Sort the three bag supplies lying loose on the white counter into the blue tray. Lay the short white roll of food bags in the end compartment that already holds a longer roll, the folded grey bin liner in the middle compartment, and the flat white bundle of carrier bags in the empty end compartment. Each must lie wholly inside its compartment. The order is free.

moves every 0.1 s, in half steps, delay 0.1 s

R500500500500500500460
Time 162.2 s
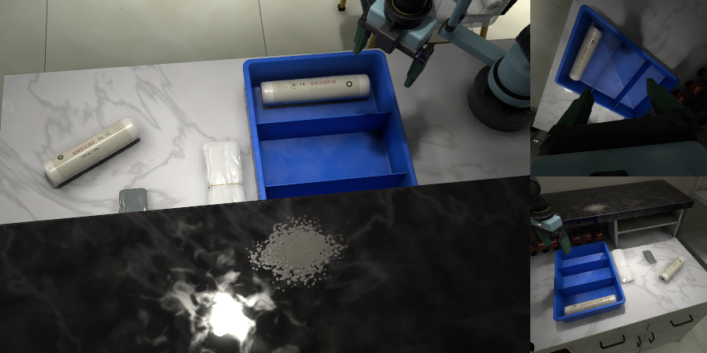C565 R564715403500600500579500438094

R496506500500504500460
R492518501498510500460
R483532504498520502500
R477546507498530504500
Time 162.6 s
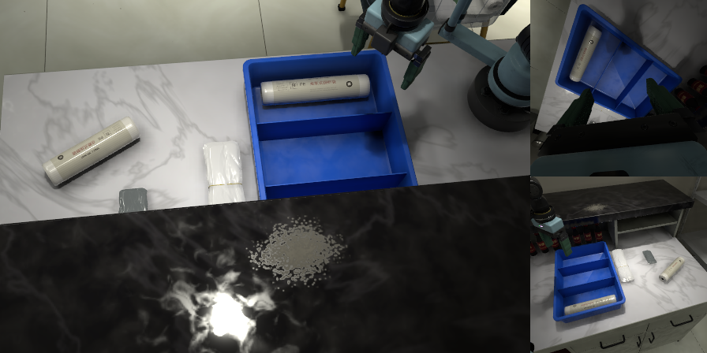C565 R563717404500600499576500435092

R471556509498536504460
R469560508498538504460
R469560508498538504500
R469560508498538504500
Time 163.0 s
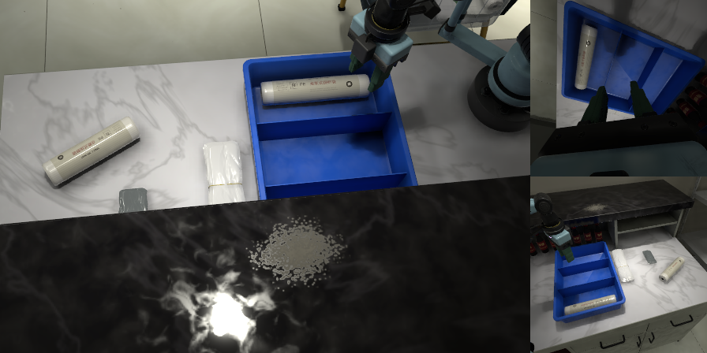C565 R557730405497600498555500417030

R469564508498538504500
R469564508497538506500
R469568508497538506500
R471568509499538506500
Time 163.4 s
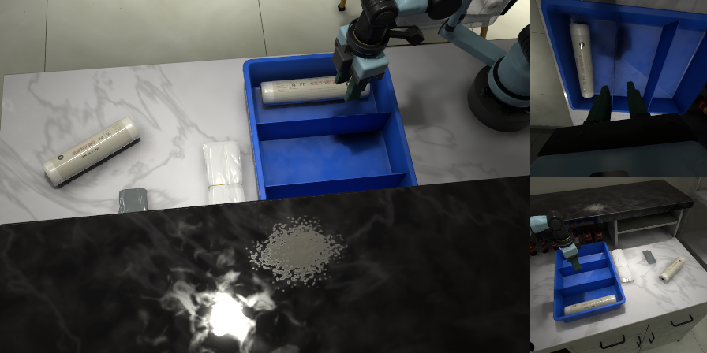C565 R551741407493600497535500406030

R473574507500532504500
R479578506500526504500
R485572504500516502500
R494554501500508500500
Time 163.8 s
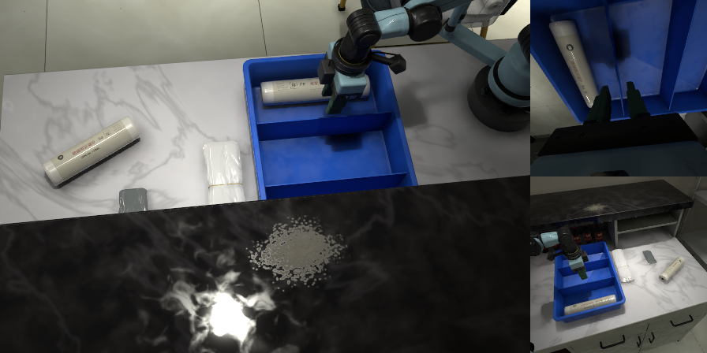C565 R546756408490599499514500401030

R498532500500502500500
hold
hold
hold
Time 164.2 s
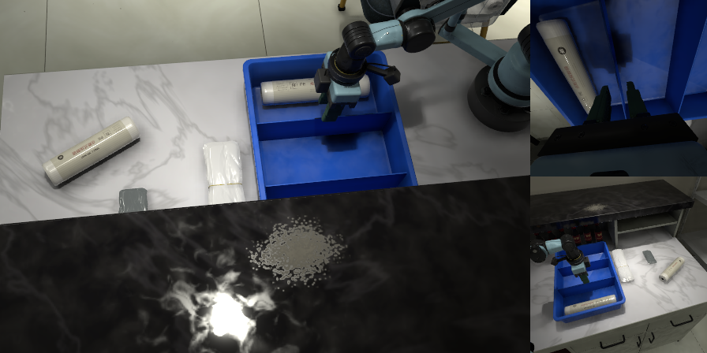C565 R546762408490599499512500401030

R500516500
R500532500
R500544500
R500546500
R500538500
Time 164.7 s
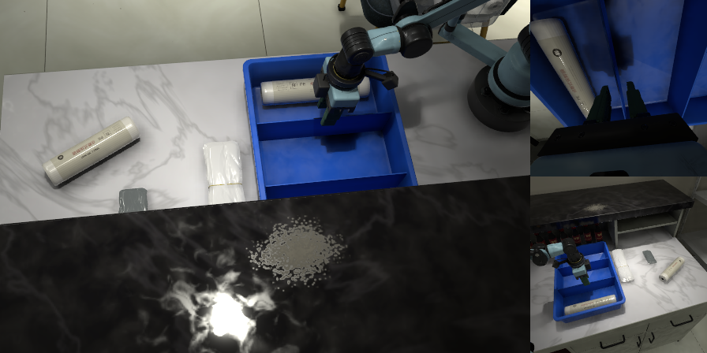C565 R546767408490599499513500401030

R500528500
R500514500
hold
hold
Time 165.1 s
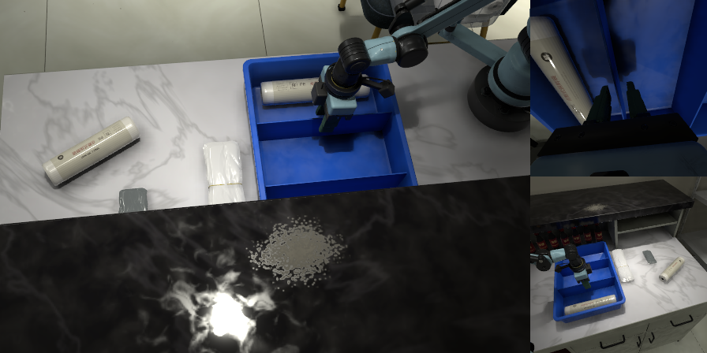C565 R546773408490599499513500401030

hold
R500500500500500500470
hold
hold
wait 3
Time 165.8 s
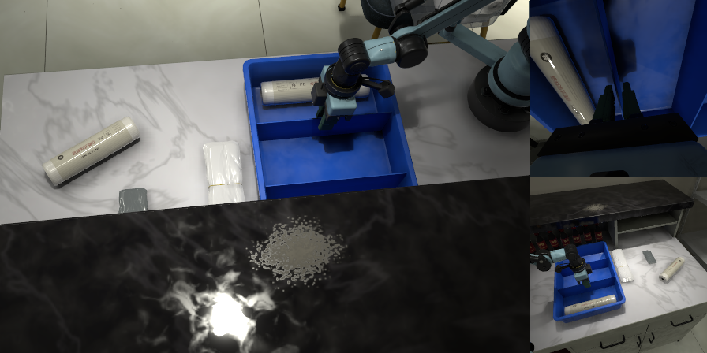C565 R546773408490599499513500401004

R500500500
hold
hold
hold
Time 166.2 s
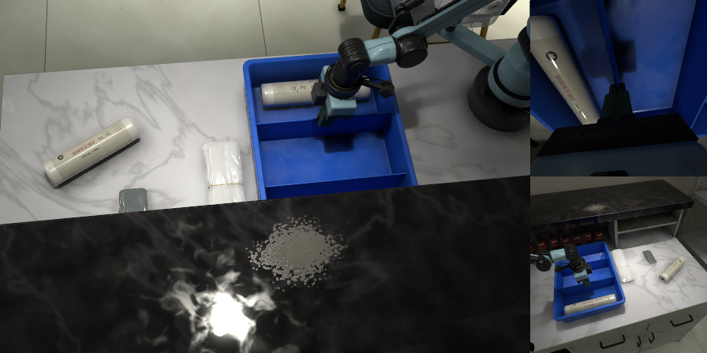C565 R546773408490599499512500401003

R514500502
R528500503
R550500506
R562500508
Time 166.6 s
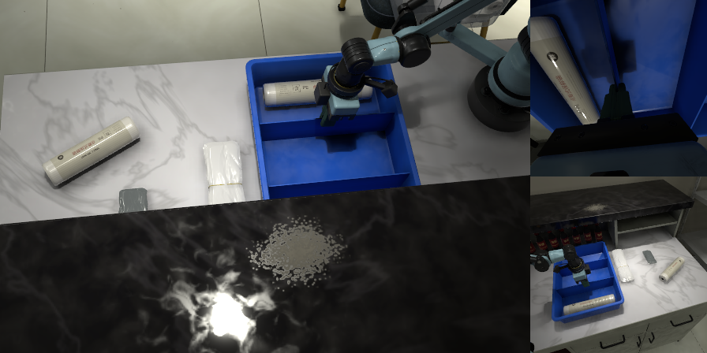C565 R549773409490599499512500401003

R571500509
R573500509
R571500509
R566500508
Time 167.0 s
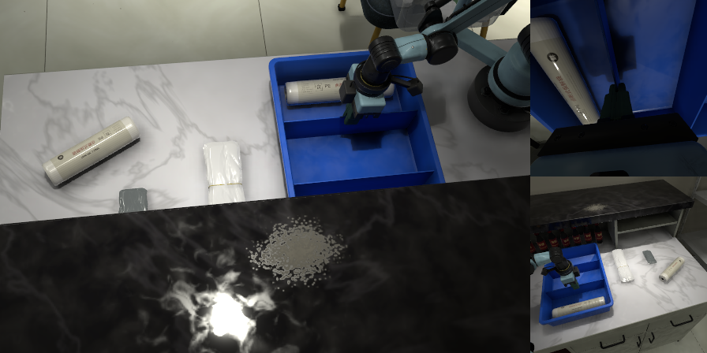C565 R561773410490599499513500401003

R554500507
R538500505
R520500502
hold
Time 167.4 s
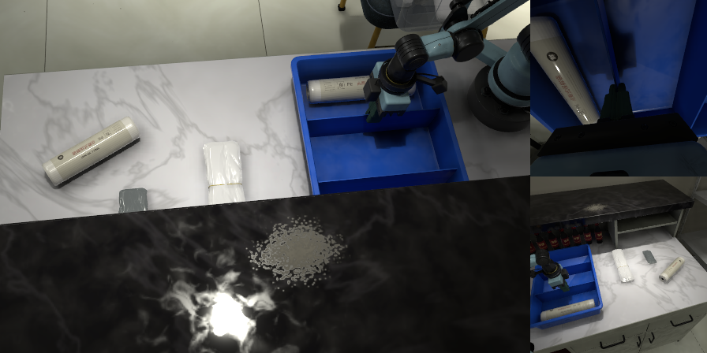C565 R573773411490599499512500401003

R502500500
hold
hold
R500500500500500500521
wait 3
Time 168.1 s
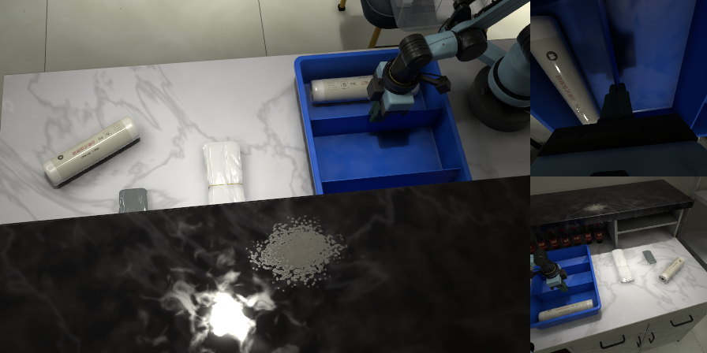C565 R573773412490599499512500401003

hold
hold
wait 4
R500478500500500500515
R496454498
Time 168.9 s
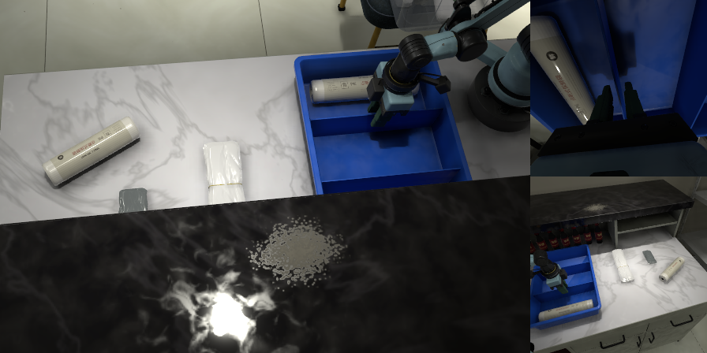C565 R573773412490599499512500401024

R483436490500496502500
R466434480500492504500
R438452464499484508500
R413474451497478512500
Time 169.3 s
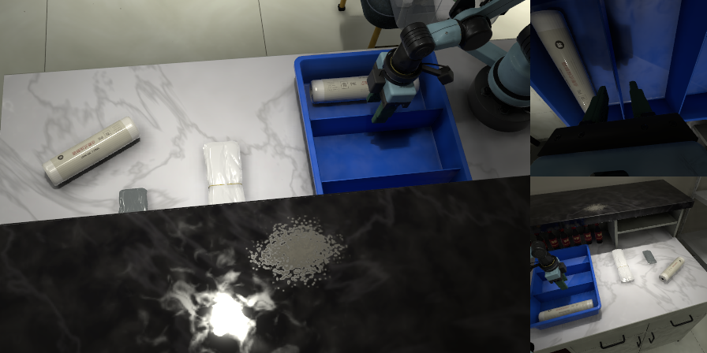C565 R570762410489599498515500401039

R396494441496474516500
R391504436494474515500
R391510434494472515500
R391516434494472515500
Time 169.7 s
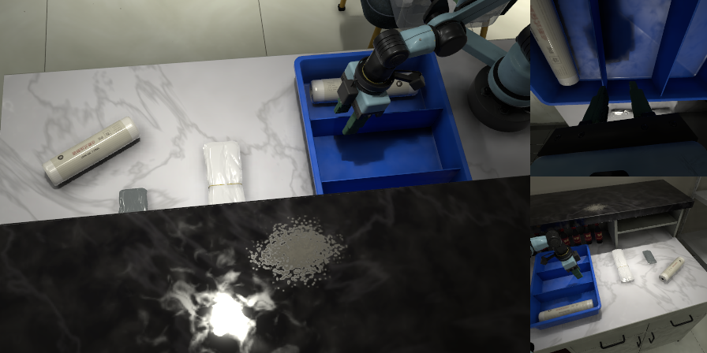C565 R551759399481598494530500405039

R391520434492472515500
R391524432492472515500
R393528433490472515500
R395532433490472515500
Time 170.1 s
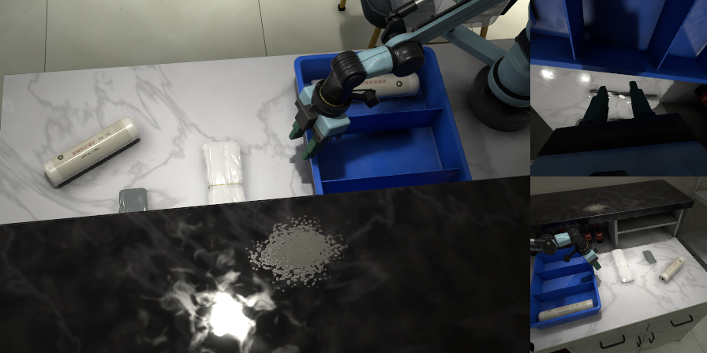C565 R527763385473595484550500413039

R395536433490472515500
R399536433490474515500
R403536436490474513500
R413534441491476511500
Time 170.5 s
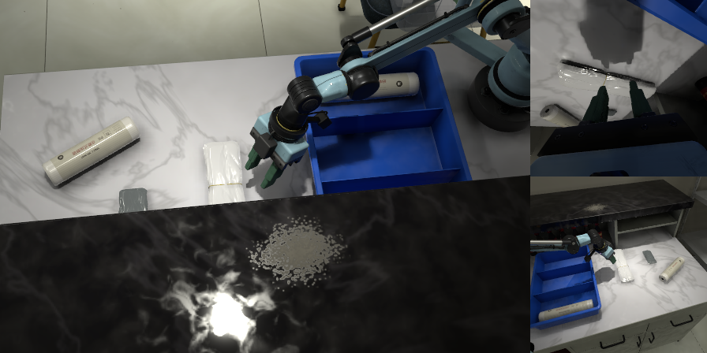C565 R510769373469592474564500423039

R431528453491480509500
R452520468493486507500
R474510485
hold
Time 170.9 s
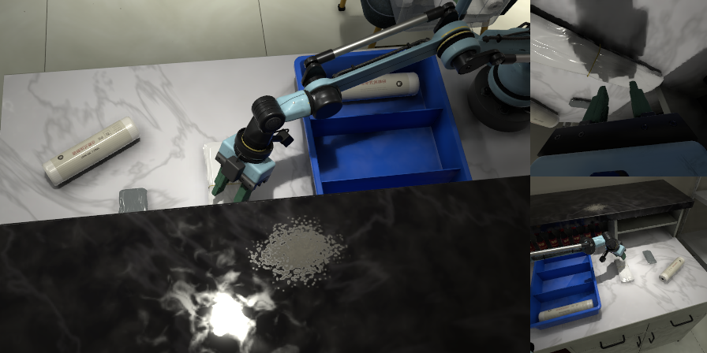C565 R496775364468588465574500432039

hold
hold
R494508497
R489518495
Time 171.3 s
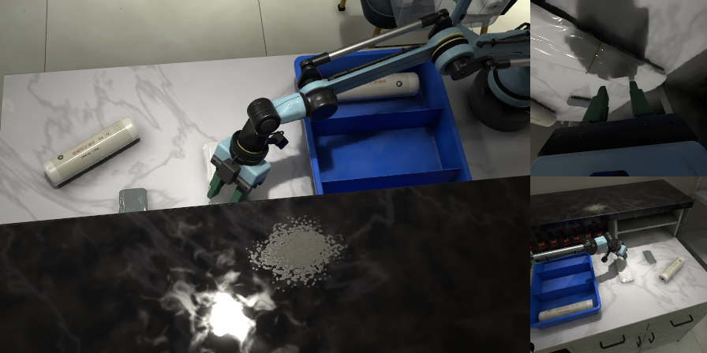C565 R494775363468588465574500433039

R489526493
R493528495
R497526496
R498520500
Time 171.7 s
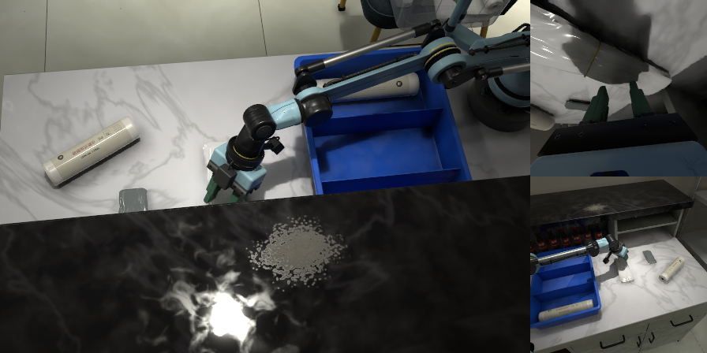C565 R492779362468588465574500433039

R501512512502496498500
R503508529505490495500
R504508553511484493500
R507510571515478490500
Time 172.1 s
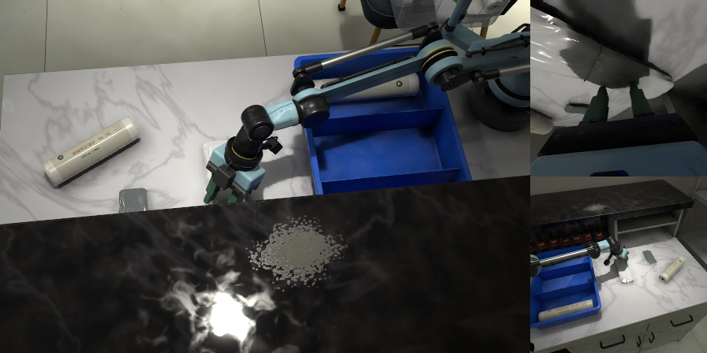C565 R492781364470588464576499435039

R512510586517474490500
R515510592517474490500
R515510594517472492500
R515510594517472492500
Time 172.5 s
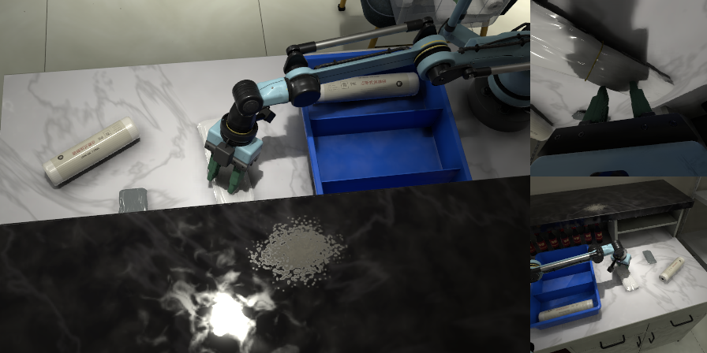C565 R495781379481593469585500448039

R513510592517472492500
R512508586517474494500
R508508569512478497500
R504508551508484499500
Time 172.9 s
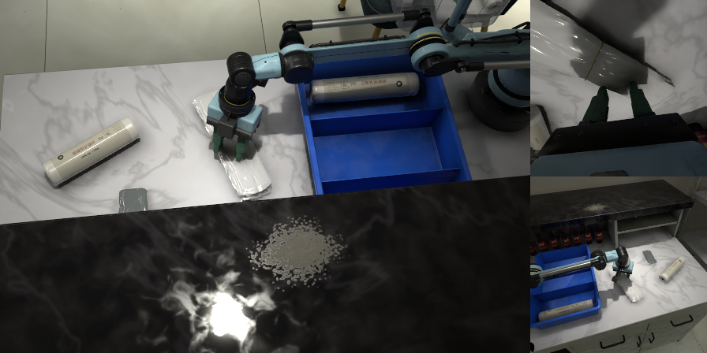C565 R498782398492597477594499466039

R503508529
R501508512
hold
hold
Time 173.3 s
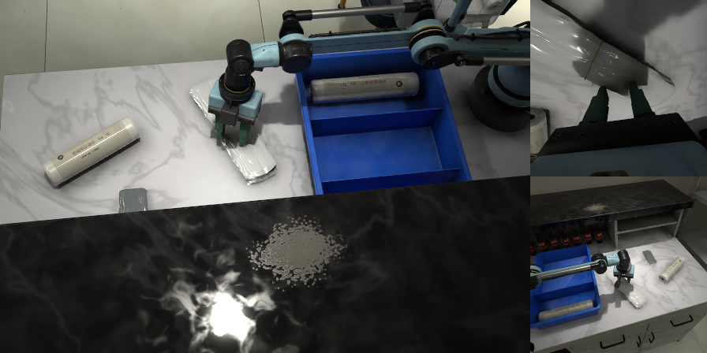C565 R498782402494597478596500470039

R502492502504498500540
R508478503510494499540
R516474502516488498540
R522478499525482497540
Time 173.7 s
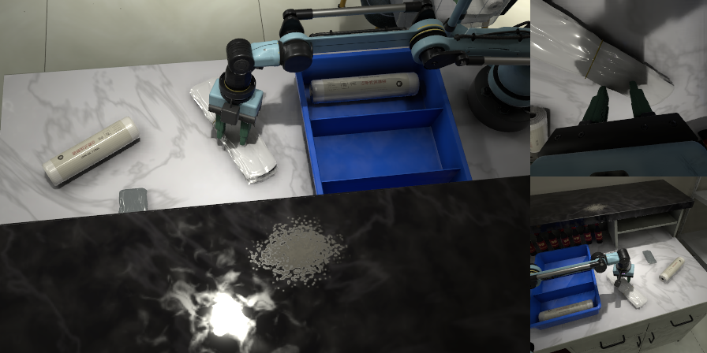C565 R499780403494598481596500472039

R526488499529480497540
R524494499532478498529
R520498498532478498500
R516496498534476498500
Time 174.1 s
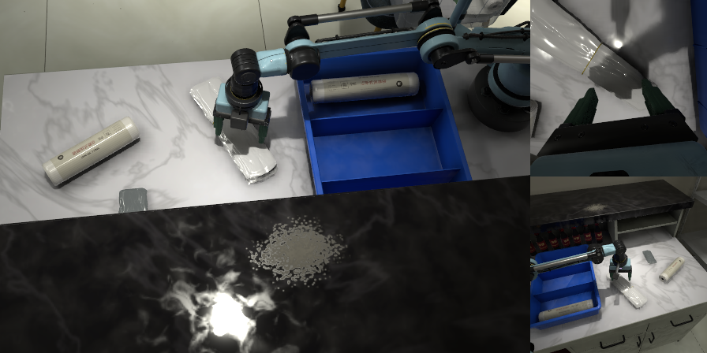C565 R503777403497600498599502485082

R512498497532478498500
R510498497532478498500
R506498497534478500500
R505496495534478502500
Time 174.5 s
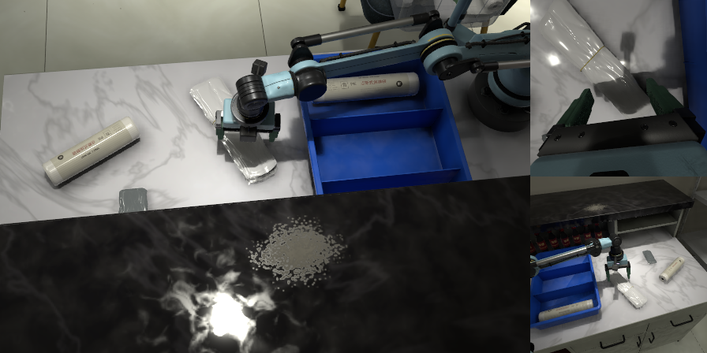C565 R506777402497598520600503501094

R503498492534478504500
R501498494534478504500
R501496494534478504500
R499496494532478506500
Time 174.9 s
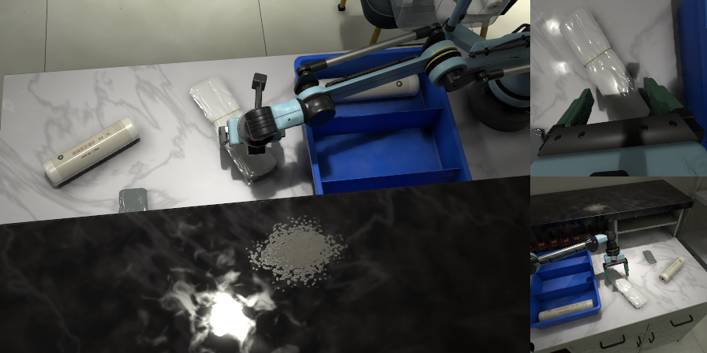C565 R507776401491590542599503517094

R497496492531478508500
R495496491531478508500
R495494489533478510500
R495494489531478510500
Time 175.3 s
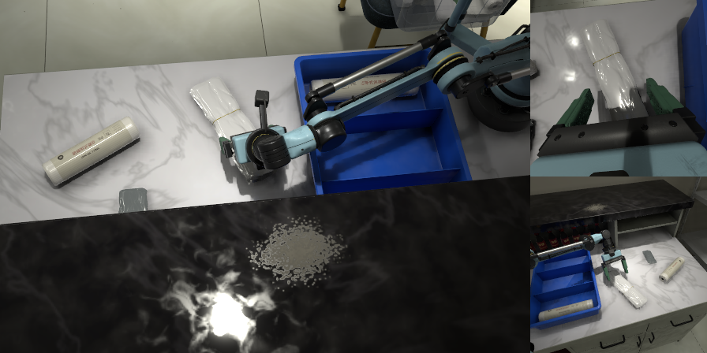C565 R506775400479579558595502532094

R495494489529480512500
R495496491527482511500
R495496491521486509500
R497496494513490506500
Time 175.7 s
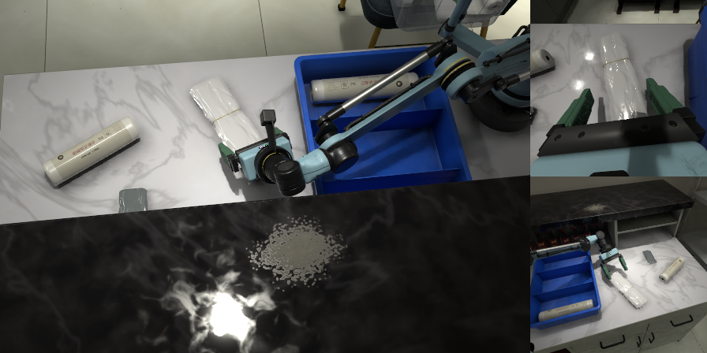C565 R505774397463562569589500546094

R498498498506494503500
hold
hold
R505512507500496500500
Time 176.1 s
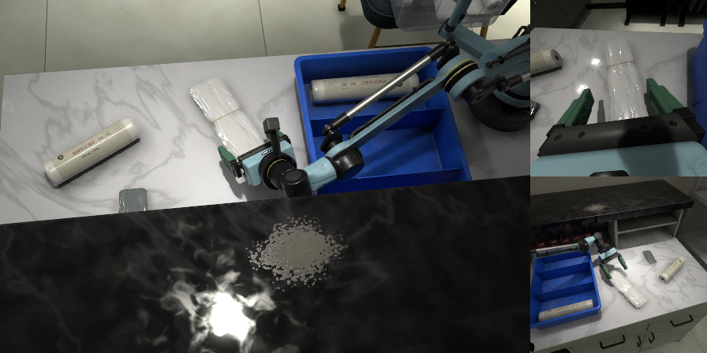C565 R505774397460558571587500550094

R510526513500494500500
R506540517500494500500
R498548516
R495544511
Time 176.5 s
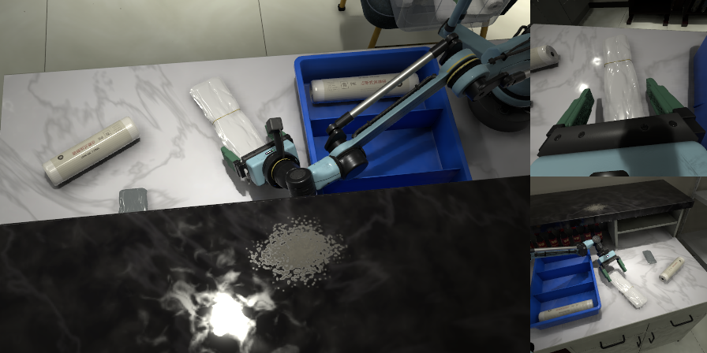C565 R506778399457558569585500552094

R495532509
R498518504
hold
R500502500
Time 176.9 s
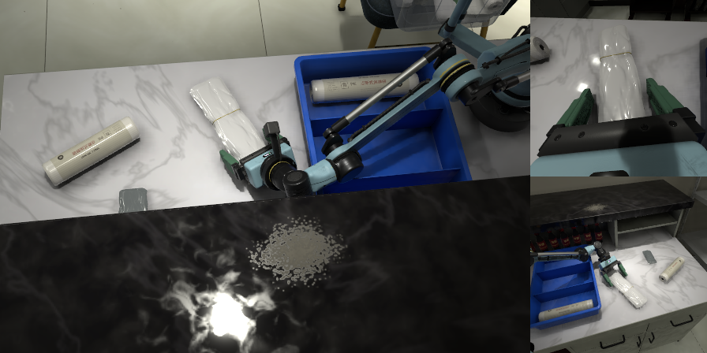C565 R505785401457558569585500553094

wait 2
R500498500500500500460
R500500500500500500460
R500500500500500500460
R500500500500500500460
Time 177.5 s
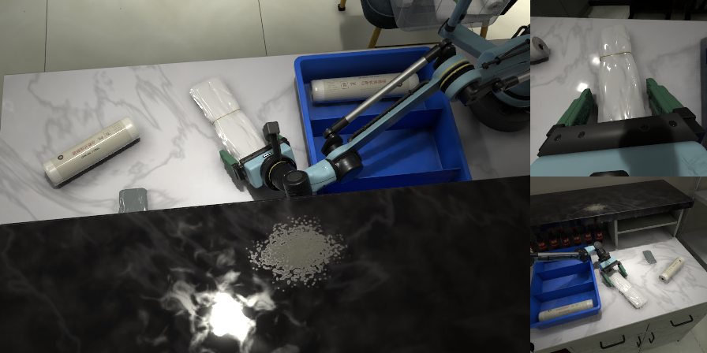C565 R505785401457558569585500553089

R500500500500500500472
hold
hold
hold
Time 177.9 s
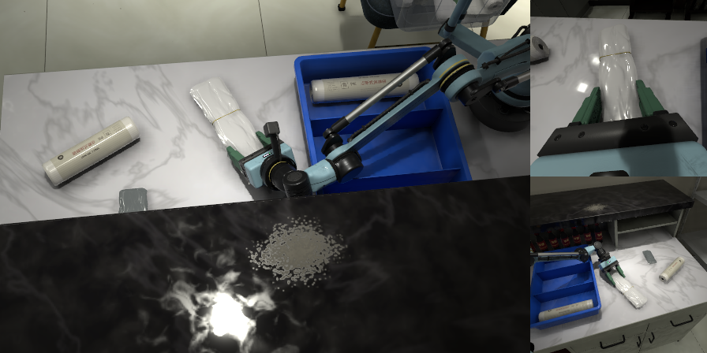C565 R505785401457558569585500553060

hold
hold
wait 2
R496484501504498502500
R492464503507496505500
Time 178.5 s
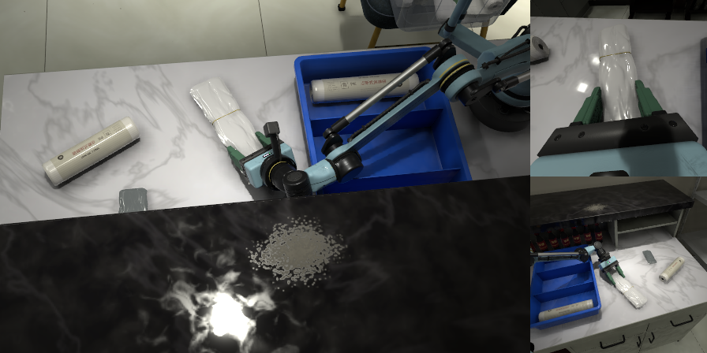C565 R505785401457558569585500553058

R480440498511488507500
R469428492513480508500
R462428483513474510500
R458436479511470509500
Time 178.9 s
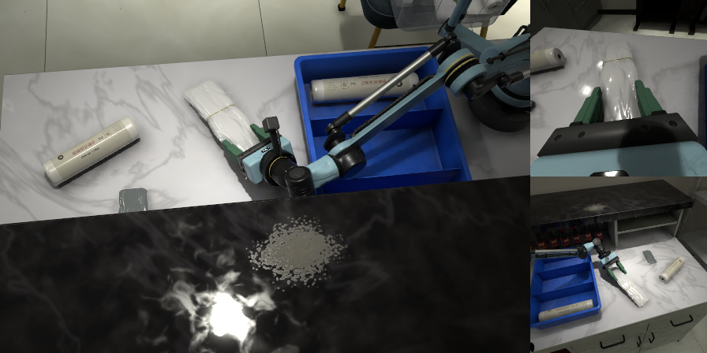C565 R501773400448551568580500560058

R461448475509470509500
R466458478507472507500
R474470483505478507500
R483482490503486504500
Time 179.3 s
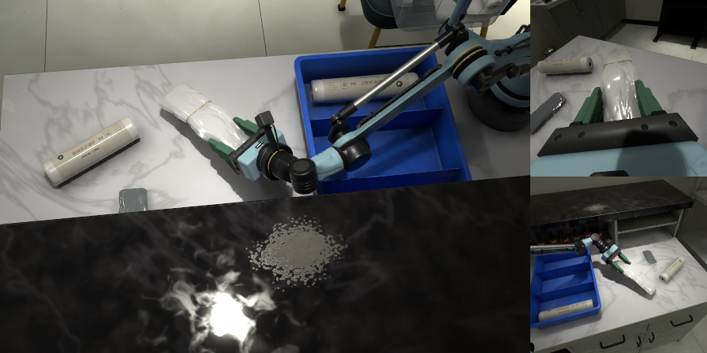C565 R493764395433545559567500575058

R491490495
hold
hold
hold
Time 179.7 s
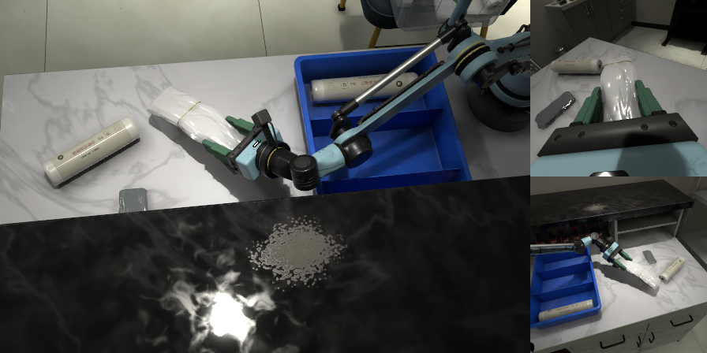C565 R491762394430544557563500577058

R501496494502496502500
R500490486503490504500
R499486474505484507500
R494486465505480509500
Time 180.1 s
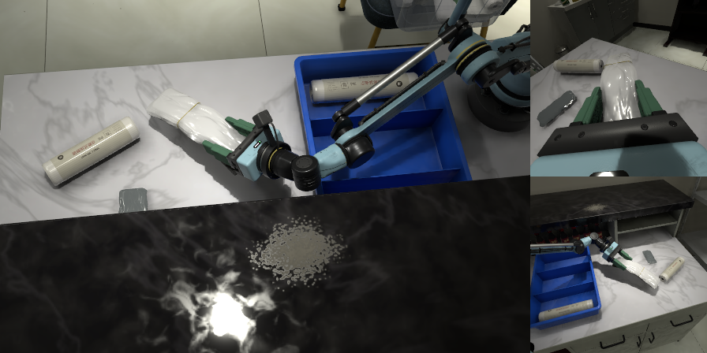C565 R492761393428542555561500579058

R486490454505474509500
R477496443503466506500
R470506436503462504500
R466514431501460504500
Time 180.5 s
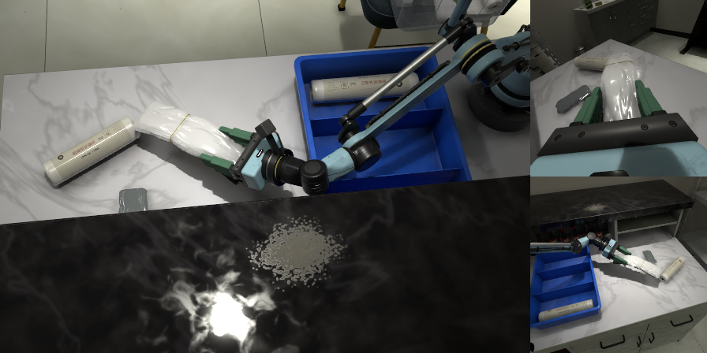C565 R489760385418537543547500588058

R466520429500458502500
R469522428500458500500
R475524426500458500500
R481526421500458502500
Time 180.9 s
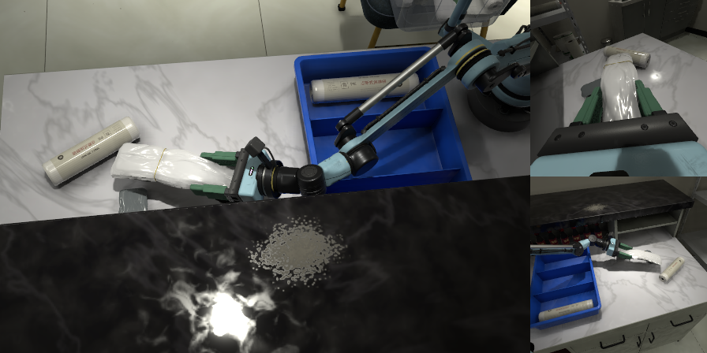C565 R482763371409536519521500598057

R488526418500458502500
R494526419500458500500
R502528420500458496500
R507532424501460492500
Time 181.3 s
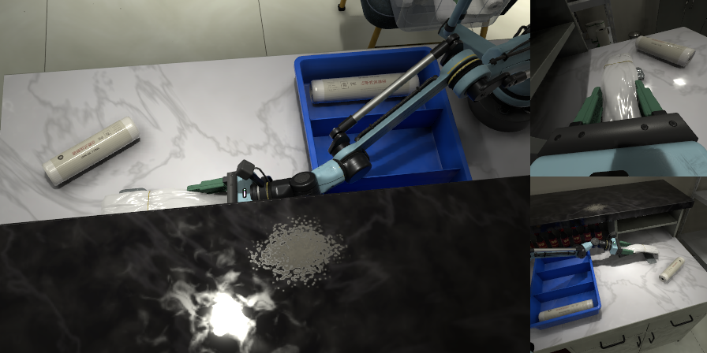C565 R479769353407536490489500599057

R515536439502468486500
R519538458504478482500
R523540475506486481500
R522540489506492481500
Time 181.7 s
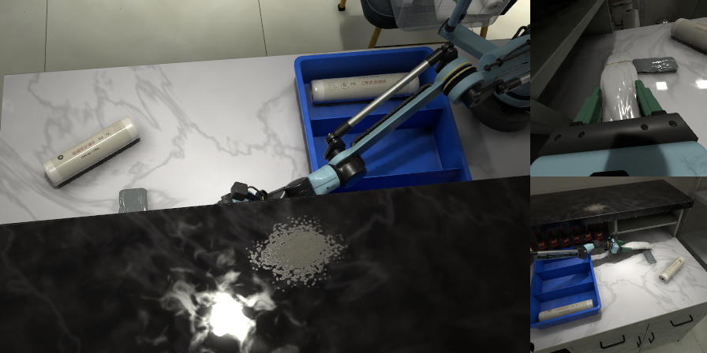C565 R482775343414544474471500596057

R520538500506498481500
R517534508504504482500
R513524510503510488500
R509512509503512494500
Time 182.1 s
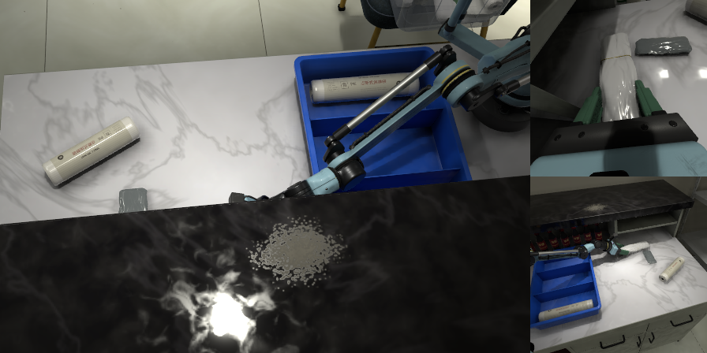C565 R486783342421556474469500595057

R505504507500514498500
R503500506500514500500
R503500506500516500500
R501498506500514500500
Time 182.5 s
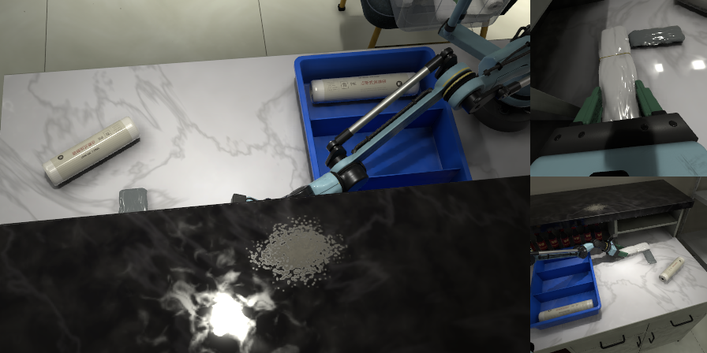C565 R487785344421558482477500597057

R501500508500514500500
R501500510500514500500
R501500512500514500500
R500498514500514500500
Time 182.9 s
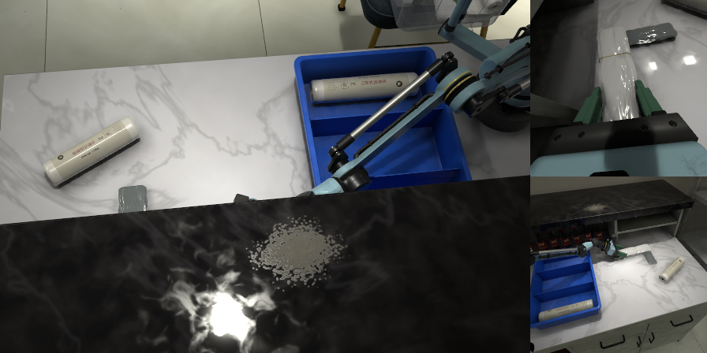C565 R487785345419558489487500599057

R500500514500514500500
R501500512500514500500
R501500512500514500500
R500498514500514500500
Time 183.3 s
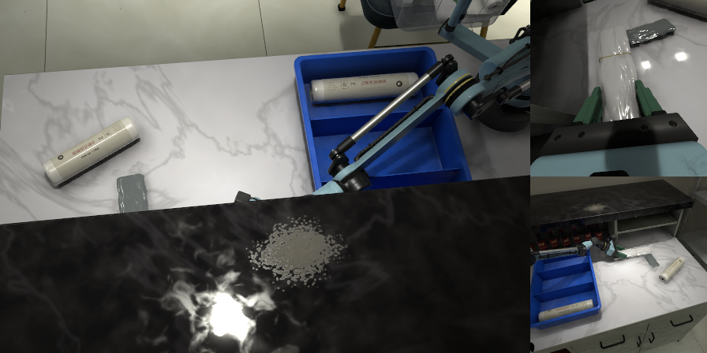C565 R487785348419558498498500600057

R500500514500512500500
R501500512500510500500
hold
hold
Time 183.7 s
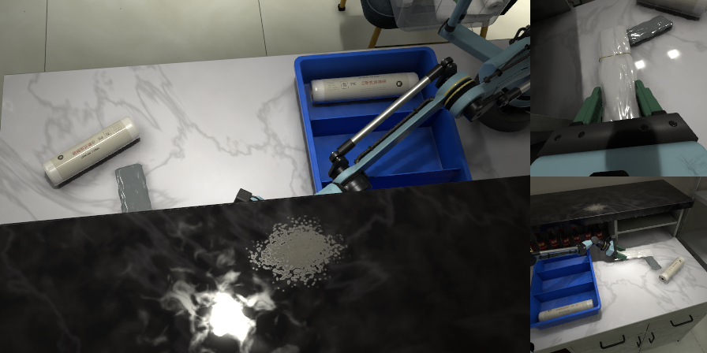C565 R488785350419558504505500600057

hold
hold
R512500503500504500500
R523500507500506500500
R539500513500508500500
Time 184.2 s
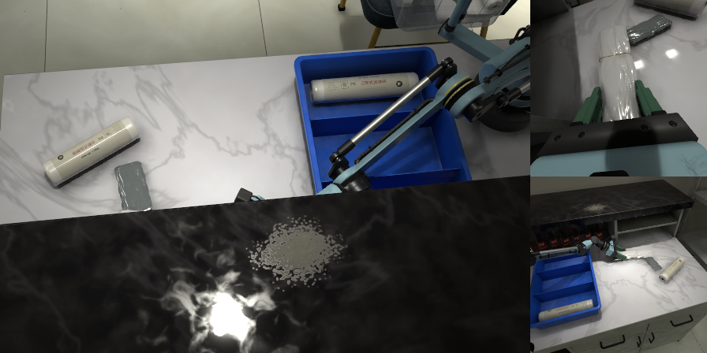C565 R489785351419558505507500600057

R544500518500508500500
R538500519
R522500519
R492500519502494500500
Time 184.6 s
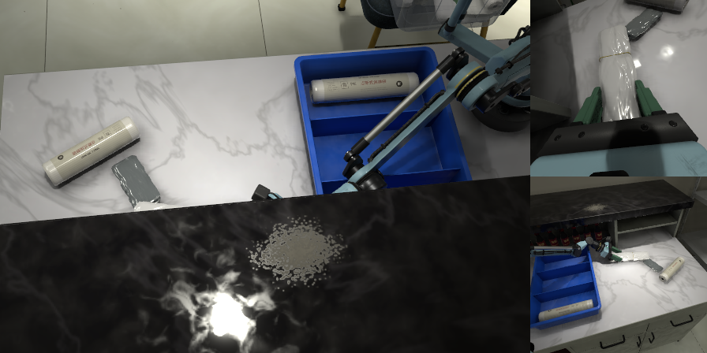C565 R496785354419558508511500599057

R464498516502490500500
R448498514500488500500
R446500512500490500500
R448500512500490500500
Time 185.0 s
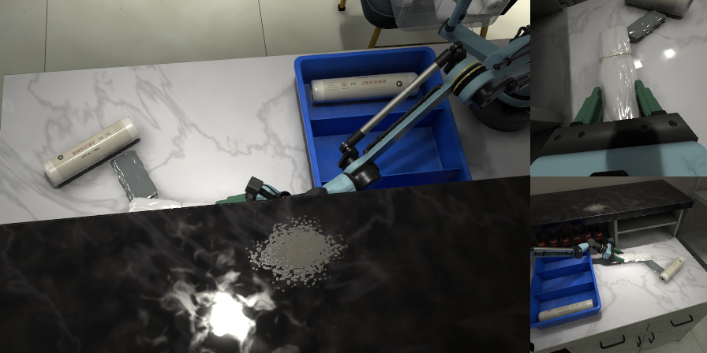C565 R491784357419558505506500600057

R450500512500492502500
R462500511
R475500507500502500500
R487500504
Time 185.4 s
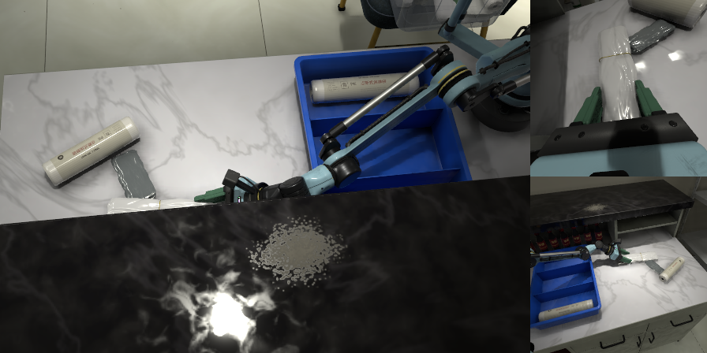C565 R481785359418558500500500600057

hold
hold
hold
R500484496498498500500
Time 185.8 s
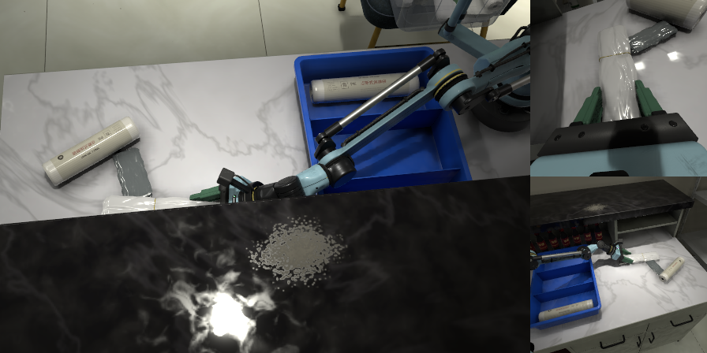C565 R480785360419558502502500600057

R501466492496498500500
R499444490490496499500
R497430490480494496500
R494428497471496492500
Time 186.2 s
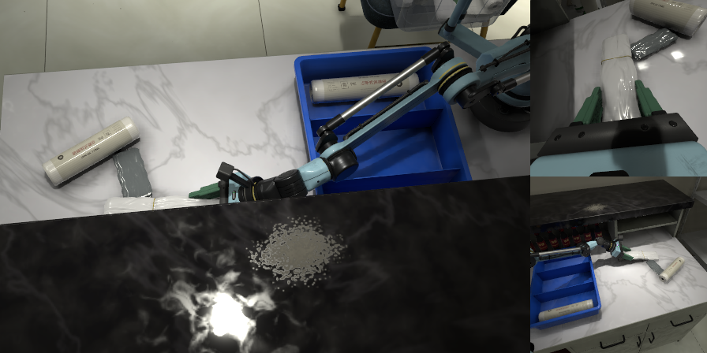C565 R480775358420560496499507600057

R492432501465498490500
R489442507461500489500
R489452509459500489500
R490462513459502487500
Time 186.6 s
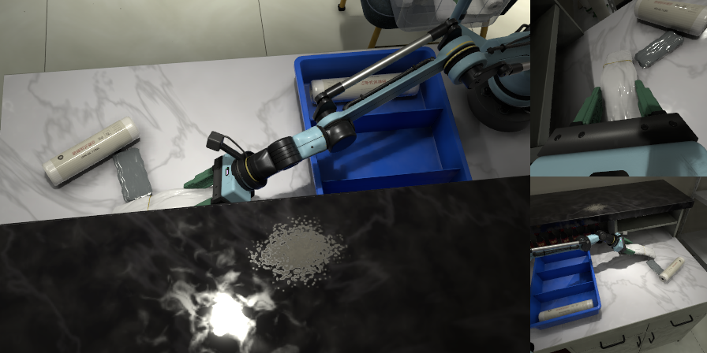C565 R478765359424562482500528596057

R490466515459504487500
R488472517461506487500
R488474519462506485500
R488478519462508485500
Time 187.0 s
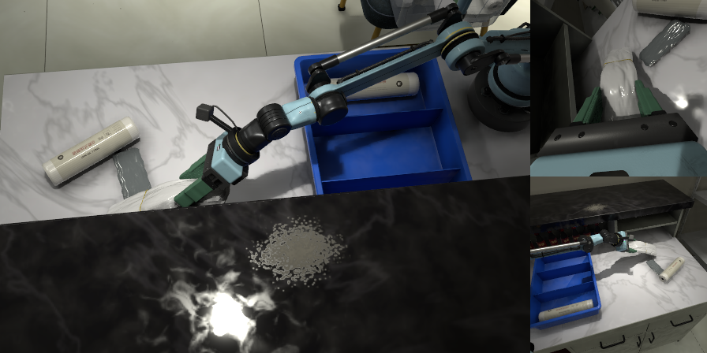C565 R476758362430562465508555583057

R490480519462508485500
R489484521462510485500
R489486521462510483500
R487486523464512483500
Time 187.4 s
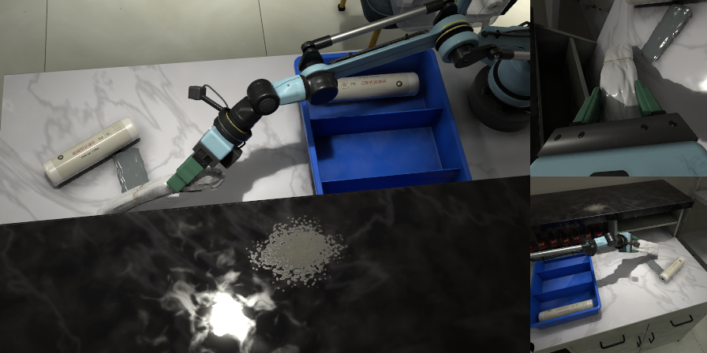C565 R474755366433559455518572567057

R487486523464512485500
R489488523464514485500
R489490525464514483500
R489490523466516484500
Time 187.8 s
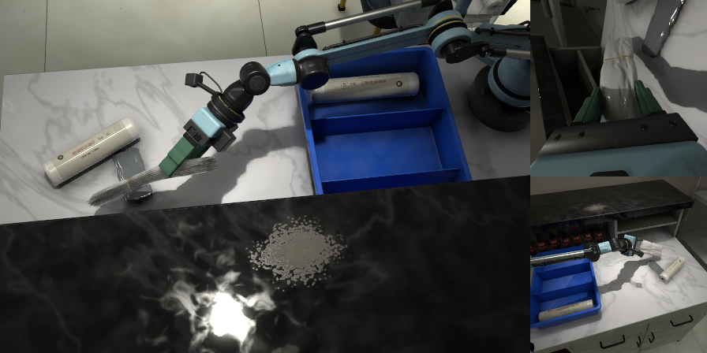C565 R472753370435554446532583545057

R489490525466516484500
R489490523466518484500
R489492523468518484500
R489494521471516486500
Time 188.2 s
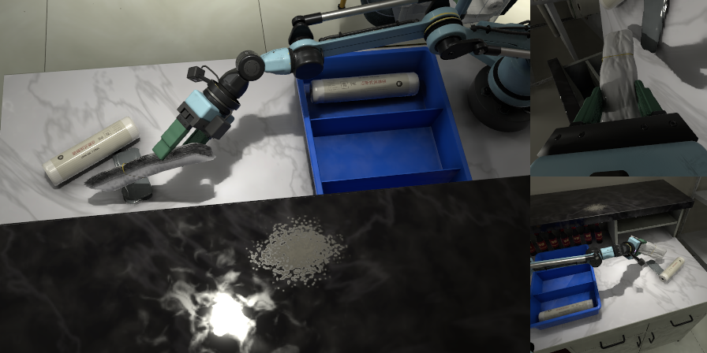C565 R469751375435549442546586521057

R492494517475514489500
R492494513481512492500
R495496509489508495500
R497498506494504497500
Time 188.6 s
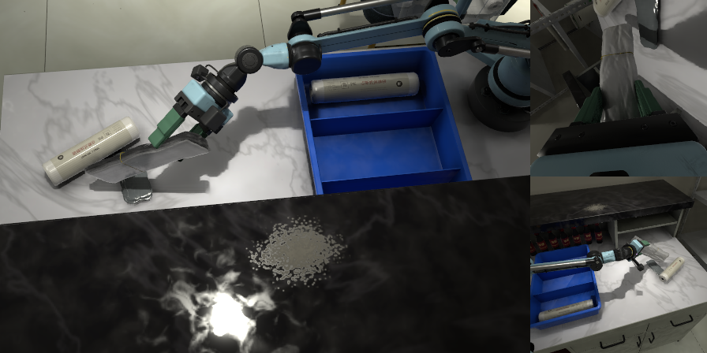C565 R468750378433545441554584503057

hold
hold
R498508502500500498500
R497514506500500496500
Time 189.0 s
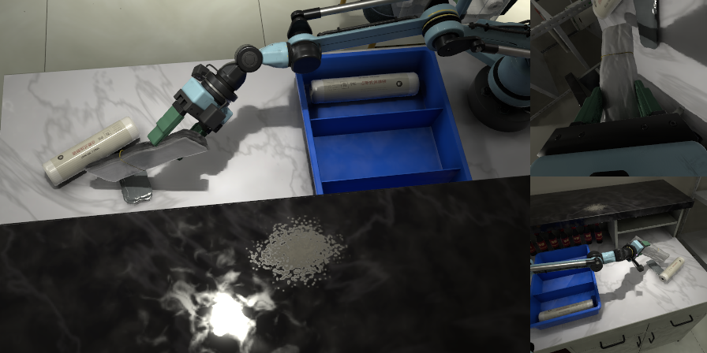C565 R468750379433544441555584501057

R497518510501498492500
R500516514499496490500
R506506515499494488500
R514494516499494488500
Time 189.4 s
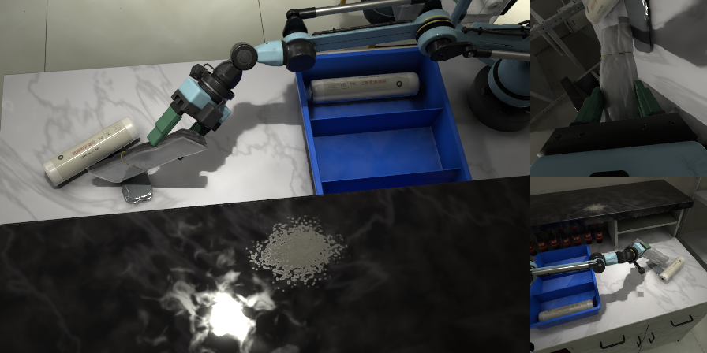C565 R468753381438549439560580502057

R522488515501492488500
R528488518501490490500
R534490518501490492500
R538492519501490492500
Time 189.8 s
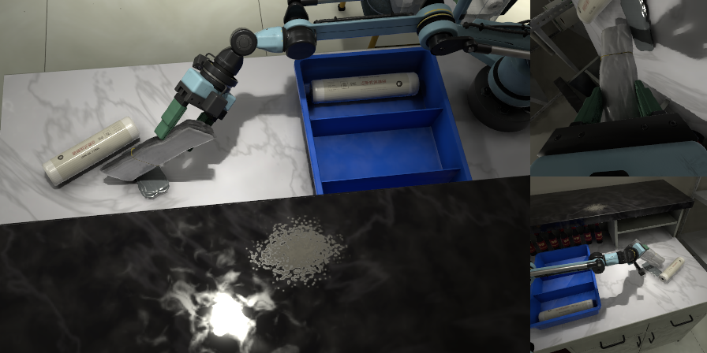C565 R472751384444553436565575506057

R538496517501490494500
R538496517500492496500
R538496517500494498500
R540496517500494498500
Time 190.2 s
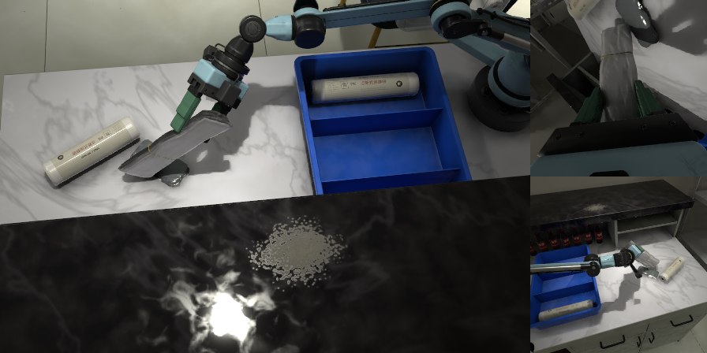C565 R480750387450556434568573510057

R540498517500494498500
R538498517500494498500
R538498517500494498500
R536498517500494498500
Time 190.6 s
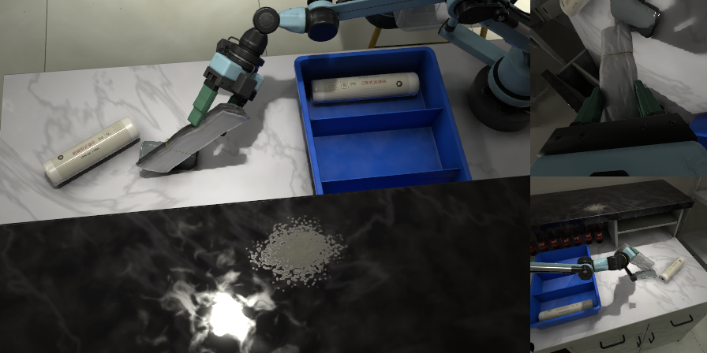C565 R488750391454557432568572513057

R529498512
R519498508500496500500
R512498503
hold
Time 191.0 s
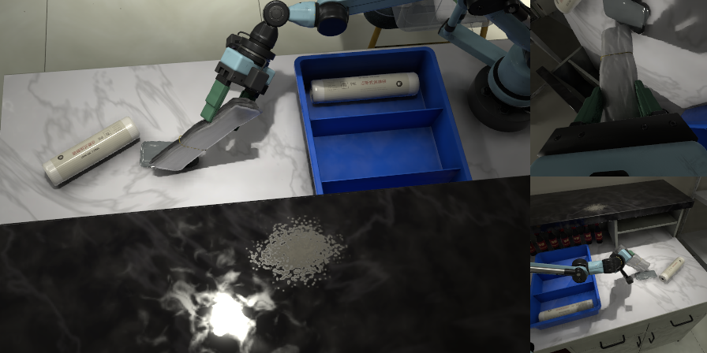C565 R493750393456557431568571515057

R500500500
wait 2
R500494498501498504500
R501490494505496507500
R499488488510492513500
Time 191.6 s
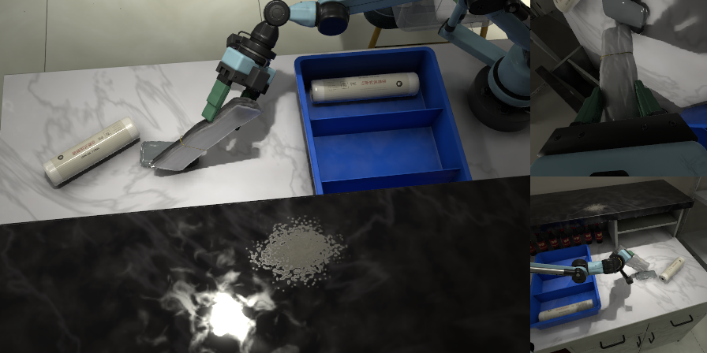C565 R493750393456557431568572516057

R500490484516490518500
R500496480521488525500
R499500478525488527500
R499506478529488528500
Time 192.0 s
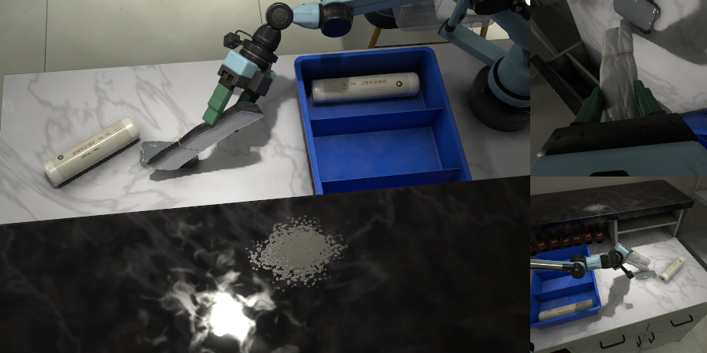C565 R493748390454559434558577527057

R499510476529488526500
R499514478531490526500
R497516477531492526500
R497518477533494524500
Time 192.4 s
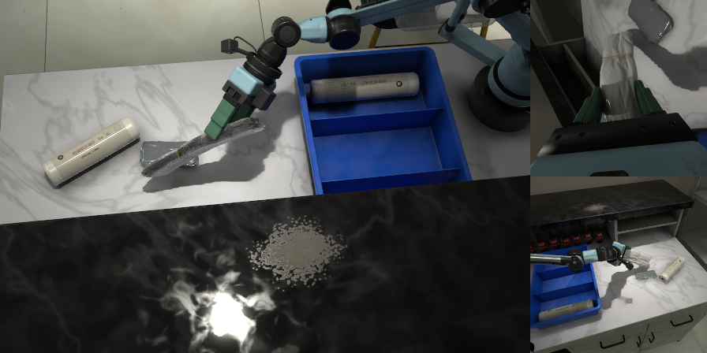C565 R493750385448563442541578547057

R497520477534496522500
R499522478536498522500
R499522478536498521500
R497524475536500521500
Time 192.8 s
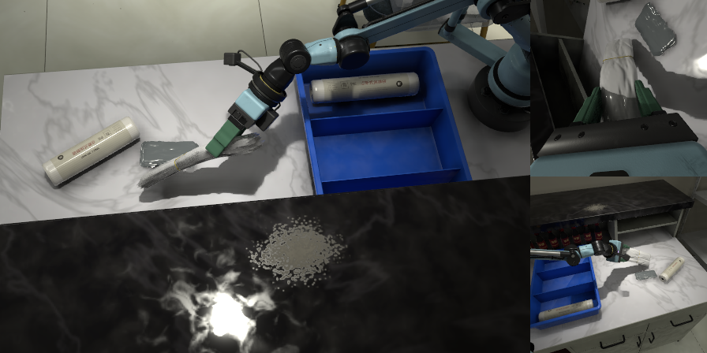C565 R492754381439566455527570566057

R495526475536502519500
R495528475538504519500
R495530475538504517500
R493532473538506515500
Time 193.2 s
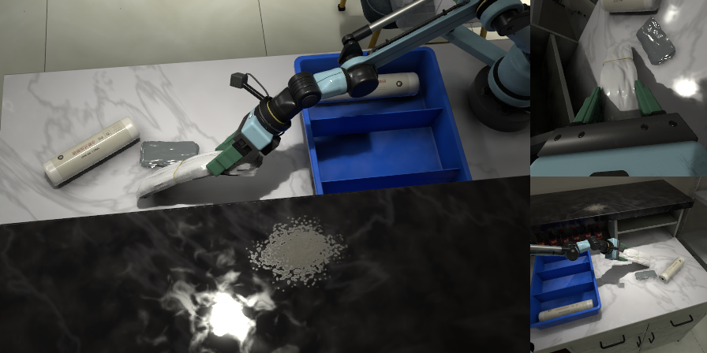C565 R491760376430567475520552583057

R493534473539506513500
R491536471539508513500
R491540473539510511500
R491548475539512509500
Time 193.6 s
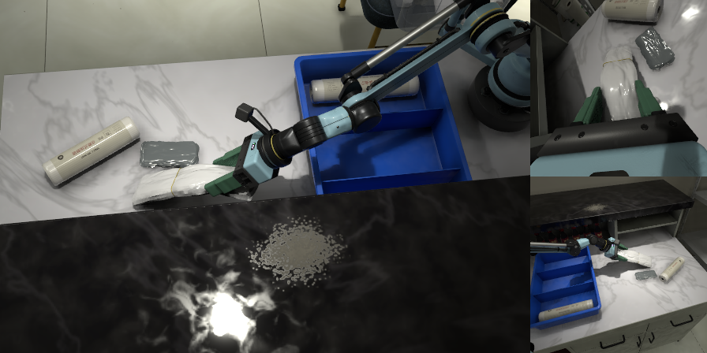C565 R490766371424565493520533592057

R491554477537512509500
R492558483534512506500
R493558489528512503500
R494550497520510500500
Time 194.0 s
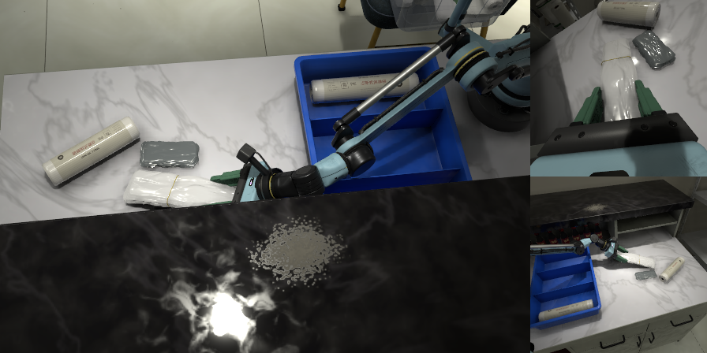C565 R488776366421560515526510596057

R496538500512506499500
R499520506506506499500
R505508509502508500500
R510502515500512500500
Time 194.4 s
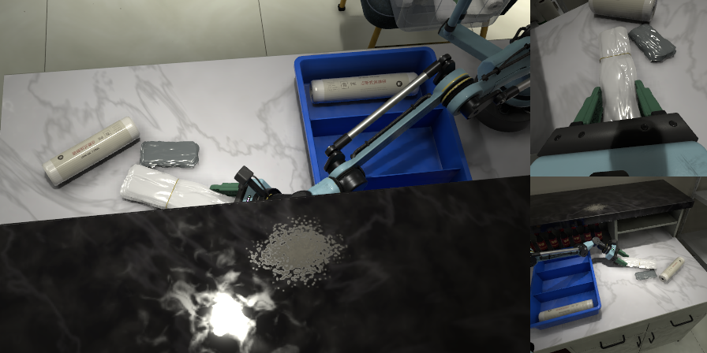C565 R487784366423558526532500595057

R514500520500516500500
R515500522500520500500
R517500522500522500500
R519500523500522498500
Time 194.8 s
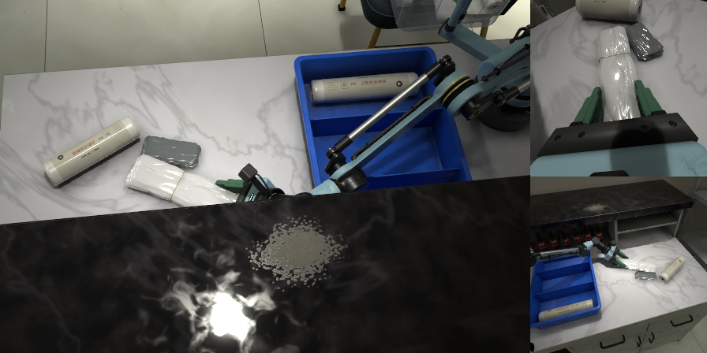C565 R490784369425558533541500591057

R521500525500522498500
R523500525500522500500
R523500523500522500500
R525500523500522500500
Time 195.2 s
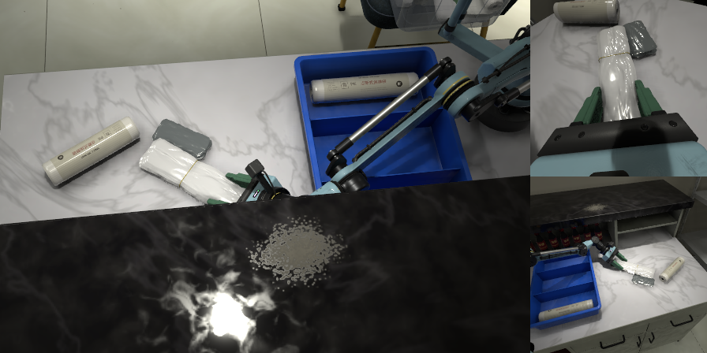C565 R494785374431558544554500584057

R525500523502524500500
R525500523502524500500
R525500523500522500500
R525500523500522500500
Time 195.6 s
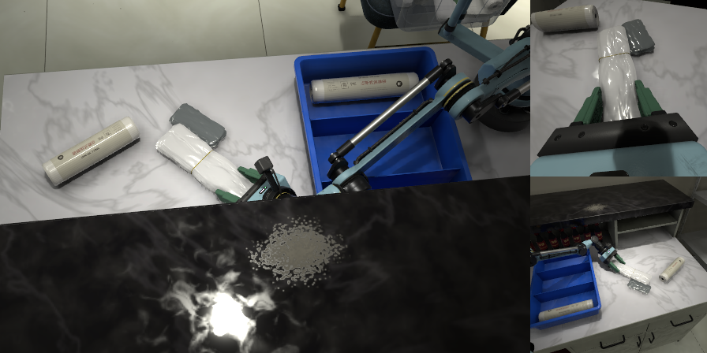C565 R499785378439558554566500575057

R527500524500522500500
R526500519500520500500
R522500517500518500500
R516500514500514498500
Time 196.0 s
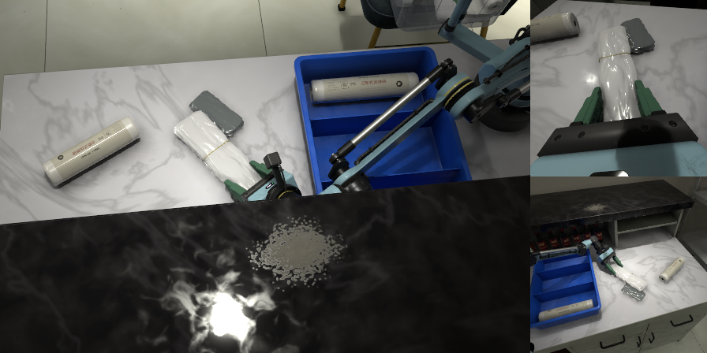C565 R504785383447558562576501565057

R511500509500510498500
R505500505
hold
hold
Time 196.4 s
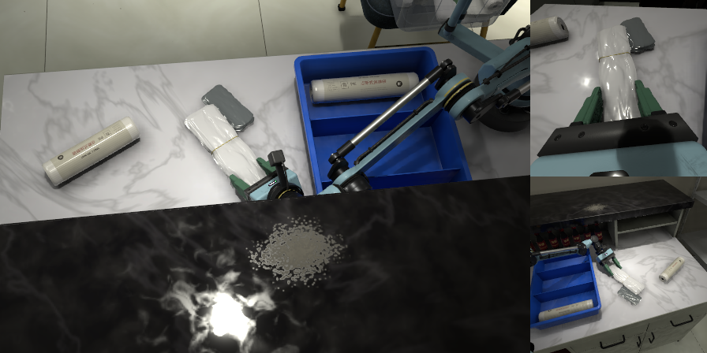C565 R506785385452558566581500559057

R493496505502498500500
R483494510502494500500
R470488518500488500500
R459482525500482502500
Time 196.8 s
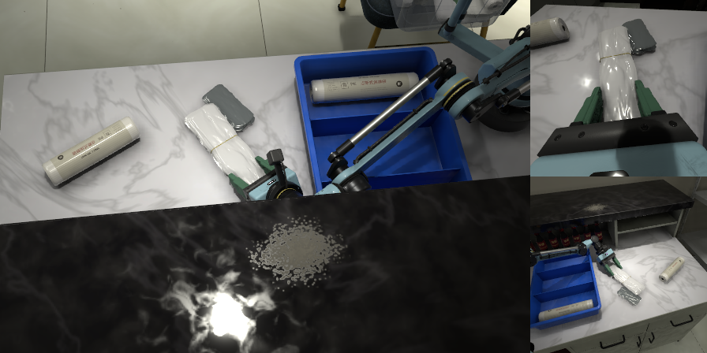C565 R504784386451558565579499561057

R449474534500480502500
R443466541502478502500
R438456549502478502500
R435450552502476502500
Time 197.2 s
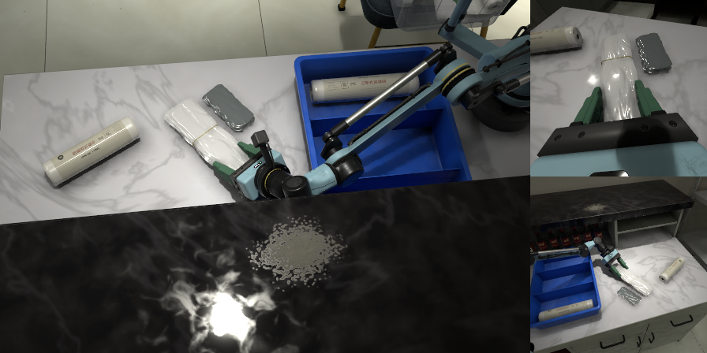C565 R496780392443558559572500570057

R435450556502476502500
R436452559500474500500
R440456563498472498500
R442462565498470498500
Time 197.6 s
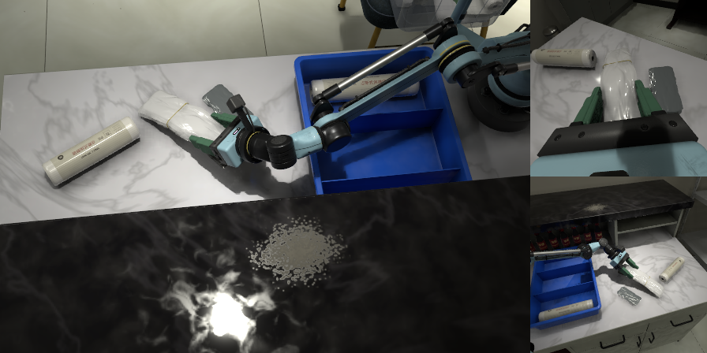C565 R483770403434557549559500580057

R446472564499468496500
R450480560497466494500
R453486555497466494500
R454490549497466494500
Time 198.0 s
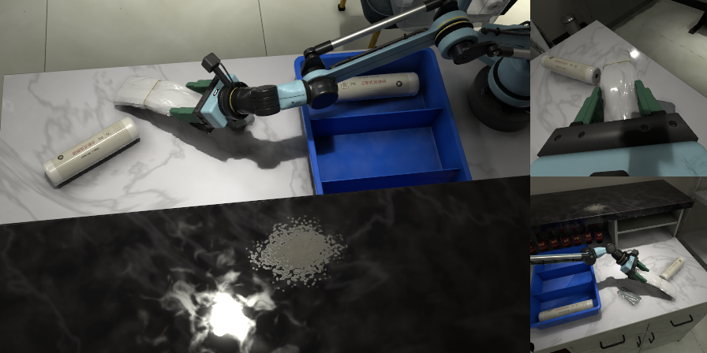C565 R472764415428561533541500591057

R454496531497468494500
R456498515499470494500
R467500488500474496500
R481500472500480496500
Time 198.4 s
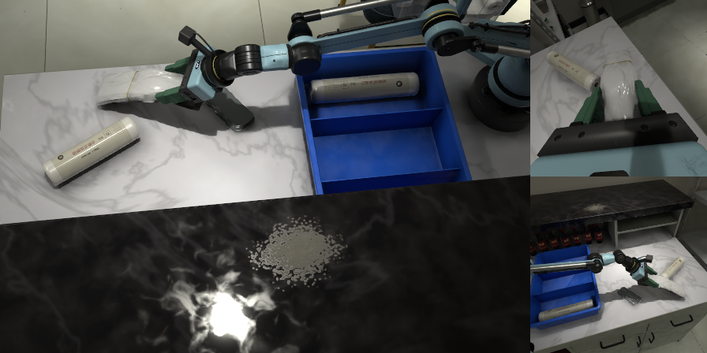C565 R463763422426565515520500598057

R494500463498486498500
R502498466498492498500
R505496472500494498500
R507496477500496498500
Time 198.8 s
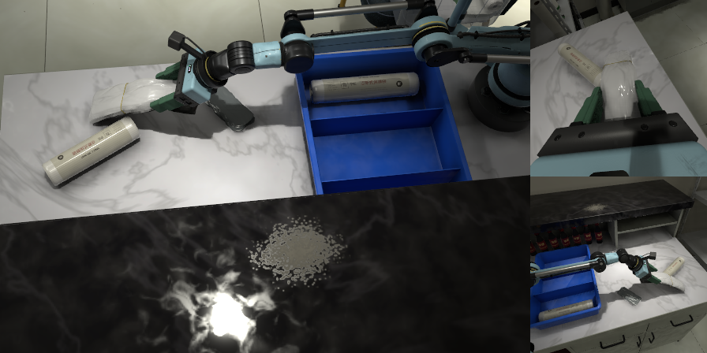C565 R461763416426567507509500600057

R507498477500496498500
R507498477
R507496477500496498500
R507496479
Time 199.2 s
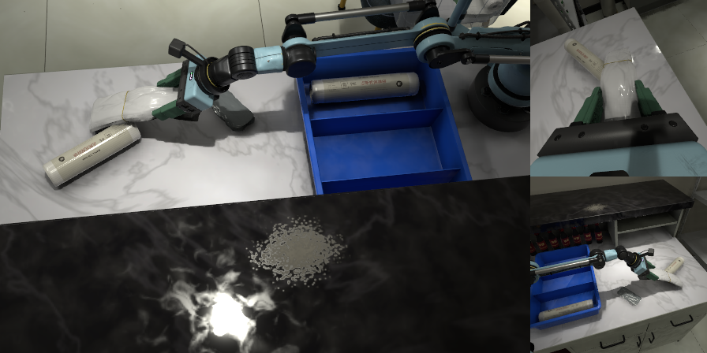C565 R462763412427568505507500600057

R507496477500496498500
R507498477500496498500
R507496477
R507496479500496500500
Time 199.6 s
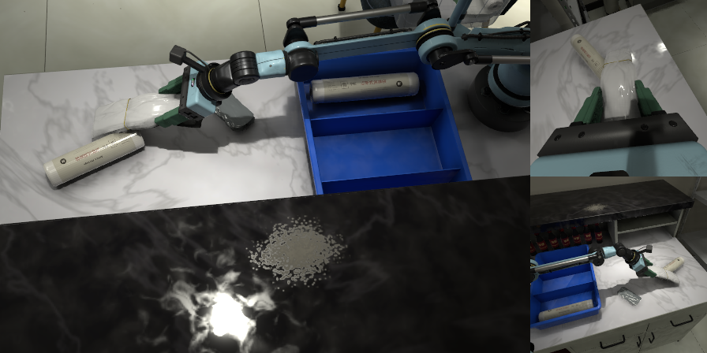C565 R464762407429570503504500600057

R507496479500496500500
R504498482498496498500
R503498488
hold
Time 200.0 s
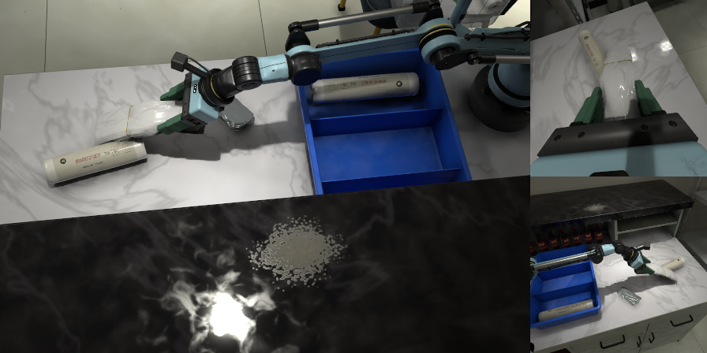C565 R465762403429570501502500600057

R500500498
hold
hold
hold
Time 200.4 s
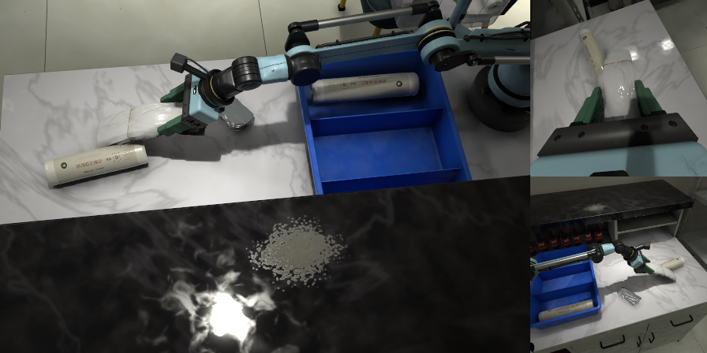C565 R465762403429571501502500600057

hold
R494500501501498504500
R488502503501496508500
R479506506500494514500
R473510505500494516500
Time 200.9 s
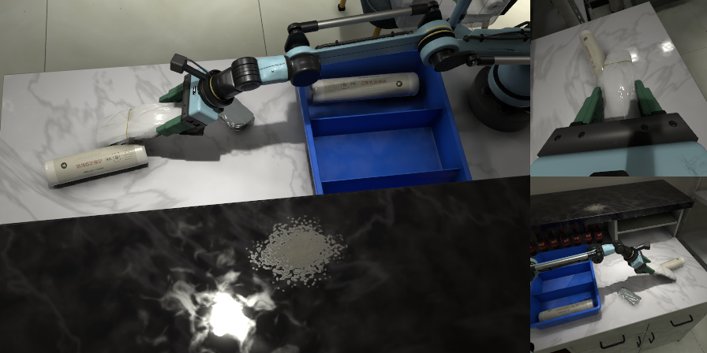C565 R464762403427569500500500600057

R471510503500492518500
R474510501498492516500
R480508500498494514500
R486506496499496510500
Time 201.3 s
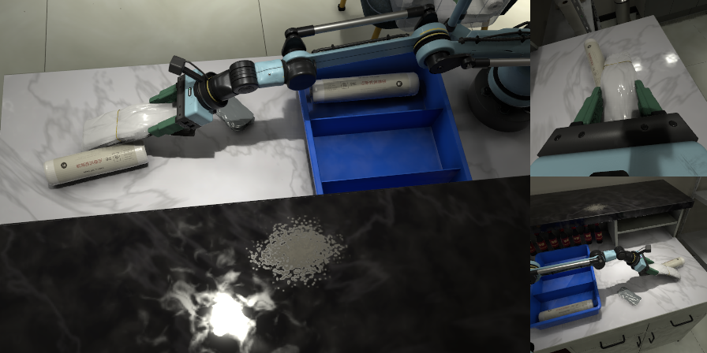C565 R458765403420560496495500600057

R497502488500496504500
R504498480500496500500
R509496475500496496500
R509496475500496496500
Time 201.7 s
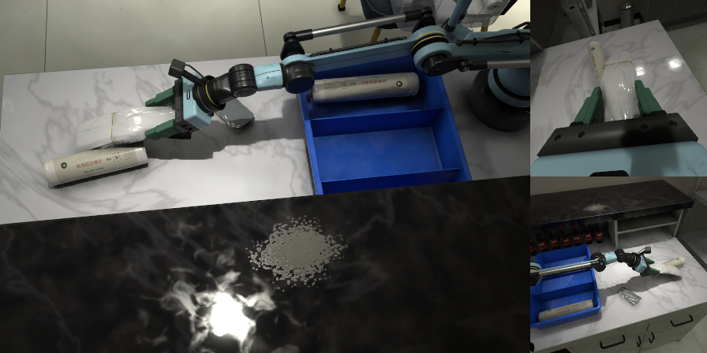C565 R458765401419558494493500600057

R509496475500496496500
R509496475500496496500
R511494475
R511494475500496498500
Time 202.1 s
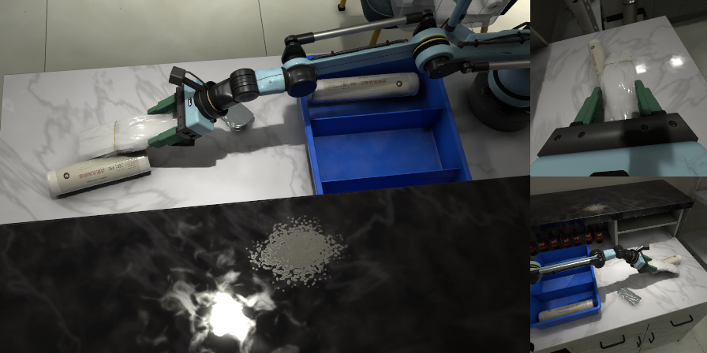C565 R460764396421561492490500599057

R511494477500496496500
R509496477500496496500
R509496477
R509496479500498498500
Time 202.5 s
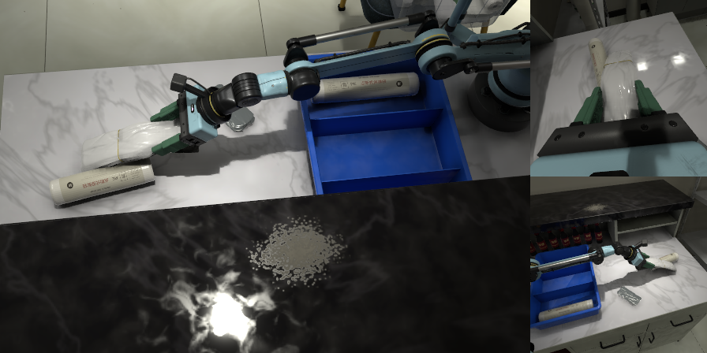C565 R462764392423563491488500599057

R505496489500498498500
hold
hold
hold
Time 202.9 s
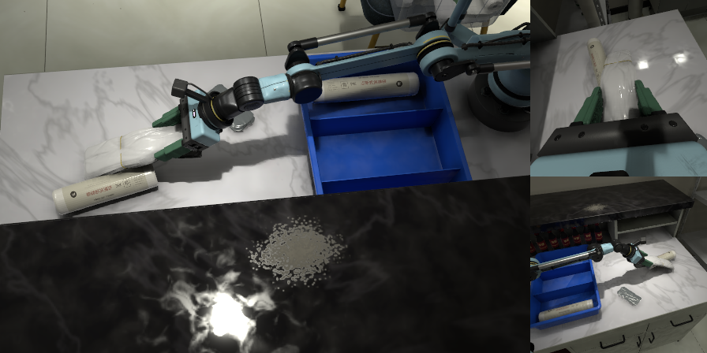C565 R463763389424564490487500599057

R499502492500498502500
R500502482
R504504470500496504500
R506504466500494504500
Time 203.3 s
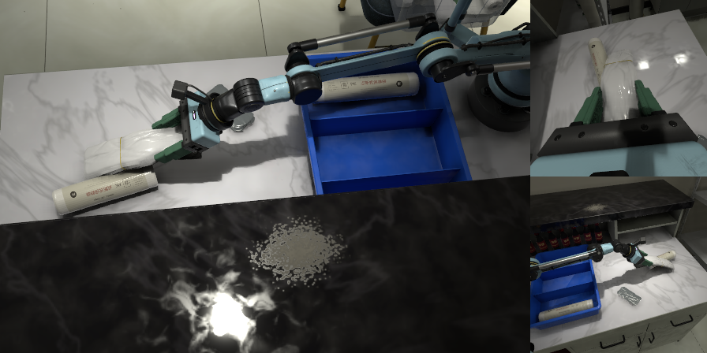C565 R463764387424564489486500599057

R508502465500494502500
R510500467500494500500
R512498469500494498500
R514496469500494496500
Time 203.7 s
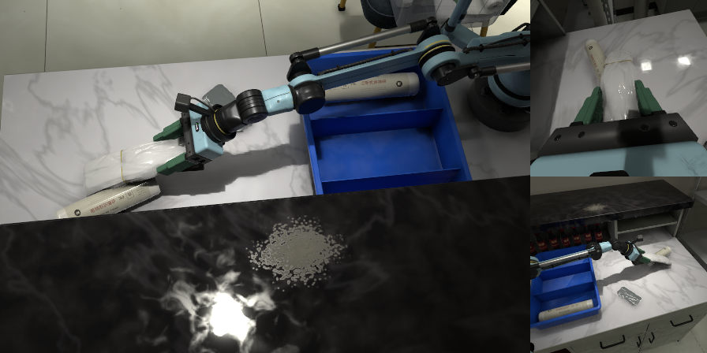C565 R464764381423563487483500598057

R518492470501496494500
R520492470501496494500
R520492472501496494500
R520492472501496494500
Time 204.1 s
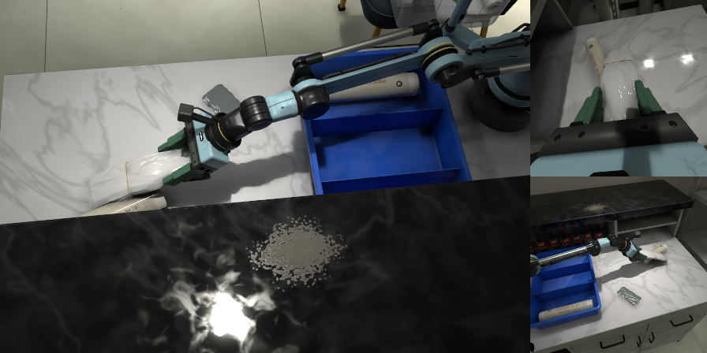C565 R468763375427566484479500598057

R519492474501496494500
R521492474501496494500
R521490474503496494500
R522490472503496494500
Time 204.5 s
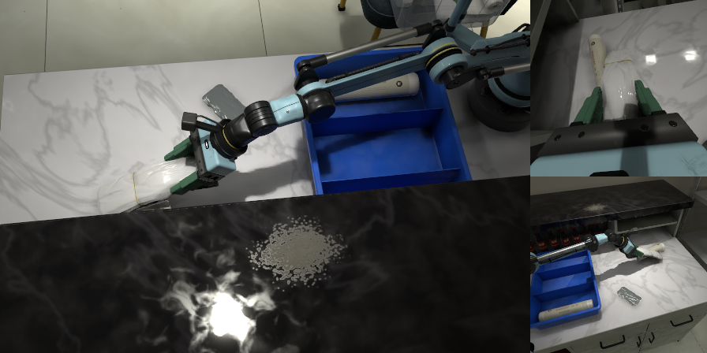C565 R472762370430569483477500597057

R519492478500496496500
R514494484500496496500
R507498491500498498500
hold
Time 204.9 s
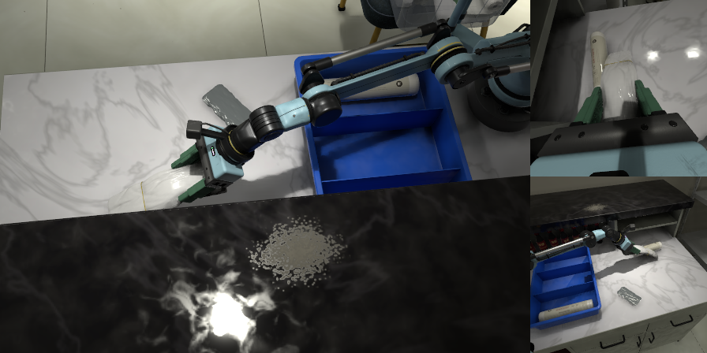C565 R475760366433572482475500597057

hold
hold
R500498500
R500496500498500502500
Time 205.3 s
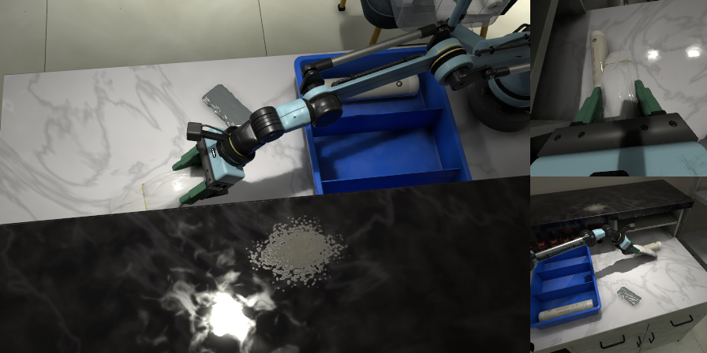C565 R476760365433572482474500597057

R498496500497500506500
R498494500495502509500
R498490500492502513500
R500486500488502517500
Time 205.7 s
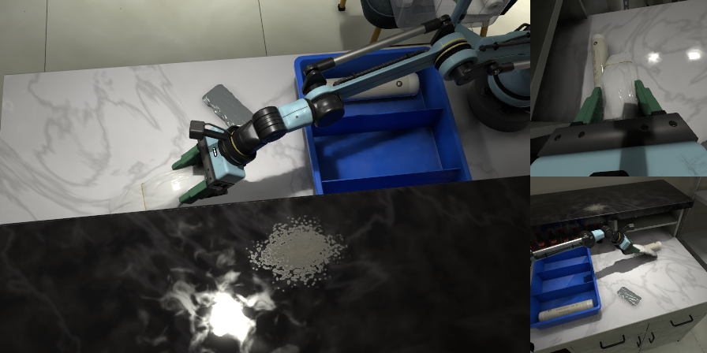C565 R476760365430569481475501597057

R498484498485500520500
R499484490481500524500
R498486480479498524500
R501492462477496523500
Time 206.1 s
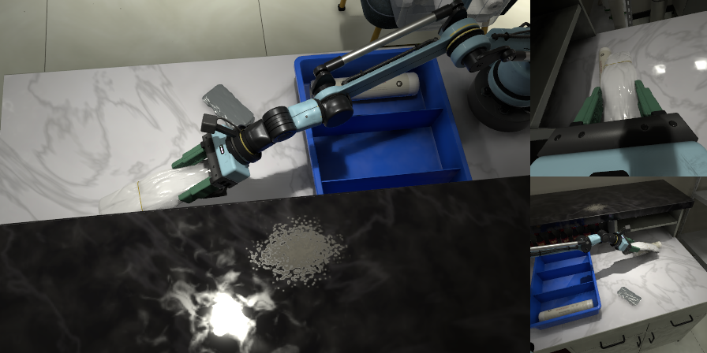C565 R475756364420554473474510596057

R499498441475494519500
R499506423476492513500
R499516413479490506500
R502526418488490499500
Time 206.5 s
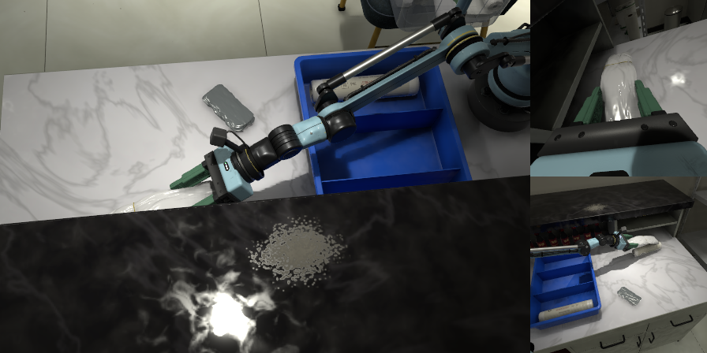C565 R475758350418542462468522592057

R502536432497492490500
R503538456504496484500
R504532482508500485500
R504522502510502487500
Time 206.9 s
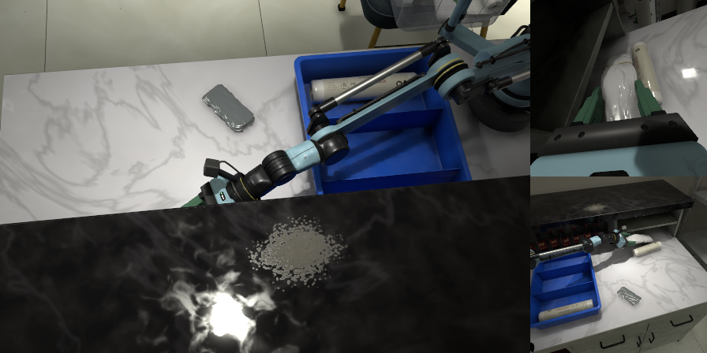C565 R476765340423549460467524592057

R502510514509504489500
R501500524507506491500
R501494528505506495500
R500490532504508497500
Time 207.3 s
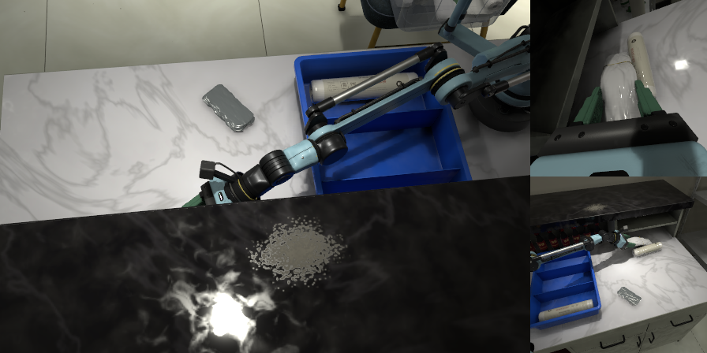C565 R476766343425556464471521593057

R502490536507508495500
R501490538509508495500
R501490538509510495500
R499490538509510495500
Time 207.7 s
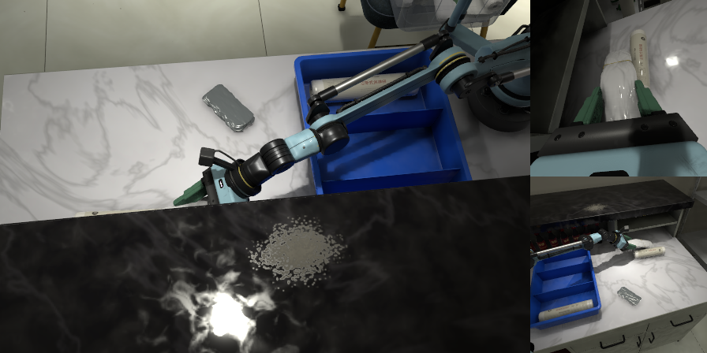C565 R476764351425560472478517596057

R501490538511510495500
R501492538511508495500
R502492536511508495500
R499494538509508495500
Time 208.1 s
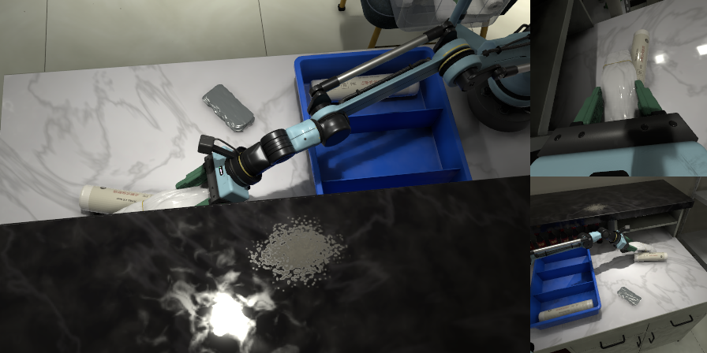C565 R477762358426564480483512598057

R499494538508510497500
R499494540506508497500
R499494540506508497500
R499494542506508497500
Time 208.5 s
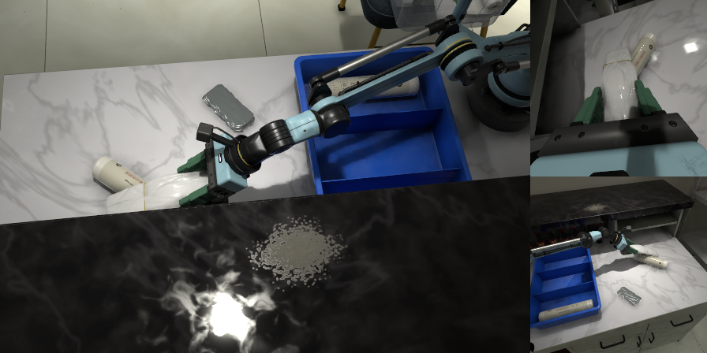C565 R477761365427567487489507599057

R501496540506508497500
R501496540504506497500
R499496542504506497500
R499496542504506497500
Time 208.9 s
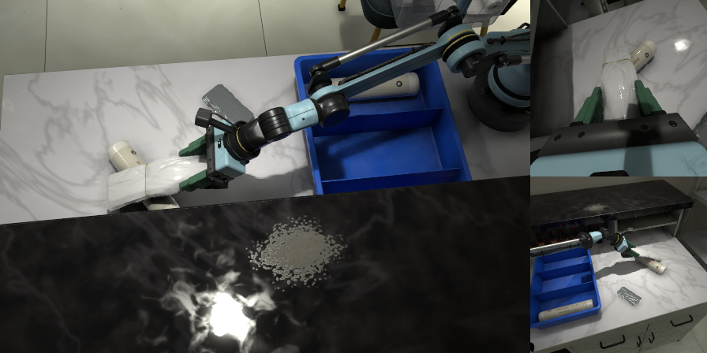C565 R477761374429570493494504600057

R499496542504508497500
R499498538504506499500
R498498530504504499500
R500498518502502498500
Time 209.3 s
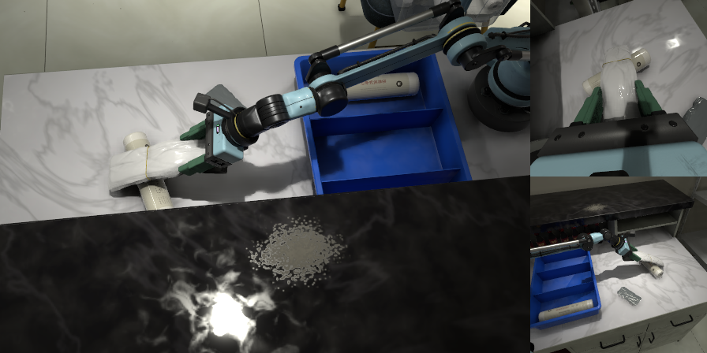C565 R476760381430571498498501600057

hold
hold
R500500500
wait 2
R503498494500498498500
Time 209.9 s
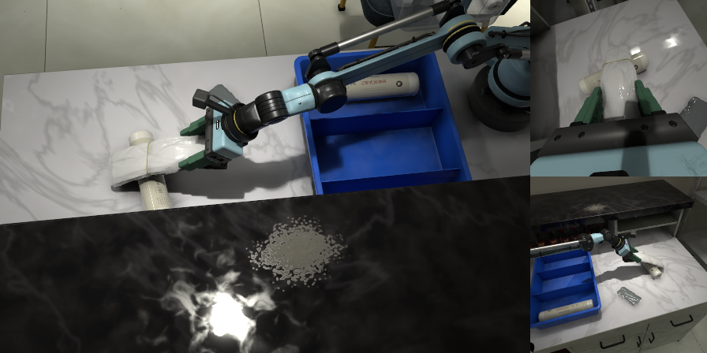C565 R476760383430572499499500600057

R508496487500496496500
R513494477501494492500
R518492472501492490500
R520492468499492488500
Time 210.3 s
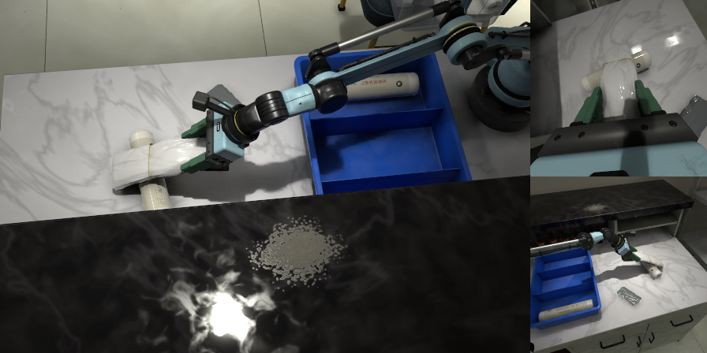C565 R478760381433574498497500600057

R522492466499492488500
R526492469502492486500
R528490469502492486500
R532490472502492486500
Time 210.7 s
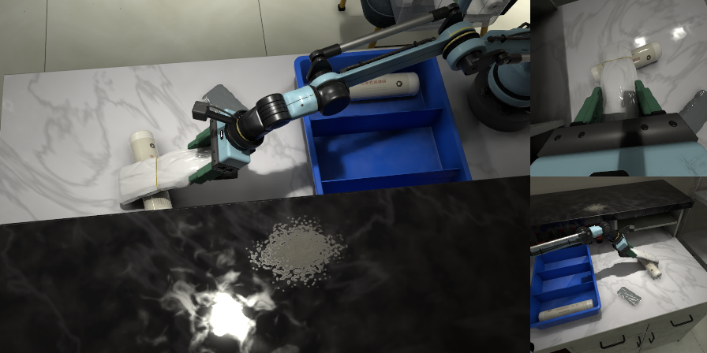C565 R482758375440580495491500600057

R534490472502492486500
R537490478502494486500
R540490483502496486500
R544490487501498488500
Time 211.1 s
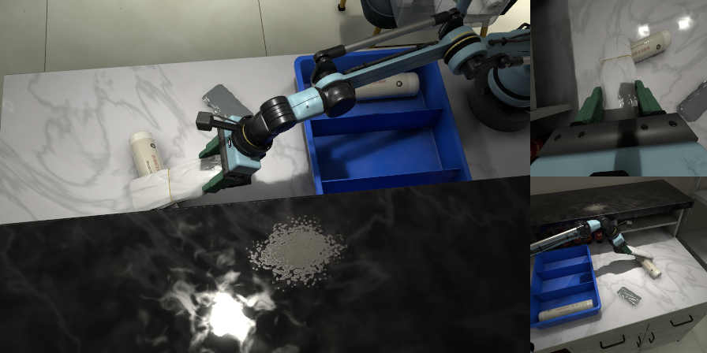C565 R488756369448585493486500599057

R547490494501498488500
R546490504501500490500
R545492510501502490500
R542494515501504492500
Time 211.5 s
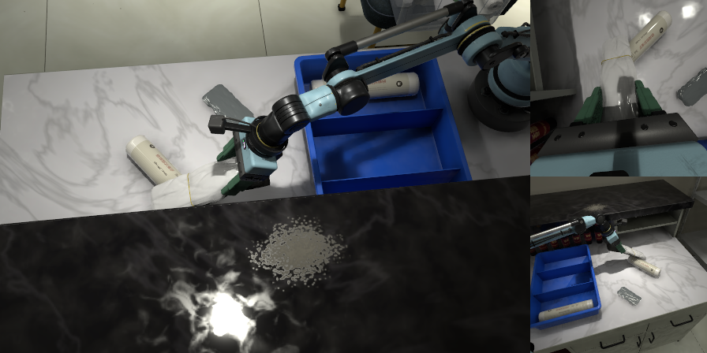C565 R497754368455589493485500599057

R542496521501506494500
R539498527500508498500
R537500531500508500500
R532500532500508502500
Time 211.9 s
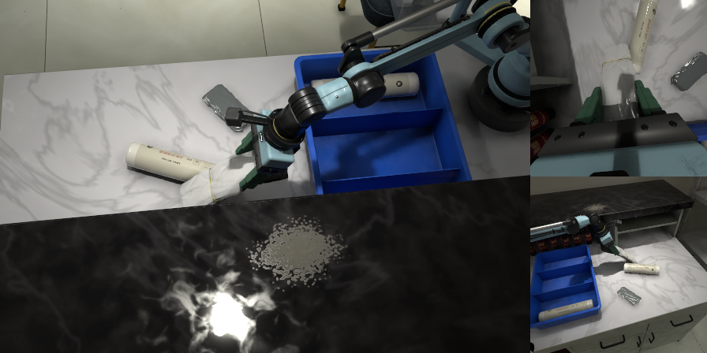C565 R506754372458591495489500599057

R530500534500508502500
R526502535501510504500
R522504533501510504500
R519502527501508504500
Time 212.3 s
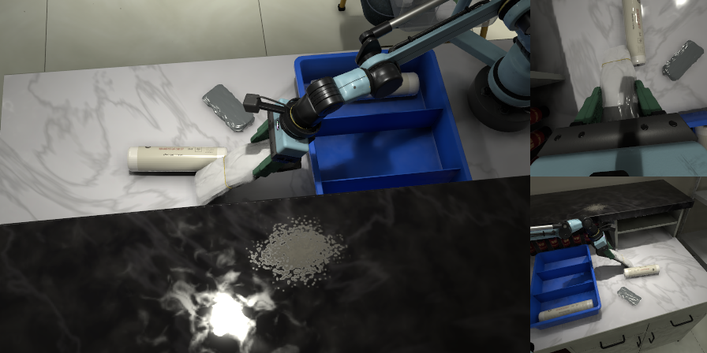C565 R512754379456590498495500600057

R514502520500504504500
R507500511
hold
hold
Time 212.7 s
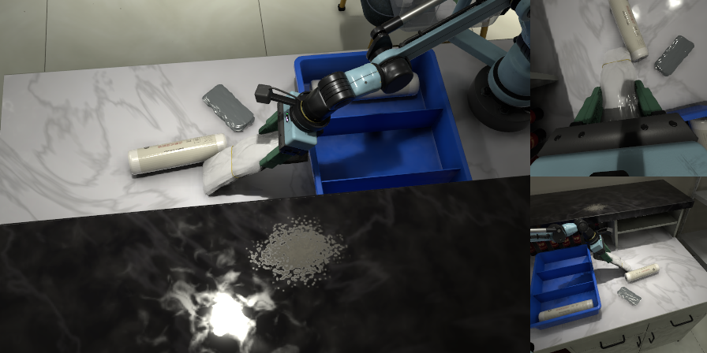C565 R515755383454589499498500600057

hold
R493502491499498506500
R488508482501496512500
R478514469500492518500
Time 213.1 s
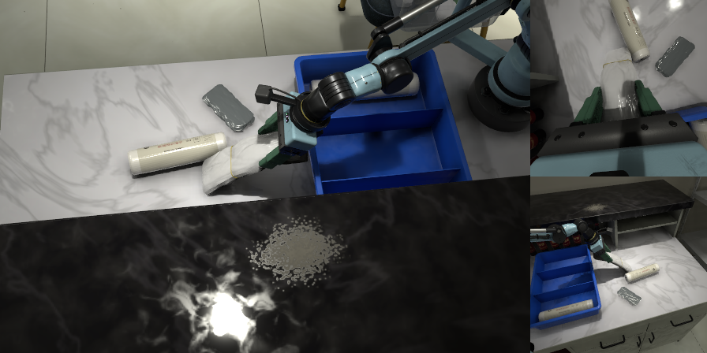C565 R514755382452588498497500600057

R470520462499490524500
R461528457496488532500
R455538456496488536500
R452546462496490536500
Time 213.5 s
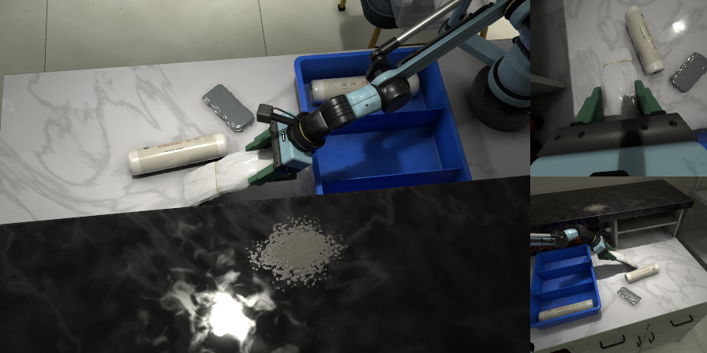C565 R507760374438578494490500599057

R453554472496492536500
R460566481496494530500
R467574488497496524500
R479572493498498514500
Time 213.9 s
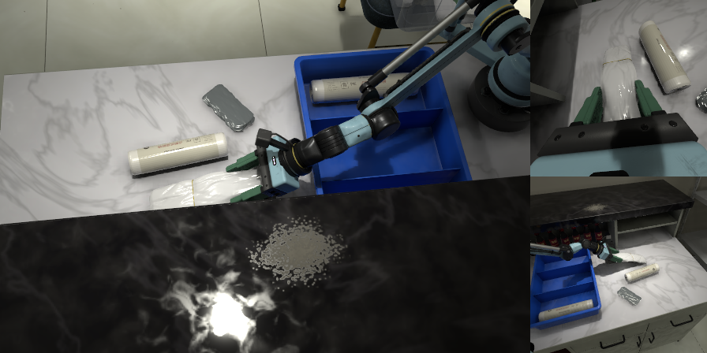C565 R498774369422561488485500599057

R486564496497500508500
R492548499
R496534500
R500518500
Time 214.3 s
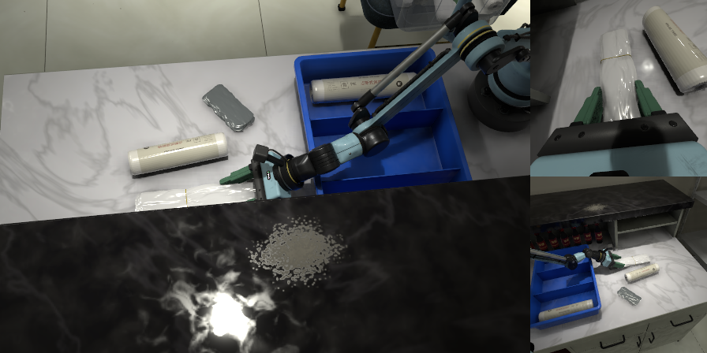C565 R496783368419558487485500599057

hold
hold
R500502500502500500537
hold
hold
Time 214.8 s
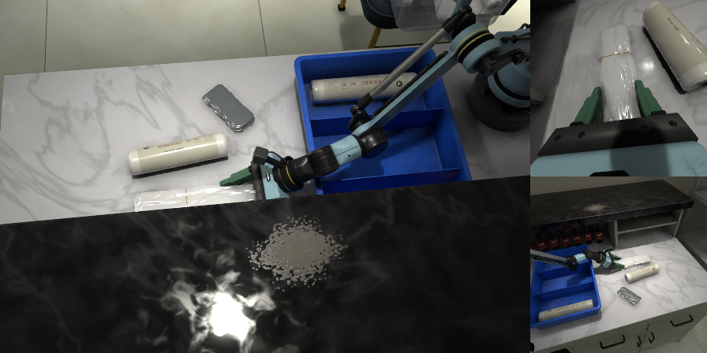C565 R496785368419558487485500599057

hold
hold
hold
hold
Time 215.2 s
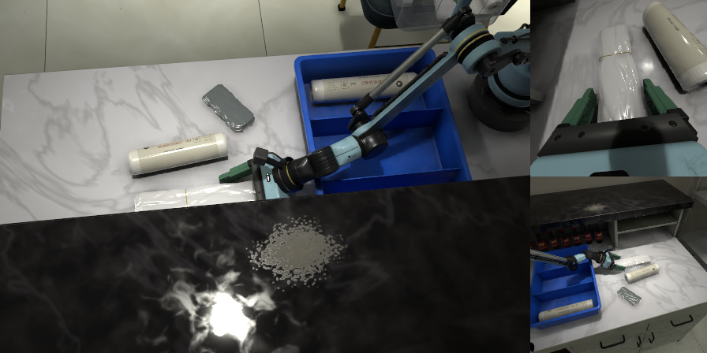C565 R496785368419558488485500599094

hold
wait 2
R490498499501500492500
R476498497502500484500
R461498493503500472500
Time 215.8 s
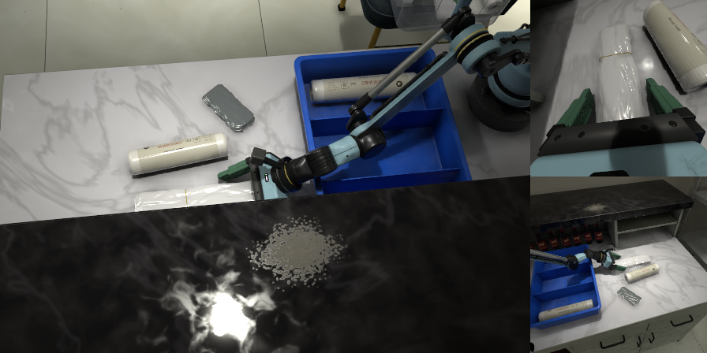C565 R495785368421560488485500599094

R453500492504500466500
R455502492504502468500
R463504493503502474500
R472506495504500480500
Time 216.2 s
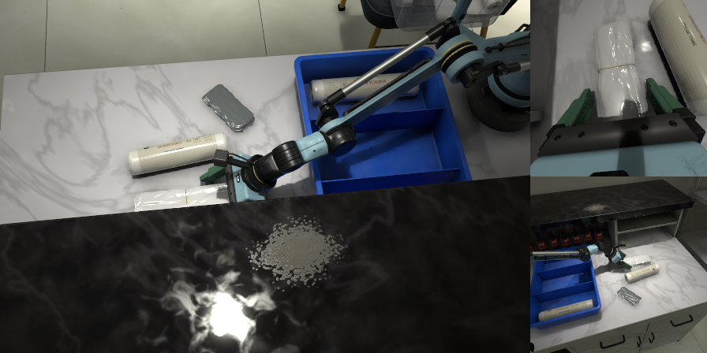C565 R486785366436576490485500599094

R482506498504500486500
R492504499501500494500
hold
hold
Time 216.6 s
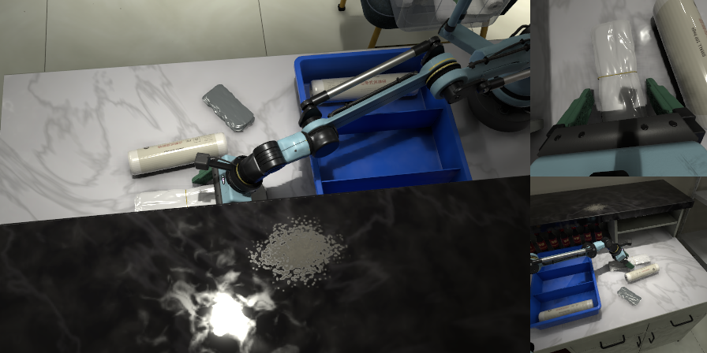C565 R483786366442581492486500599094

R500500500500500500500
hold
hold
R500500500500500500460
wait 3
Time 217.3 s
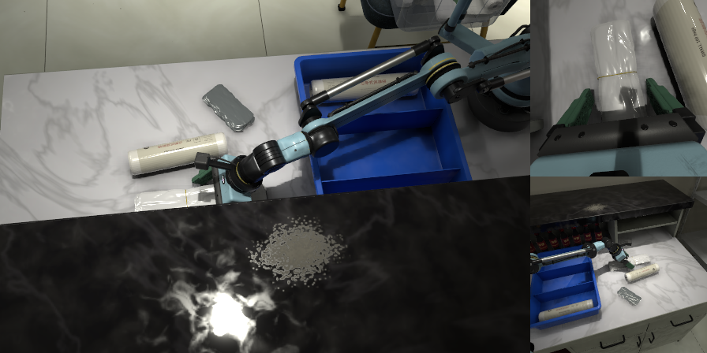C565 R483786366442581492486500599094

hold
hold
hold
hold
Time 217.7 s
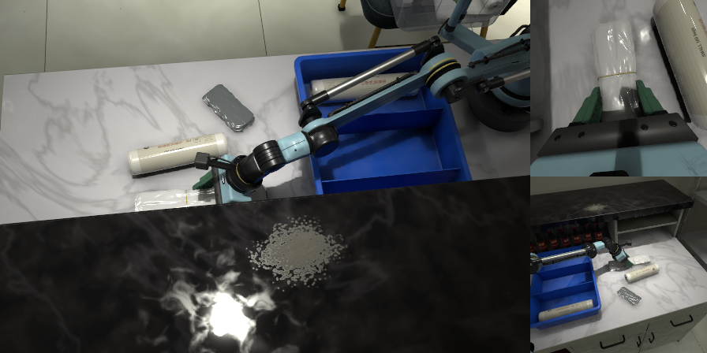C565 R483786366442581492486500599059

R500500500500500500494
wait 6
R500478498
R506454499
R522428499498500498500
R542412499
R563406498497500496500
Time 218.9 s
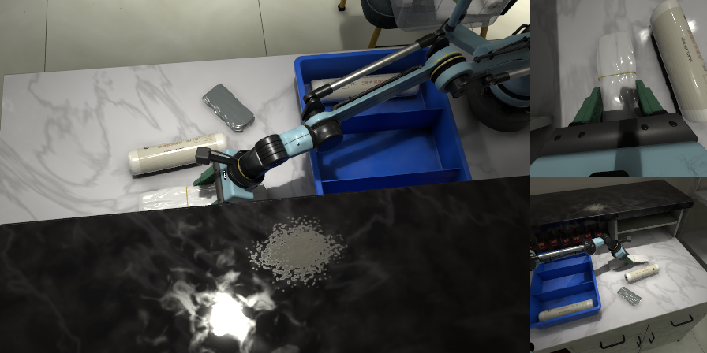C565 R485778366443581491486500599059

R577410495497500496500
R589424497495500493500
R599436496
R607452499494500497500
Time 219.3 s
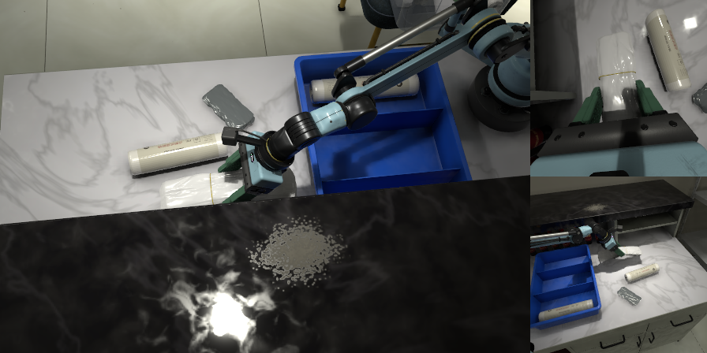C565 R499761365445583489485503599059

R613468498494500497500
R617482498492500499500
R619490498492500499500
R617496498492502499500
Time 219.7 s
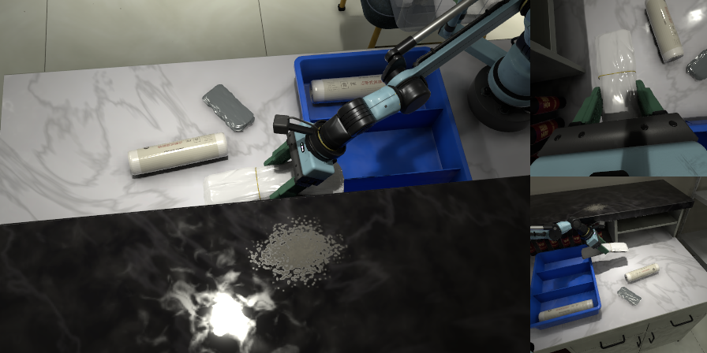C565 R521754365446583486485508599059

R617498498494502499500
R617502496494502501500
R617504496492500501500
R618508494492500501500
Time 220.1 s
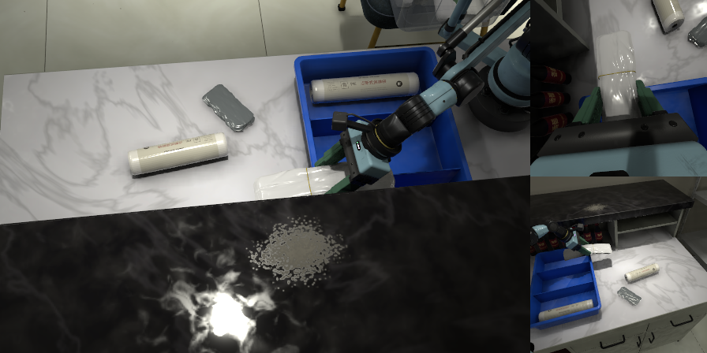C565 R544753365445582482486512598059

R614510492492502499500
R610514487494502499500
R600514486494502499500
R578512489
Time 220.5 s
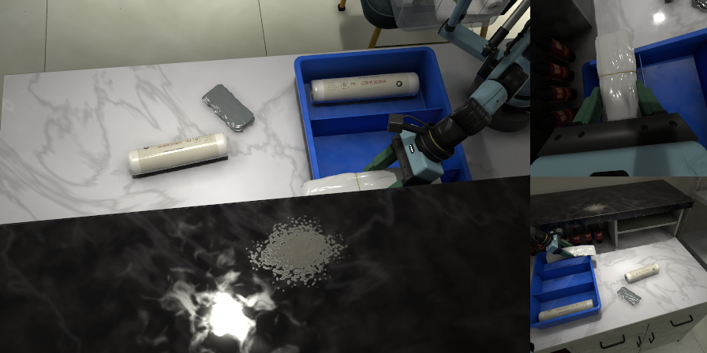C565 R567755363444580478487518598059

R553508492496500500500
R527504495
hold
hold
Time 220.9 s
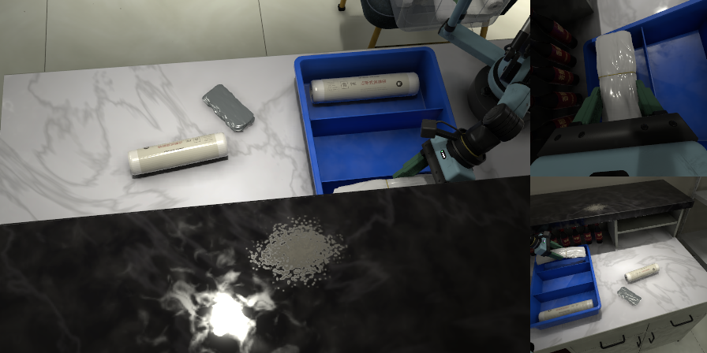C565 R579757361444579476488520597059

hold
hold
R500518498502500500500
R500540496504500500500
R501558494506500501500
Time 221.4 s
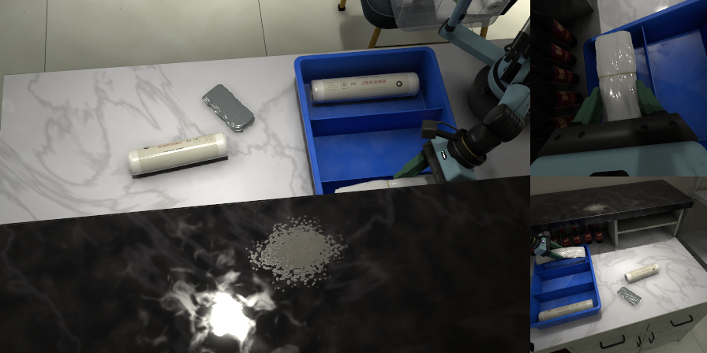C565 R579760361444580477488519597059

R501568494508500501500
R503572494512500501500
R502572496514500502500
R502566498516500502500
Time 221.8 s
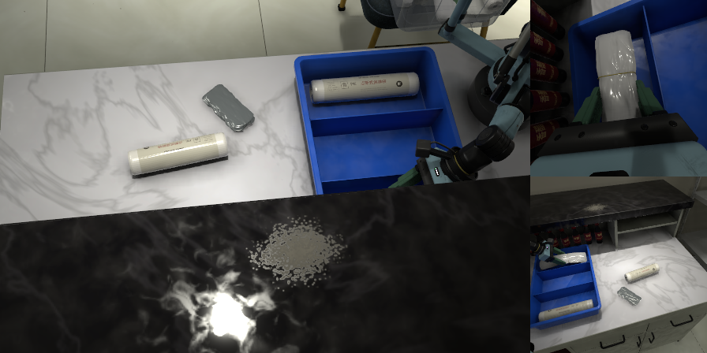C565 R579771360443580481487514598059

R500558500516500502500
R500542500514500502500
R500528502510500501500
R502514500
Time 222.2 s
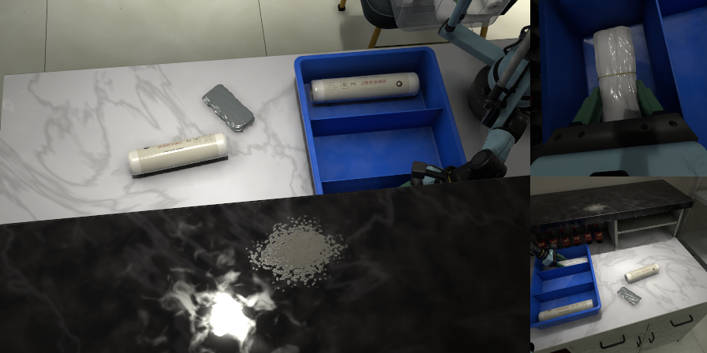C565 R579783360442581489487504599059

hold
R500500500
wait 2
R500500500500500500523
hold
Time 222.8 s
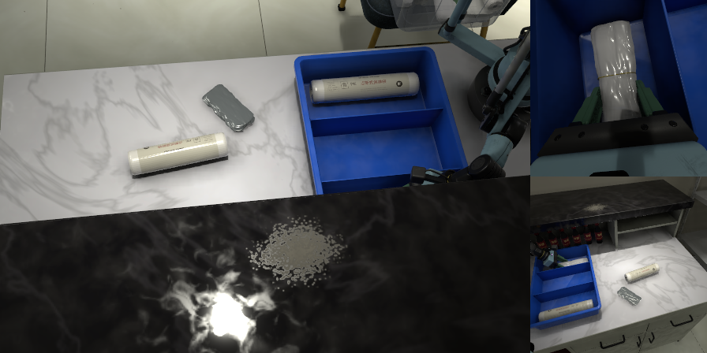C565 R579785360442581491487502599059

hold
hold
hold
hold
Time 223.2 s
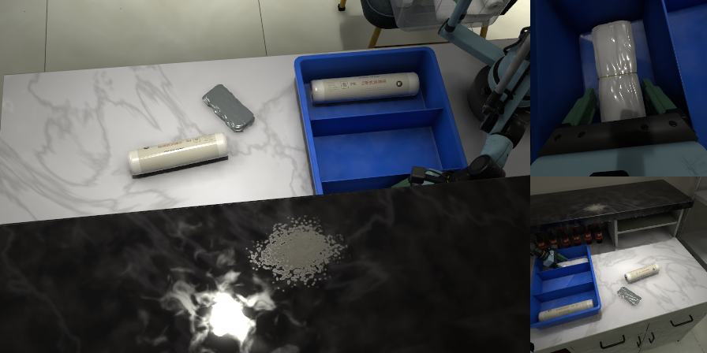C565 R579785360442581491487502599082

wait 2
R500478500494500499500
R500454500486500496500
R500424504480500496500
R497404510476500497500
R489396525480502498500
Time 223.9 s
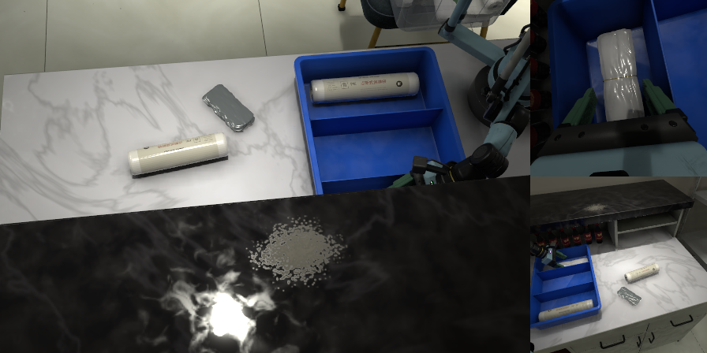C565 R579777360443581485487509599082

R475400539488506497500
R451416552497514494500
R430434560501520490500
R411460566506526487500
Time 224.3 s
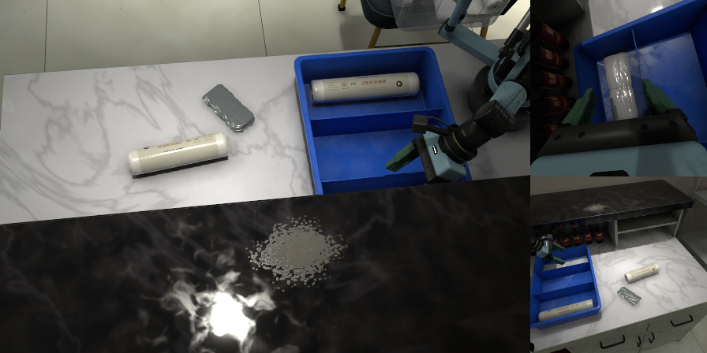C565 R573756369446582481494519598082

R407482569506528485500
R403498571506530483500
R403508571506530483500
R405514569504530484500
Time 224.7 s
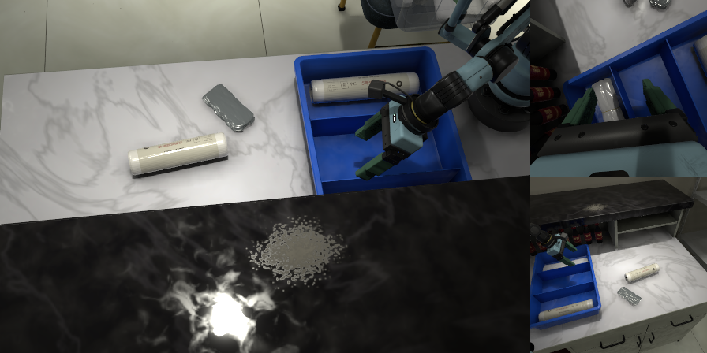C565 R557752380452587492512515598082

R405518569504530484500
R405522569502530482500
R405524569502530482500
R409526567500530484500
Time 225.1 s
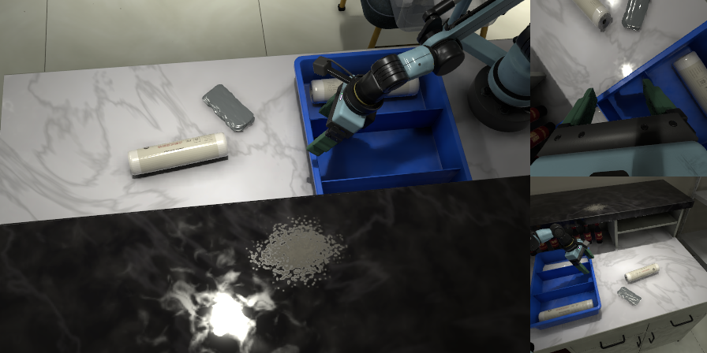C565 R536756396464593504536510593082

R409528565498530484500
R409532565498530484500
R411534566496530483500
R416538562496530485500
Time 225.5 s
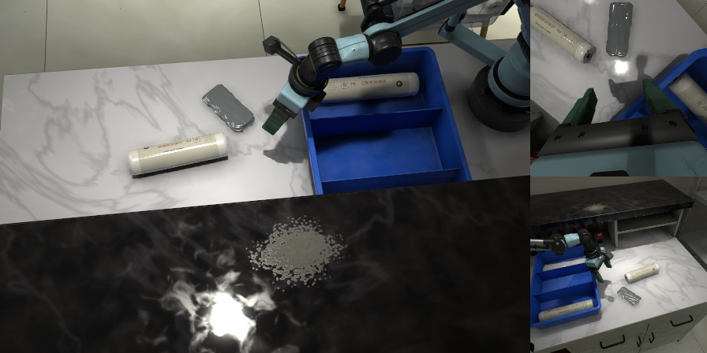C565 R520761407475597508552506585082

R418540560496528485500
R431542550496524487500
R445544538497518492500
R456546527497514494500
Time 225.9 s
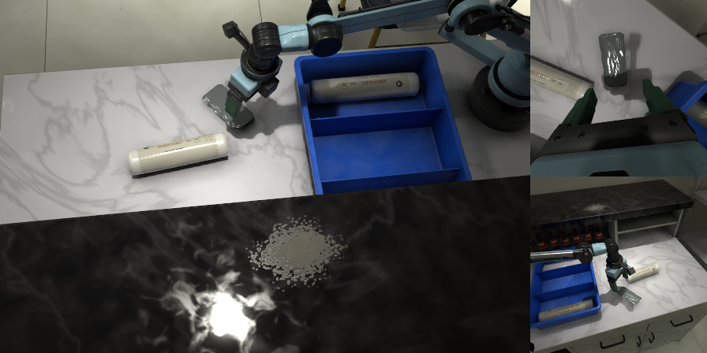C565 R504769419488599509568502573082

R467546520499510496500
R480542512498506498500
R492528503
hold
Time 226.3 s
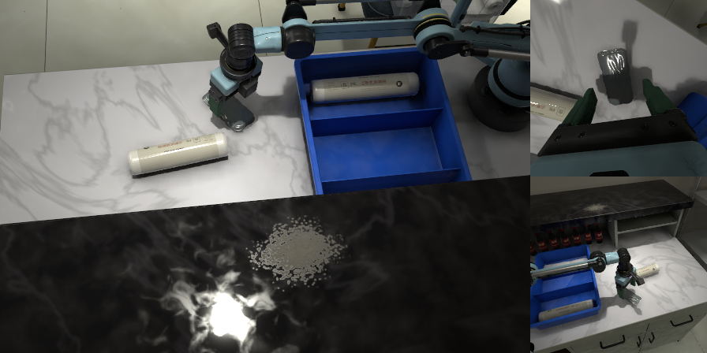C565 R498778423492599508573500568082

hold
hold
R498518500500502500500
R496538501500506500500
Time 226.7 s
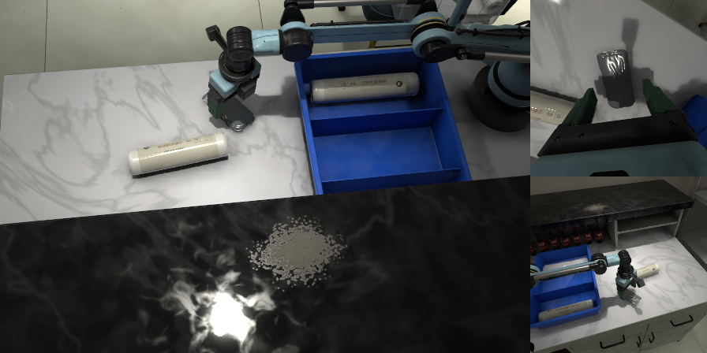C565 R497779423492599508574500568082

R496544501
R496536501
R498520502
hold
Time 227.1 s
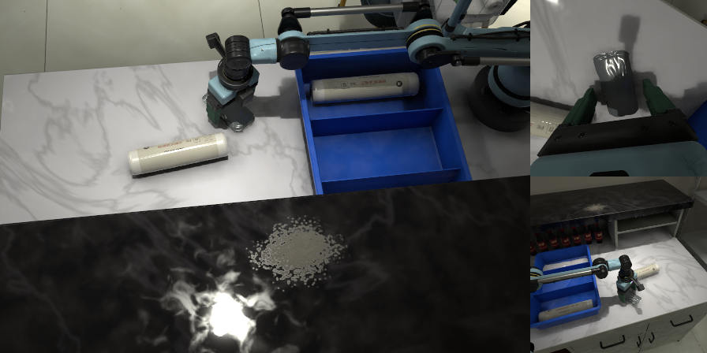C565 R497786424492599508575500566082

hold
hold
R500500500500500500460
R500500500500500500460
R500500500500500500460
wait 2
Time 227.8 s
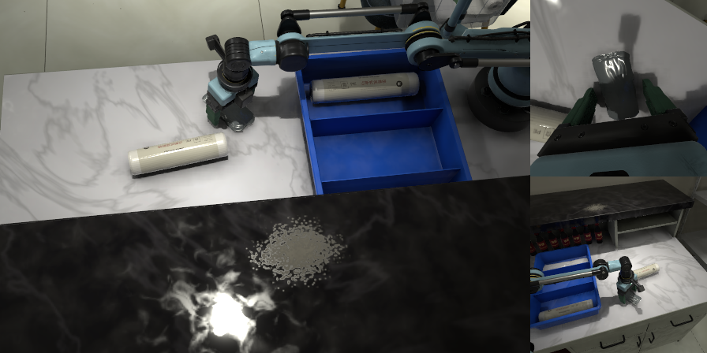C565 R496787424492599508575500566082

R500500500500500500471
hold
hold
hold
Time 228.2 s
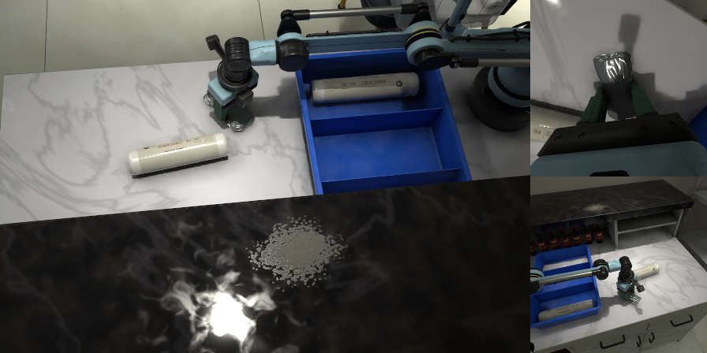C565 R496787424492599508575500566044

hold
R504478499500502500500
R510454497500506500500
R525436491502516500500
R538434487502528500500
R549442482502538500500
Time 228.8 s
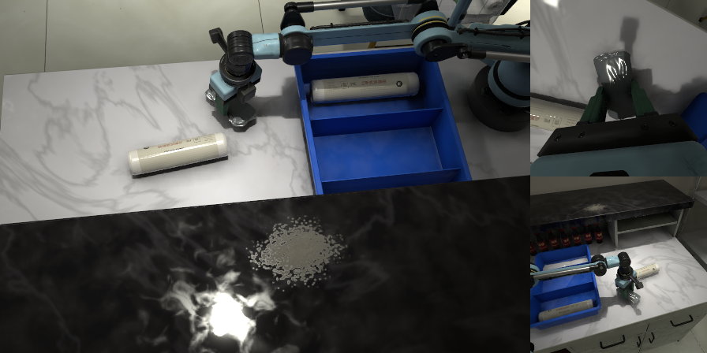C565 R500778423493599509580500560044

R551450480500542500500
R551460480500542500500
R551462480500544500500
R551466480502544500500
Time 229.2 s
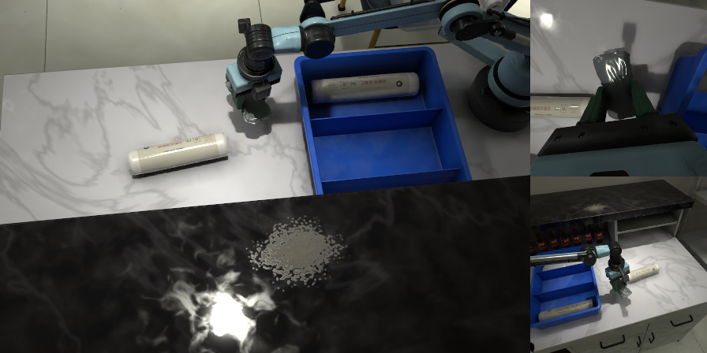C565 R508770419495599511592501539044

R551470478502544498500
R551474480500542498500
R553476478500542498500
R553480478500542500500
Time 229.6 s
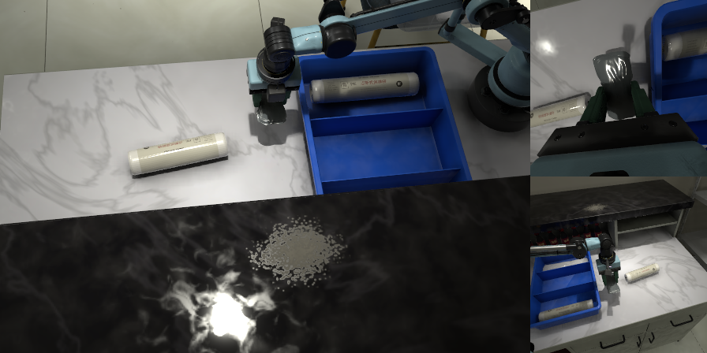C565 R518764415498599513600500510044

R553484478500544500500
R553486478500544500500
R555488481500544498500
R555492479500542498500
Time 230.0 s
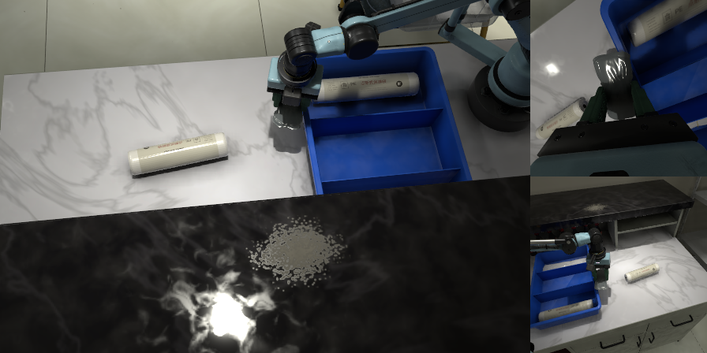C565 R529760411502599513598501480044

R557494479498542500500
R555498479498542500500
R555498479500544500500
R557500479500544500500
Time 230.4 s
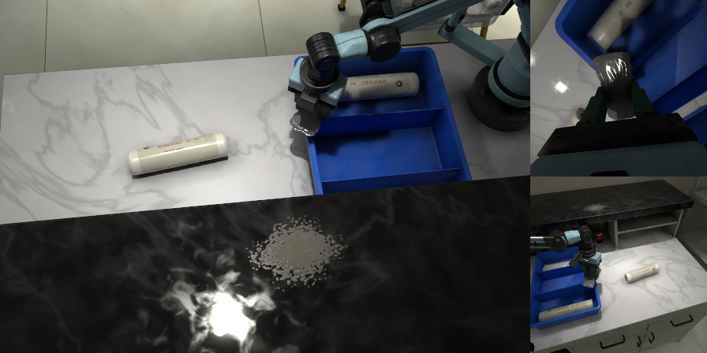C565 R541759406506599511586500450044

R557500479500544500500
R557502479498542500500
R555502479500542500500
R555502479500542500500
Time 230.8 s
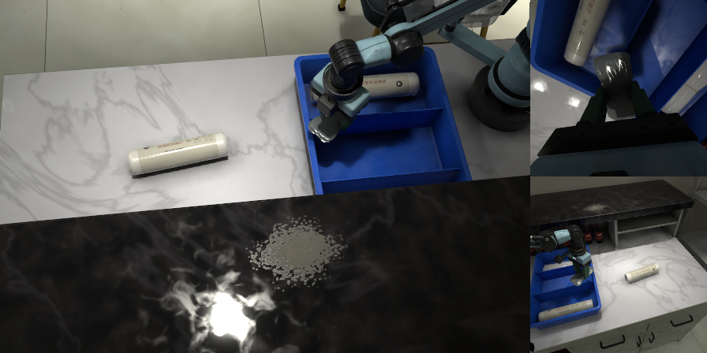C565 R551759403508599509570501429044

R555504479500544500500
R557506479498544500500
R557508479498544500500
R553508480500542500500
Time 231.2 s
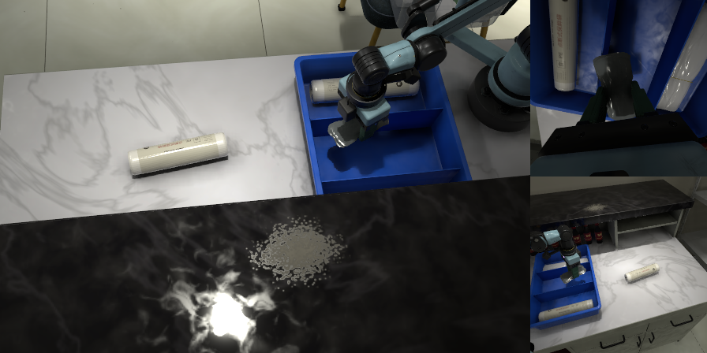C565 R564760398510599505543500410044

R549508482500538500500
R538506485500530500500
R528504489500520500500
R513502496500510500500
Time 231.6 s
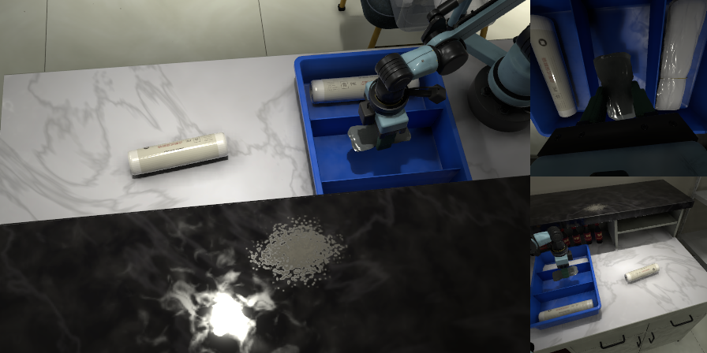C565 R572762395511599503522501403044

hold
hold
R500522500
R500546498
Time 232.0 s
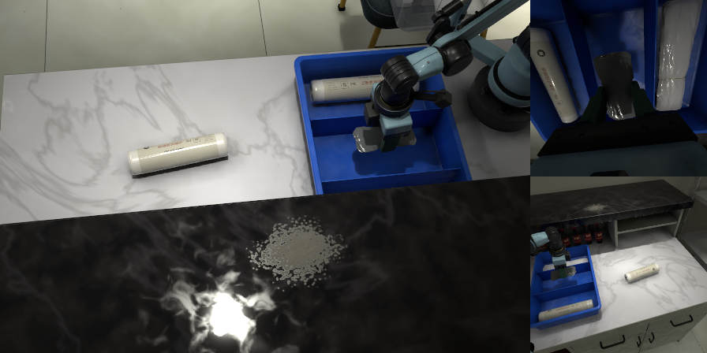C565 R573762394511599503518501402044

R500572498
R500584500
R500582500
R500570500
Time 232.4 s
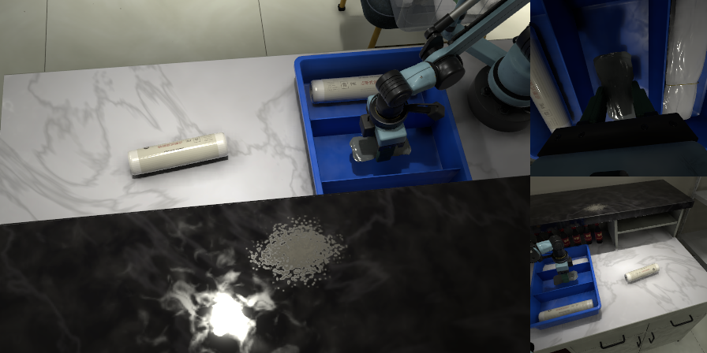C565 R574776394511599503518501402044

R500552500
R500536500
R500518500
hold
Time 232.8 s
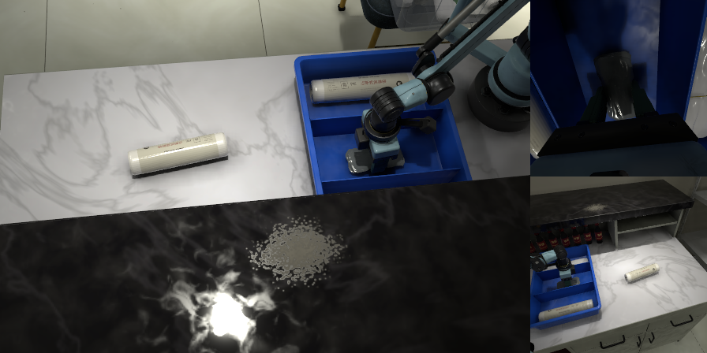C565 R574786394511599503518501402044

hold
R500500500500500500524
hold
hold
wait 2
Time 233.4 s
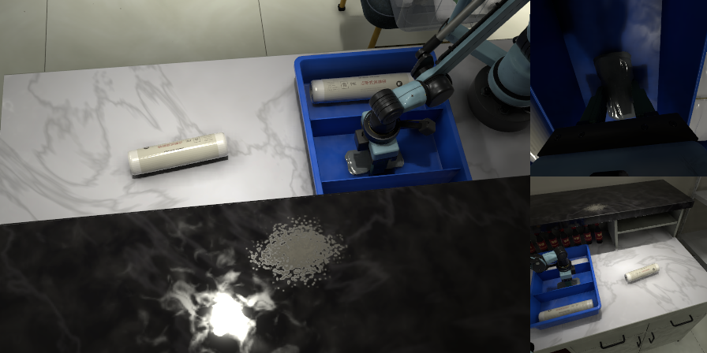C565 R574786394511599503518501402044

hold
hold
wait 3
R500478500
R500452500
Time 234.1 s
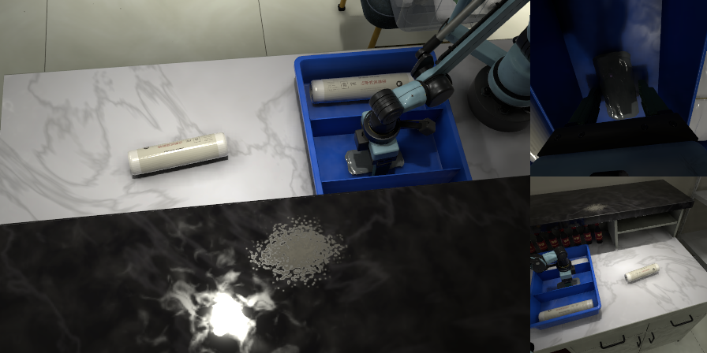C565 R574786394511599503518501402068

R500418500
R500400502
R500404516500502502500
R500422534499504506500
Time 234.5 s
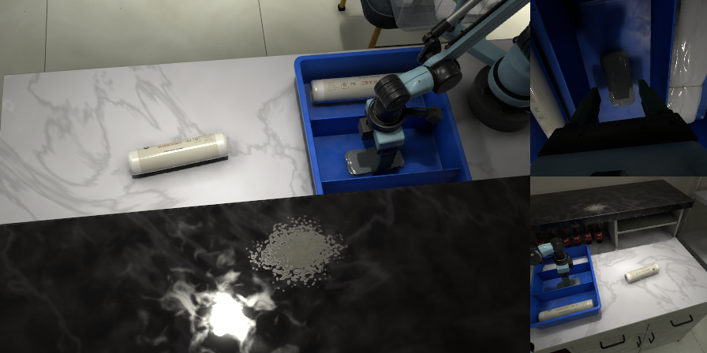C565 R573770394511599503518501402068

R498448562497506512500
R498470582496506516500
R499492574498506514500
R500504550499504510500
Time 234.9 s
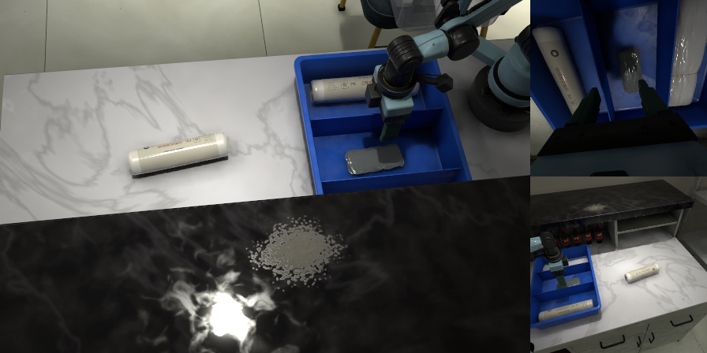C565 R573761407503600500514500401068

R499508526
hold
hold
hold
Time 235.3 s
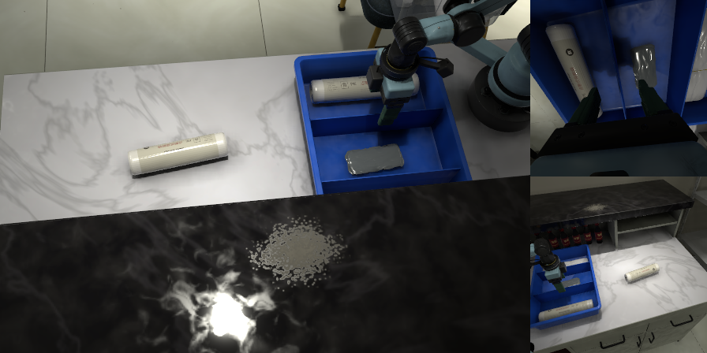C565 R573762412500600499513499401068

R500516500500500500460
R500532500500500500460
R500544500500502500460
R500546500
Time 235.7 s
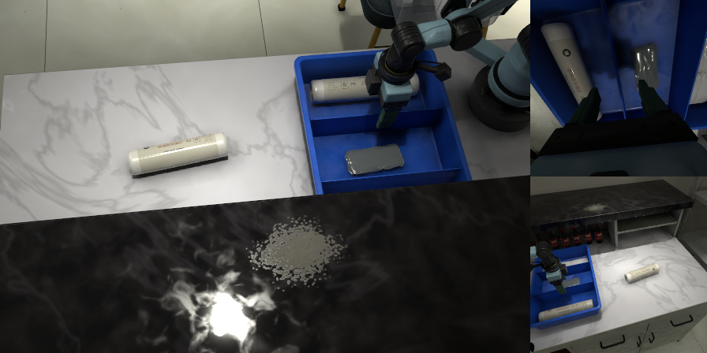C565 R573766412500600500513500401068

R500540500500500500460
R500528500500500500473
R500514500
hold
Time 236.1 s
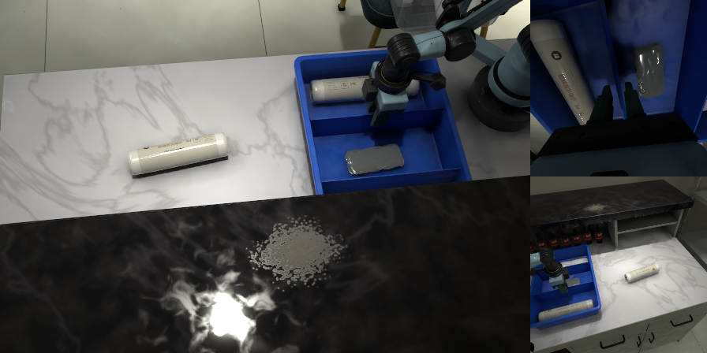C565 R573773412500600500512500401024

hold
hold
R500500500500500500476
hold
hold
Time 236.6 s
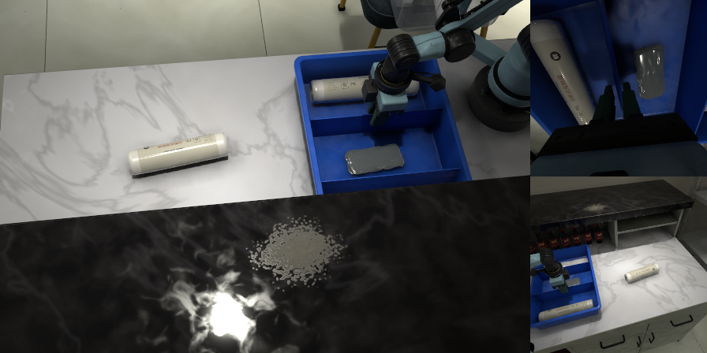C565 R573773412500600500512500401011

hold
hold
hold
R486500498
R470500496
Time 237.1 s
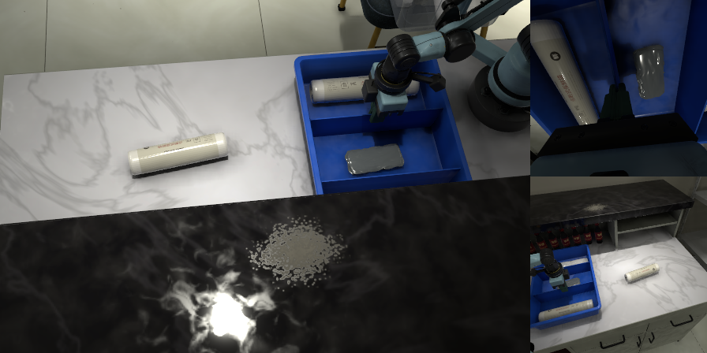C565 R573773412500600500512500401003

R450500494500500500500
R438500492
R429500491
R425500491
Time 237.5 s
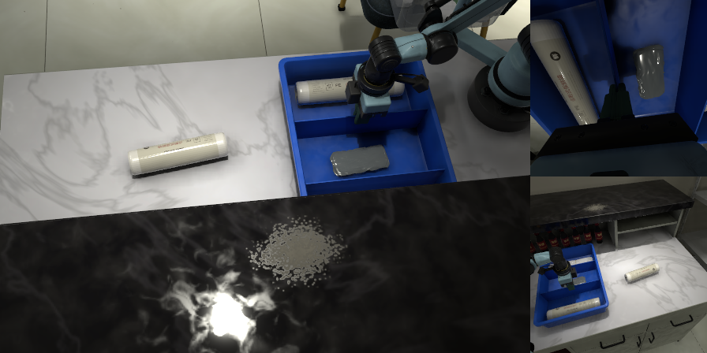C565 R563773410500600500513500401003

R429500491
R433500492
R446500493
R462500495
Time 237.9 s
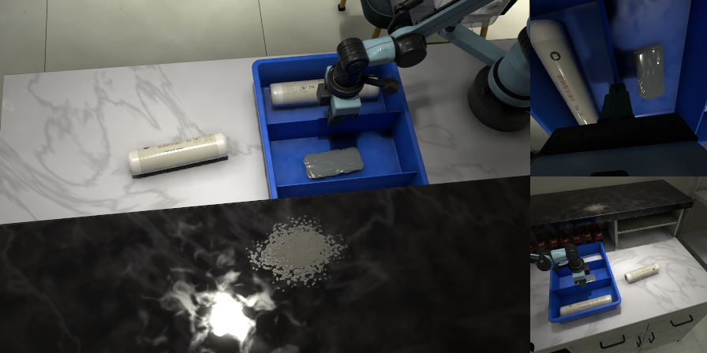C565 R549773409500600500513500401003

R480500498
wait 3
R500500500500502500521
hold
hold
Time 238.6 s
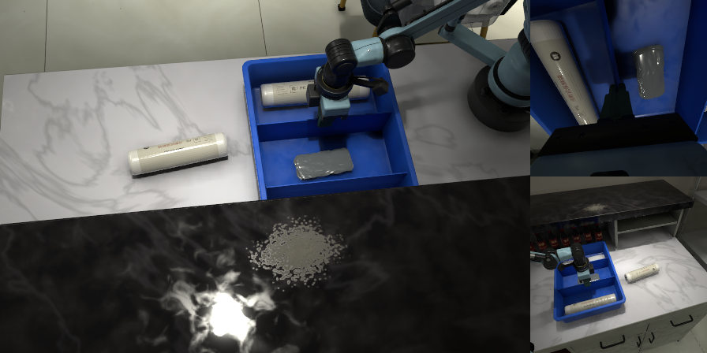C565 R546773408500600500513500401003

hold
hold
R500500500500500500500
hold
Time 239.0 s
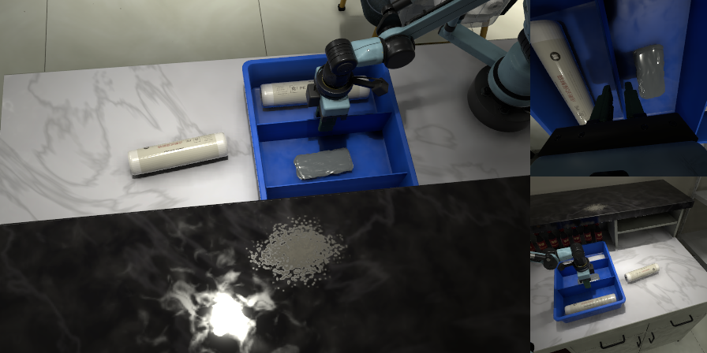C565 R546773408500600500512500401024

hold
R500478500500500500540
R498456500500500500540
R490438499500500502540
R476436497500498504540
R451450492499496510540
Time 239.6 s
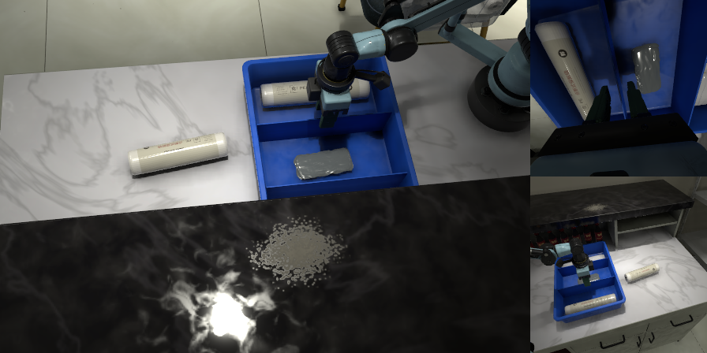C565 R545766408500600500512500401039

R423472485496496516529
R400494480496494520500
R386508478493494521500
R380516479493494523500
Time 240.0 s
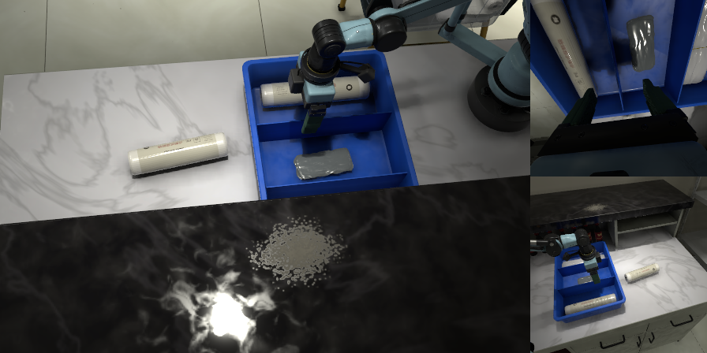C565 R532759406491600498515499401082

R378520479493494523500
R380524477495494524500
R382528477493494523500
R388530478493494523500
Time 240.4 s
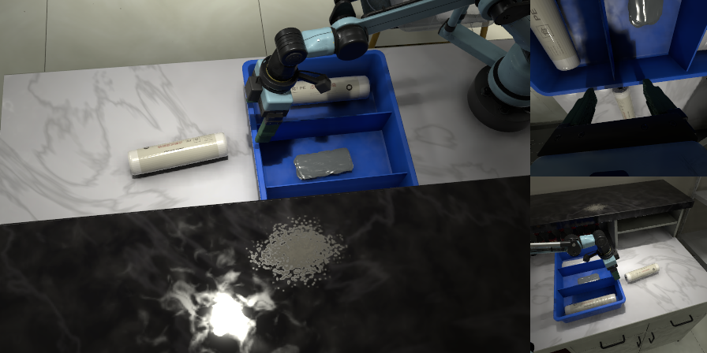C565 R508762401477597493520498402082

R398530479493494521500
R422524482496494518500
R445518489497496512500
R470510494
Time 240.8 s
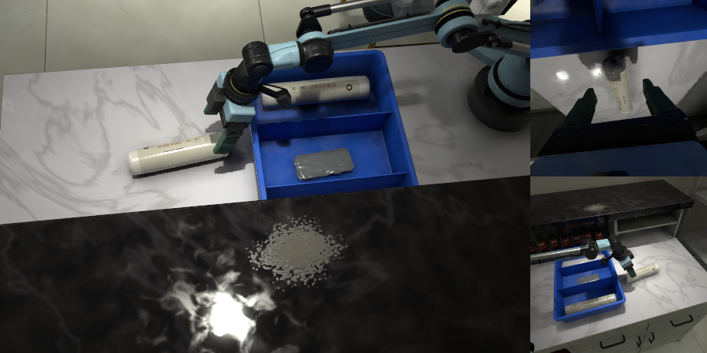C565 R487768397464593488525497403082

R488504499500500504500
hold
hold
hold
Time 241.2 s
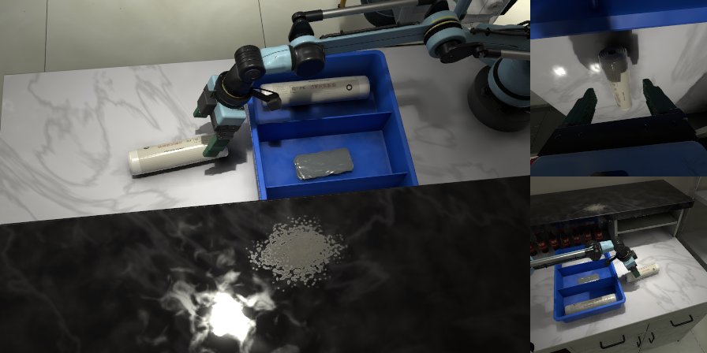C565 R485769397462592488525497403082

R496520498
R492542497
R489560495
R490562497
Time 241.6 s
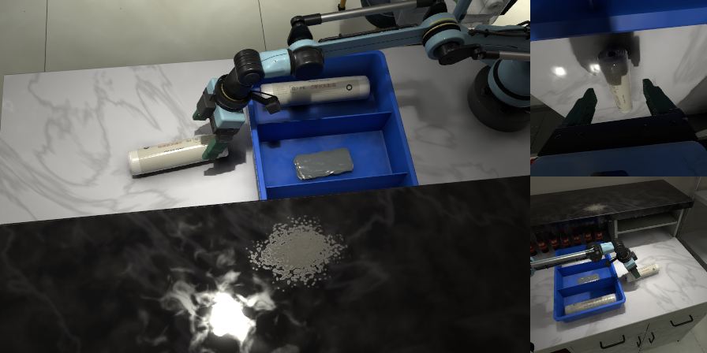C565 R484773397462592488525497403082

R492554497
R494538497
R496520498
hold
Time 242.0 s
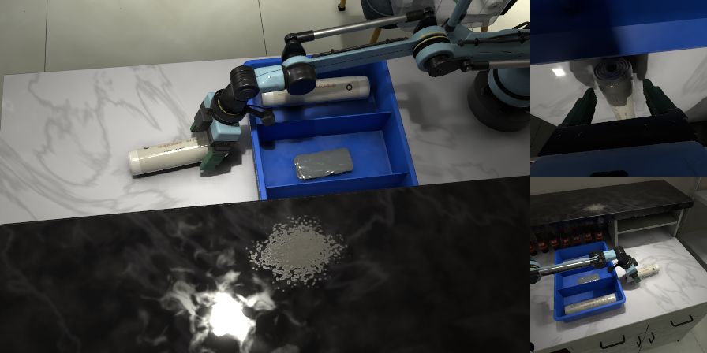C565 R482783396462592488525497403082

hold
hold
R502500500500500500460
R500500500500500500460
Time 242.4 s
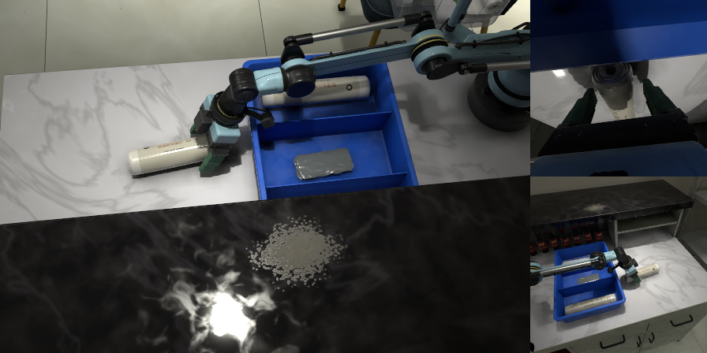C565 R482784396462592488525497403082

R500500500500500500460
hold
R500500500500500500471
hold
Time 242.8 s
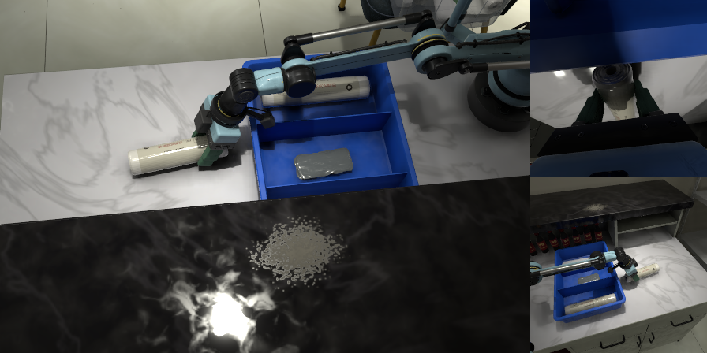C565 R482784396462592488525497403049

hold
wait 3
R502480502
R504458502
R511428507500502500500
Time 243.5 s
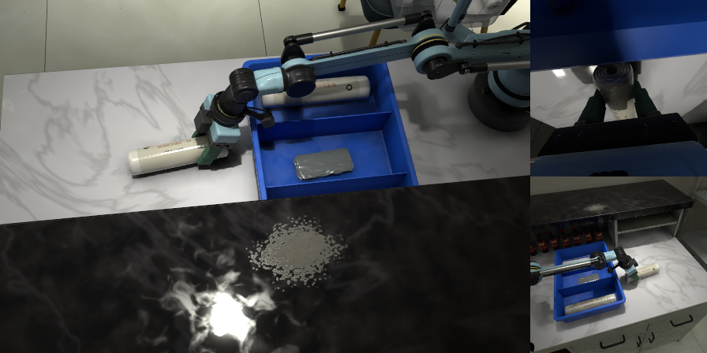C565 R482783396462592488525497403048

R521408513
R536398519500504500500
R549404524
R567426530502504502500
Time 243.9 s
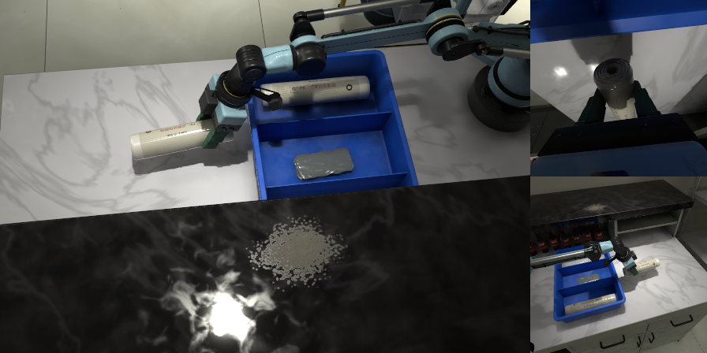C565 R486767398462592488523497403048

R582448534502504502500
R599468534502506500500
R605482535
R608494535500504500500
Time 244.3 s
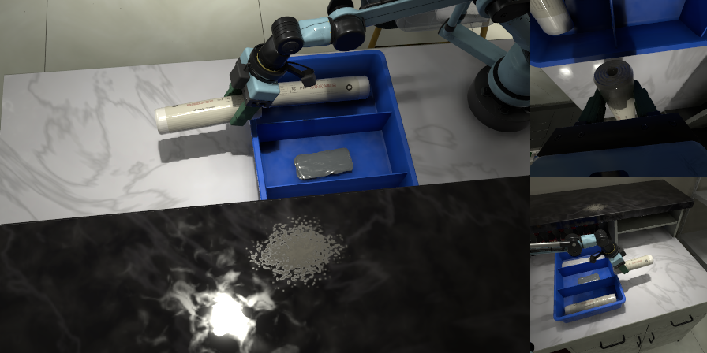C565 R502755404461591490521498402048

R608500535500504500500
R609504533502504500500
R607506533502504498500
R607508533502504498500
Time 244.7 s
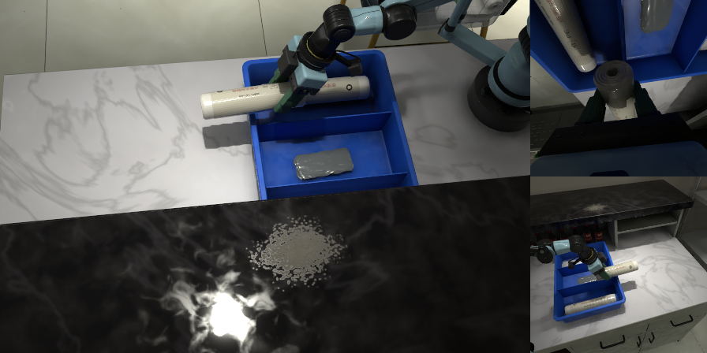C565 R523755411460591492518499402048

R607510535500504498500
R603512533500504500500
R593512530500504500500
R572510523
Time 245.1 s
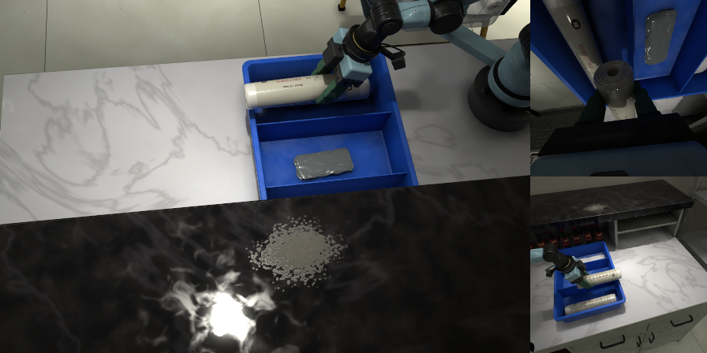C565 R546757418460591493515499401048

R548508516502502498500
R525504507
hold
hold
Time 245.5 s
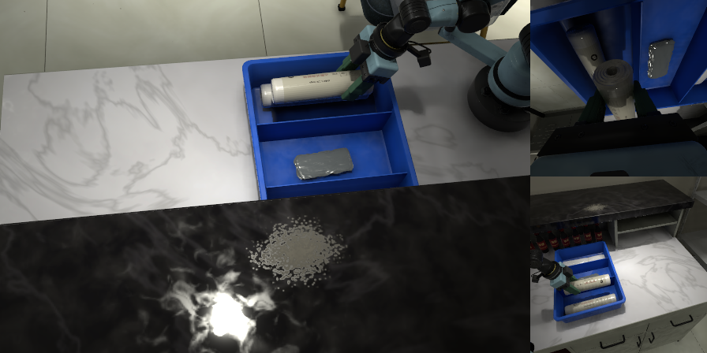C565 R555758421461592495514500401048

R498498500
hold
hold
R500520500
R500546500
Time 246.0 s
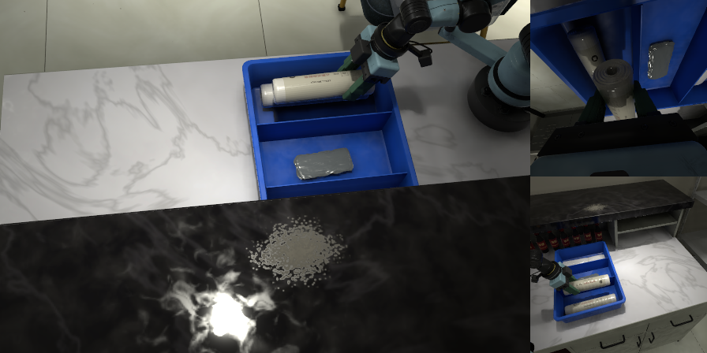C565 R555759421461592495514500401048

R500572496
R501584492
R501582494
R500570498
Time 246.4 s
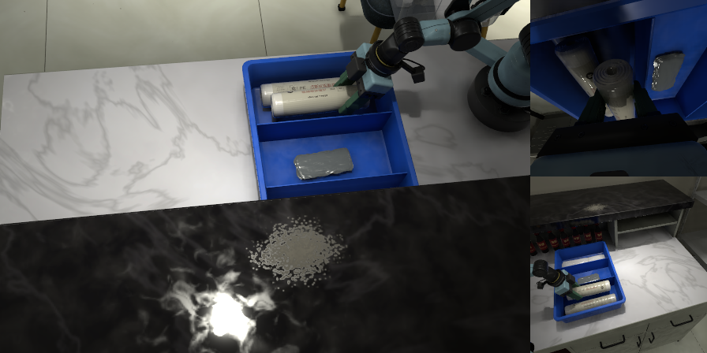C565 R555773420460592495514500401048

R502550502
R502534502
R500518502
R500506502
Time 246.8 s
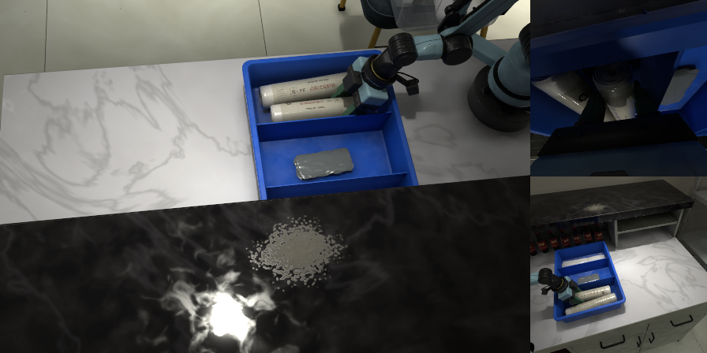C565 R555783420461592495514500401048

hold
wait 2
R500500500500500500510
R500500500500500500504
hold
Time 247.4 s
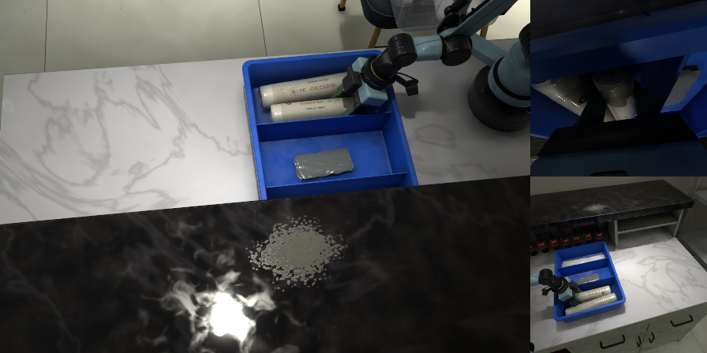C565 R555783421461592495514500401048

hold
hold
hold
hold
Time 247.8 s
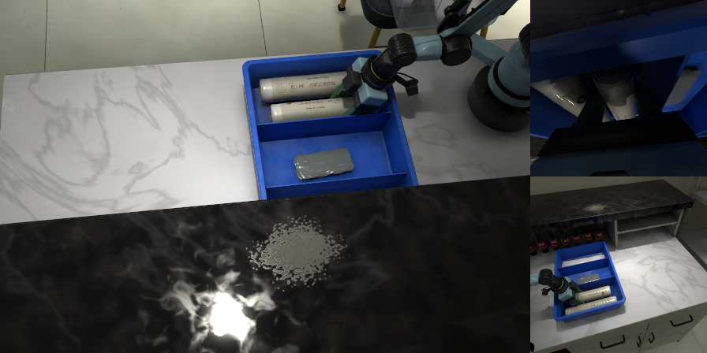C565 R555783421461592495514500401052

hold
R500478500
R500450500
R500420500
R500408500
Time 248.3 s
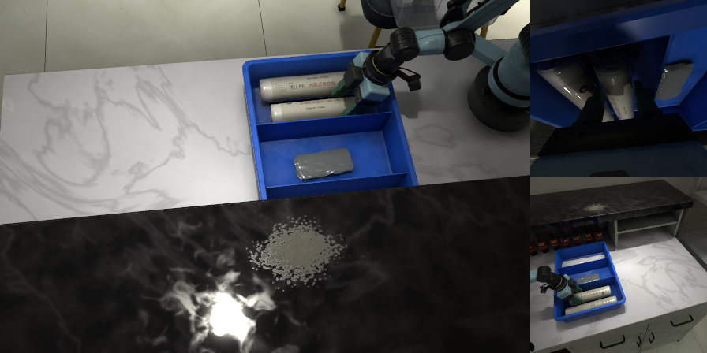C565 R555777421461592495514500401052

R500418500
R500440500
R498470500
R498488500
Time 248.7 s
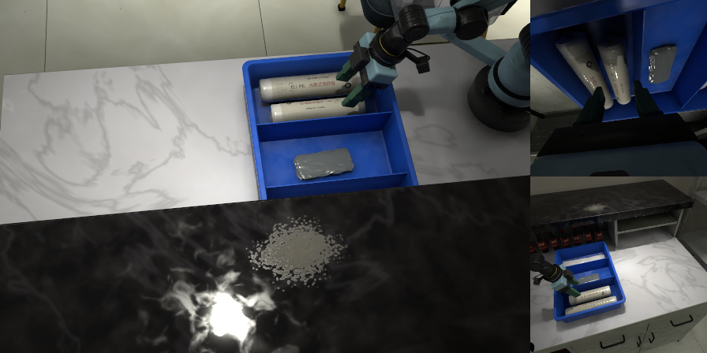C565 R556762421461592495514500401052

hold
hold
hold
R512488501500500498540
R526474503500500496540
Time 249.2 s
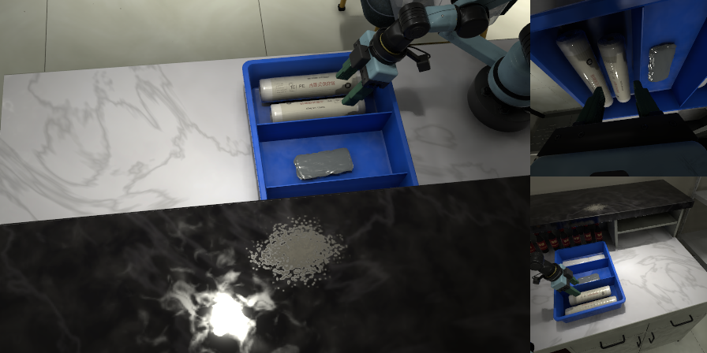C565 R555761421461592495514500401052

R546452506501500492540
R558440507501500490540
R564434508501500488500
R559440509501500490500
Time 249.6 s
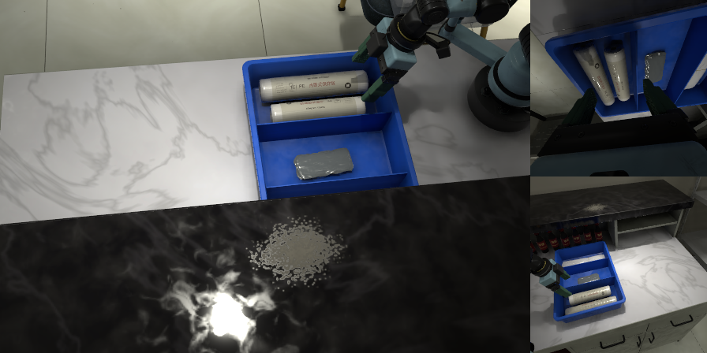C565 R565752422466594495514500401090

R547454508501500492500
R532470504501500494500
R516484502
hold
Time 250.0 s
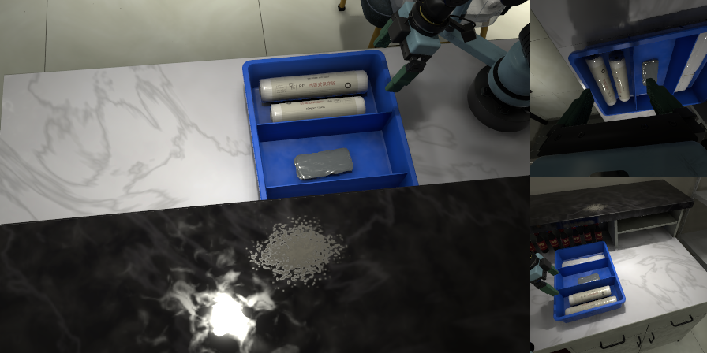C565 R573743423470595496514500401094

hold
hold
hold
hold
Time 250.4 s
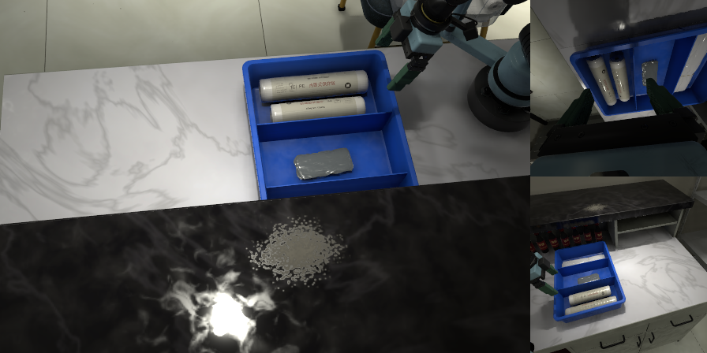C565 R573743423471596496514500401094

hold
hold
hold
hold
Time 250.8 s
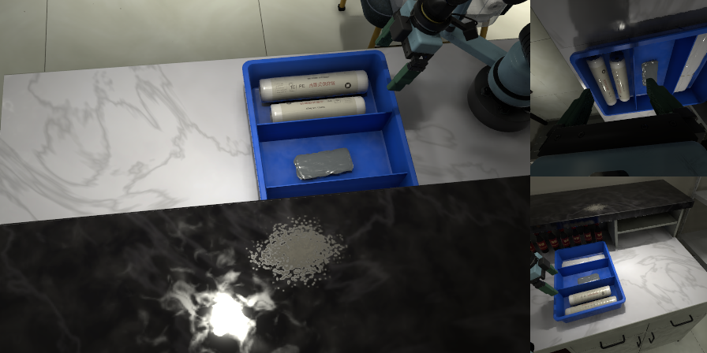C565 R573743423471596496514500401094

done
